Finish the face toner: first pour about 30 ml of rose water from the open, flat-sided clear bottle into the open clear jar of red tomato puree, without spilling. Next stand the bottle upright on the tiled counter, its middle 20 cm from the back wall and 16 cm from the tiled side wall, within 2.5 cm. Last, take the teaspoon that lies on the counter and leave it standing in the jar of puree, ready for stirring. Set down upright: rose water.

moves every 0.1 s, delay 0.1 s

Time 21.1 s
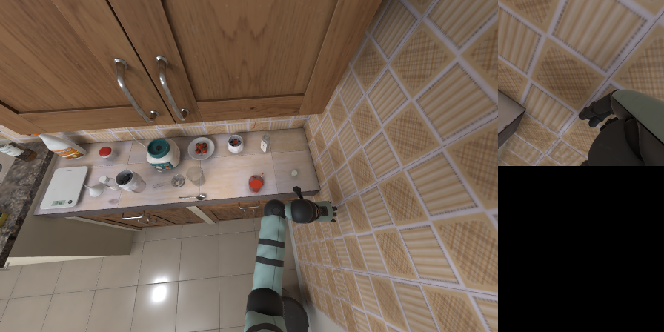C564 R571689293505599509599493513096t515488623i526605624m505606625r484606622l460602603e511643219

hold
B505500500
B518500500
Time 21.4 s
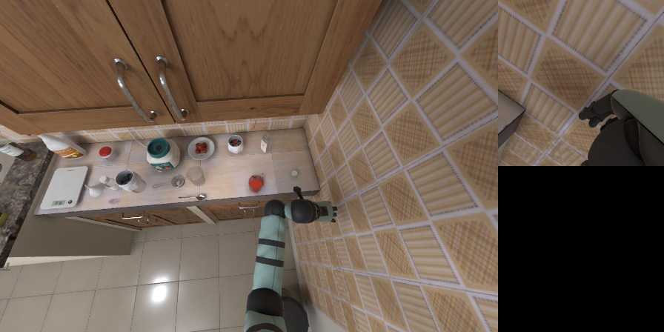C564 R571689293505599509599493513096t515488623i526605624m505606625r484606622l460602603e511643219

B534500500
B546500500
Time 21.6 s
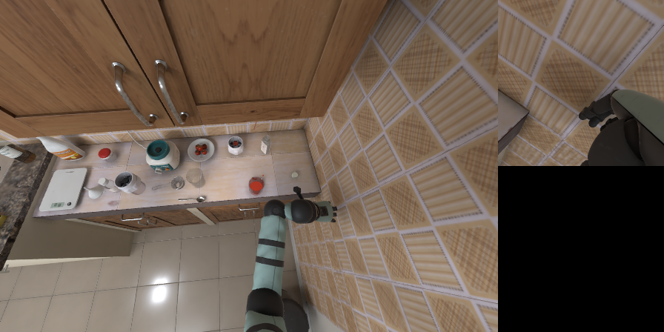C564 R569688288506599509599493512096t515488623i526605624m505606625r484606622l460602603e508642216

B549500500
B545500500
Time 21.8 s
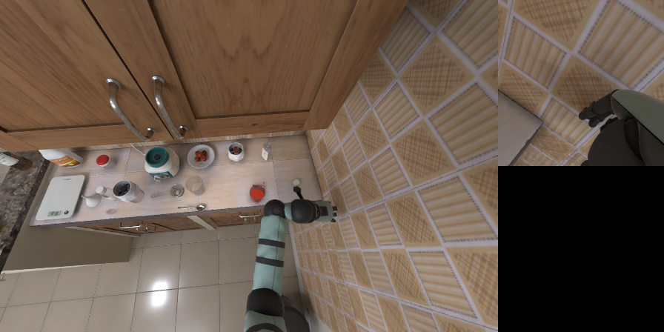C564 R574690296505599509599493513096t515488623i526605624m505606625r484606622l460602603e514643219

B533500500
B516500500
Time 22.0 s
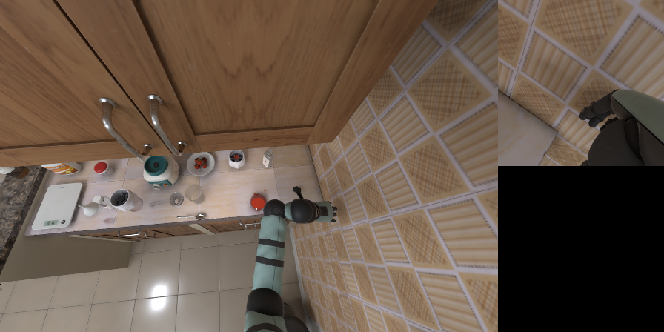C564 R570689291505599509599493512096t515488623i526605624m505606625r484606622l460602603e510643216

hold
hold
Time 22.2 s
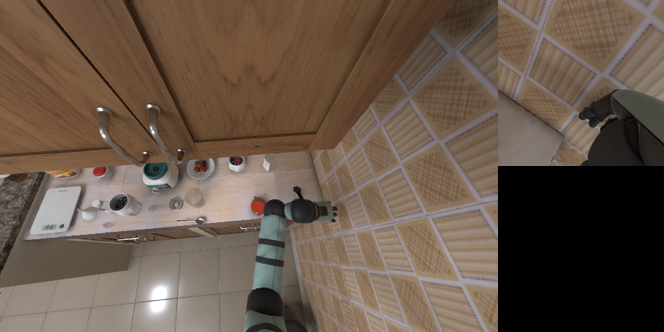C563 R566690294505599509599493512096t515488623i526605624m505606625r484606622l460602603e506643221

hold
hold
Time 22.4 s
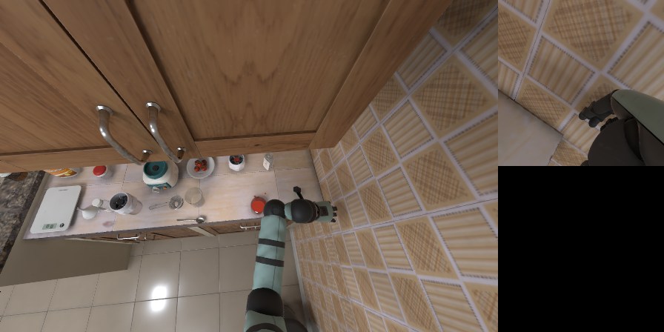C563 R566690294505599509599493512096t515488623i526605624m505606625r484606622l460602603e506643221

hold
R496500506502498501500t500501500i500499500m500499500r500499500
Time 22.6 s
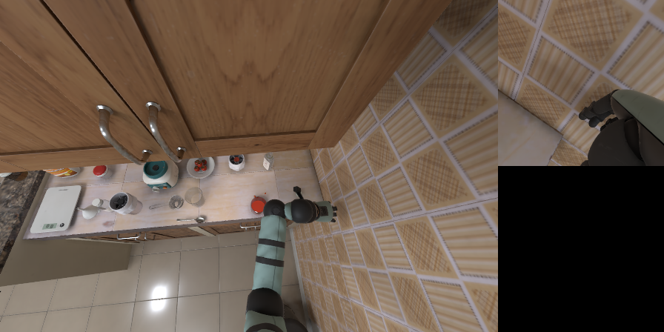C563 R566690294505599509599493512096t515488623i526605624m505606625r484606622l460602603e506643221

R492501513505496502500t500504501i500496501m500496500r500496500l501497502
R486502521508493503500t500507501i499493501m500493500r501493500l501495503
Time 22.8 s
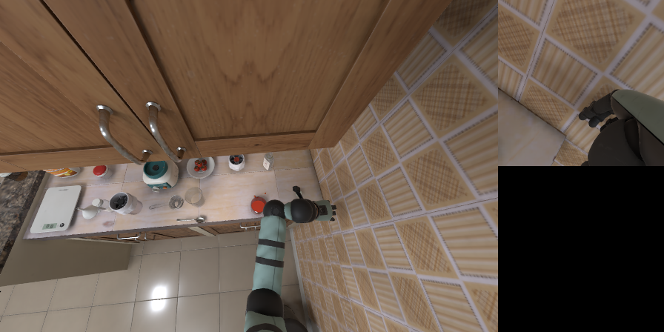C563 R565690296504599511599494514096t515489623i526604625m505606625r484605622l460602603e506644221

R480502529510491504500t500509501i499491501m500490500r501491500l502493504
R475502536513489506500t500510500i499490500m500489500r501490500l502492504
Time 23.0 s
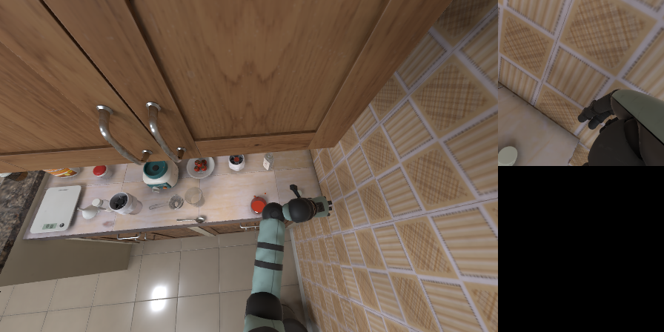C563 R561691302501598518598496520092t515494624i525599626m505601625r484600622l461598605e505644219

R473502542515488507500t500510500i499490500m500489500r501489500l502491503
R472503542515487507500t500503500i500499500m500499500r501494500l501495502
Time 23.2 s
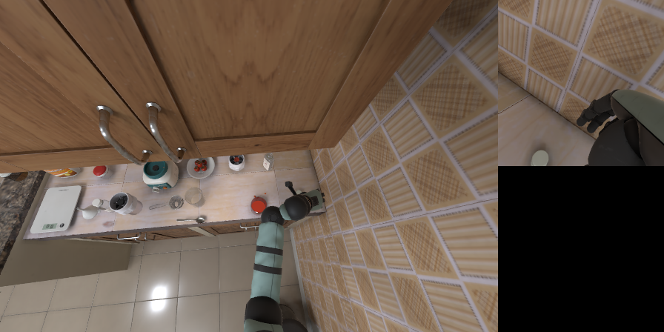C563 R556691311494596527596498528078t515500624i525592626m505593625r485594622l462593608e505645216

R472502544515487507500t500518500i499492500m500495500r500495500l501496501
R472503544516486508500t500504500i500498500m500497500r500499500
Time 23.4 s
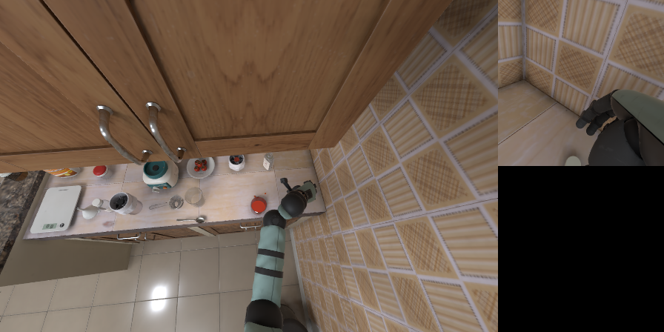C563 R549691321487592536593499537073t515503624i524591626m505591625r485589622l463587610e505646214

R472502544516486509500i500497500m500495500r500498500
R474503539514487509500
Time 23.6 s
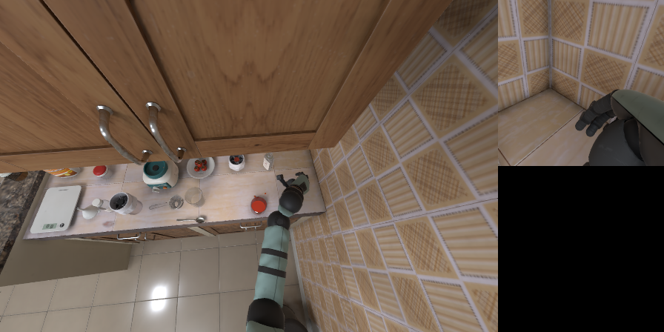C563 R543692331477587544588500547061t515511625i524586626m505588625r486588622l464586610e506646214

R478502534513488508500
R484502523510490507500r500499500
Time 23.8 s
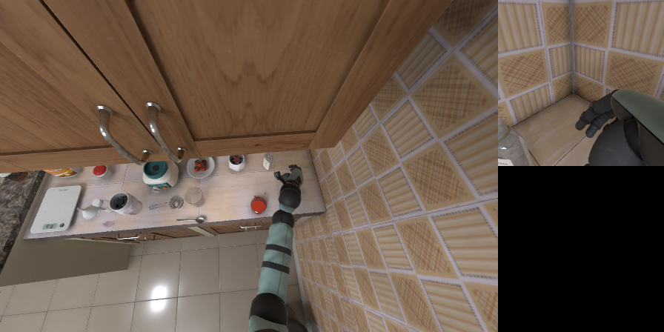C563 R536692339468581549584500555064t515508624i524587626m505587625r486587622l464586610e508645217

R490500514506494505500
R495500507503497502500
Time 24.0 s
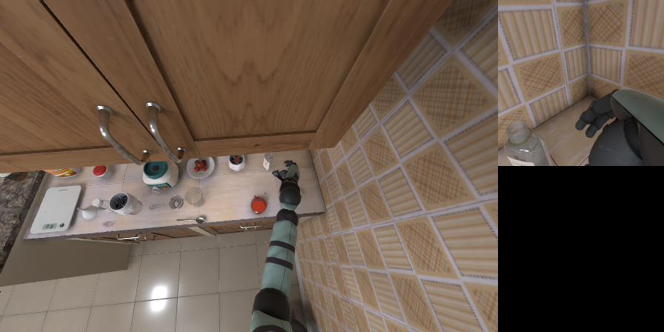C563 R533693344461576552580500560064t515507624i524587626m505586625r486587622l464586610e510644220

hold
hold
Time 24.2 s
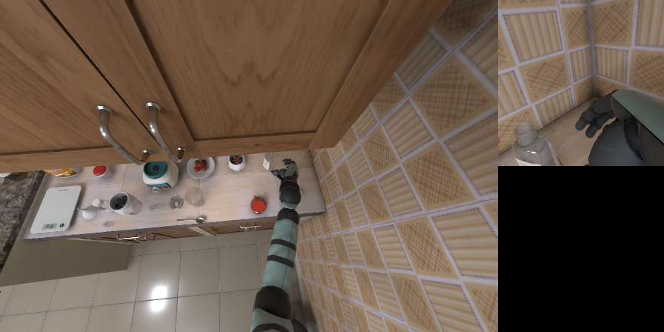C563 R532692345459575552579500562064t515507624i524587626m505586625r486587622l464586610e511643221

hold
R498503503
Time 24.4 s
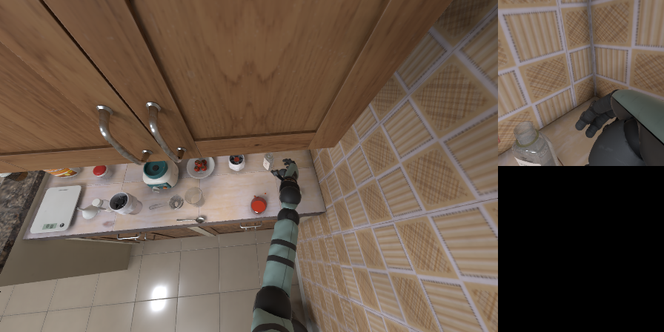C563 R532692345459575552579500562064t515507624i524587626m505586625r486587622l464586610e511643221

R495508507
R491512512500499500500
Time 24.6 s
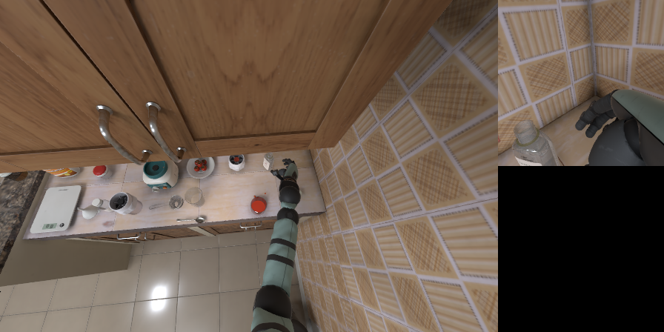C563 R532694346459575552579500562064t515507624i524587626m505586625r486587622l464586610e511643222

R488515515
R486515517500499500500
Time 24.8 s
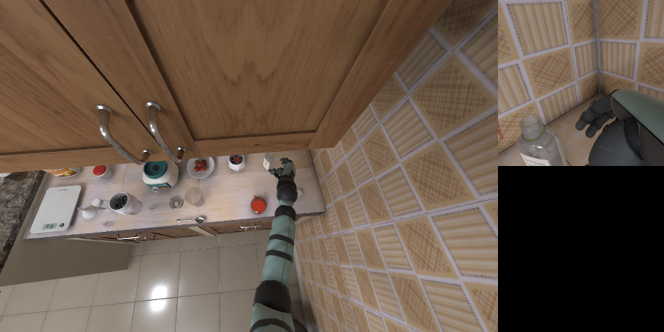C563 R530696348459575552578500562064t515507624i524587626m505586625r486587622l464586610e511642224

R485515518
R487511517
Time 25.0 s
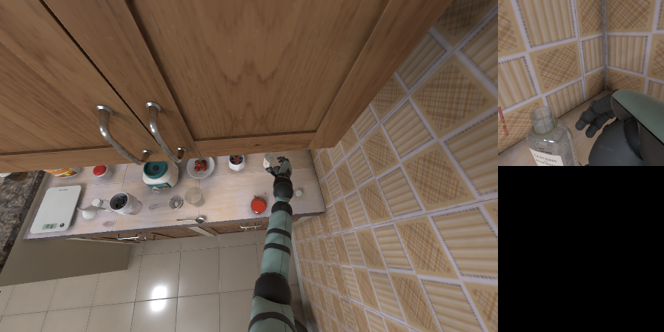C563 R526700353458575552578500563064t515507624i524587626m505586625r486587622l464586610e511640229

R488508514
R492505509500500500500
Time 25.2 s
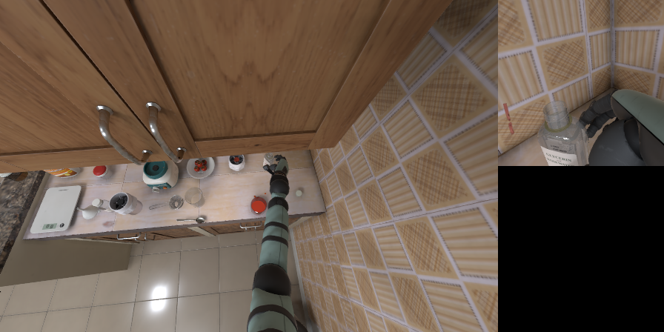C563 R523702356458575552578500563064t515507624i524587626m505586625r486587622l464586610e510637234

R495503505
R498501503
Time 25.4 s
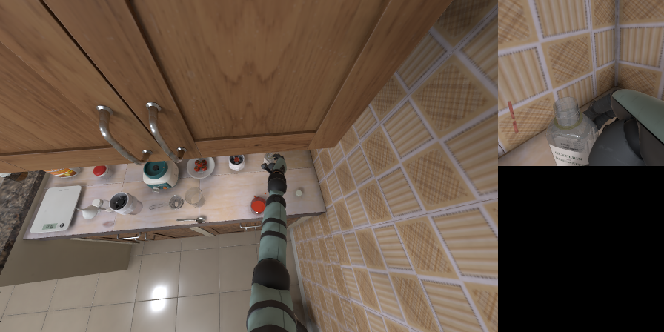C563 R522703358458574552578500563064t515507624i524587626m505586625r486587622l464586610e510635237

R499501501
hold
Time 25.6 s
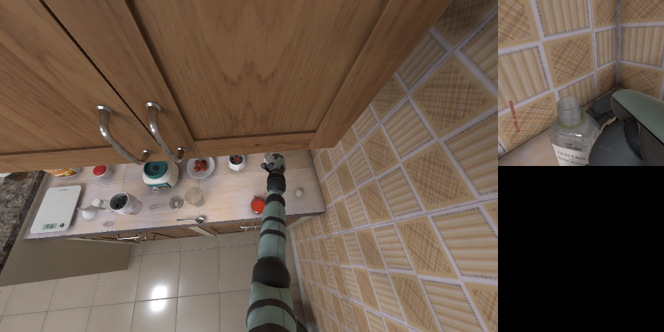C563 R521704359458574552578500563064t515507624i524587626m505586625r486587622l464586610e510634238

hold
Rt500504500i500499500m500496500r500497500l501497500
Rt500505500i500497500m500495500r500495500l501496500
Rt500505500m500495500l501496500
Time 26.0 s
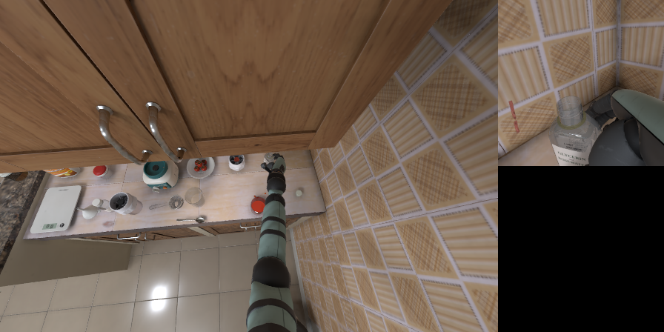C563 R521704359458574552578500563063t515508624i524586626m505585625r486586622l464585610e510634238

Rt500504500i500497500m500495500r500495500l501497500
Rt500504500i500496500m500495500r500495500l501496500
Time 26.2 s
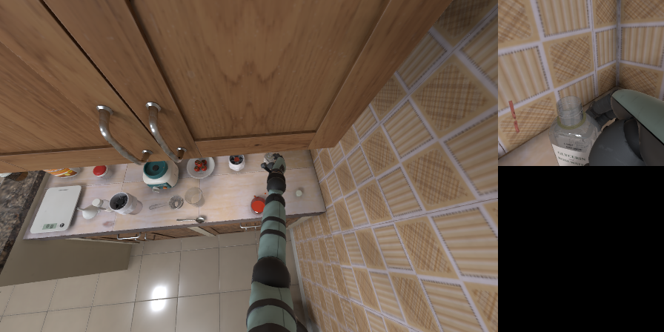C563 R521704359458574552578500563057t515512624i524584626m505582625r486582622l465582610e510634238

Rt500504500m500495500r500495500
Rt500504500i500496500m500495500r500495500l501497500
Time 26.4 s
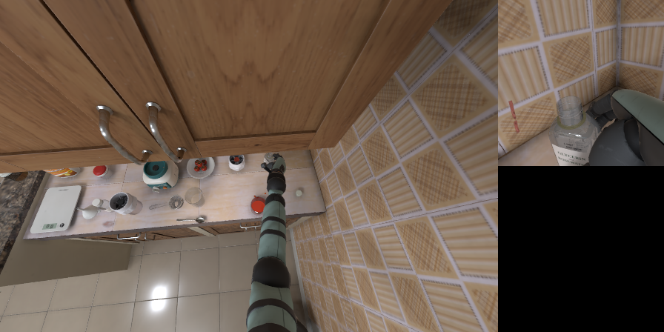C563 R521704359458574552578500563052t515514624i524582626m505579625r486579622l465580610e510634238

Rt500504500i500495500m500495500r500495500l501497500
Rt500504500i499494500m500495500r500495500l501497500
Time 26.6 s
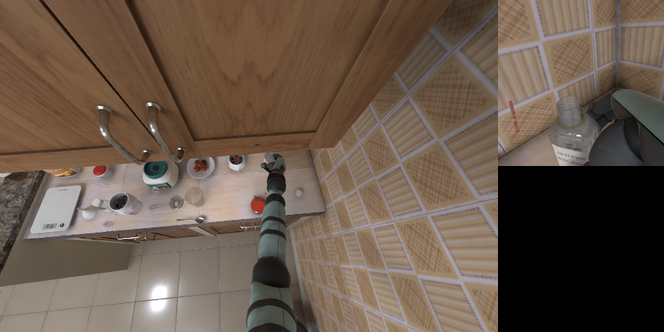C563 R521704359458574552578500563047t515516624i523580626m505576625r487576622l465578610e510634238

Rt500504500i499494500m500495500r500495500l501497500
Rt500504500i499494500m500495500r500495500l501497500
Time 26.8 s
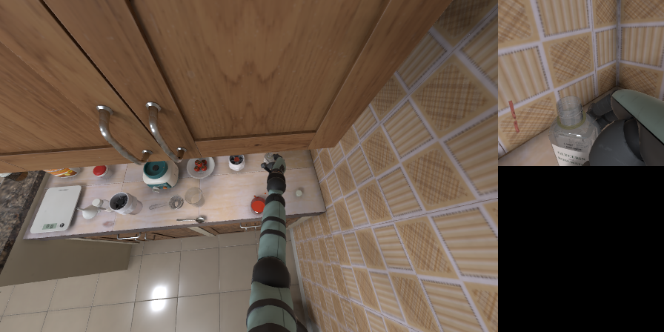C563 R521704359458574552578500563041t515519624i523576626m505572625r487573622l466576610e510634238

Rt500504500i499493500m500495500r500495500l501496500
Rt500504500i499493500m500495500r500495500
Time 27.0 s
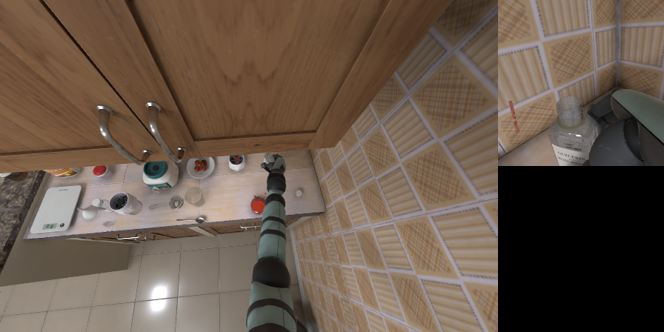C563 R521704359458574552578500563035t515521624i523573626m505569625r487570622l466574610e510634238

Rt500501500i499493500m500500499r500495500l501496500
Ri500497499m500498499r501494500l501495500
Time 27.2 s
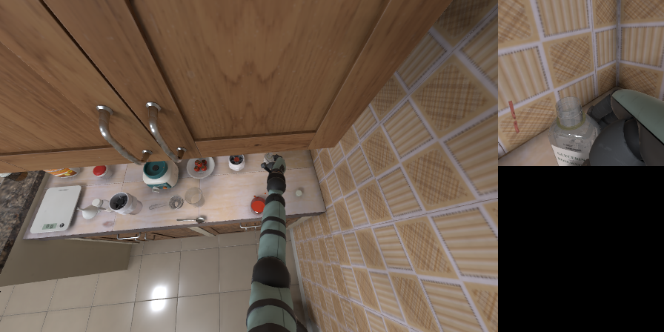C563 R521704359458574552578500563031t515522625i522568626m505568626r487567622l467572610e510634238

Rt501516496i499492497m500495498l501493500
Rt503531490i499485495m500491497r500496499l502492500
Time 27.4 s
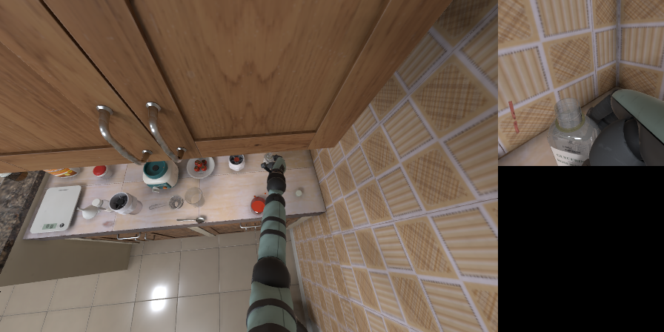C563 R521703359458574552578500563031t515521625i522566626m505568625r488564622l467569610e510634238

Rt504541483i498480493m500489496r500494498
R500498500t504539484
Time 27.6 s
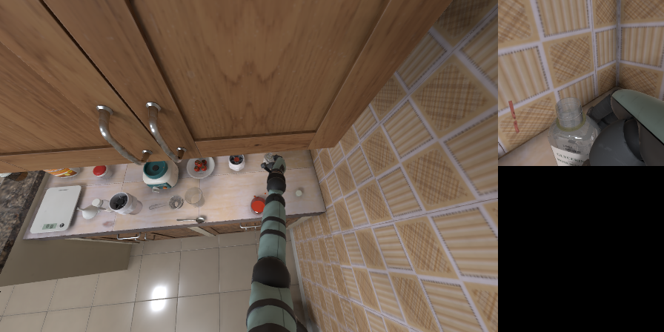C563 R521704359458575552578500563028t515523624i522566625m505566625r488564622l468564610e510634238

R500496500i498479493m500488496
R500491500
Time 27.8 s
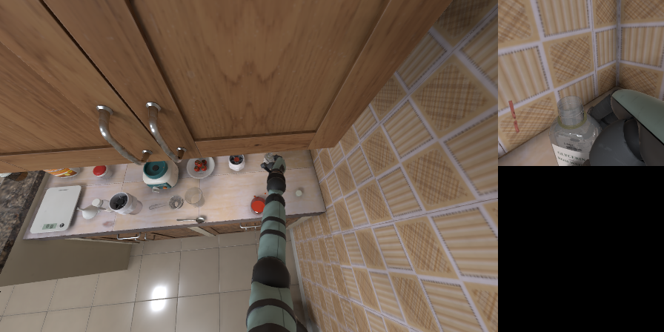C563 R521704358458575552578500563027t515524624i522566625m505566625r488564622l469561610e510634238

R500485499500499500500i498478492
R501481496500496499500
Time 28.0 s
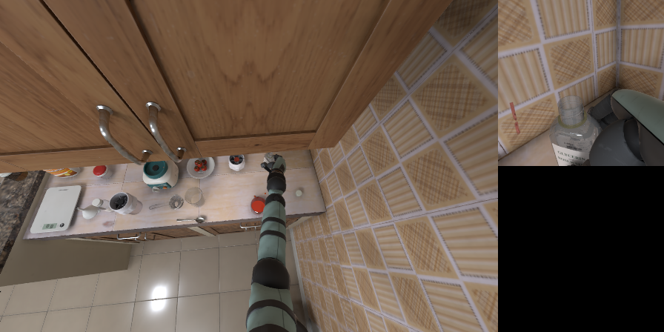C563 R521702358458575552578500563027t516525624i522567626m505567625r488564622l469561610e509635237

R501481494500493497500
R501485491500490496500
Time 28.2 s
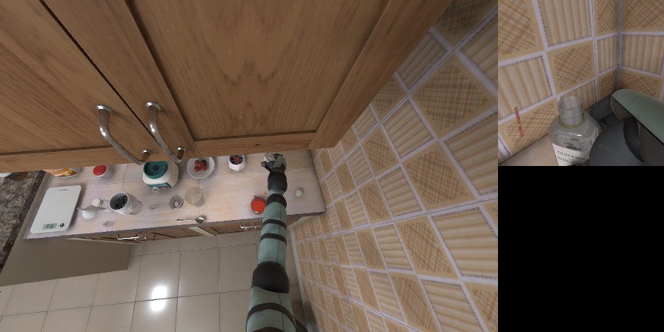C563 R521698358457575550576500565027t516525624i522567626m505567625r488564622l469561610e510637235

R501490488499487496500
R502495485499485495500
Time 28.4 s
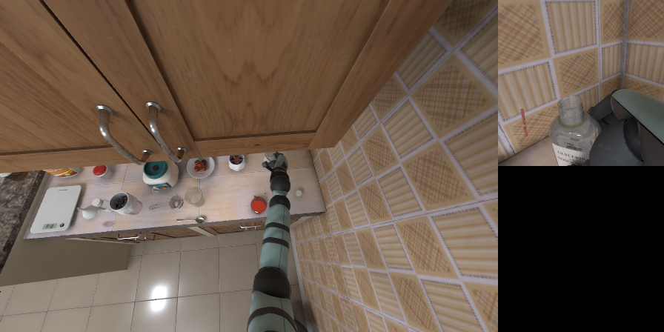C563 R521694356456576547571497570027t516525624i522567626m505567625r488564622l469561610e511638232

R501498484499483494500t504540483i498475491m500485495l500499500
R501500484499483493500l501497500
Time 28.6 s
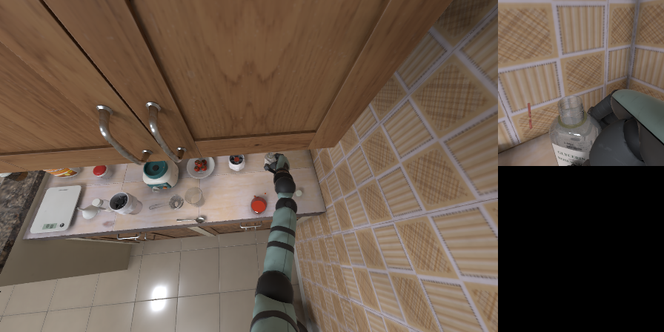C563 R521693352454579541562495578027t516525624i522567626m505567625r488564622l469561610e513639229

R501501485500483493500
R500501486500483493500
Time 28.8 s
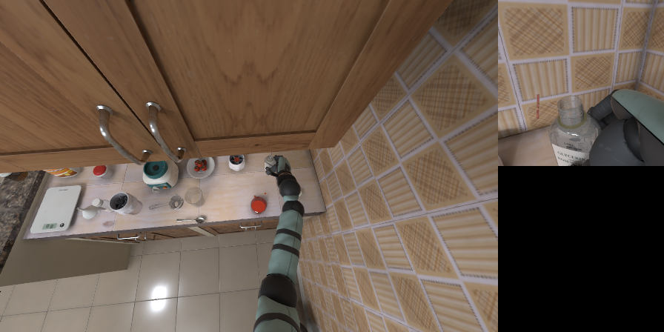C563 R522694348454582535551493585027t515524624i522566626m505566626r488564622l469560610e515639228

R501500487499484493500
R501499487499484492500
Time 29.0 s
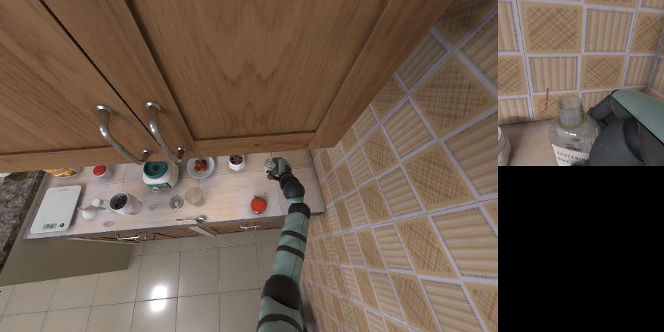C563 R522694345454584529539490591027t515524624i522566626m505566626r488564622l470558610e517639228

R501499487500484492500
R500498487500485491500
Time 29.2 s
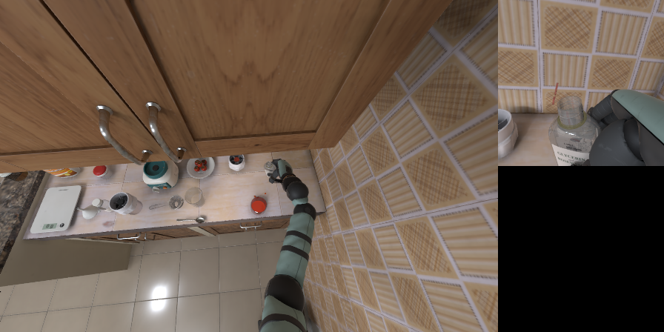C563 R522694341456587523527489596027t515524624i522566626m505566626r488564622l470558610e519639228

R500498488500485490500
R499498487500485490500
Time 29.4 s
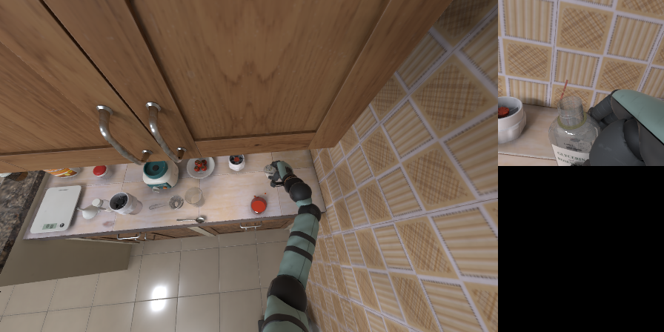C563 R522694338460590518515487598027t515524624i522566626m505566626r488564622l470558610e520639227

R501498487500486490500
R501498487500486489500
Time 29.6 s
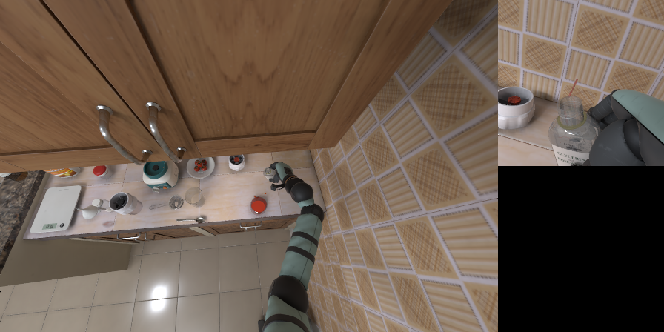C563 R522694336464592515506486599027t515524624i522566626m505566626r488564622l470558610e521639227

R500498487500486489500
R500499486500487488500
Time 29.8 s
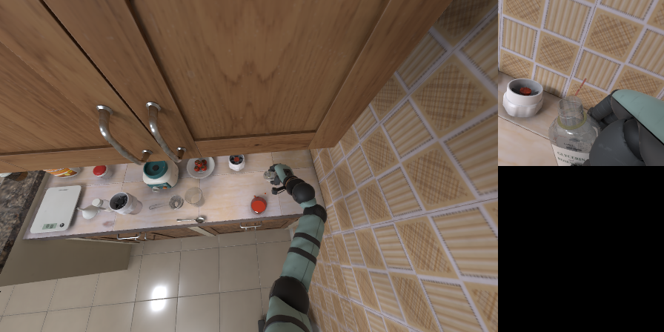C563 R522694333471595512494486599027t515524624i522566626m505566626r488564622l470558610e521639227

R500500484500487488500
R499501483500487488500
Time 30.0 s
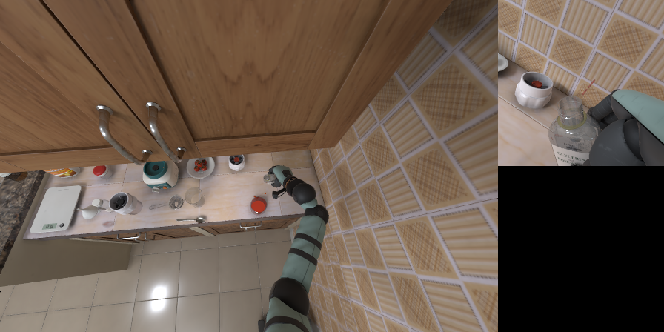C563 R523693330478597509483487598027t515524624i522566626m505566626r488564622l470558610e521639226

R500500484501487488500
R499501483501487488500
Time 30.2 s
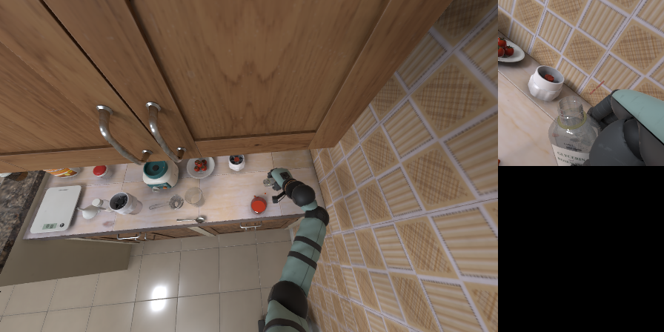C563 R523694326487599508472489595027t515524624i522566626m505566626r488564622l470558610e520640224

R500501483501488487500
R499501484501488488500
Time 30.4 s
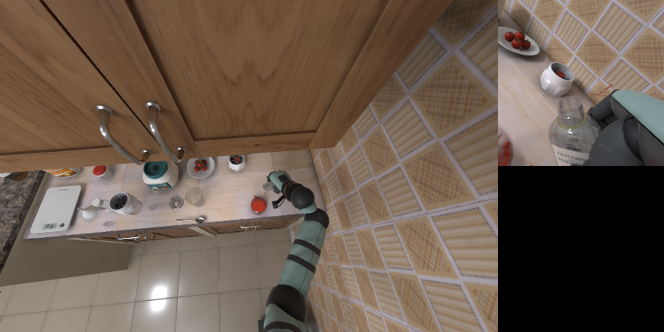C563 R523694321498600508459492591027t515524624i522566626m505566626r488564622l470558610e519641221

R499501486500490490500
R500500489500492492500
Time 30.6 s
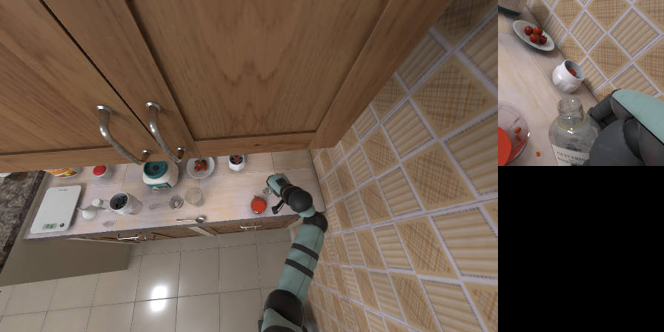C563 R523694318506599509450495587027t515524624i522566626m505566626r488564622l470558610e517643219

R499500492500494495500
R500500496500497497500
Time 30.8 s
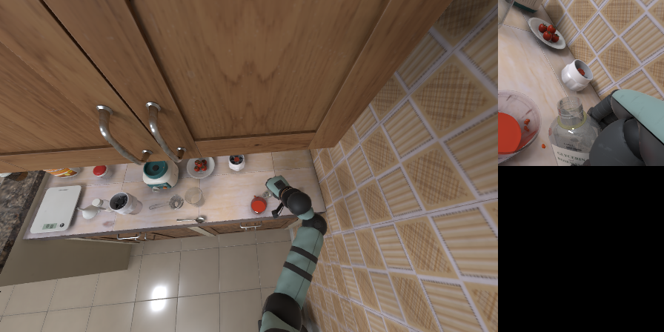C563 R524695316511599509446498584027t515524624i522566626m505566626r488564622l470558610e516644217

hold
hold
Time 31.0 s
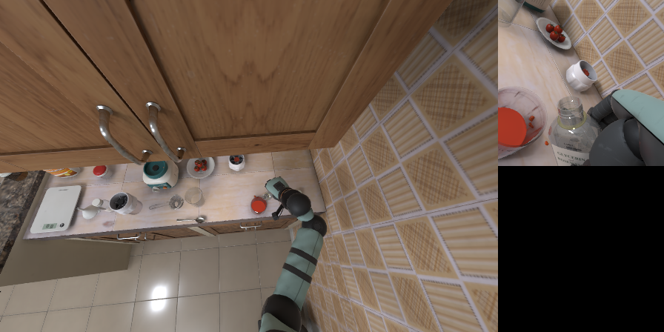C563 R524695314514598510442500582027t515524624i522566626m505566626r488564622l470558610e516644216

hold
hold
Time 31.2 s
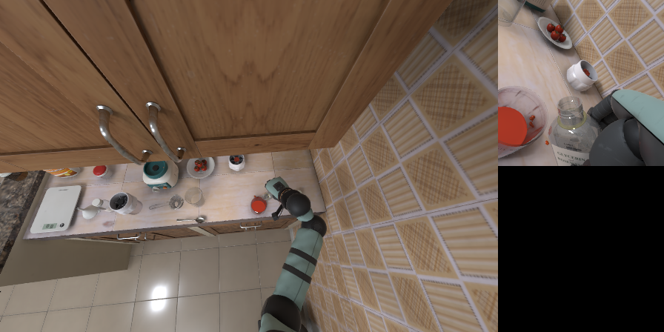C563 R524695314515598510442500582027t515524624i522566626m505566626r488564622l470558610e516644216

hold
hold
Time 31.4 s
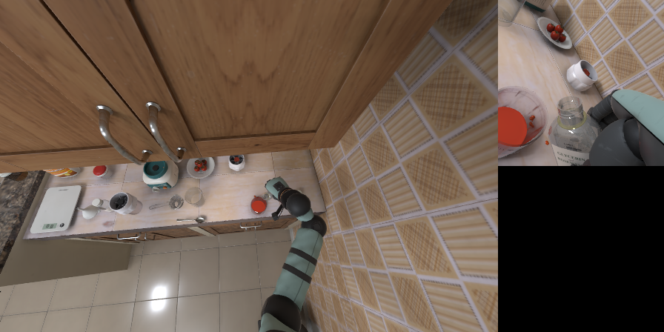C563 R524695314515598510442500582027t515524624i522566626m505566626r488564622l470558610e516644216

hold
hold
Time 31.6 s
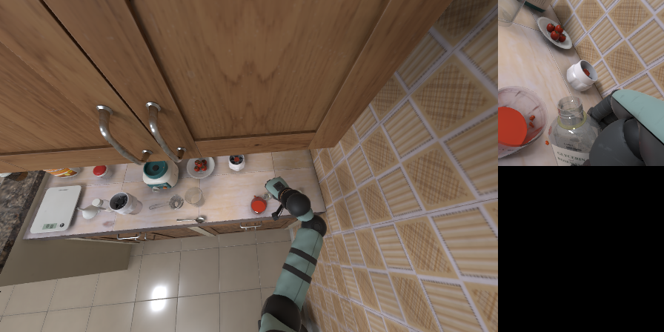C563 R524695314514598510442500582027t515524624i522566626m505566626r488564622l470558610e516644216

hold
hold
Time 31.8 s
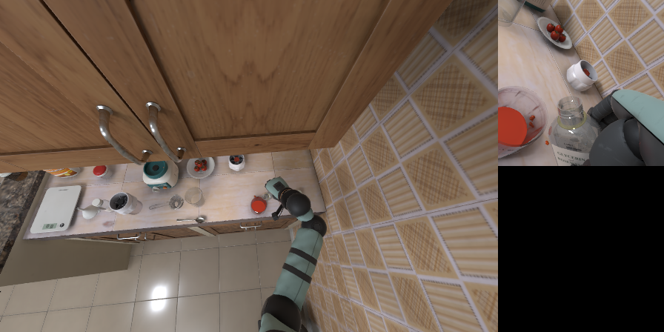C563 R524695314514598510442500582027t515524624i522566626m505566626r488564622l470558610e516644216

R500499499501500499500
R498499498503500497500
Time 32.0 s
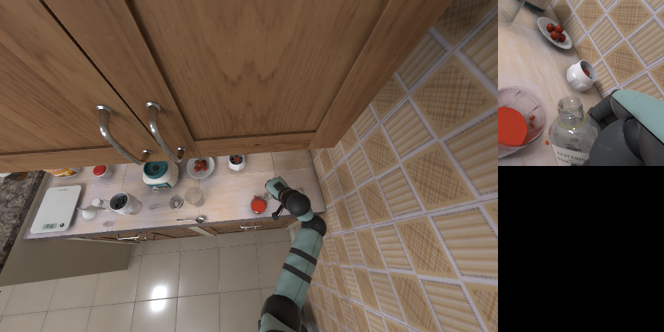C563 R524695314514598510442500582027t515524624i522566626m505566626r488564622l470558610e516644216

R496499497505499494500
R494498496507499492500
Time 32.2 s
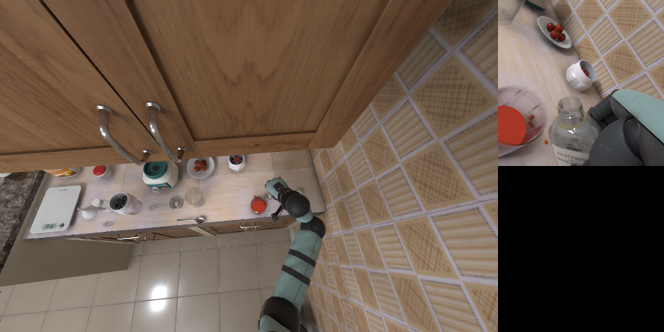C563 R524695314516598512442500582027t515524624i522566626m505566626r488564622l470558610e515645214

R494497495507500490500
R494496495507500490500
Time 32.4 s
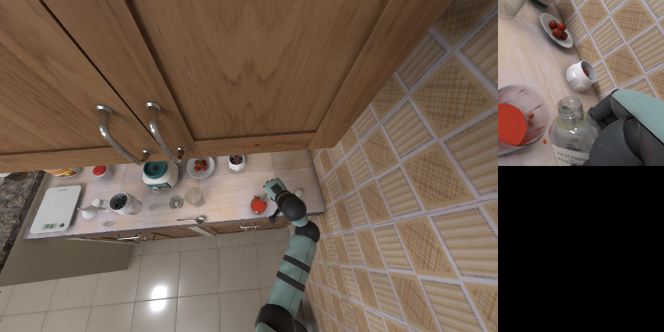C563 R523694313522596517442499581027t515524624i522566626m505566626r488564622l470558610e511646210

R496496497507500490500
R498497498507500491500
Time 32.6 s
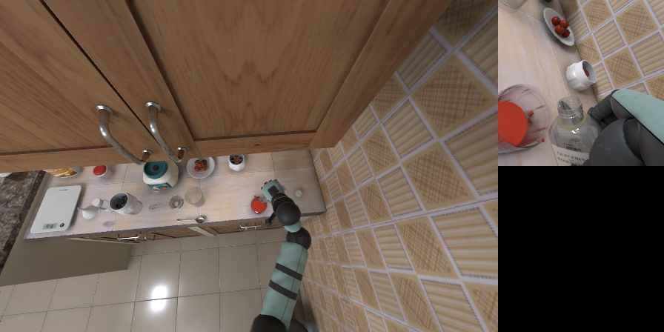C563 R522694312528594520442500581027t515524624i522566626m505566626r488564622l470558610e508648204

R498498499506500492500
R499498500506500492500
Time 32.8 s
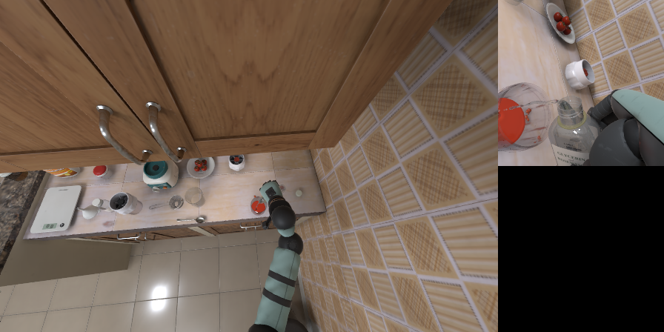C563 R521693312535590526442499581027t515524624i522566626m505566626r488564622l470558610e505649200

R500498500505500493500
R500498500504500494500
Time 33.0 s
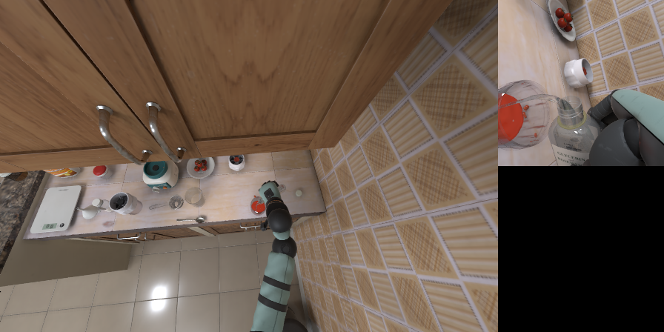C563 R521692312541586530442499581027t515524624i522566626m505566626r488564622l470558610e503649197

R500498501503500495500
R499499500502500496500
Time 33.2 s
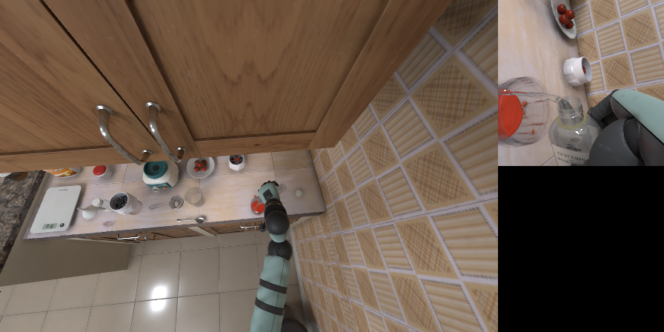C563 R522692312544584532442499581027t515524624i522566626m505566626r488564622l470558610e502649195

R500499500502500497500
R500500499502500498500
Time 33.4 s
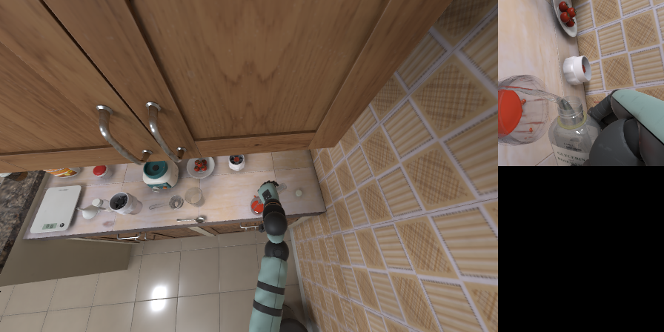C563 R522692312547582534442500581027t515524624i522566626m505566626r488564622l470558610e502650194

hold
hold
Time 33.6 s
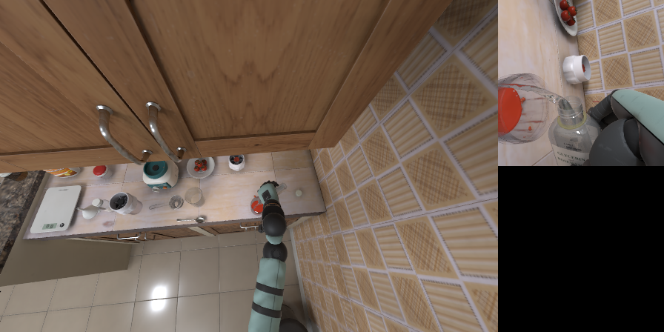C563 R522692312548580535442500581027t515524624i522566626m505566626r488564622l470558610e502650193

hold
hold
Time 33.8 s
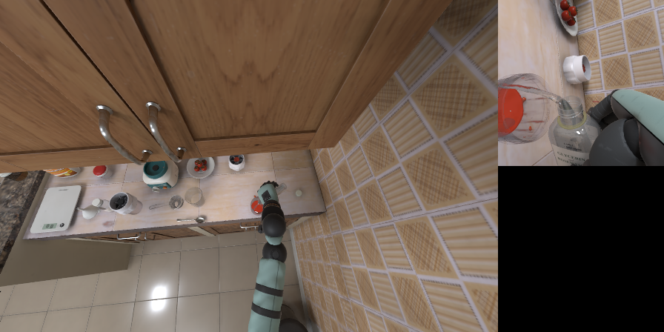C563 R522692312549580536441499581027t515524624i522566626m505566626r488564622l470558610e501650192

hold
hold
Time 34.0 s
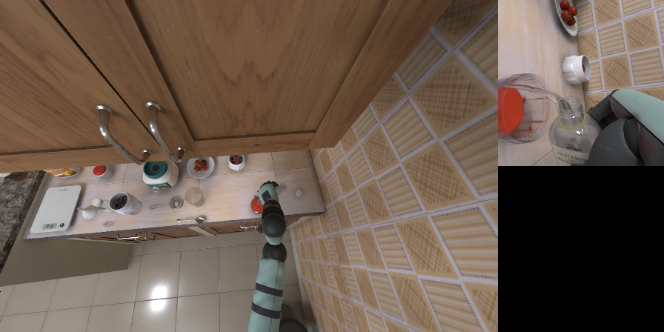C563 R522692312549580536441499581027t515524624i522566626m505566626r488564622l470558610e501650192

hold
hold
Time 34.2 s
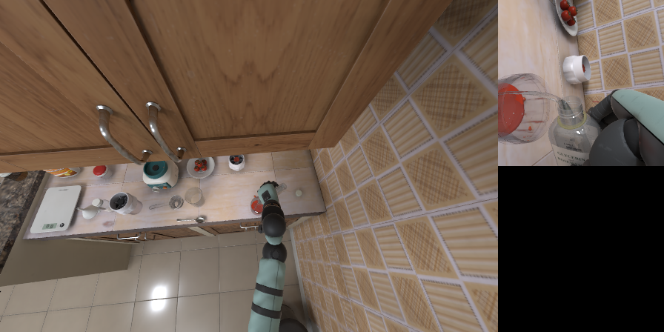C563 R522692312548580536441499581027t515524624i522566626m505566626r488564622l470558610e502650192

hold
R500499501499500501500
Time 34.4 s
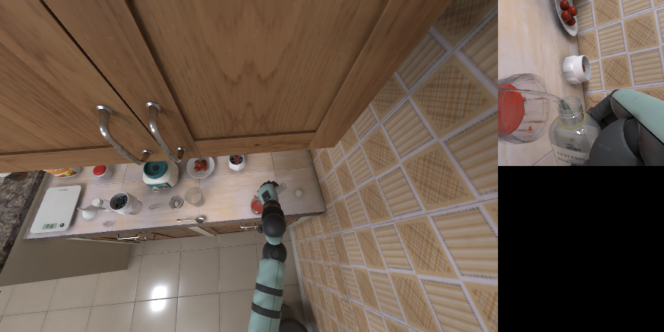C563 R522692312548580536441499581027t515524624i522566626m505566626r488564622l470558610e502650192

R500500501497500504500
R500501501495500507500
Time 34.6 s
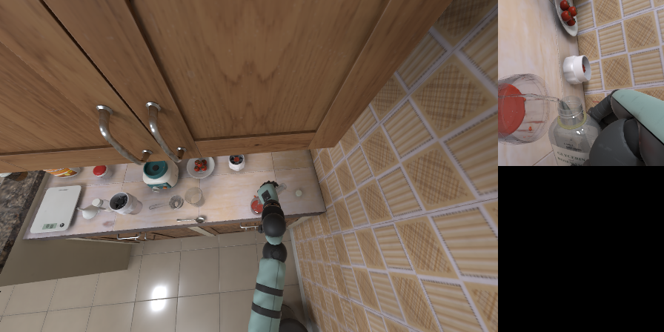C563 R522692312548580535441500581027t515524624i522566626m505566626r488564622l470558610e502650193

R501502500493500510500
R502502501492500512500
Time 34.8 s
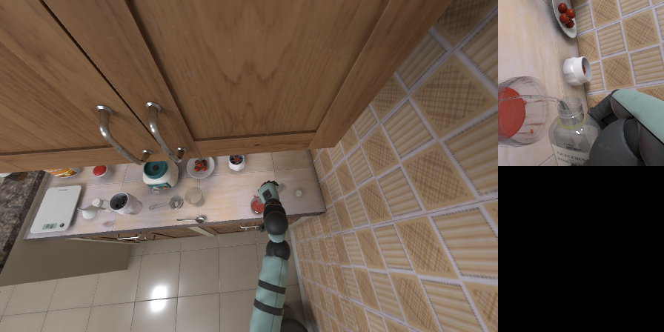C563 R521692312544584532442500581027t515524624i522566626m505566626r488564622l470558610e502649195

R504502503491500513500
R505503504491500513500
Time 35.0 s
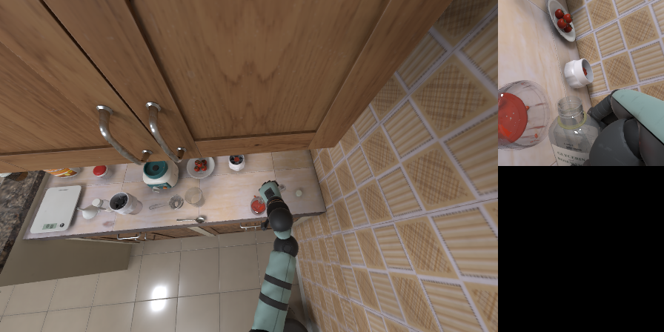C563 R521693312536589527442499581027t515524624i522566626m505566626r488564622l470558610e505649200

R506503505491500512500
R506502504491501511500
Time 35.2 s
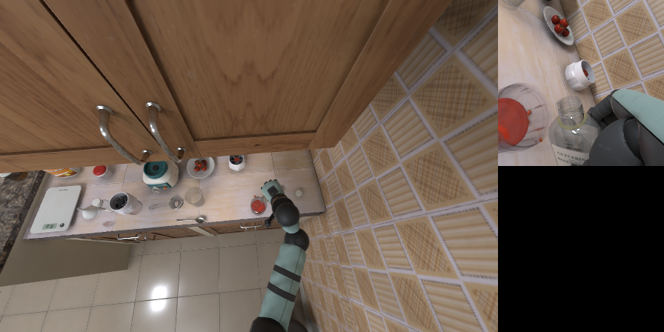C563 R522694313527594521442499581027t515524624i522566626m505566626r488564622l470558610e509648206

R505501504493501509500
R503501503495500506500
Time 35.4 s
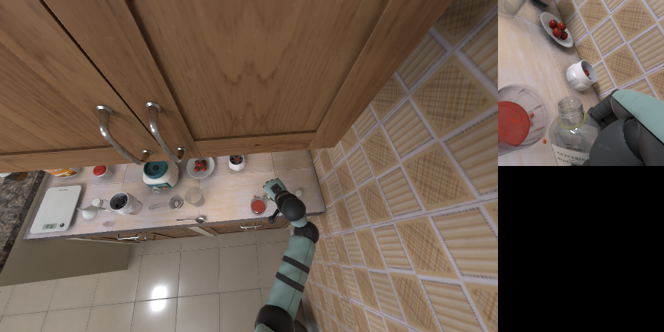C563 R523694313520597514442500582027t515524624i522566626m505566626r488564622l470558610e513646212

R501500501
hold
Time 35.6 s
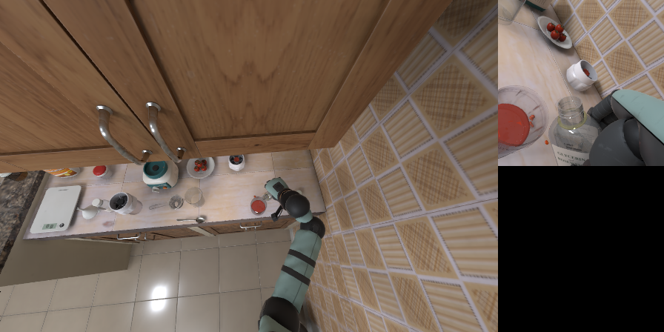C563 R524695314515598511442500582027t515524624i522566626m505566626r488564622l470558610e516644216

hold
hold
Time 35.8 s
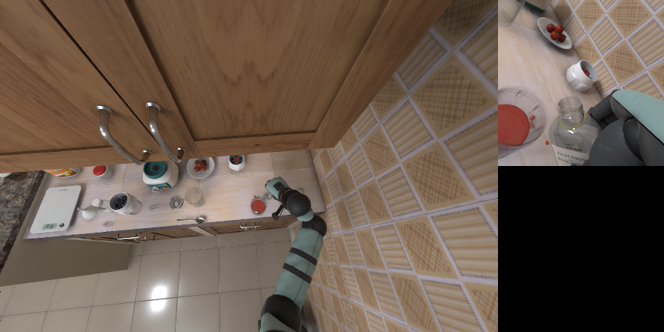C563 R524695314514598510442500582027t515524624i522566626m505566626r488564622l470558610e516644216

hold
hold
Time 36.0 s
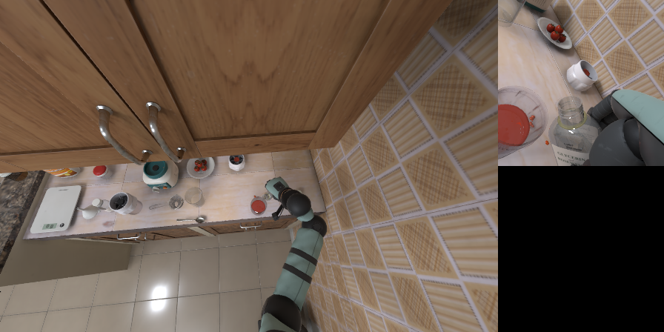C563 R524695314514598510442500582027t515524624i522566626m505566626r488564622l470558610e516644216

hold
hold
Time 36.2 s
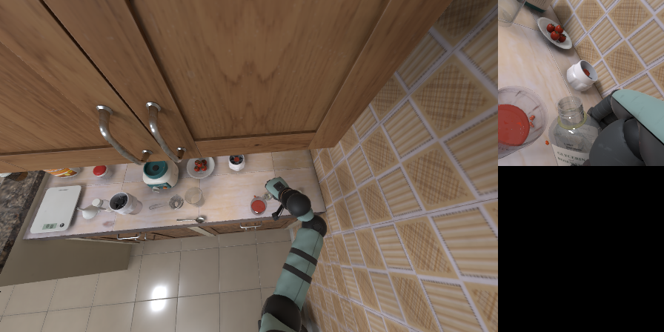C563 R524695314514598510442500582027t515524624i522566626m505566626r488564622l470558610e516644216

hold
hold
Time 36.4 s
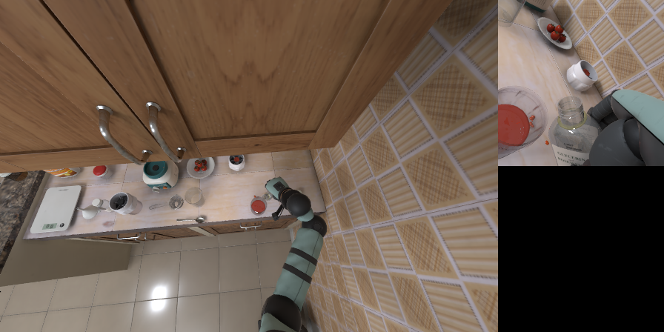C563 R524695314514598510442500582027t515524624i522566626m505566626r488564622l470558610e516644216

R501499502500502501500
R502499504500504503500
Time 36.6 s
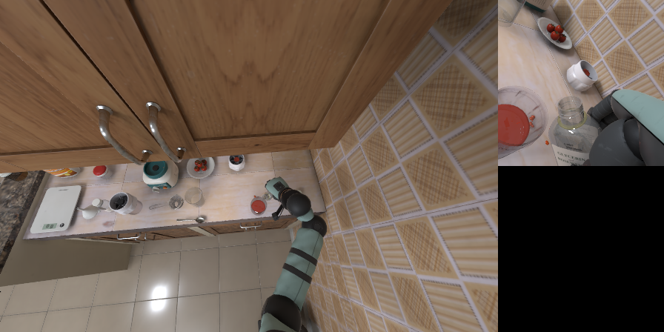C563 R524695314514598510442500582027t515524624i522566626m505566626r488564622l470558610e516644216

R504499506501507505500
R506499508501509507500
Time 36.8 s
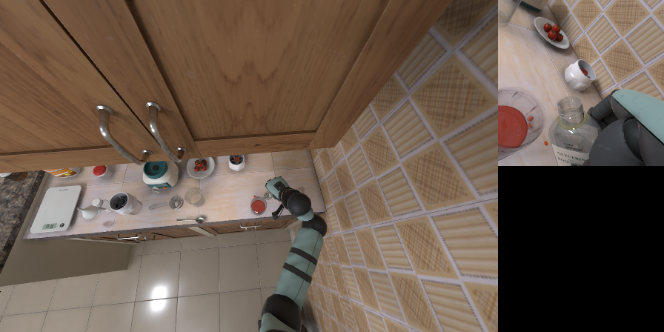C563 R524695315513599510445499583027t515524624i522566626m505566626r488564622l470558610e516644217

R506499509501511509500
R508498512501513511500
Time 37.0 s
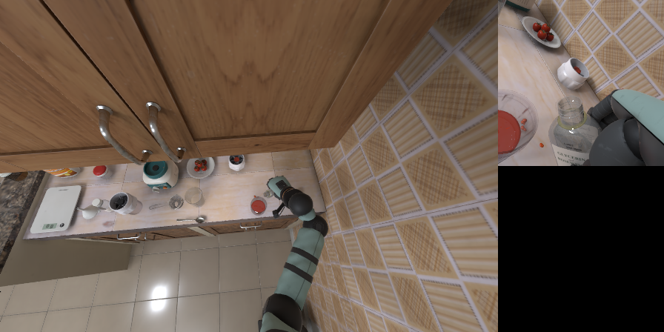C563 R525695316508599509451496587027t515524624i522566626m505566626r488564622l470558610e517643217

R508499511501514512500
R509498512501515511500
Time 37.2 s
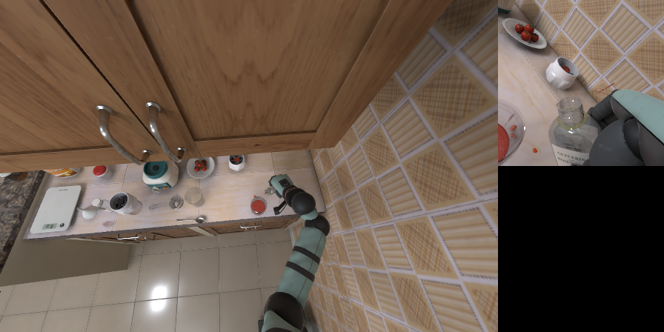C563 R526694318503599510457492590027t515524624i522566626m505566626r488564622l470558610e518643218

R507499511501515511500
R507499512502514511500
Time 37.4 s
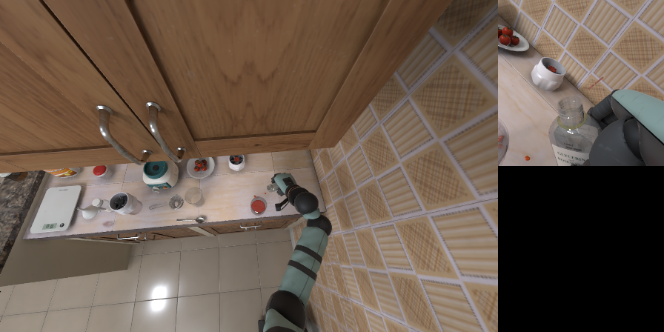C563 R528694321493599511472488595027t515524624i522566626m505566626r488564622l470558610e519642219

R507500511502514510500
R507499511501515510500
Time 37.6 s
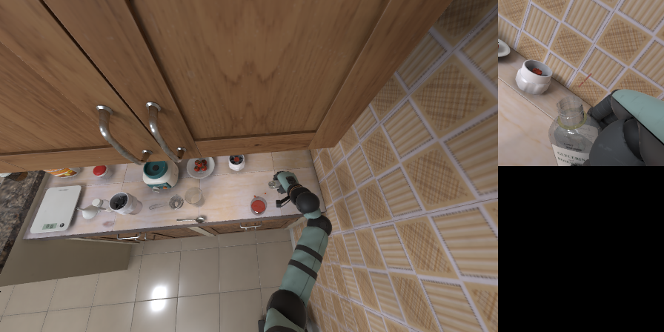C563 R529694324485598513483485597027t515524624i522566626m505566626r488564622l470558610e520642219

R506500510501515510500
R507500510501515510500
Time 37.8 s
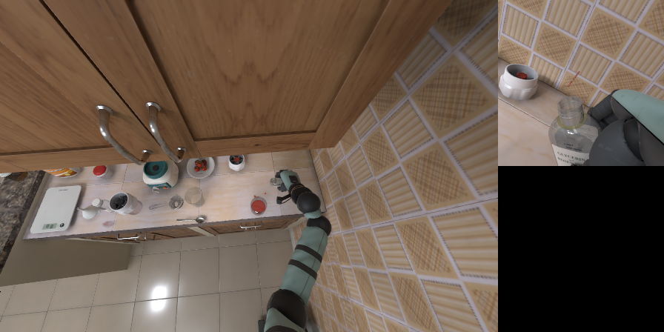C563 R530694326481597515493483598027t515524624i522566626m505566626r488564622l470558610e520642219

R506501508501515510500
R506500509501515509500
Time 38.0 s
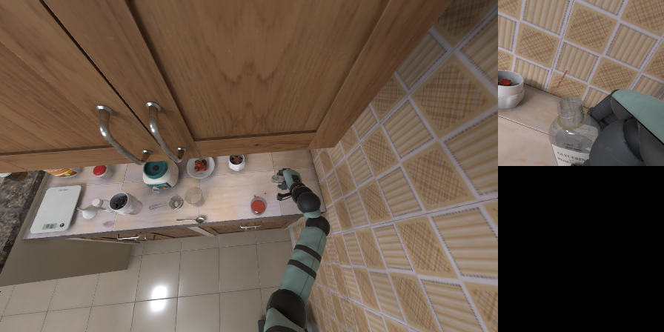C563 R532694329474595519509483598027t515524624i522566626m505566626r488564622l470558610e519642219

R506500508501516509500
R507499508502516509500
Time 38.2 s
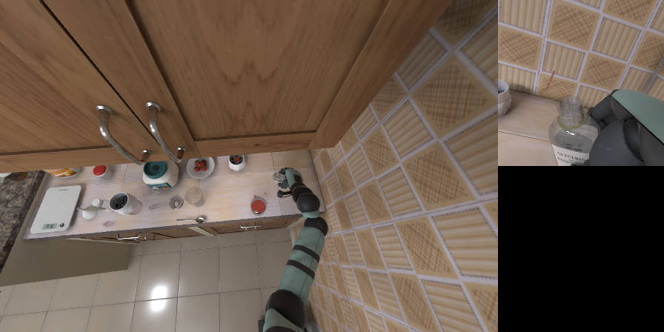C563 R533694330470593522518483597027t515524624i522566626m505566626r488564622l470558610e519642219

R507500506502516508500
R508499507501516508500
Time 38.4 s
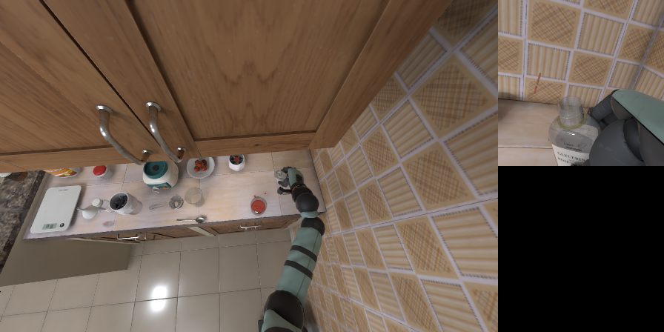C563 R534694332466590526531484594027t515524624i522566626m505566626r488564622l470558610e518643218

R508499507501516508500
R510498507502517507500
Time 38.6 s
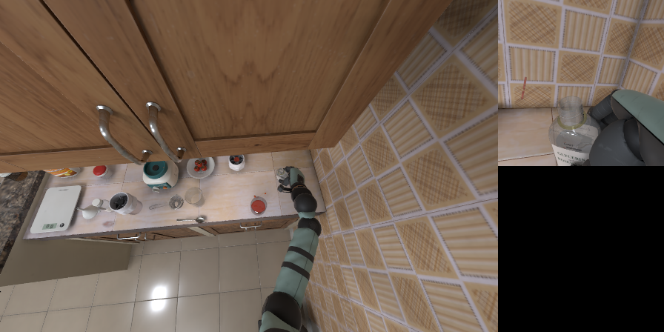C563 R536694334464587533546486588027t515524624i522566626m505566626r488564622l470558610e516643218

R509498507502517507500
R509498508501517506500
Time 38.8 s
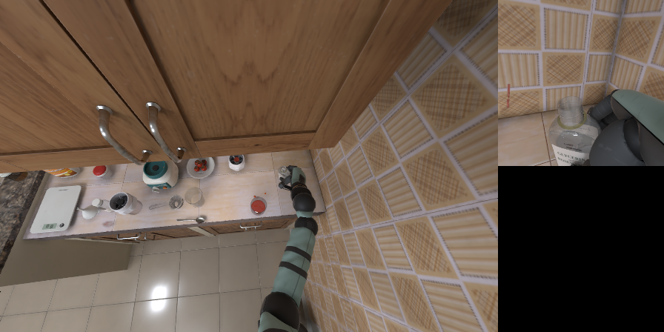C563 R538694336463584539558488581027t515524624i522566626m505566626r488564622l470558610e515644217

R509500509501517506500
R509501508502517506500
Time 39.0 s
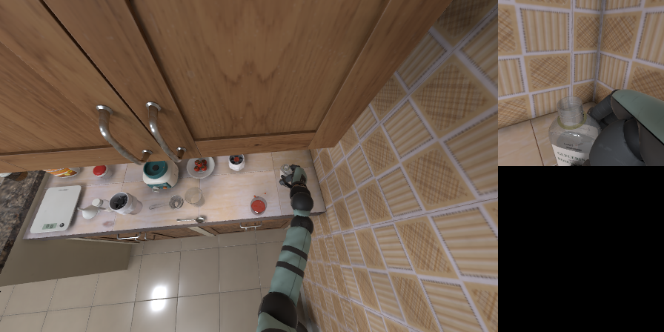C563 R540693338464583543566490575027t515524624i522566626m505566626r488564622l470558610e514644218

R509502508502517505500
R508504509502517505500
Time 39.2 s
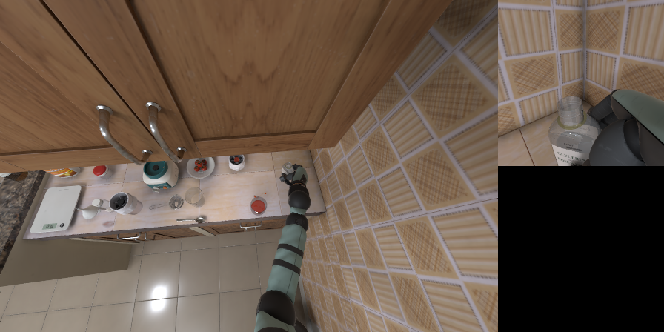C563 R542693340466580548575493565027t515524624i522566626m505566626r488564622l470558610e513644219

R507507508502516504500
R506510506502515503500
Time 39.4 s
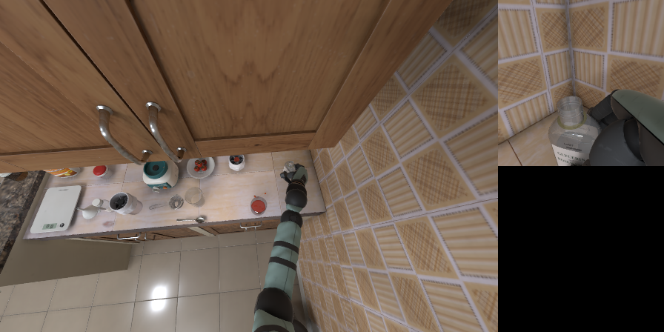C563 R544694342469578554583495555027t515524624i522566626m505566626r488564622l470558610e511643221

R504513504501512502500
R503514504500508501500
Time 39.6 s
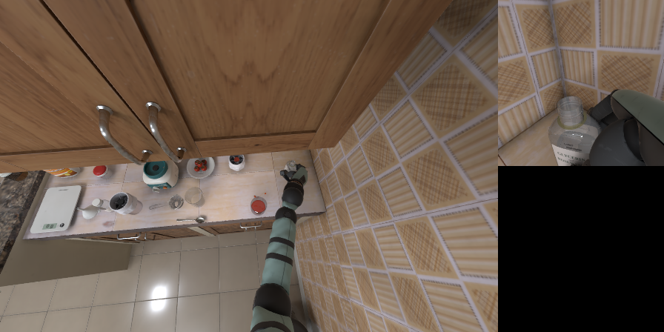C563 R546696344473576559590497544027t515524624i522566626m505566626r488564622l470558610e510642223

R502514502500504500500
R501512500500502500500
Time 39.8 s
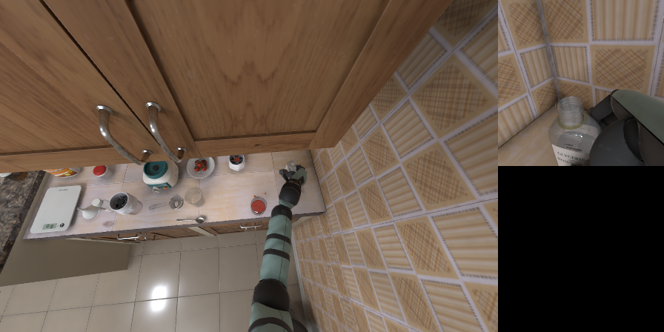C563 R547700345477576561593499536027t515524624i522566626m505566626r488564622l470558610e510641226

R500508500
R500504500
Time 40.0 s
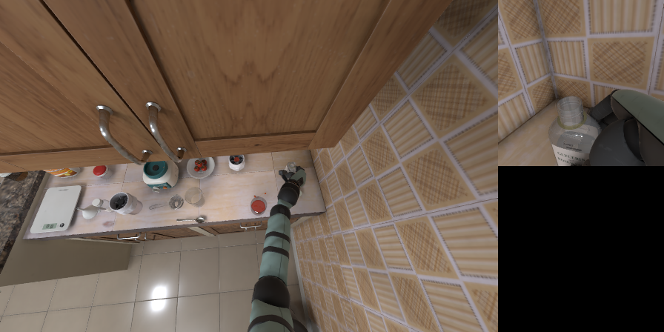C563 R547703345478576562594499534027t515524624i522566626m505566626r488564622l470558610e510641227

hold
hold
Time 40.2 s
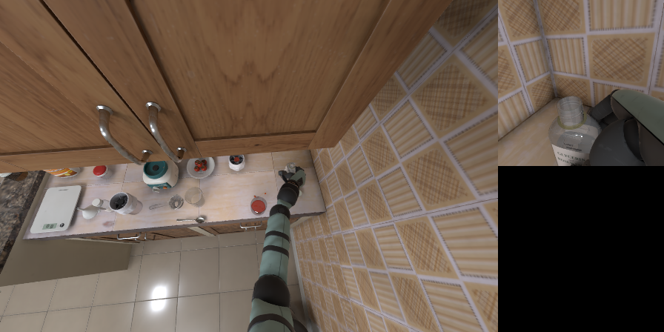C563 R547704345479576562594499534027t515524624i522566626m505566626r488564622l470558610e510640228

hold
hold
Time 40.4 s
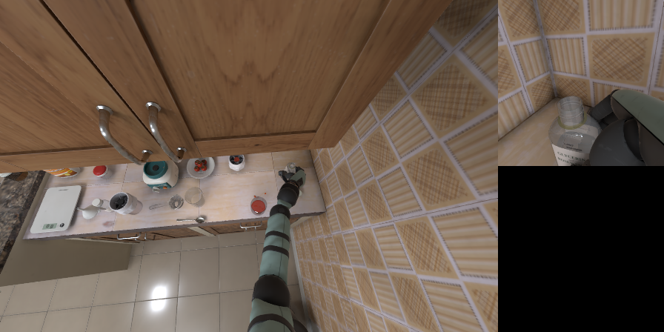C563 R547704345479576562594499534027t515524624i522566626m505566626r488564622l470558610e510640227

hold
hold
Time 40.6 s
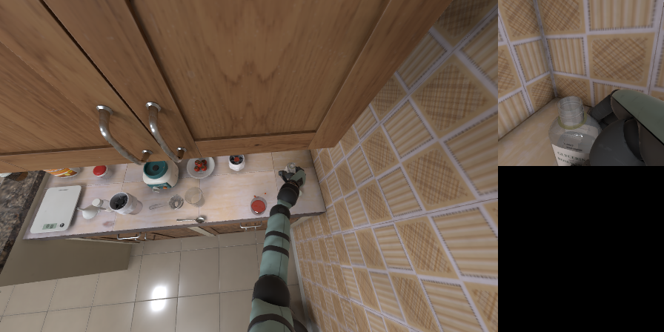C563 R547704345479576562594499534027t515524624i522566626m505566626r488564622l470558610e510640227

hold
R500501499t502522494i499487497m500492498r500497499
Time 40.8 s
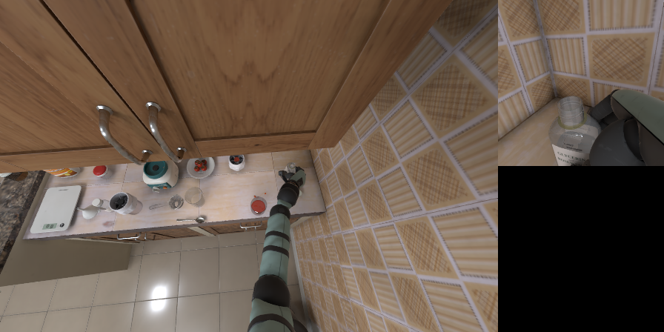C563 R547704345479576562594499534027t515524624i522566626m505566626r488564622l470558610e510640227

Rt499500500i500499500m500499500r500499500
Rt500499500i500501500m500501500r500501500l500501500
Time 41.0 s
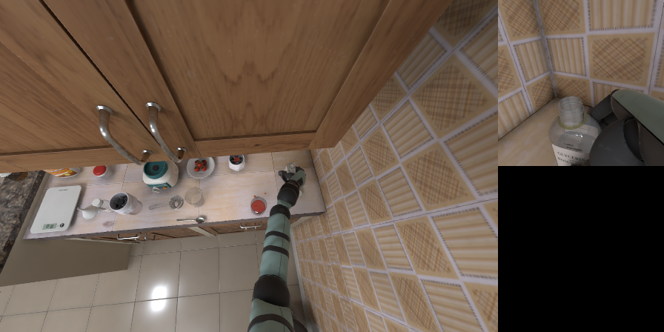C563 R547704345479576562594498534027t515524624i522566626m505566626r488564622l470558610e510640227

R500501500
Rt500501500i500501500m500501500r500502500l500502500
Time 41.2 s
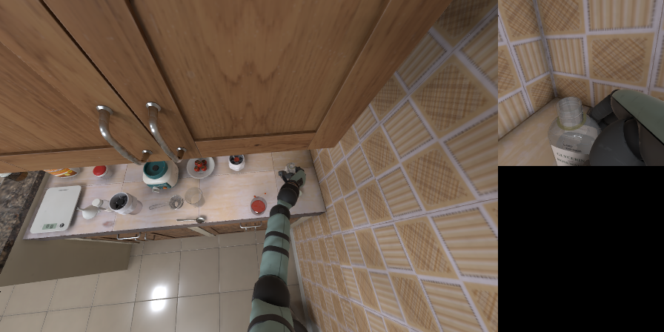C563 R547704345479576562594498534031t515521625i522567626m505567626r488564623l470558610e510640227

Rt500500499i500501500m500501500l500502500
Rt500497499i500505499m500505499r500505500l499505500
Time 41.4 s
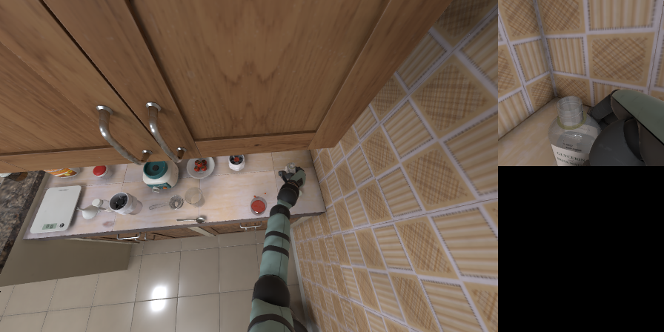C563 R547704345479576562594499534032t516521624i522568626m505567626r488565622l469559610e510640227

Rt500495499i501507499m500508499r499509499l498509500
Rt499493500i501509499m500509499r499510499l497515500
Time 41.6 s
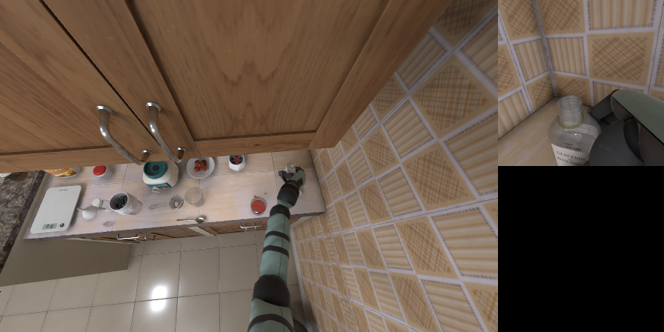C563 R547704345479576562594499534034t516521624i522569626m505569626r487567623l469561610e510640227

Rt500493501i501509500m500509500r499511499l497514500
Rt500492501i501510500m500510500r499511500l497515500
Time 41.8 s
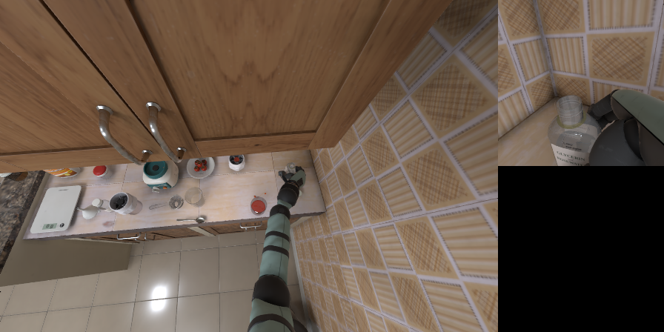C563 R547704345479576562594499534044t515517624i523575625m505575625r487574622l467569610e510640227

R500500500r499508500l498508500
Rl499506499
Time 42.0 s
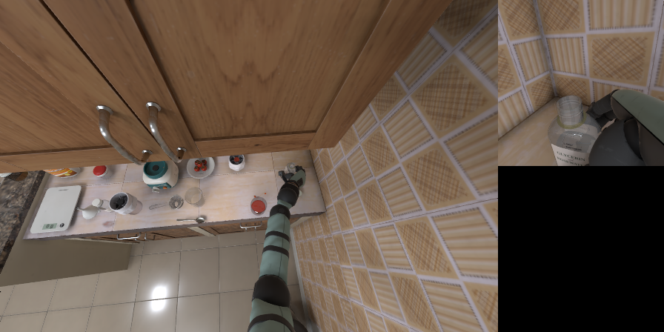C563 R547704345479576562594499534052t515513624i523579625m505579625r486579621l466577610e510640227

Rl499503499
hold
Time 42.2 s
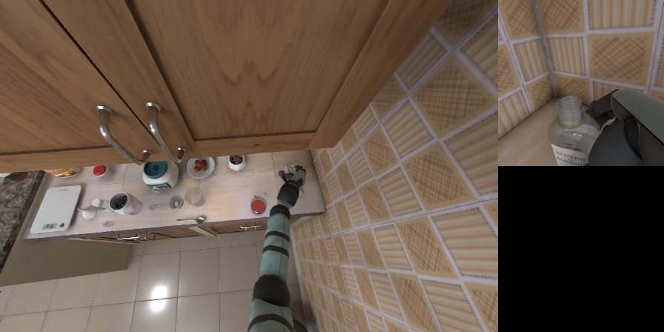C563 R547704345479576562594499534060t515509625i524584625m505585625r486584622l464583610e510640227

hold
R501499498
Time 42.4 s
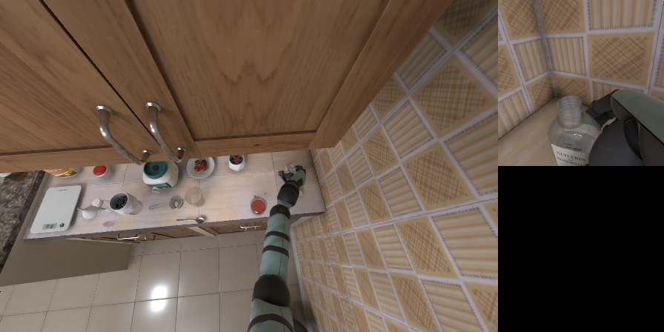C563 R547704345479576562594499534062t515509625i524585625m505585625r486585622l464585609e510640227

R502497494
R505494487
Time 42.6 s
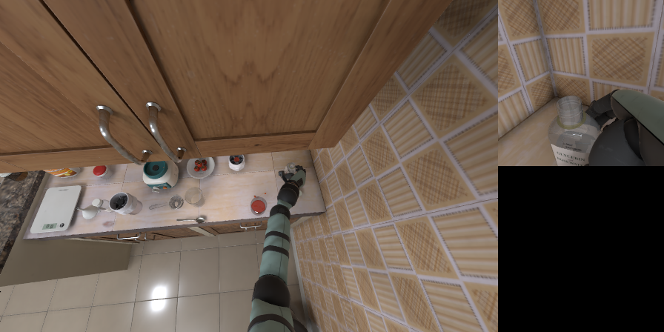C563 R547704345479576562594499534062t515508625i524585625m505585625r486585622l464585609e510641227

R507490480
R509485475
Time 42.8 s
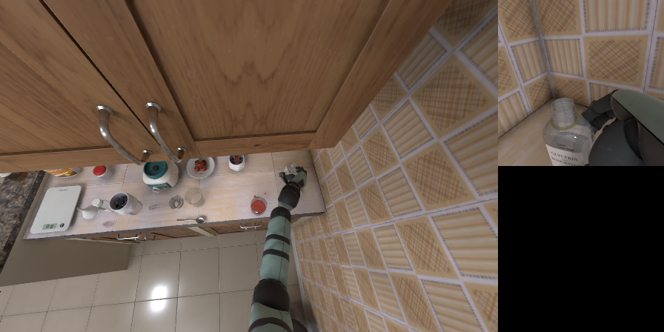C563 R548702342479576562594499534062t515508625i524585625m505585625r486585622l464585609e510642224

R510480473
R509480476
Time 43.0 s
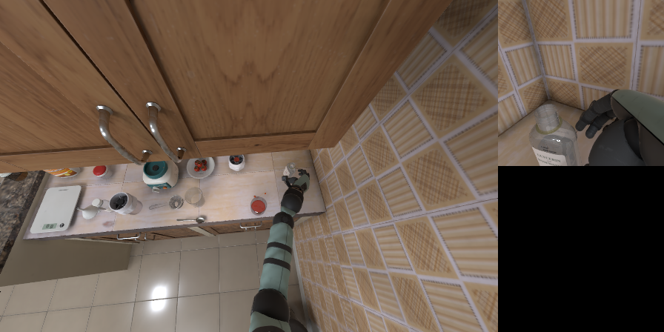C563 R550699336479576562594499534062t515508625i524585625m505585625r486585622l464585609e509644217

R506484483
R504490491
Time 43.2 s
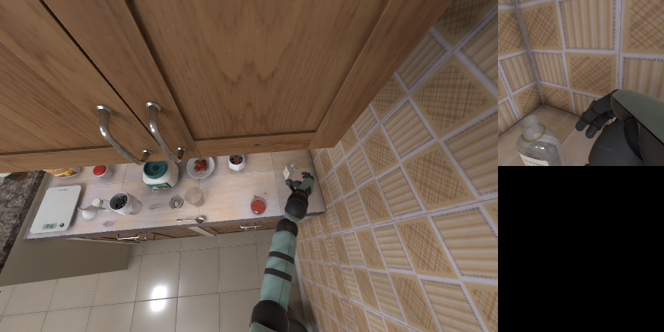C563 R552695331479576562594499534062t515508625i524585625m505585625r486585622l464585609e508646212

R502496497
hold
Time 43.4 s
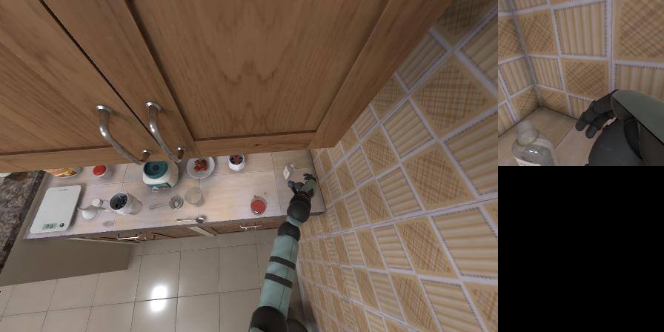C563 R553692329479576562594499534062t515508625i524585625m505585625r486585622l464585609e508647209

R500500500
hold
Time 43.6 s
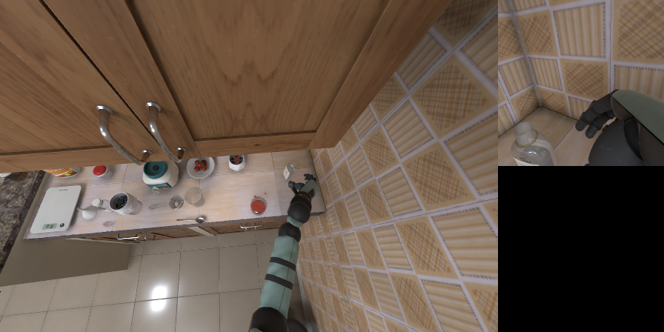C563 R553692328479576562594499534062t515508625i524585625m505585625r486585622l464585609e508647209

Rt500499500i500501501m500499500
Rt500495500i501506501m500489498r501494499l500499501
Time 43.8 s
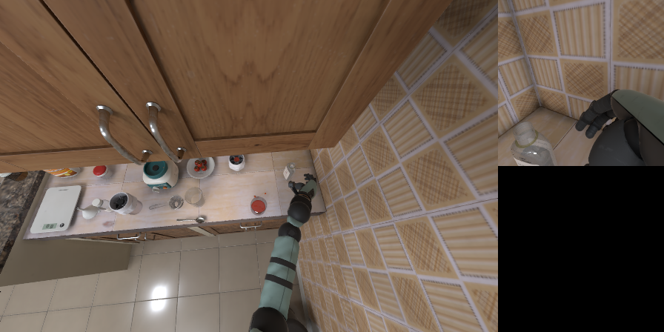C563 R553692328479576562594499534062t515508625i524585625m505585625r486585622l464585609e508647209

Rt500488500i501513501m500467479r502473489l503484500
Rt500483499i501515499m500462461r503457466l508459486
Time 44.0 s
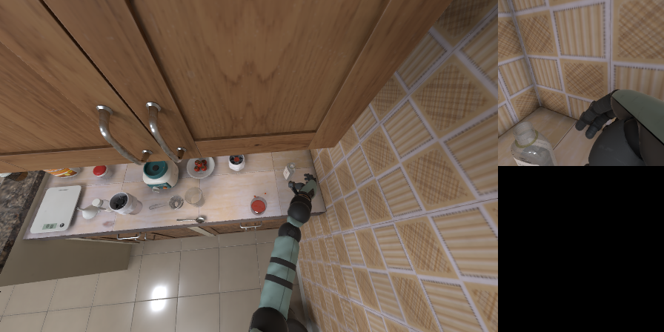C563 R553692328479576562594499534062t515508625i524586626m505584625r486585622l464585609e508647209

Rt500485498i501513498m500475456r502465451l509454461
Rm500491472r501484459l505472455
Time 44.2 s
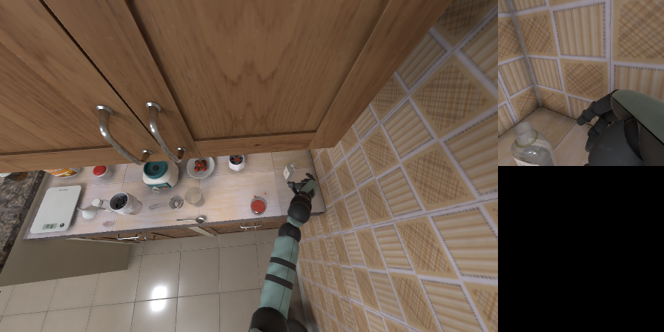C563 R553692328479576562594499534063t515500625i525596627m505560612r487565615l466574610e508647209

Rt500496499m500499489
Rm500499496r500500493l499502487
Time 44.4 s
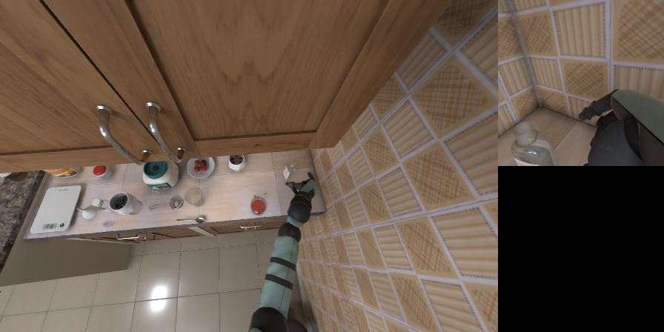C563 R553692328479576562594499534070t515489623i526605625m505544578r489540573l474536574e508647209

Rl500502495
Rl500501497
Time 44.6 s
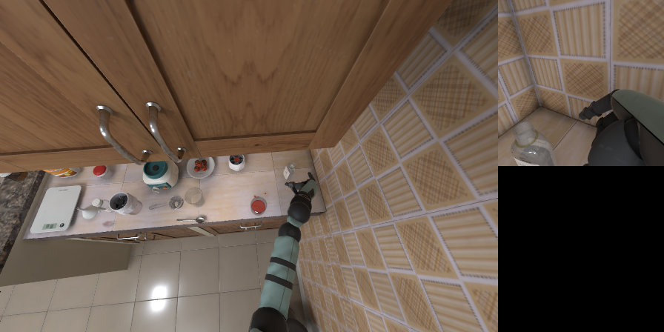C563 R553692328479576562594499534072t515488623i526605624m505544576r489540567l473536564e508647209

R496499499500499499500t500509502i500496501
R490497497499498498500t500513501i499493501
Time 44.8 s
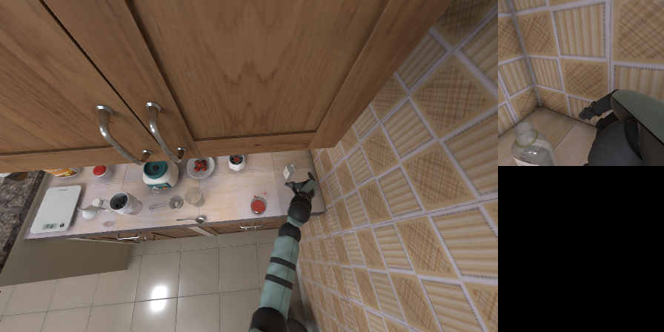C563 R553692328479576562594499534072t515488623i526605624m505543574r489540566l473538560e508647209

R480494493498497496500t500514501i499491501
R470491489497495494500t500512495i499491500
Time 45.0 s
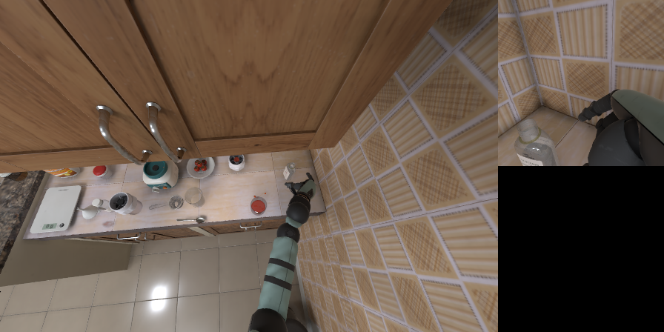C563 R551691328479576561593497536062t515495624i525601626m505543574r489540566l473538560e507647208

R459491484496493493500t500511490i499490498
R451491482495491492500t500510486i499490493
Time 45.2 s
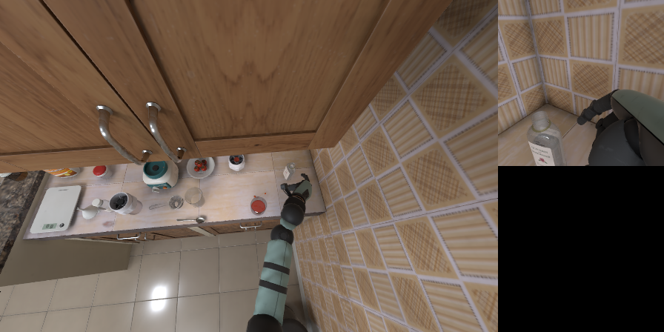C563 R545689325480579559592494539050t515504624i525595626m505543574r489540566l473538560e505648204

R446494482494490492500t500509489i499490489
R444496483493489493500t500509494i499491487
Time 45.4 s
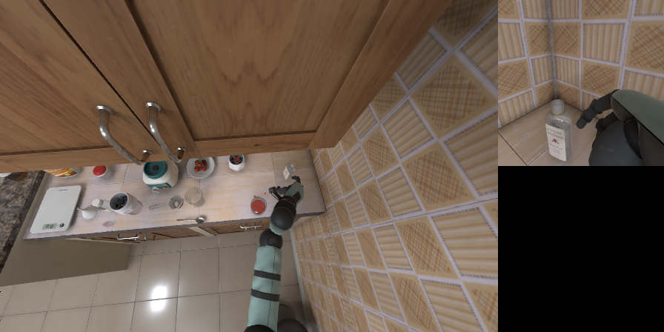C563 R537688322481581556590491544041t515510617i524589625m505543574r489540566l473538560e502649199

R443499484493489494500t500510498i499491491
R442501486493488494500i499491495
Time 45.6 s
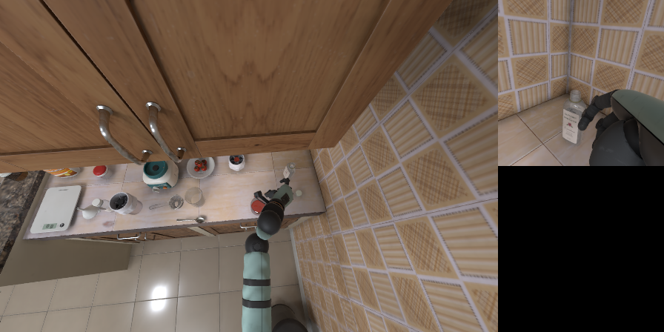C563 R522687317482586548584488553030t515517609i524580614m505543574r489540566l473538560e500649195

R442501489493488494500t500505499i499490498
R441500491493488494500i499495500
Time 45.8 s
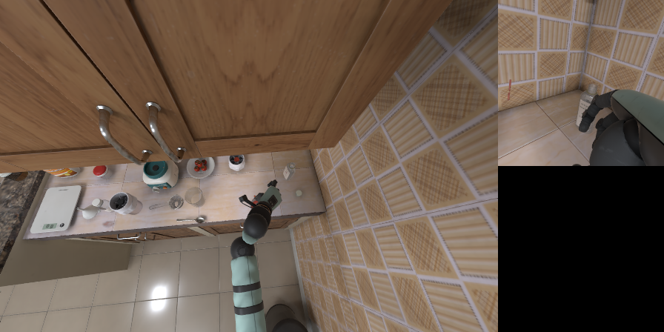C563 R509687313482589543578487561021t515523609i523574610m505543574r489540566l473538560e499650194

R440498492494488494500t500501500i499495500
R440496493496489493500i499496500
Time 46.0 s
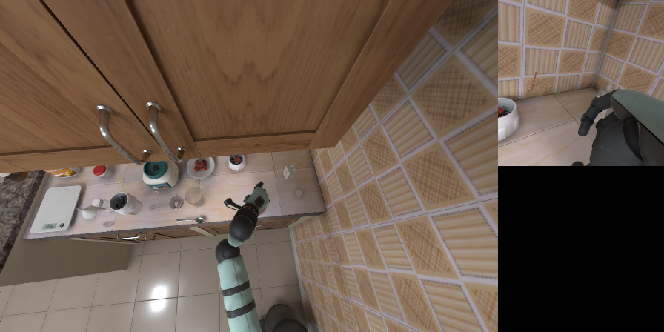C563 R496687311483592537572486568016t515525608i523569609m505543574r489540566l473538560e498649195

R440494493497489493500t500501500
R440493492497488493500t500502500
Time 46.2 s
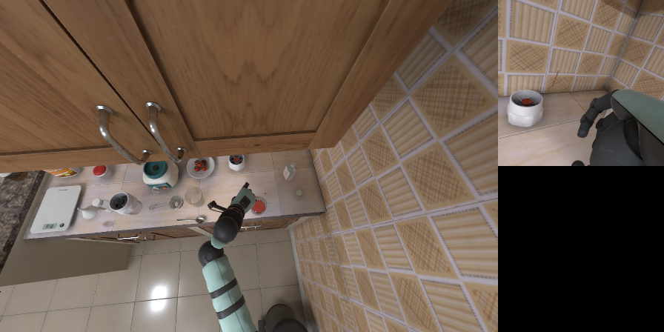C563 R483686309485593533565484574015t515525609i523566610m505543574r489540566l473538560e495649198

R442494491496488493500t500500499i500499500
R442496490496489494500t501504498i500495498m500500498r500501498l500500499
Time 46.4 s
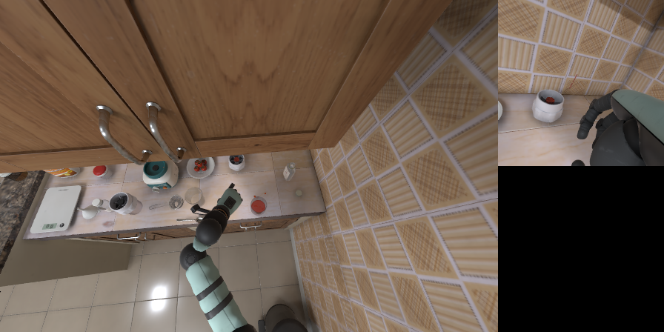C563 R473685307487594530559483579014t515526609i523565609m505543574r489540566l473538560e491648201

R442501489496489494500t500502500i500500501m500501500r500501500l500500499
R443507488495489494500t500502500i500498500
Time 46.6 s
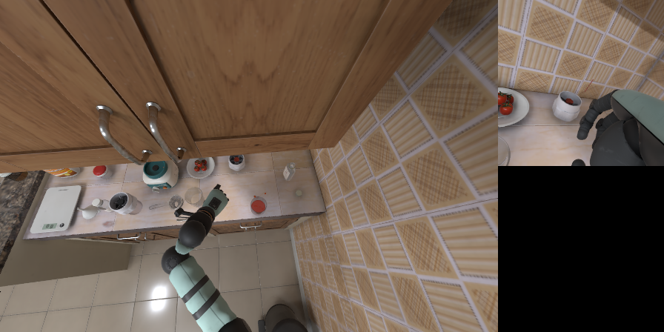C563 R457684304490596526549482585012t516527608i522563609m505543574r489540565l473538559e485647204

R446514486493489495500i500503501m500500501r500500501l500500501
R449521484491489496500
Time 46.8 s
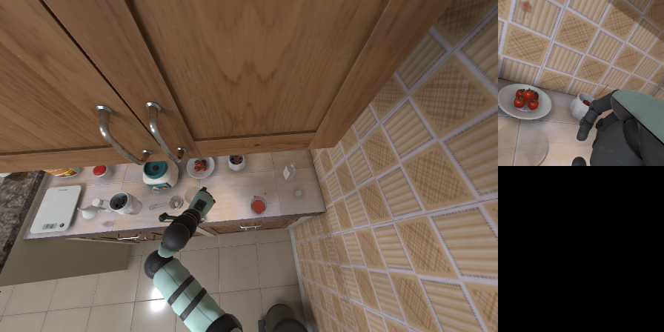C563 R444685302493597522541483590010t516529608i522563610m505544574r489540566l473538559e479645206

R454528483491490496500i500502500
R460532482491491496500t500499501
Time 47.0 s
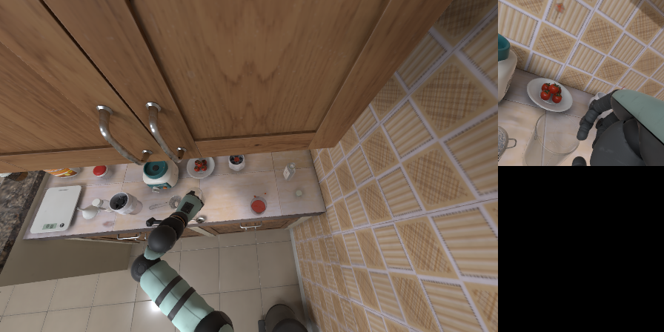C563 R433690298495599515533487594010t516529608i522564610m505544574r489540566l473538560e473643207

R468533483491492497500
R477531486493494498500
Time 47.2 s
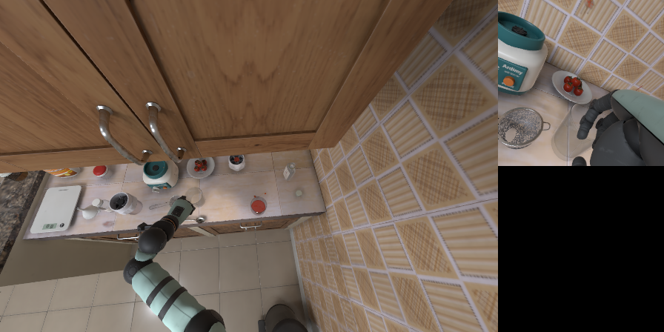C563 R426695295497599510528491596010t516529608i522565610m505544574r489540566l473538560e468642208

R486525491495496498500
R494518495
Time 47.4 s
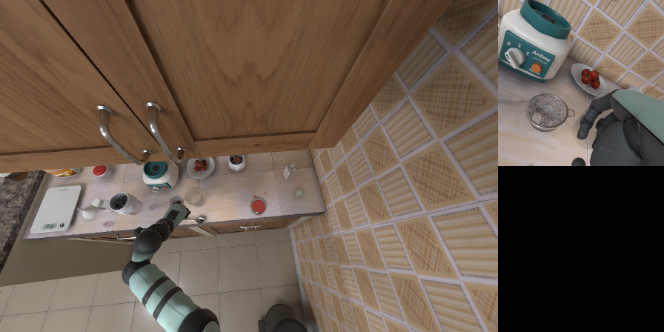C563 R419704290500600503521498598011t516528609i522565609m505544574r489540566l473538560e466640209

R498510499
hold
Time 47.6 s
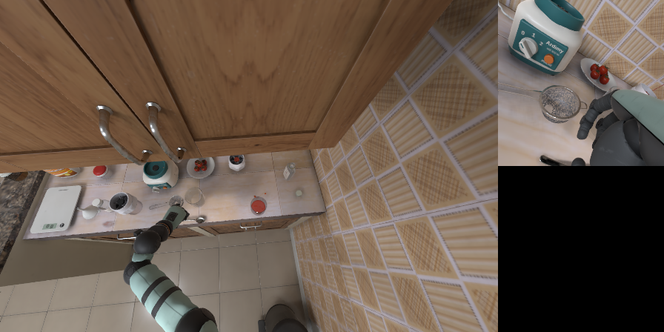C563 R417708289501600500520499598011t516528609i522565609m505544574r489540566l473538560e465640209

hold
hold
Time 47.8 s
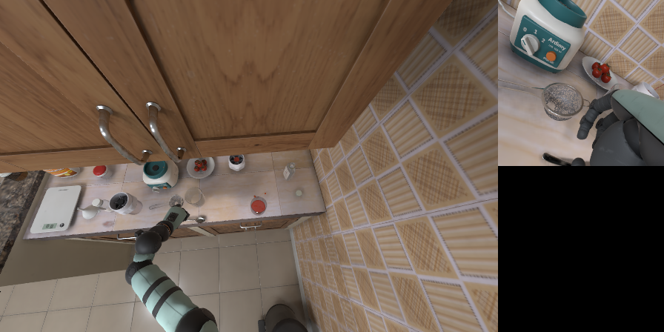C563 R417710289501600500520500598011t516528609i522565609m505544574r489540566l473538560e465640209

hold
hold
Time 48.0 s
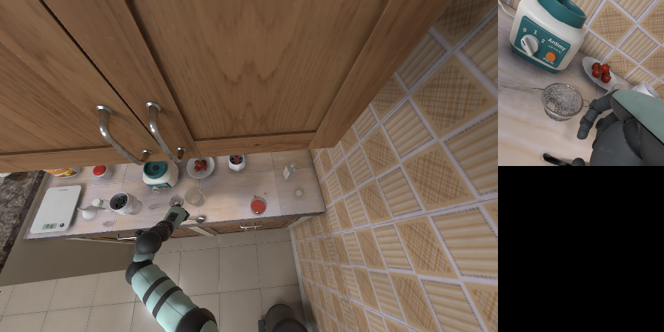C563 R417709289500600500520500598011t516528609i522565609m505544574r489540566l473538560e465640209

hold
R500499500
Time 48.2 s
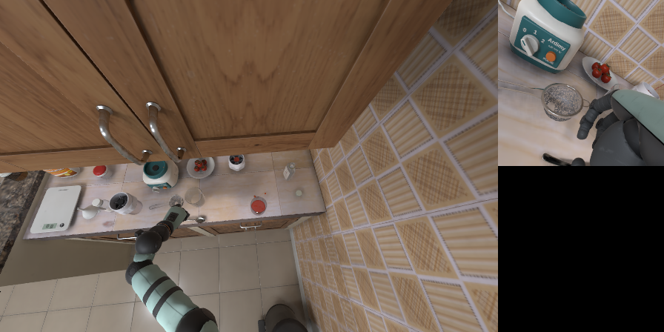C563 R417709289500600500520500598011t516528609i522565609m505544574r489540566l473538560e465640209

hold
hold
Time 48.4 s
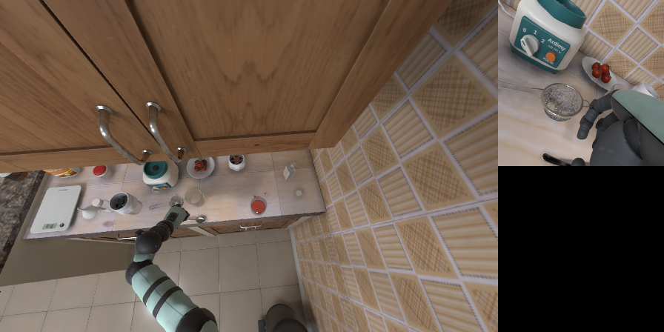C563 R417709289500600500520500598011t516528609i522565609m505544574r489540566l473538560e465640209

hold
R500504501
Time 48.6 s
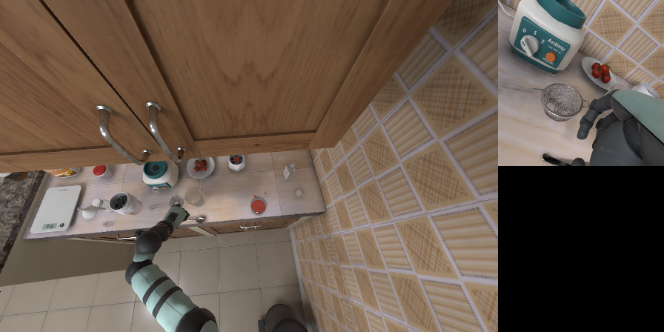C563 R417709289500600500520500598011t516528609i522565609m505544574r489540566l473538560e465640209

R499508500
R500513500
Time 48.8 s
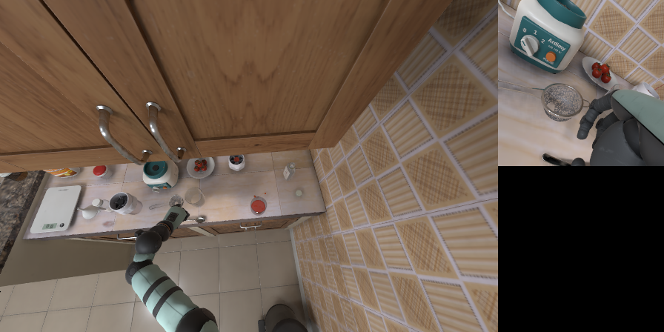C563 R417710289500600500520500598011t516528609i522565609m505544574r489540566l473538560e465640209

R500518500500499500500
R500519500
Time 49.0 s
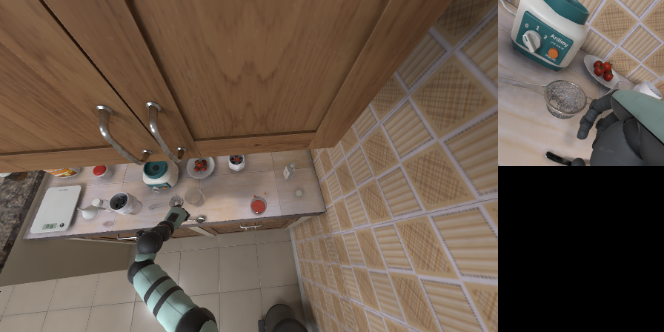C563 R417713289500600500520500598011t516528609i522565609m505544574r489540566l473538560e465640210

R500517499
R500513500
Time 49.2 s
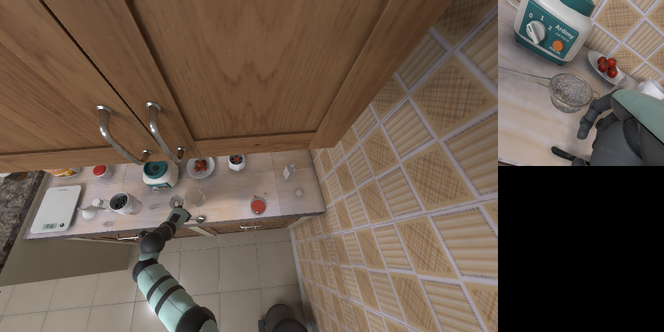C563 R417716289501600500519500598011t516528609i522565609m505544574r489540566l473538560e464640210

R501510500
R500506500
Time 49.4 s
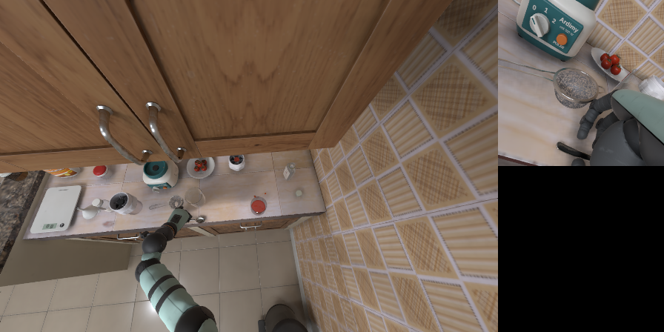C563 R417720289501600500519500598011t516528609i522565609m505544574r489540566l473538560e464639211

R500503500
R500502500
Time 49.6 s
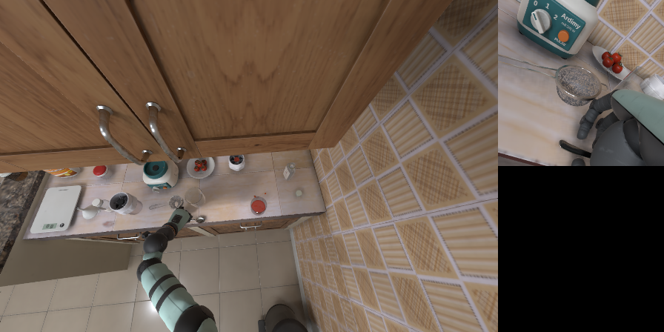C563 R417722289500600500519500598011t516528608i522565609m505544574r489540566l473538560e464639211

hold
hold
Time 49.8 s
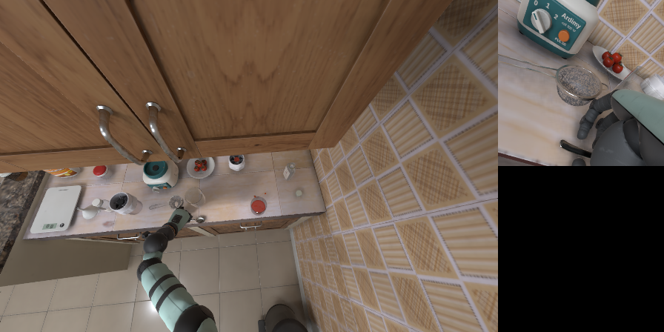C563 R417722289500600500519500598011t515528608i522565609m505544574r489540566l473538560e464639211

Rt500504500i499497500
Rt500505500i499495500
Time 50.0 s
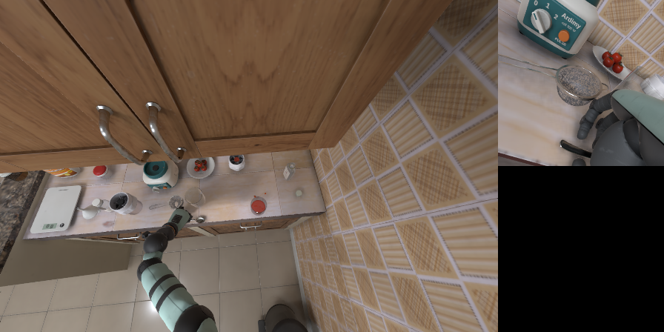C563 R417722289500600500519500598011t515528608i522565609m505544574r489540566l473538560e464639211

hold
Ri499496500
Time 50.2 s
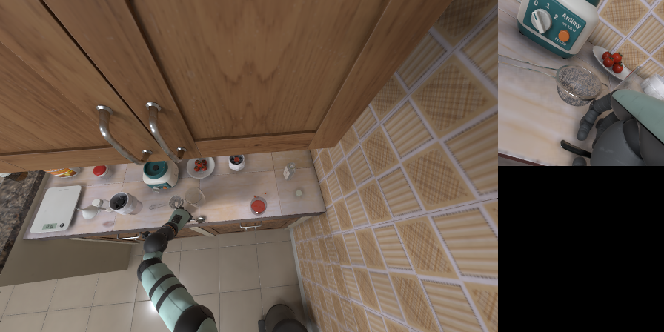C563 R417722289500600500519500598009t515530608i522563609m505544574r489540566l473538560e464639211

Rt500502501i499496501
Ri499496501
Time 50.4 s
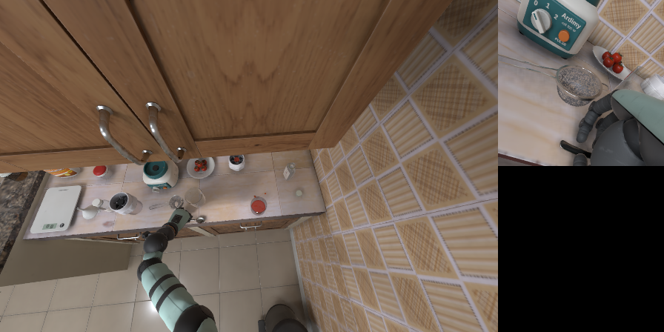C563 R417722289500600500519500598004t515532608i522559609m505544574r489540566l473538560e464639211

Rt500503500i499495500
Rt500504500i499495500
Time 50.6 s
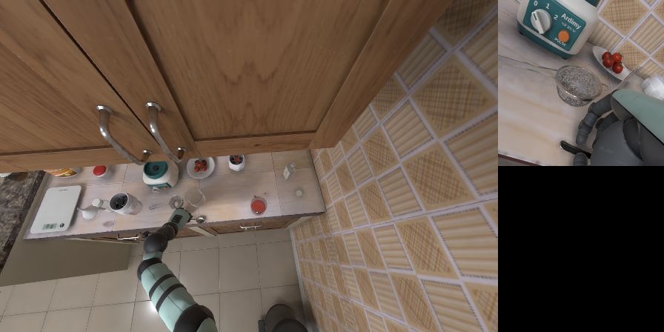C563 R417722289500600500519500598003t515533608i522557610m505544574r489540566l473538560e464639211

Ri499495500
Rt500499500i500499500
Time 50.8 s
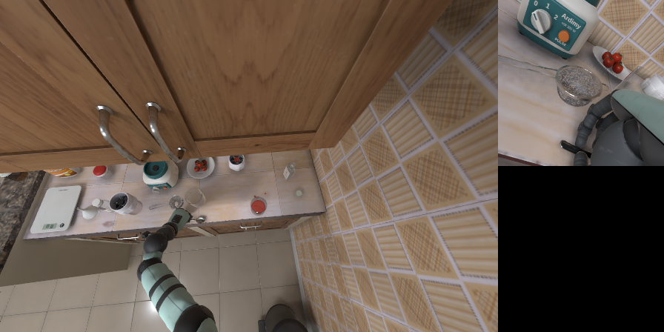C563 R417722289500600500519500598000t515535608i522554609m505544574r489540566l473538560e464639211

Rt501503498i500497497m500500499r500500499l500500499
Rm500500497r500500497l500500497
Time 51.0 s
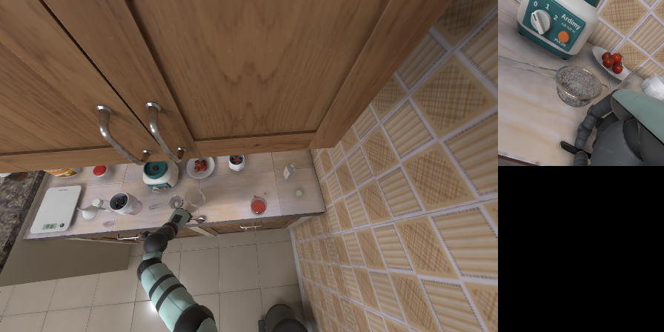C563 R417721289500600501519499598000t515535608i521553610m505544574r489540566l473538560e464639211

R501501499t501505498i500496498
R501499499t501504499m500500497r500500497l500500498
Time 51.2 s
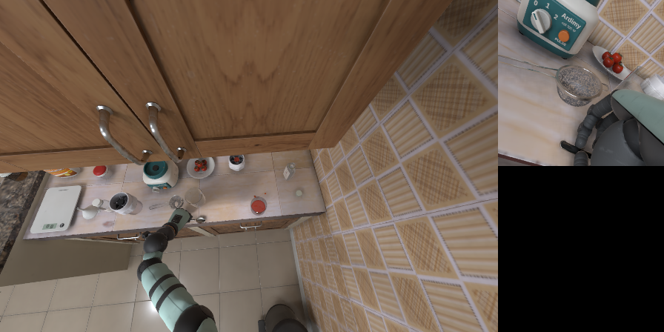C563 R417722289500600500519500598000t515535607i521553609m505544573r489540565l473538559e464639211

R501497499m500500498l500501498
R500495499m500500498
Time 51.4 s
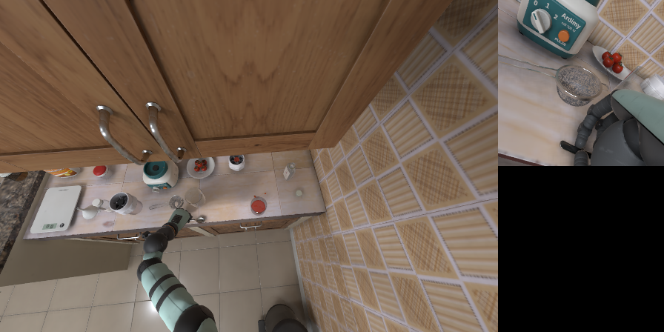C563 R417722289500600500519500598000t515536607i521553609m505544571r489540563l473538557e464639211

R500490500
R500484500t501505498i500494497m500500498r500501498l500500499
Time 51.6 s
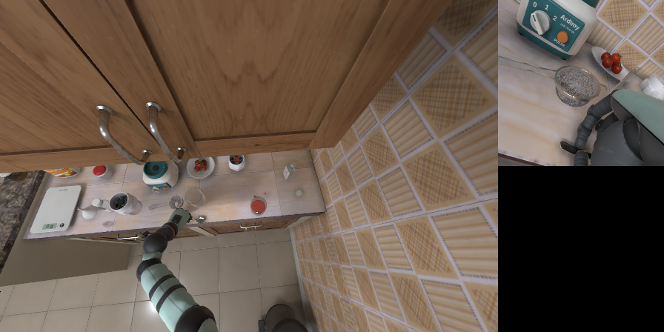C563 R417720289500600500519500598000t515536608i521553609m505544570r489540562l473538556e464639210

R501479499501500501500
R502475498502502502500
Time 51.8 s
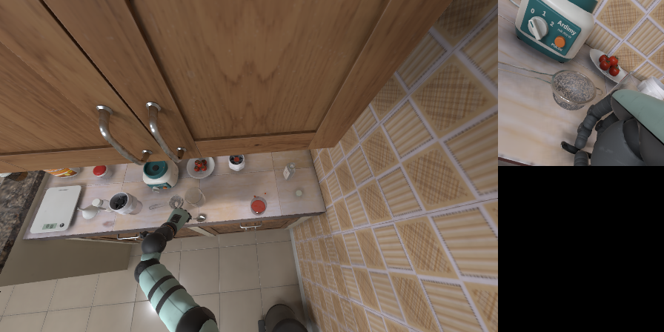C563 R417717289500600500519500598000t515536608i521552609m505544569r489541561l473539555e465640210

R506475496503504503500t501504499i500497498
R510476494505506506500
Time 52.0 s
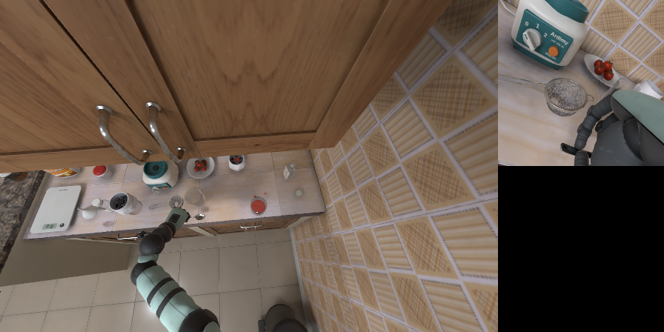C563 R418712288499600502520498598000t515536608i521552609m505544568r488541560l473538555e466641208

R516479493507508507500
R522482494508510508500
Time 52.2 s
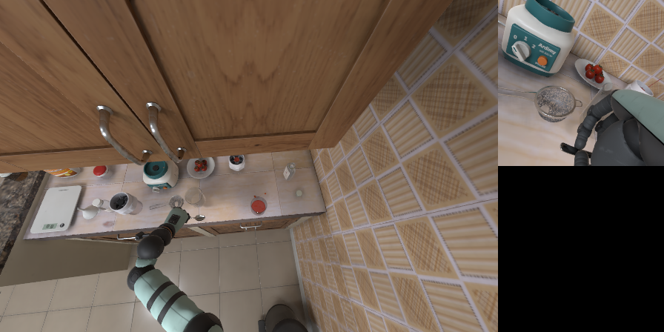C563 R419706287494600506524496597000t515536608i521552610m505544568r488541560l473538555e470643206

R525483498509512510500
R530485502509512510500
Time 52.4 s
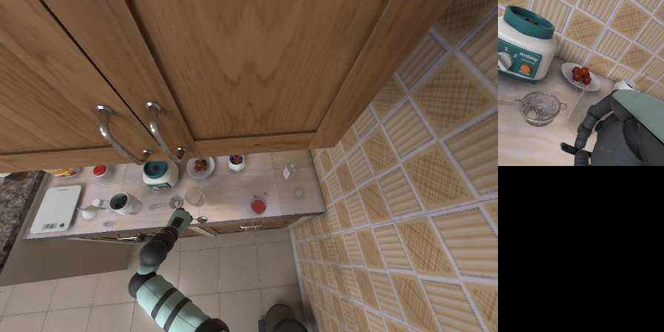C563 R424702286489599512532492594000t515536608i521552610m505544568r488541560l473538555e475645202

R533485508508512510500
R536485512508513510500
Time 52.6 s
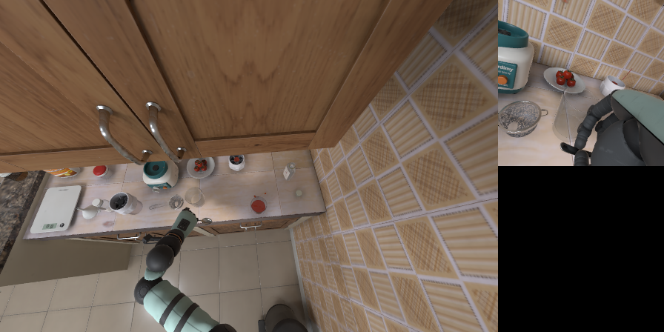C563 R430698287482596520541488590000t515536608i521552610m505544568r488541560l473538555e480647199

R538484516508513510500
R539483518508512510500
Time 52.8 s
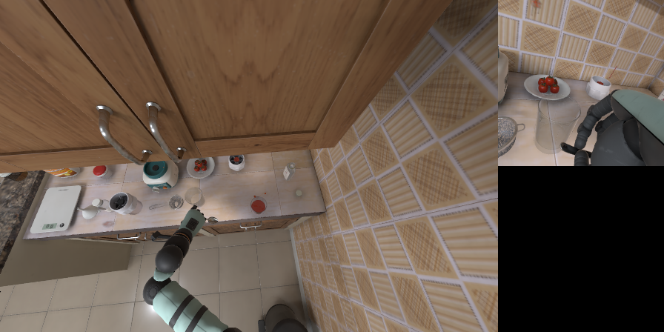C563 R438694289477593528551487585000t515536608i521552610m505544568r488541560l473538555e486648197

R539482518508512511500
R539480517507513511500i500496497m500500501r500500501
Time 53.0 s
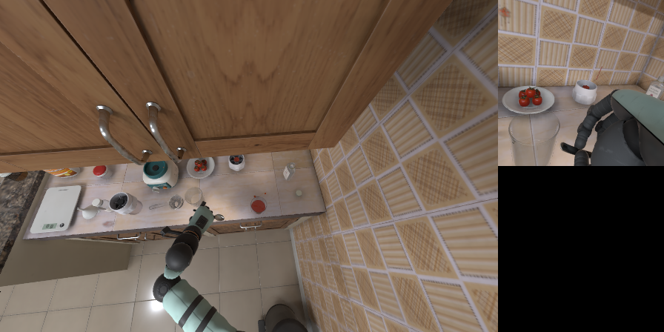C563 R446690294473589535560487579000t515536608i521552610m505544568r488541560l473538555e490649195

R539477516507512510500
R537475515508512510500
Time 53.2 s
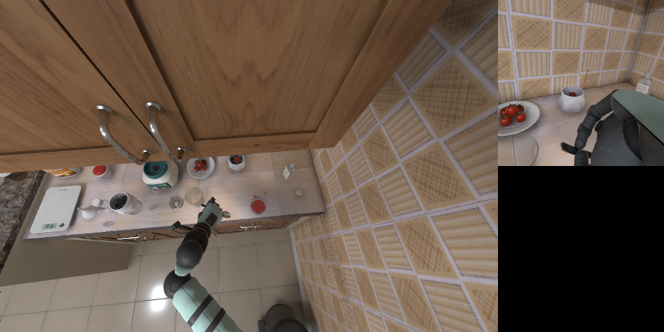C563 R455686298469585543568488572000t515536608i521552610m505544568r488541560l473538555e494649193

R537476513508513511500
R536477512507513511500
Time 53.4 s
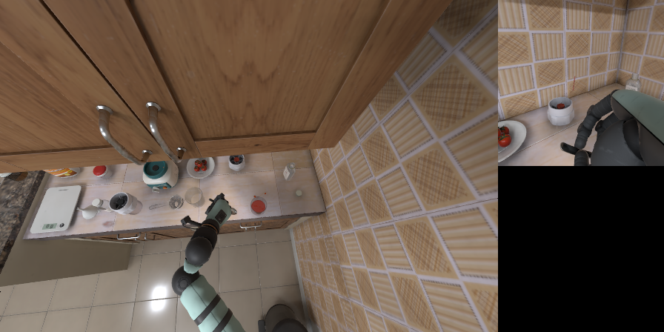C563 R463680301467580550575490565000t515536608i521552610m505544569r488541561l473538555e496650192

R537480511507513510500
R536484511507513510500
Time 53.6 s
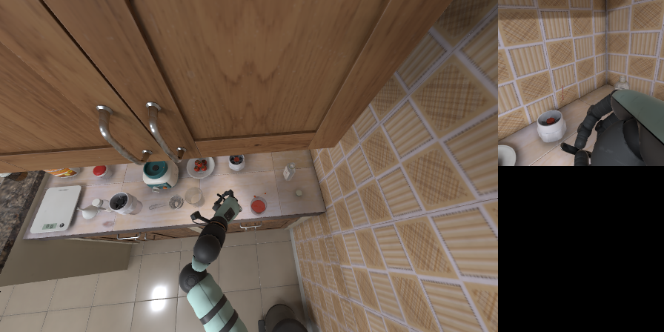C563 R471675304465574558582494557000t515536608i521552609m505544569r488541561l473538555e498650191

R538490512507513510500
R539494513507513510500
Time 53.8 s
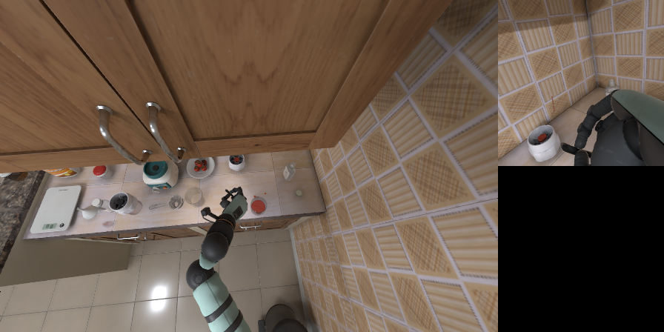C563 R479671307466568565588498548000t515536608i521552609m505544569r488541561l473538555e499650190

R537498512507512509500
R533501511506511507500
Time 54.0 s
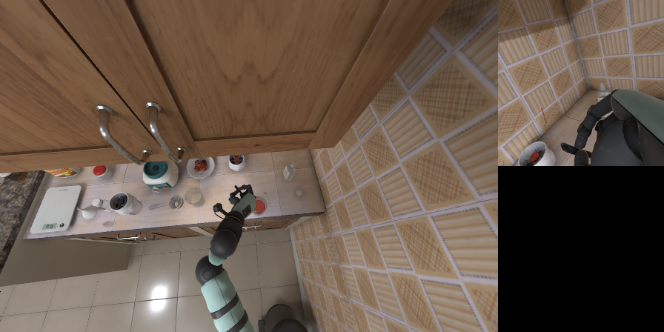C563 R488669310467562572592503540000t515536608i521552609m505544569r488541561l473538555e500650189

R526504509504509506500
R517503506502506504500
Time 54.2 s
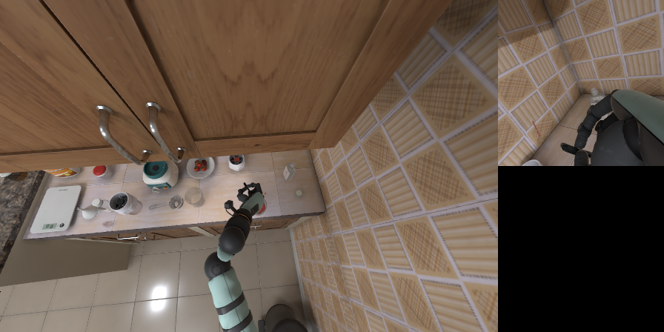C563 R496669313470557577595506532000t515536608i521552609m505544569r488541561l473538555e500650189

R510502503501503502500
hold
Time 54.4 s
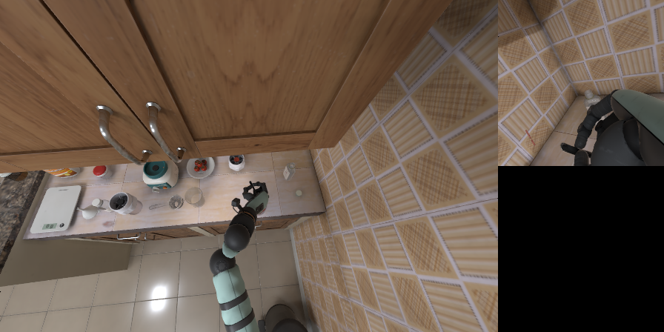C563 R499670314472554579596509528000t515536608i521552609m505544569r488541561l473538555e500650189

hold
hold
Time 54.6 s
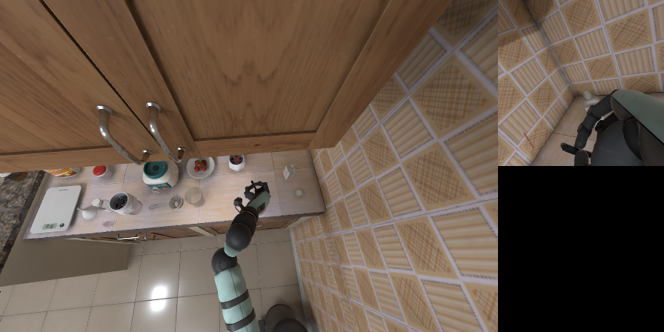C563 R501670315472554580596510527000t515536608i521552609m505544569r488541561l473538555e500650189

R501505500500501502500
R503511500499502505500
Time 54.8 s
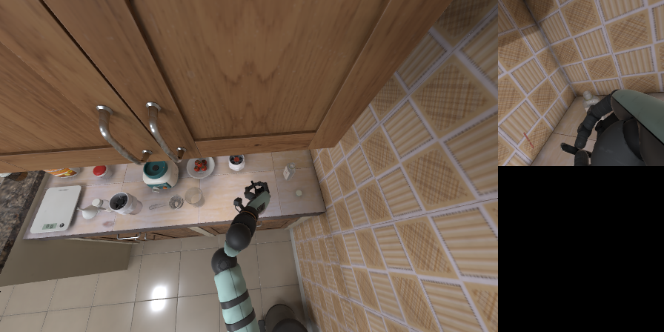C563 R501670315472554580596510527000t515536608i521552609m505544569r488541561l473538555e500650189

R504519499498502506500
R504526499498502507500
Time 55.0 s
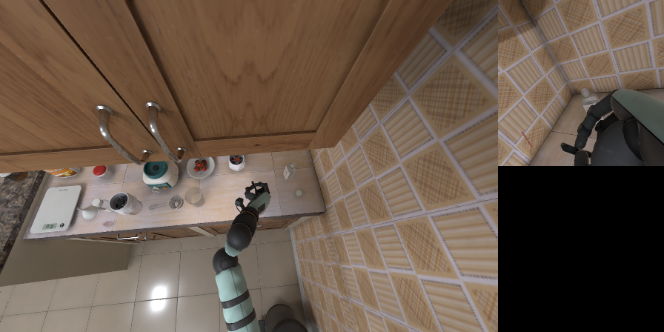C563 R501672315471553580596513525000t515536608i521552609m505544569r488541561l473538555e500650189

R504531497498502505500
R504531496499501502500
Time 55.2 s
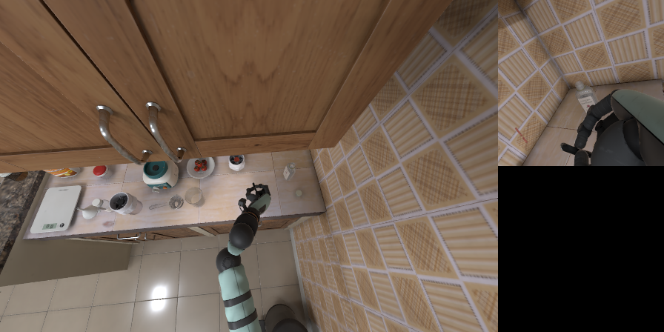C563 R502678315470553579595519524000t515536608i521552609m505544569r488541561l473538555e500650188

R503529496499500501500
R502525497
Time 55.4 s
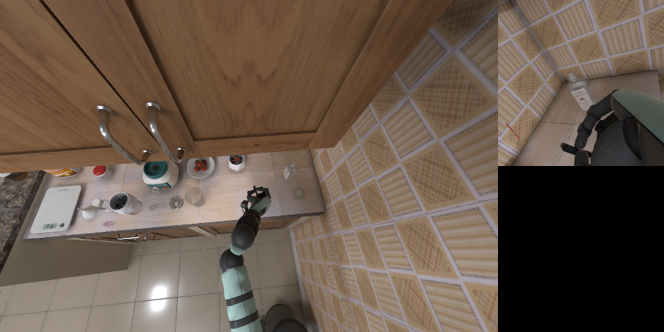C563 R503685314470553579595521523000t515536608i521552609m505544569r488541561l473538555e500650187

R501518498
R501513498
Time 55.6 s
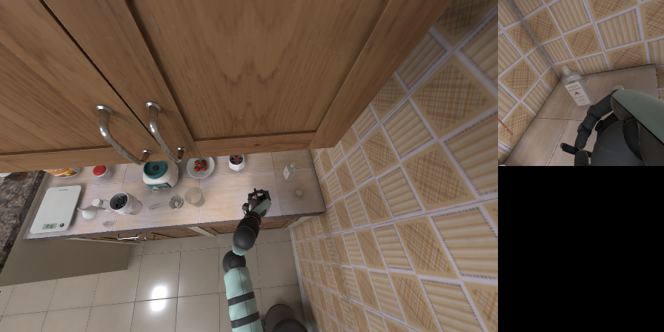C563 R503691313469553579595521523000t515536608i521552609m505544569r488541561l473538555e501650187

R501508499
R501505500
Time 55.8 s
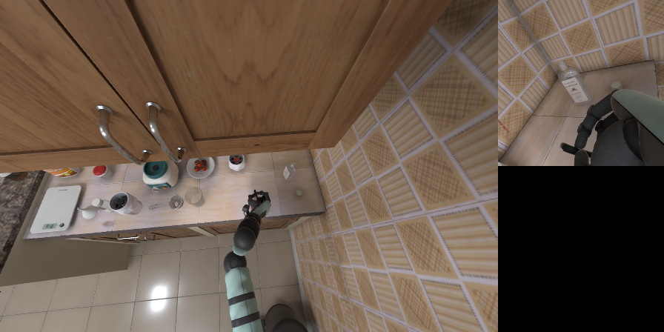C563 R504693313469553579595521523000t515536608i521552609m505544569r488541561l473538555e501650187

hold
hold
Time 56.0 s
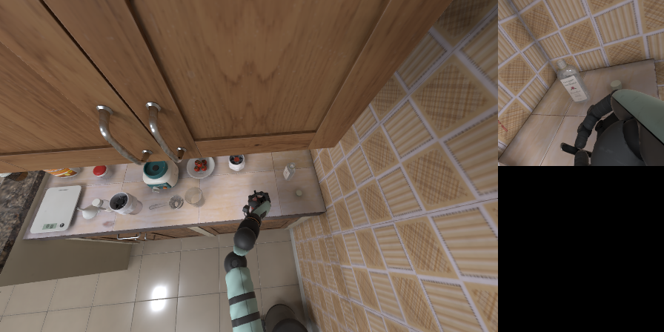C563 R504695313469553579595521523000t515536608i521552609m505544569r488541561l473538555e501650187

hold
hold
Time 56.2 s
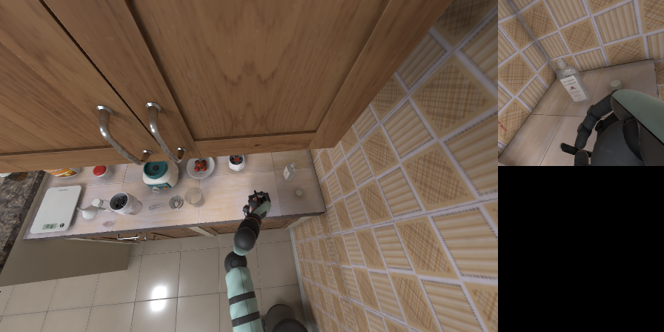C563 R504695313469553579595521523000t515536608i521552609m505544569r488541561l473538555e501650187

hold
Rt501502499i500497499
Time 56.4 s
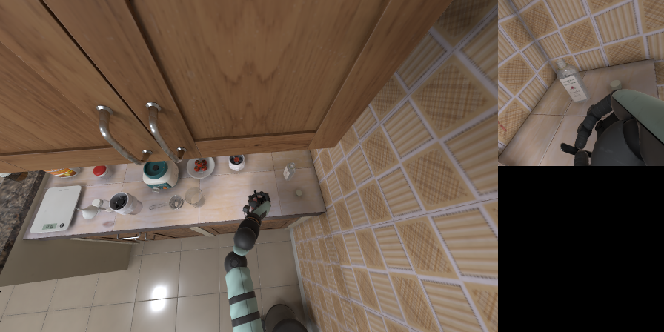C563 R504695313469554579595521522000t515536608i521552609m505544569r488541561l473538555e501650187

Rt500501500i500499500
Rt500499500i500501500
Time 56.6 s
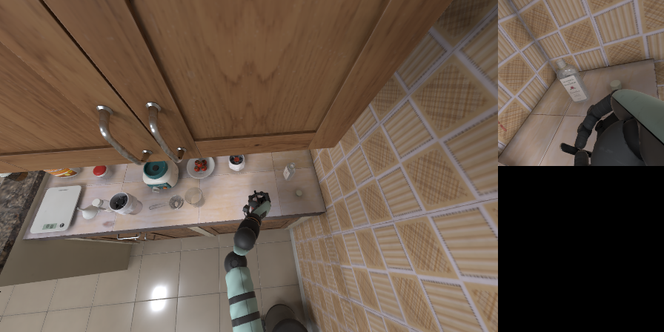C563 R504695313469554579595521522000t515536608i521552609m505544569r488541561l473538555e501650187

hold
Rt500499500i500502500
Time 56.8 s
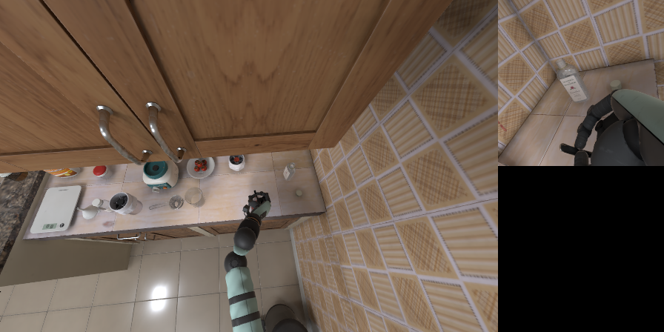C563 R504695313469554579595521522000t515536608i521552610m505544569r488541561l473538555e501650187

Rt500498500i500502500
Rt500496500i500504500
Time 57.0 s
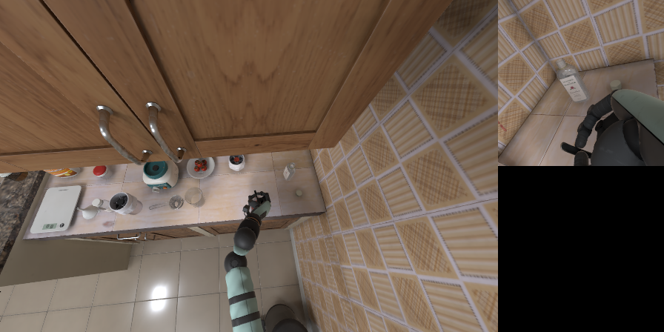C563 R504695313469554579595521522000t515535608i521553609m505544569r488541561l473538555e501650187

Rt500493500i501509500m500500502r500499502l500500502
Rt500492501i501510500m500500504r500499503
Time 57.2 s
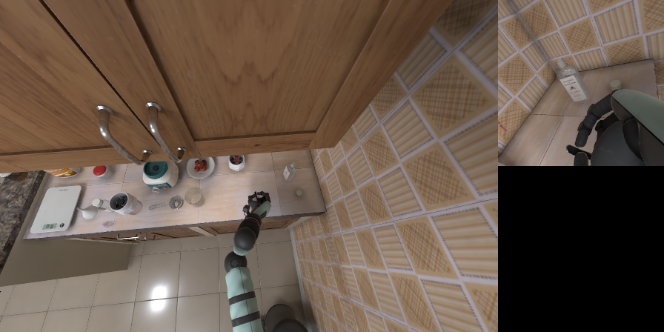C563 R504695313469554579595521522001t515534608i522555609m505544569r488541561l473538555e501650187

Rt501495500m500500504r500499504l500500503
Rm500500503l500500503
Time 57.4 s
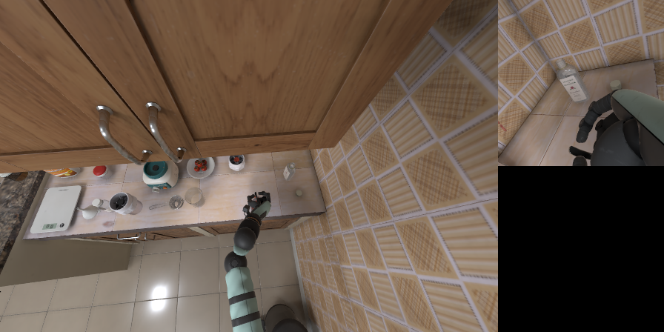C563 R504695313469554579595521522009t515529608i522562609m505543571r489541563l473538556e501650187

Rr500500502l500500504
R500499499t500501500m500500501l500499504
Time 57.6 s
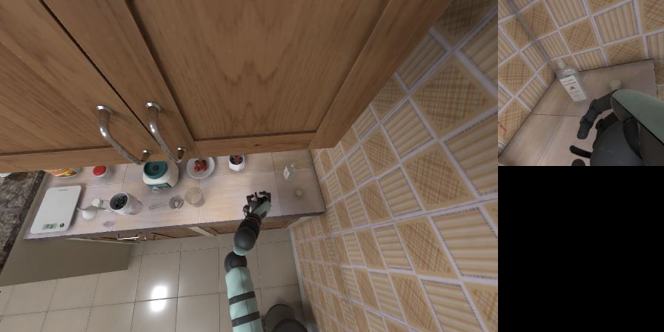C563 R504695313469554579595521522013t516527608i523565609m505543573r489540565l473538558e501650187

R501496497
R502491494
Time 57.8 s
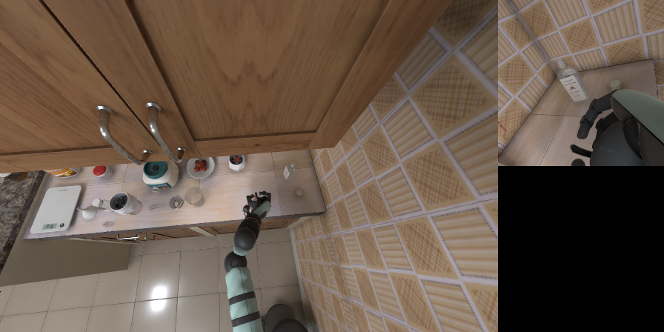C563 R504695313469554579595521522013t516527608i523565609m505543574r489540566l473538560e501650187

R504485491
R505480487l500500499
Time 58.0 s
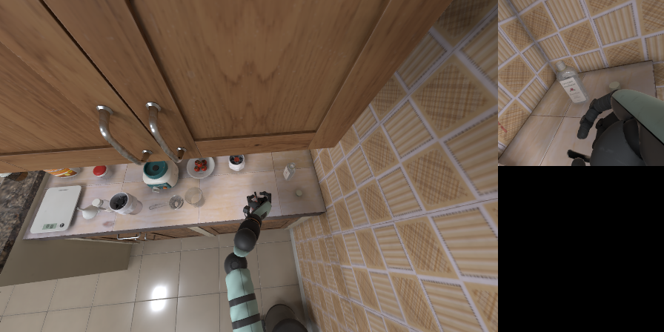C563 R504693312469553579595521522012t516528608i523565609m505543574r489540566l473537562e501650185

R506474484l500500498
R507468482
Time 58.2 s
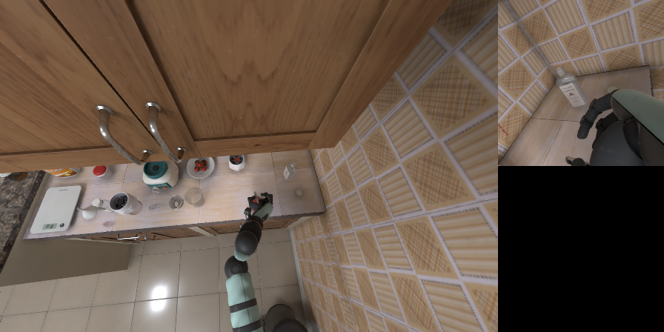C563 R505689309469553579595521522012t516528608i523565609m505543574r489540566l473537562e502650182

R507462481
R509462477499500500500
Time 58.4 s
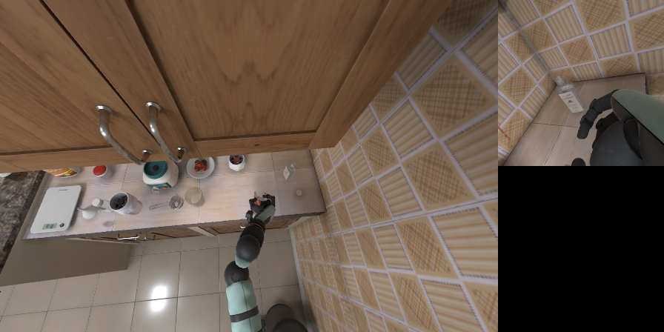C563 R507684306469553579595521522012t516528608i523565609m505543574r489540566l473537560e503649178

R511469471497500498500
R513479466494500497500
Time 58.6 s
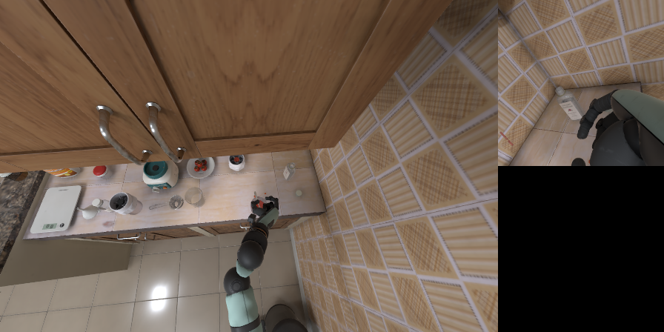C563 R509673300469554578595522522012t516528608i523565609m505543574r489540566l473537560e504649174

R515492463490500496500
R515501463489500496500
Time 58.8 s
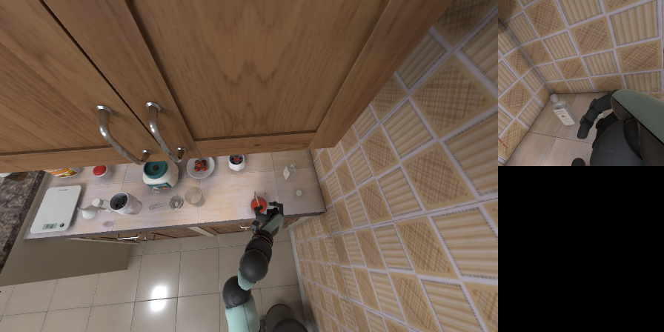C563 R511669294470557577595520522012t516528608i523565609m505543574r489540566l473537560e506648170

R511504471491500497500
R507504482494500497500
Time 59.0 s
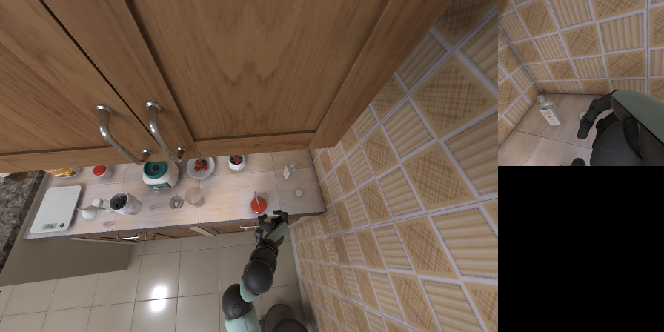C563 R515668285472563572596519520012t516528608i523565609m505543574r489540566l473537560e507647167

R503503493497500498500
R501502498
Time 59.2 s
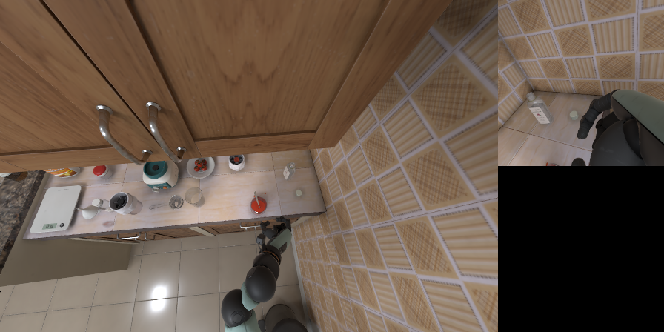C563 R517669279474569568596518519012t516528608i523565609m505543574r489540566l473537560e508647166

hold
hold
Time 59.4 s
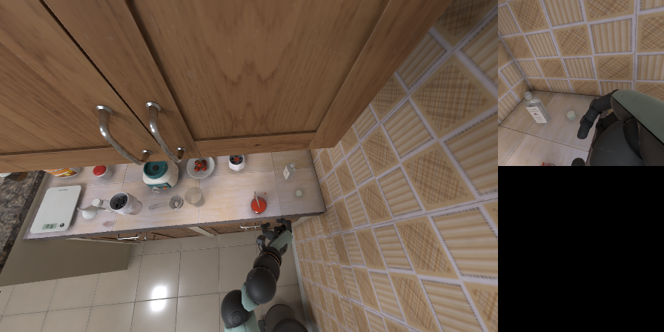C563 R517669278474569567597518519012t516528608i523565609m505543574r489540566l473537560e508647166

hold
hold
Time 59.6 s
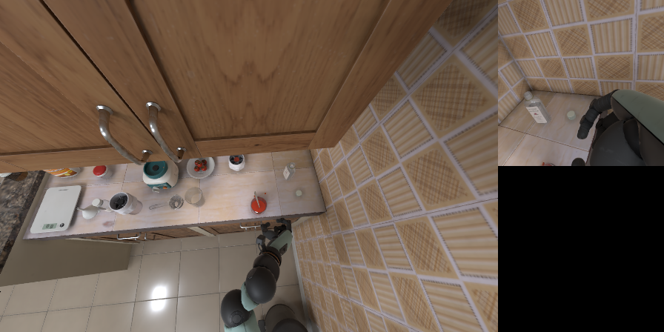C563 R517669278474569567597518519012t516528608i523565609m505543574r489540566l473537560e508647166

hold
hold
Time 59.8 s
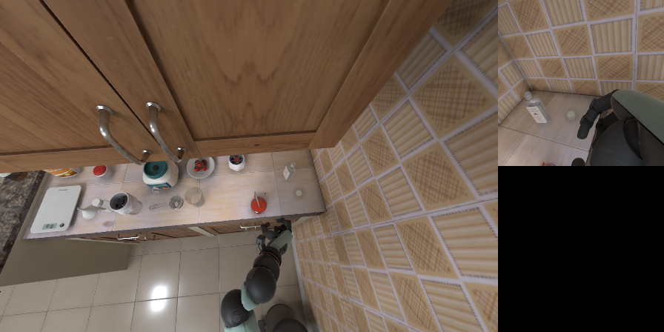C563 R517670278474569567597518519012t516528608i523565609m505543574r489540566l473537560e508647166

hold
hold
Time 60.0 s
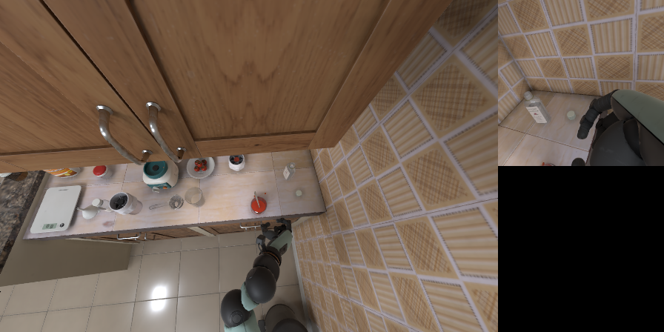C563 R517670278474569567597518519012t516528608i523565609m505543574r489540566l473537560e508647166

hold
hold
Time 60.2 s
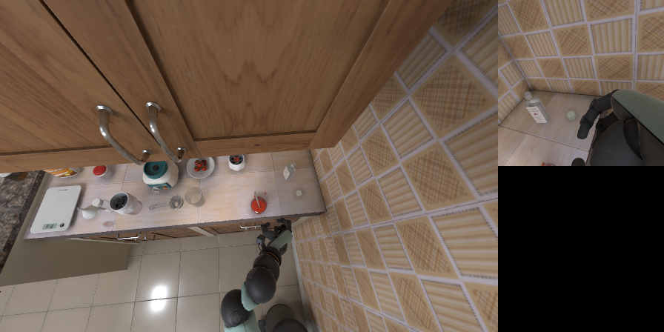C563 R517670278474569567597518519012t516528608i523565609m505543574r489540566l473537560e508647166

hold
hold
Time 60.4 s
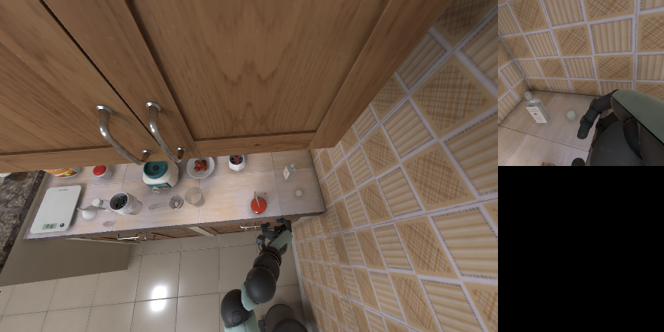C563 R517670278474569567597518519012t516528608i523565609m505543574r489540566l473537560e508647166

hold
hold
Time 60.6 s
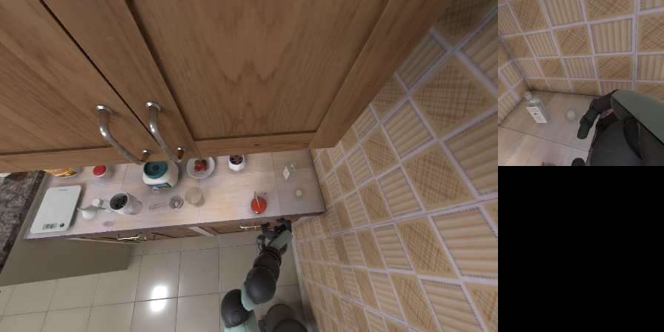C563 R517670278474569567597518519012t516528608i523565609m505543574r489540566l473537560e508647166

hold
hold
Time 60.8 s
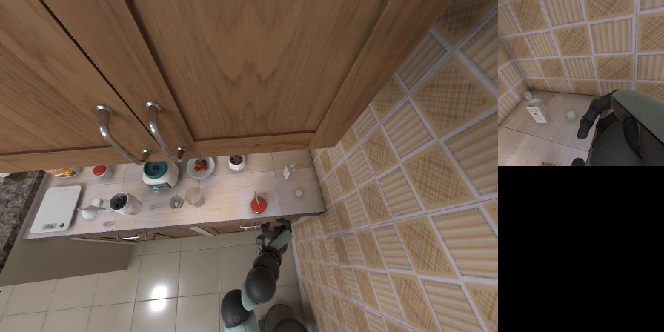C563 R517670278474569567597518519012t516528608i523565609m505543574r489540566l473537560e508647166

hold
hold
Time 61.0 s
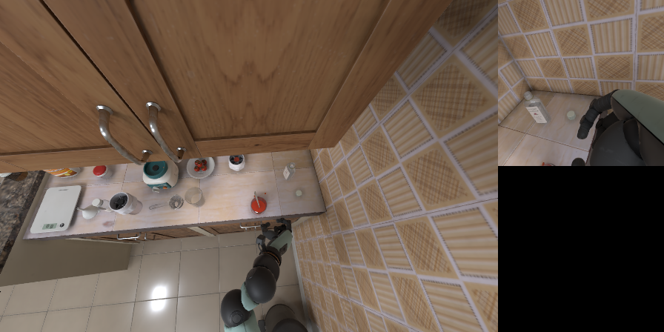C563 R517670278474569567597518519012t516528608i523565609m505543574r489540566l473537560e508647166

hold
hold
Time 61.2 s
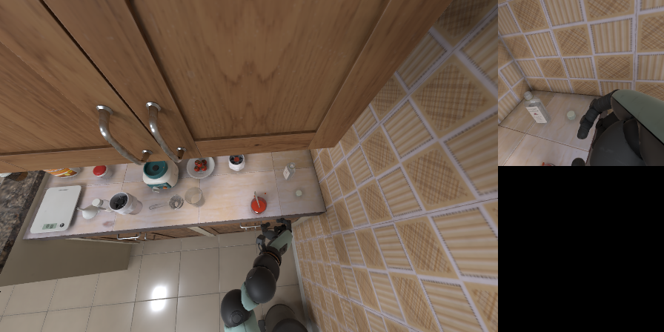C563 R517670278474569567597518519012t516528608i523565609m505543574r489540566l473537560e508647166

hold
hold
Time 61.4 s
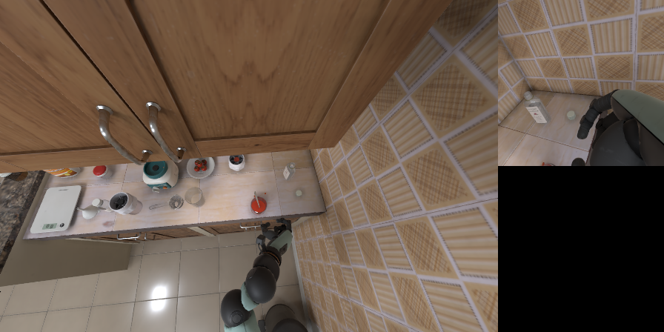C563 R517670278474569567597518519012t516528608i523565609m505543574r489540566l473537560e508647166

done
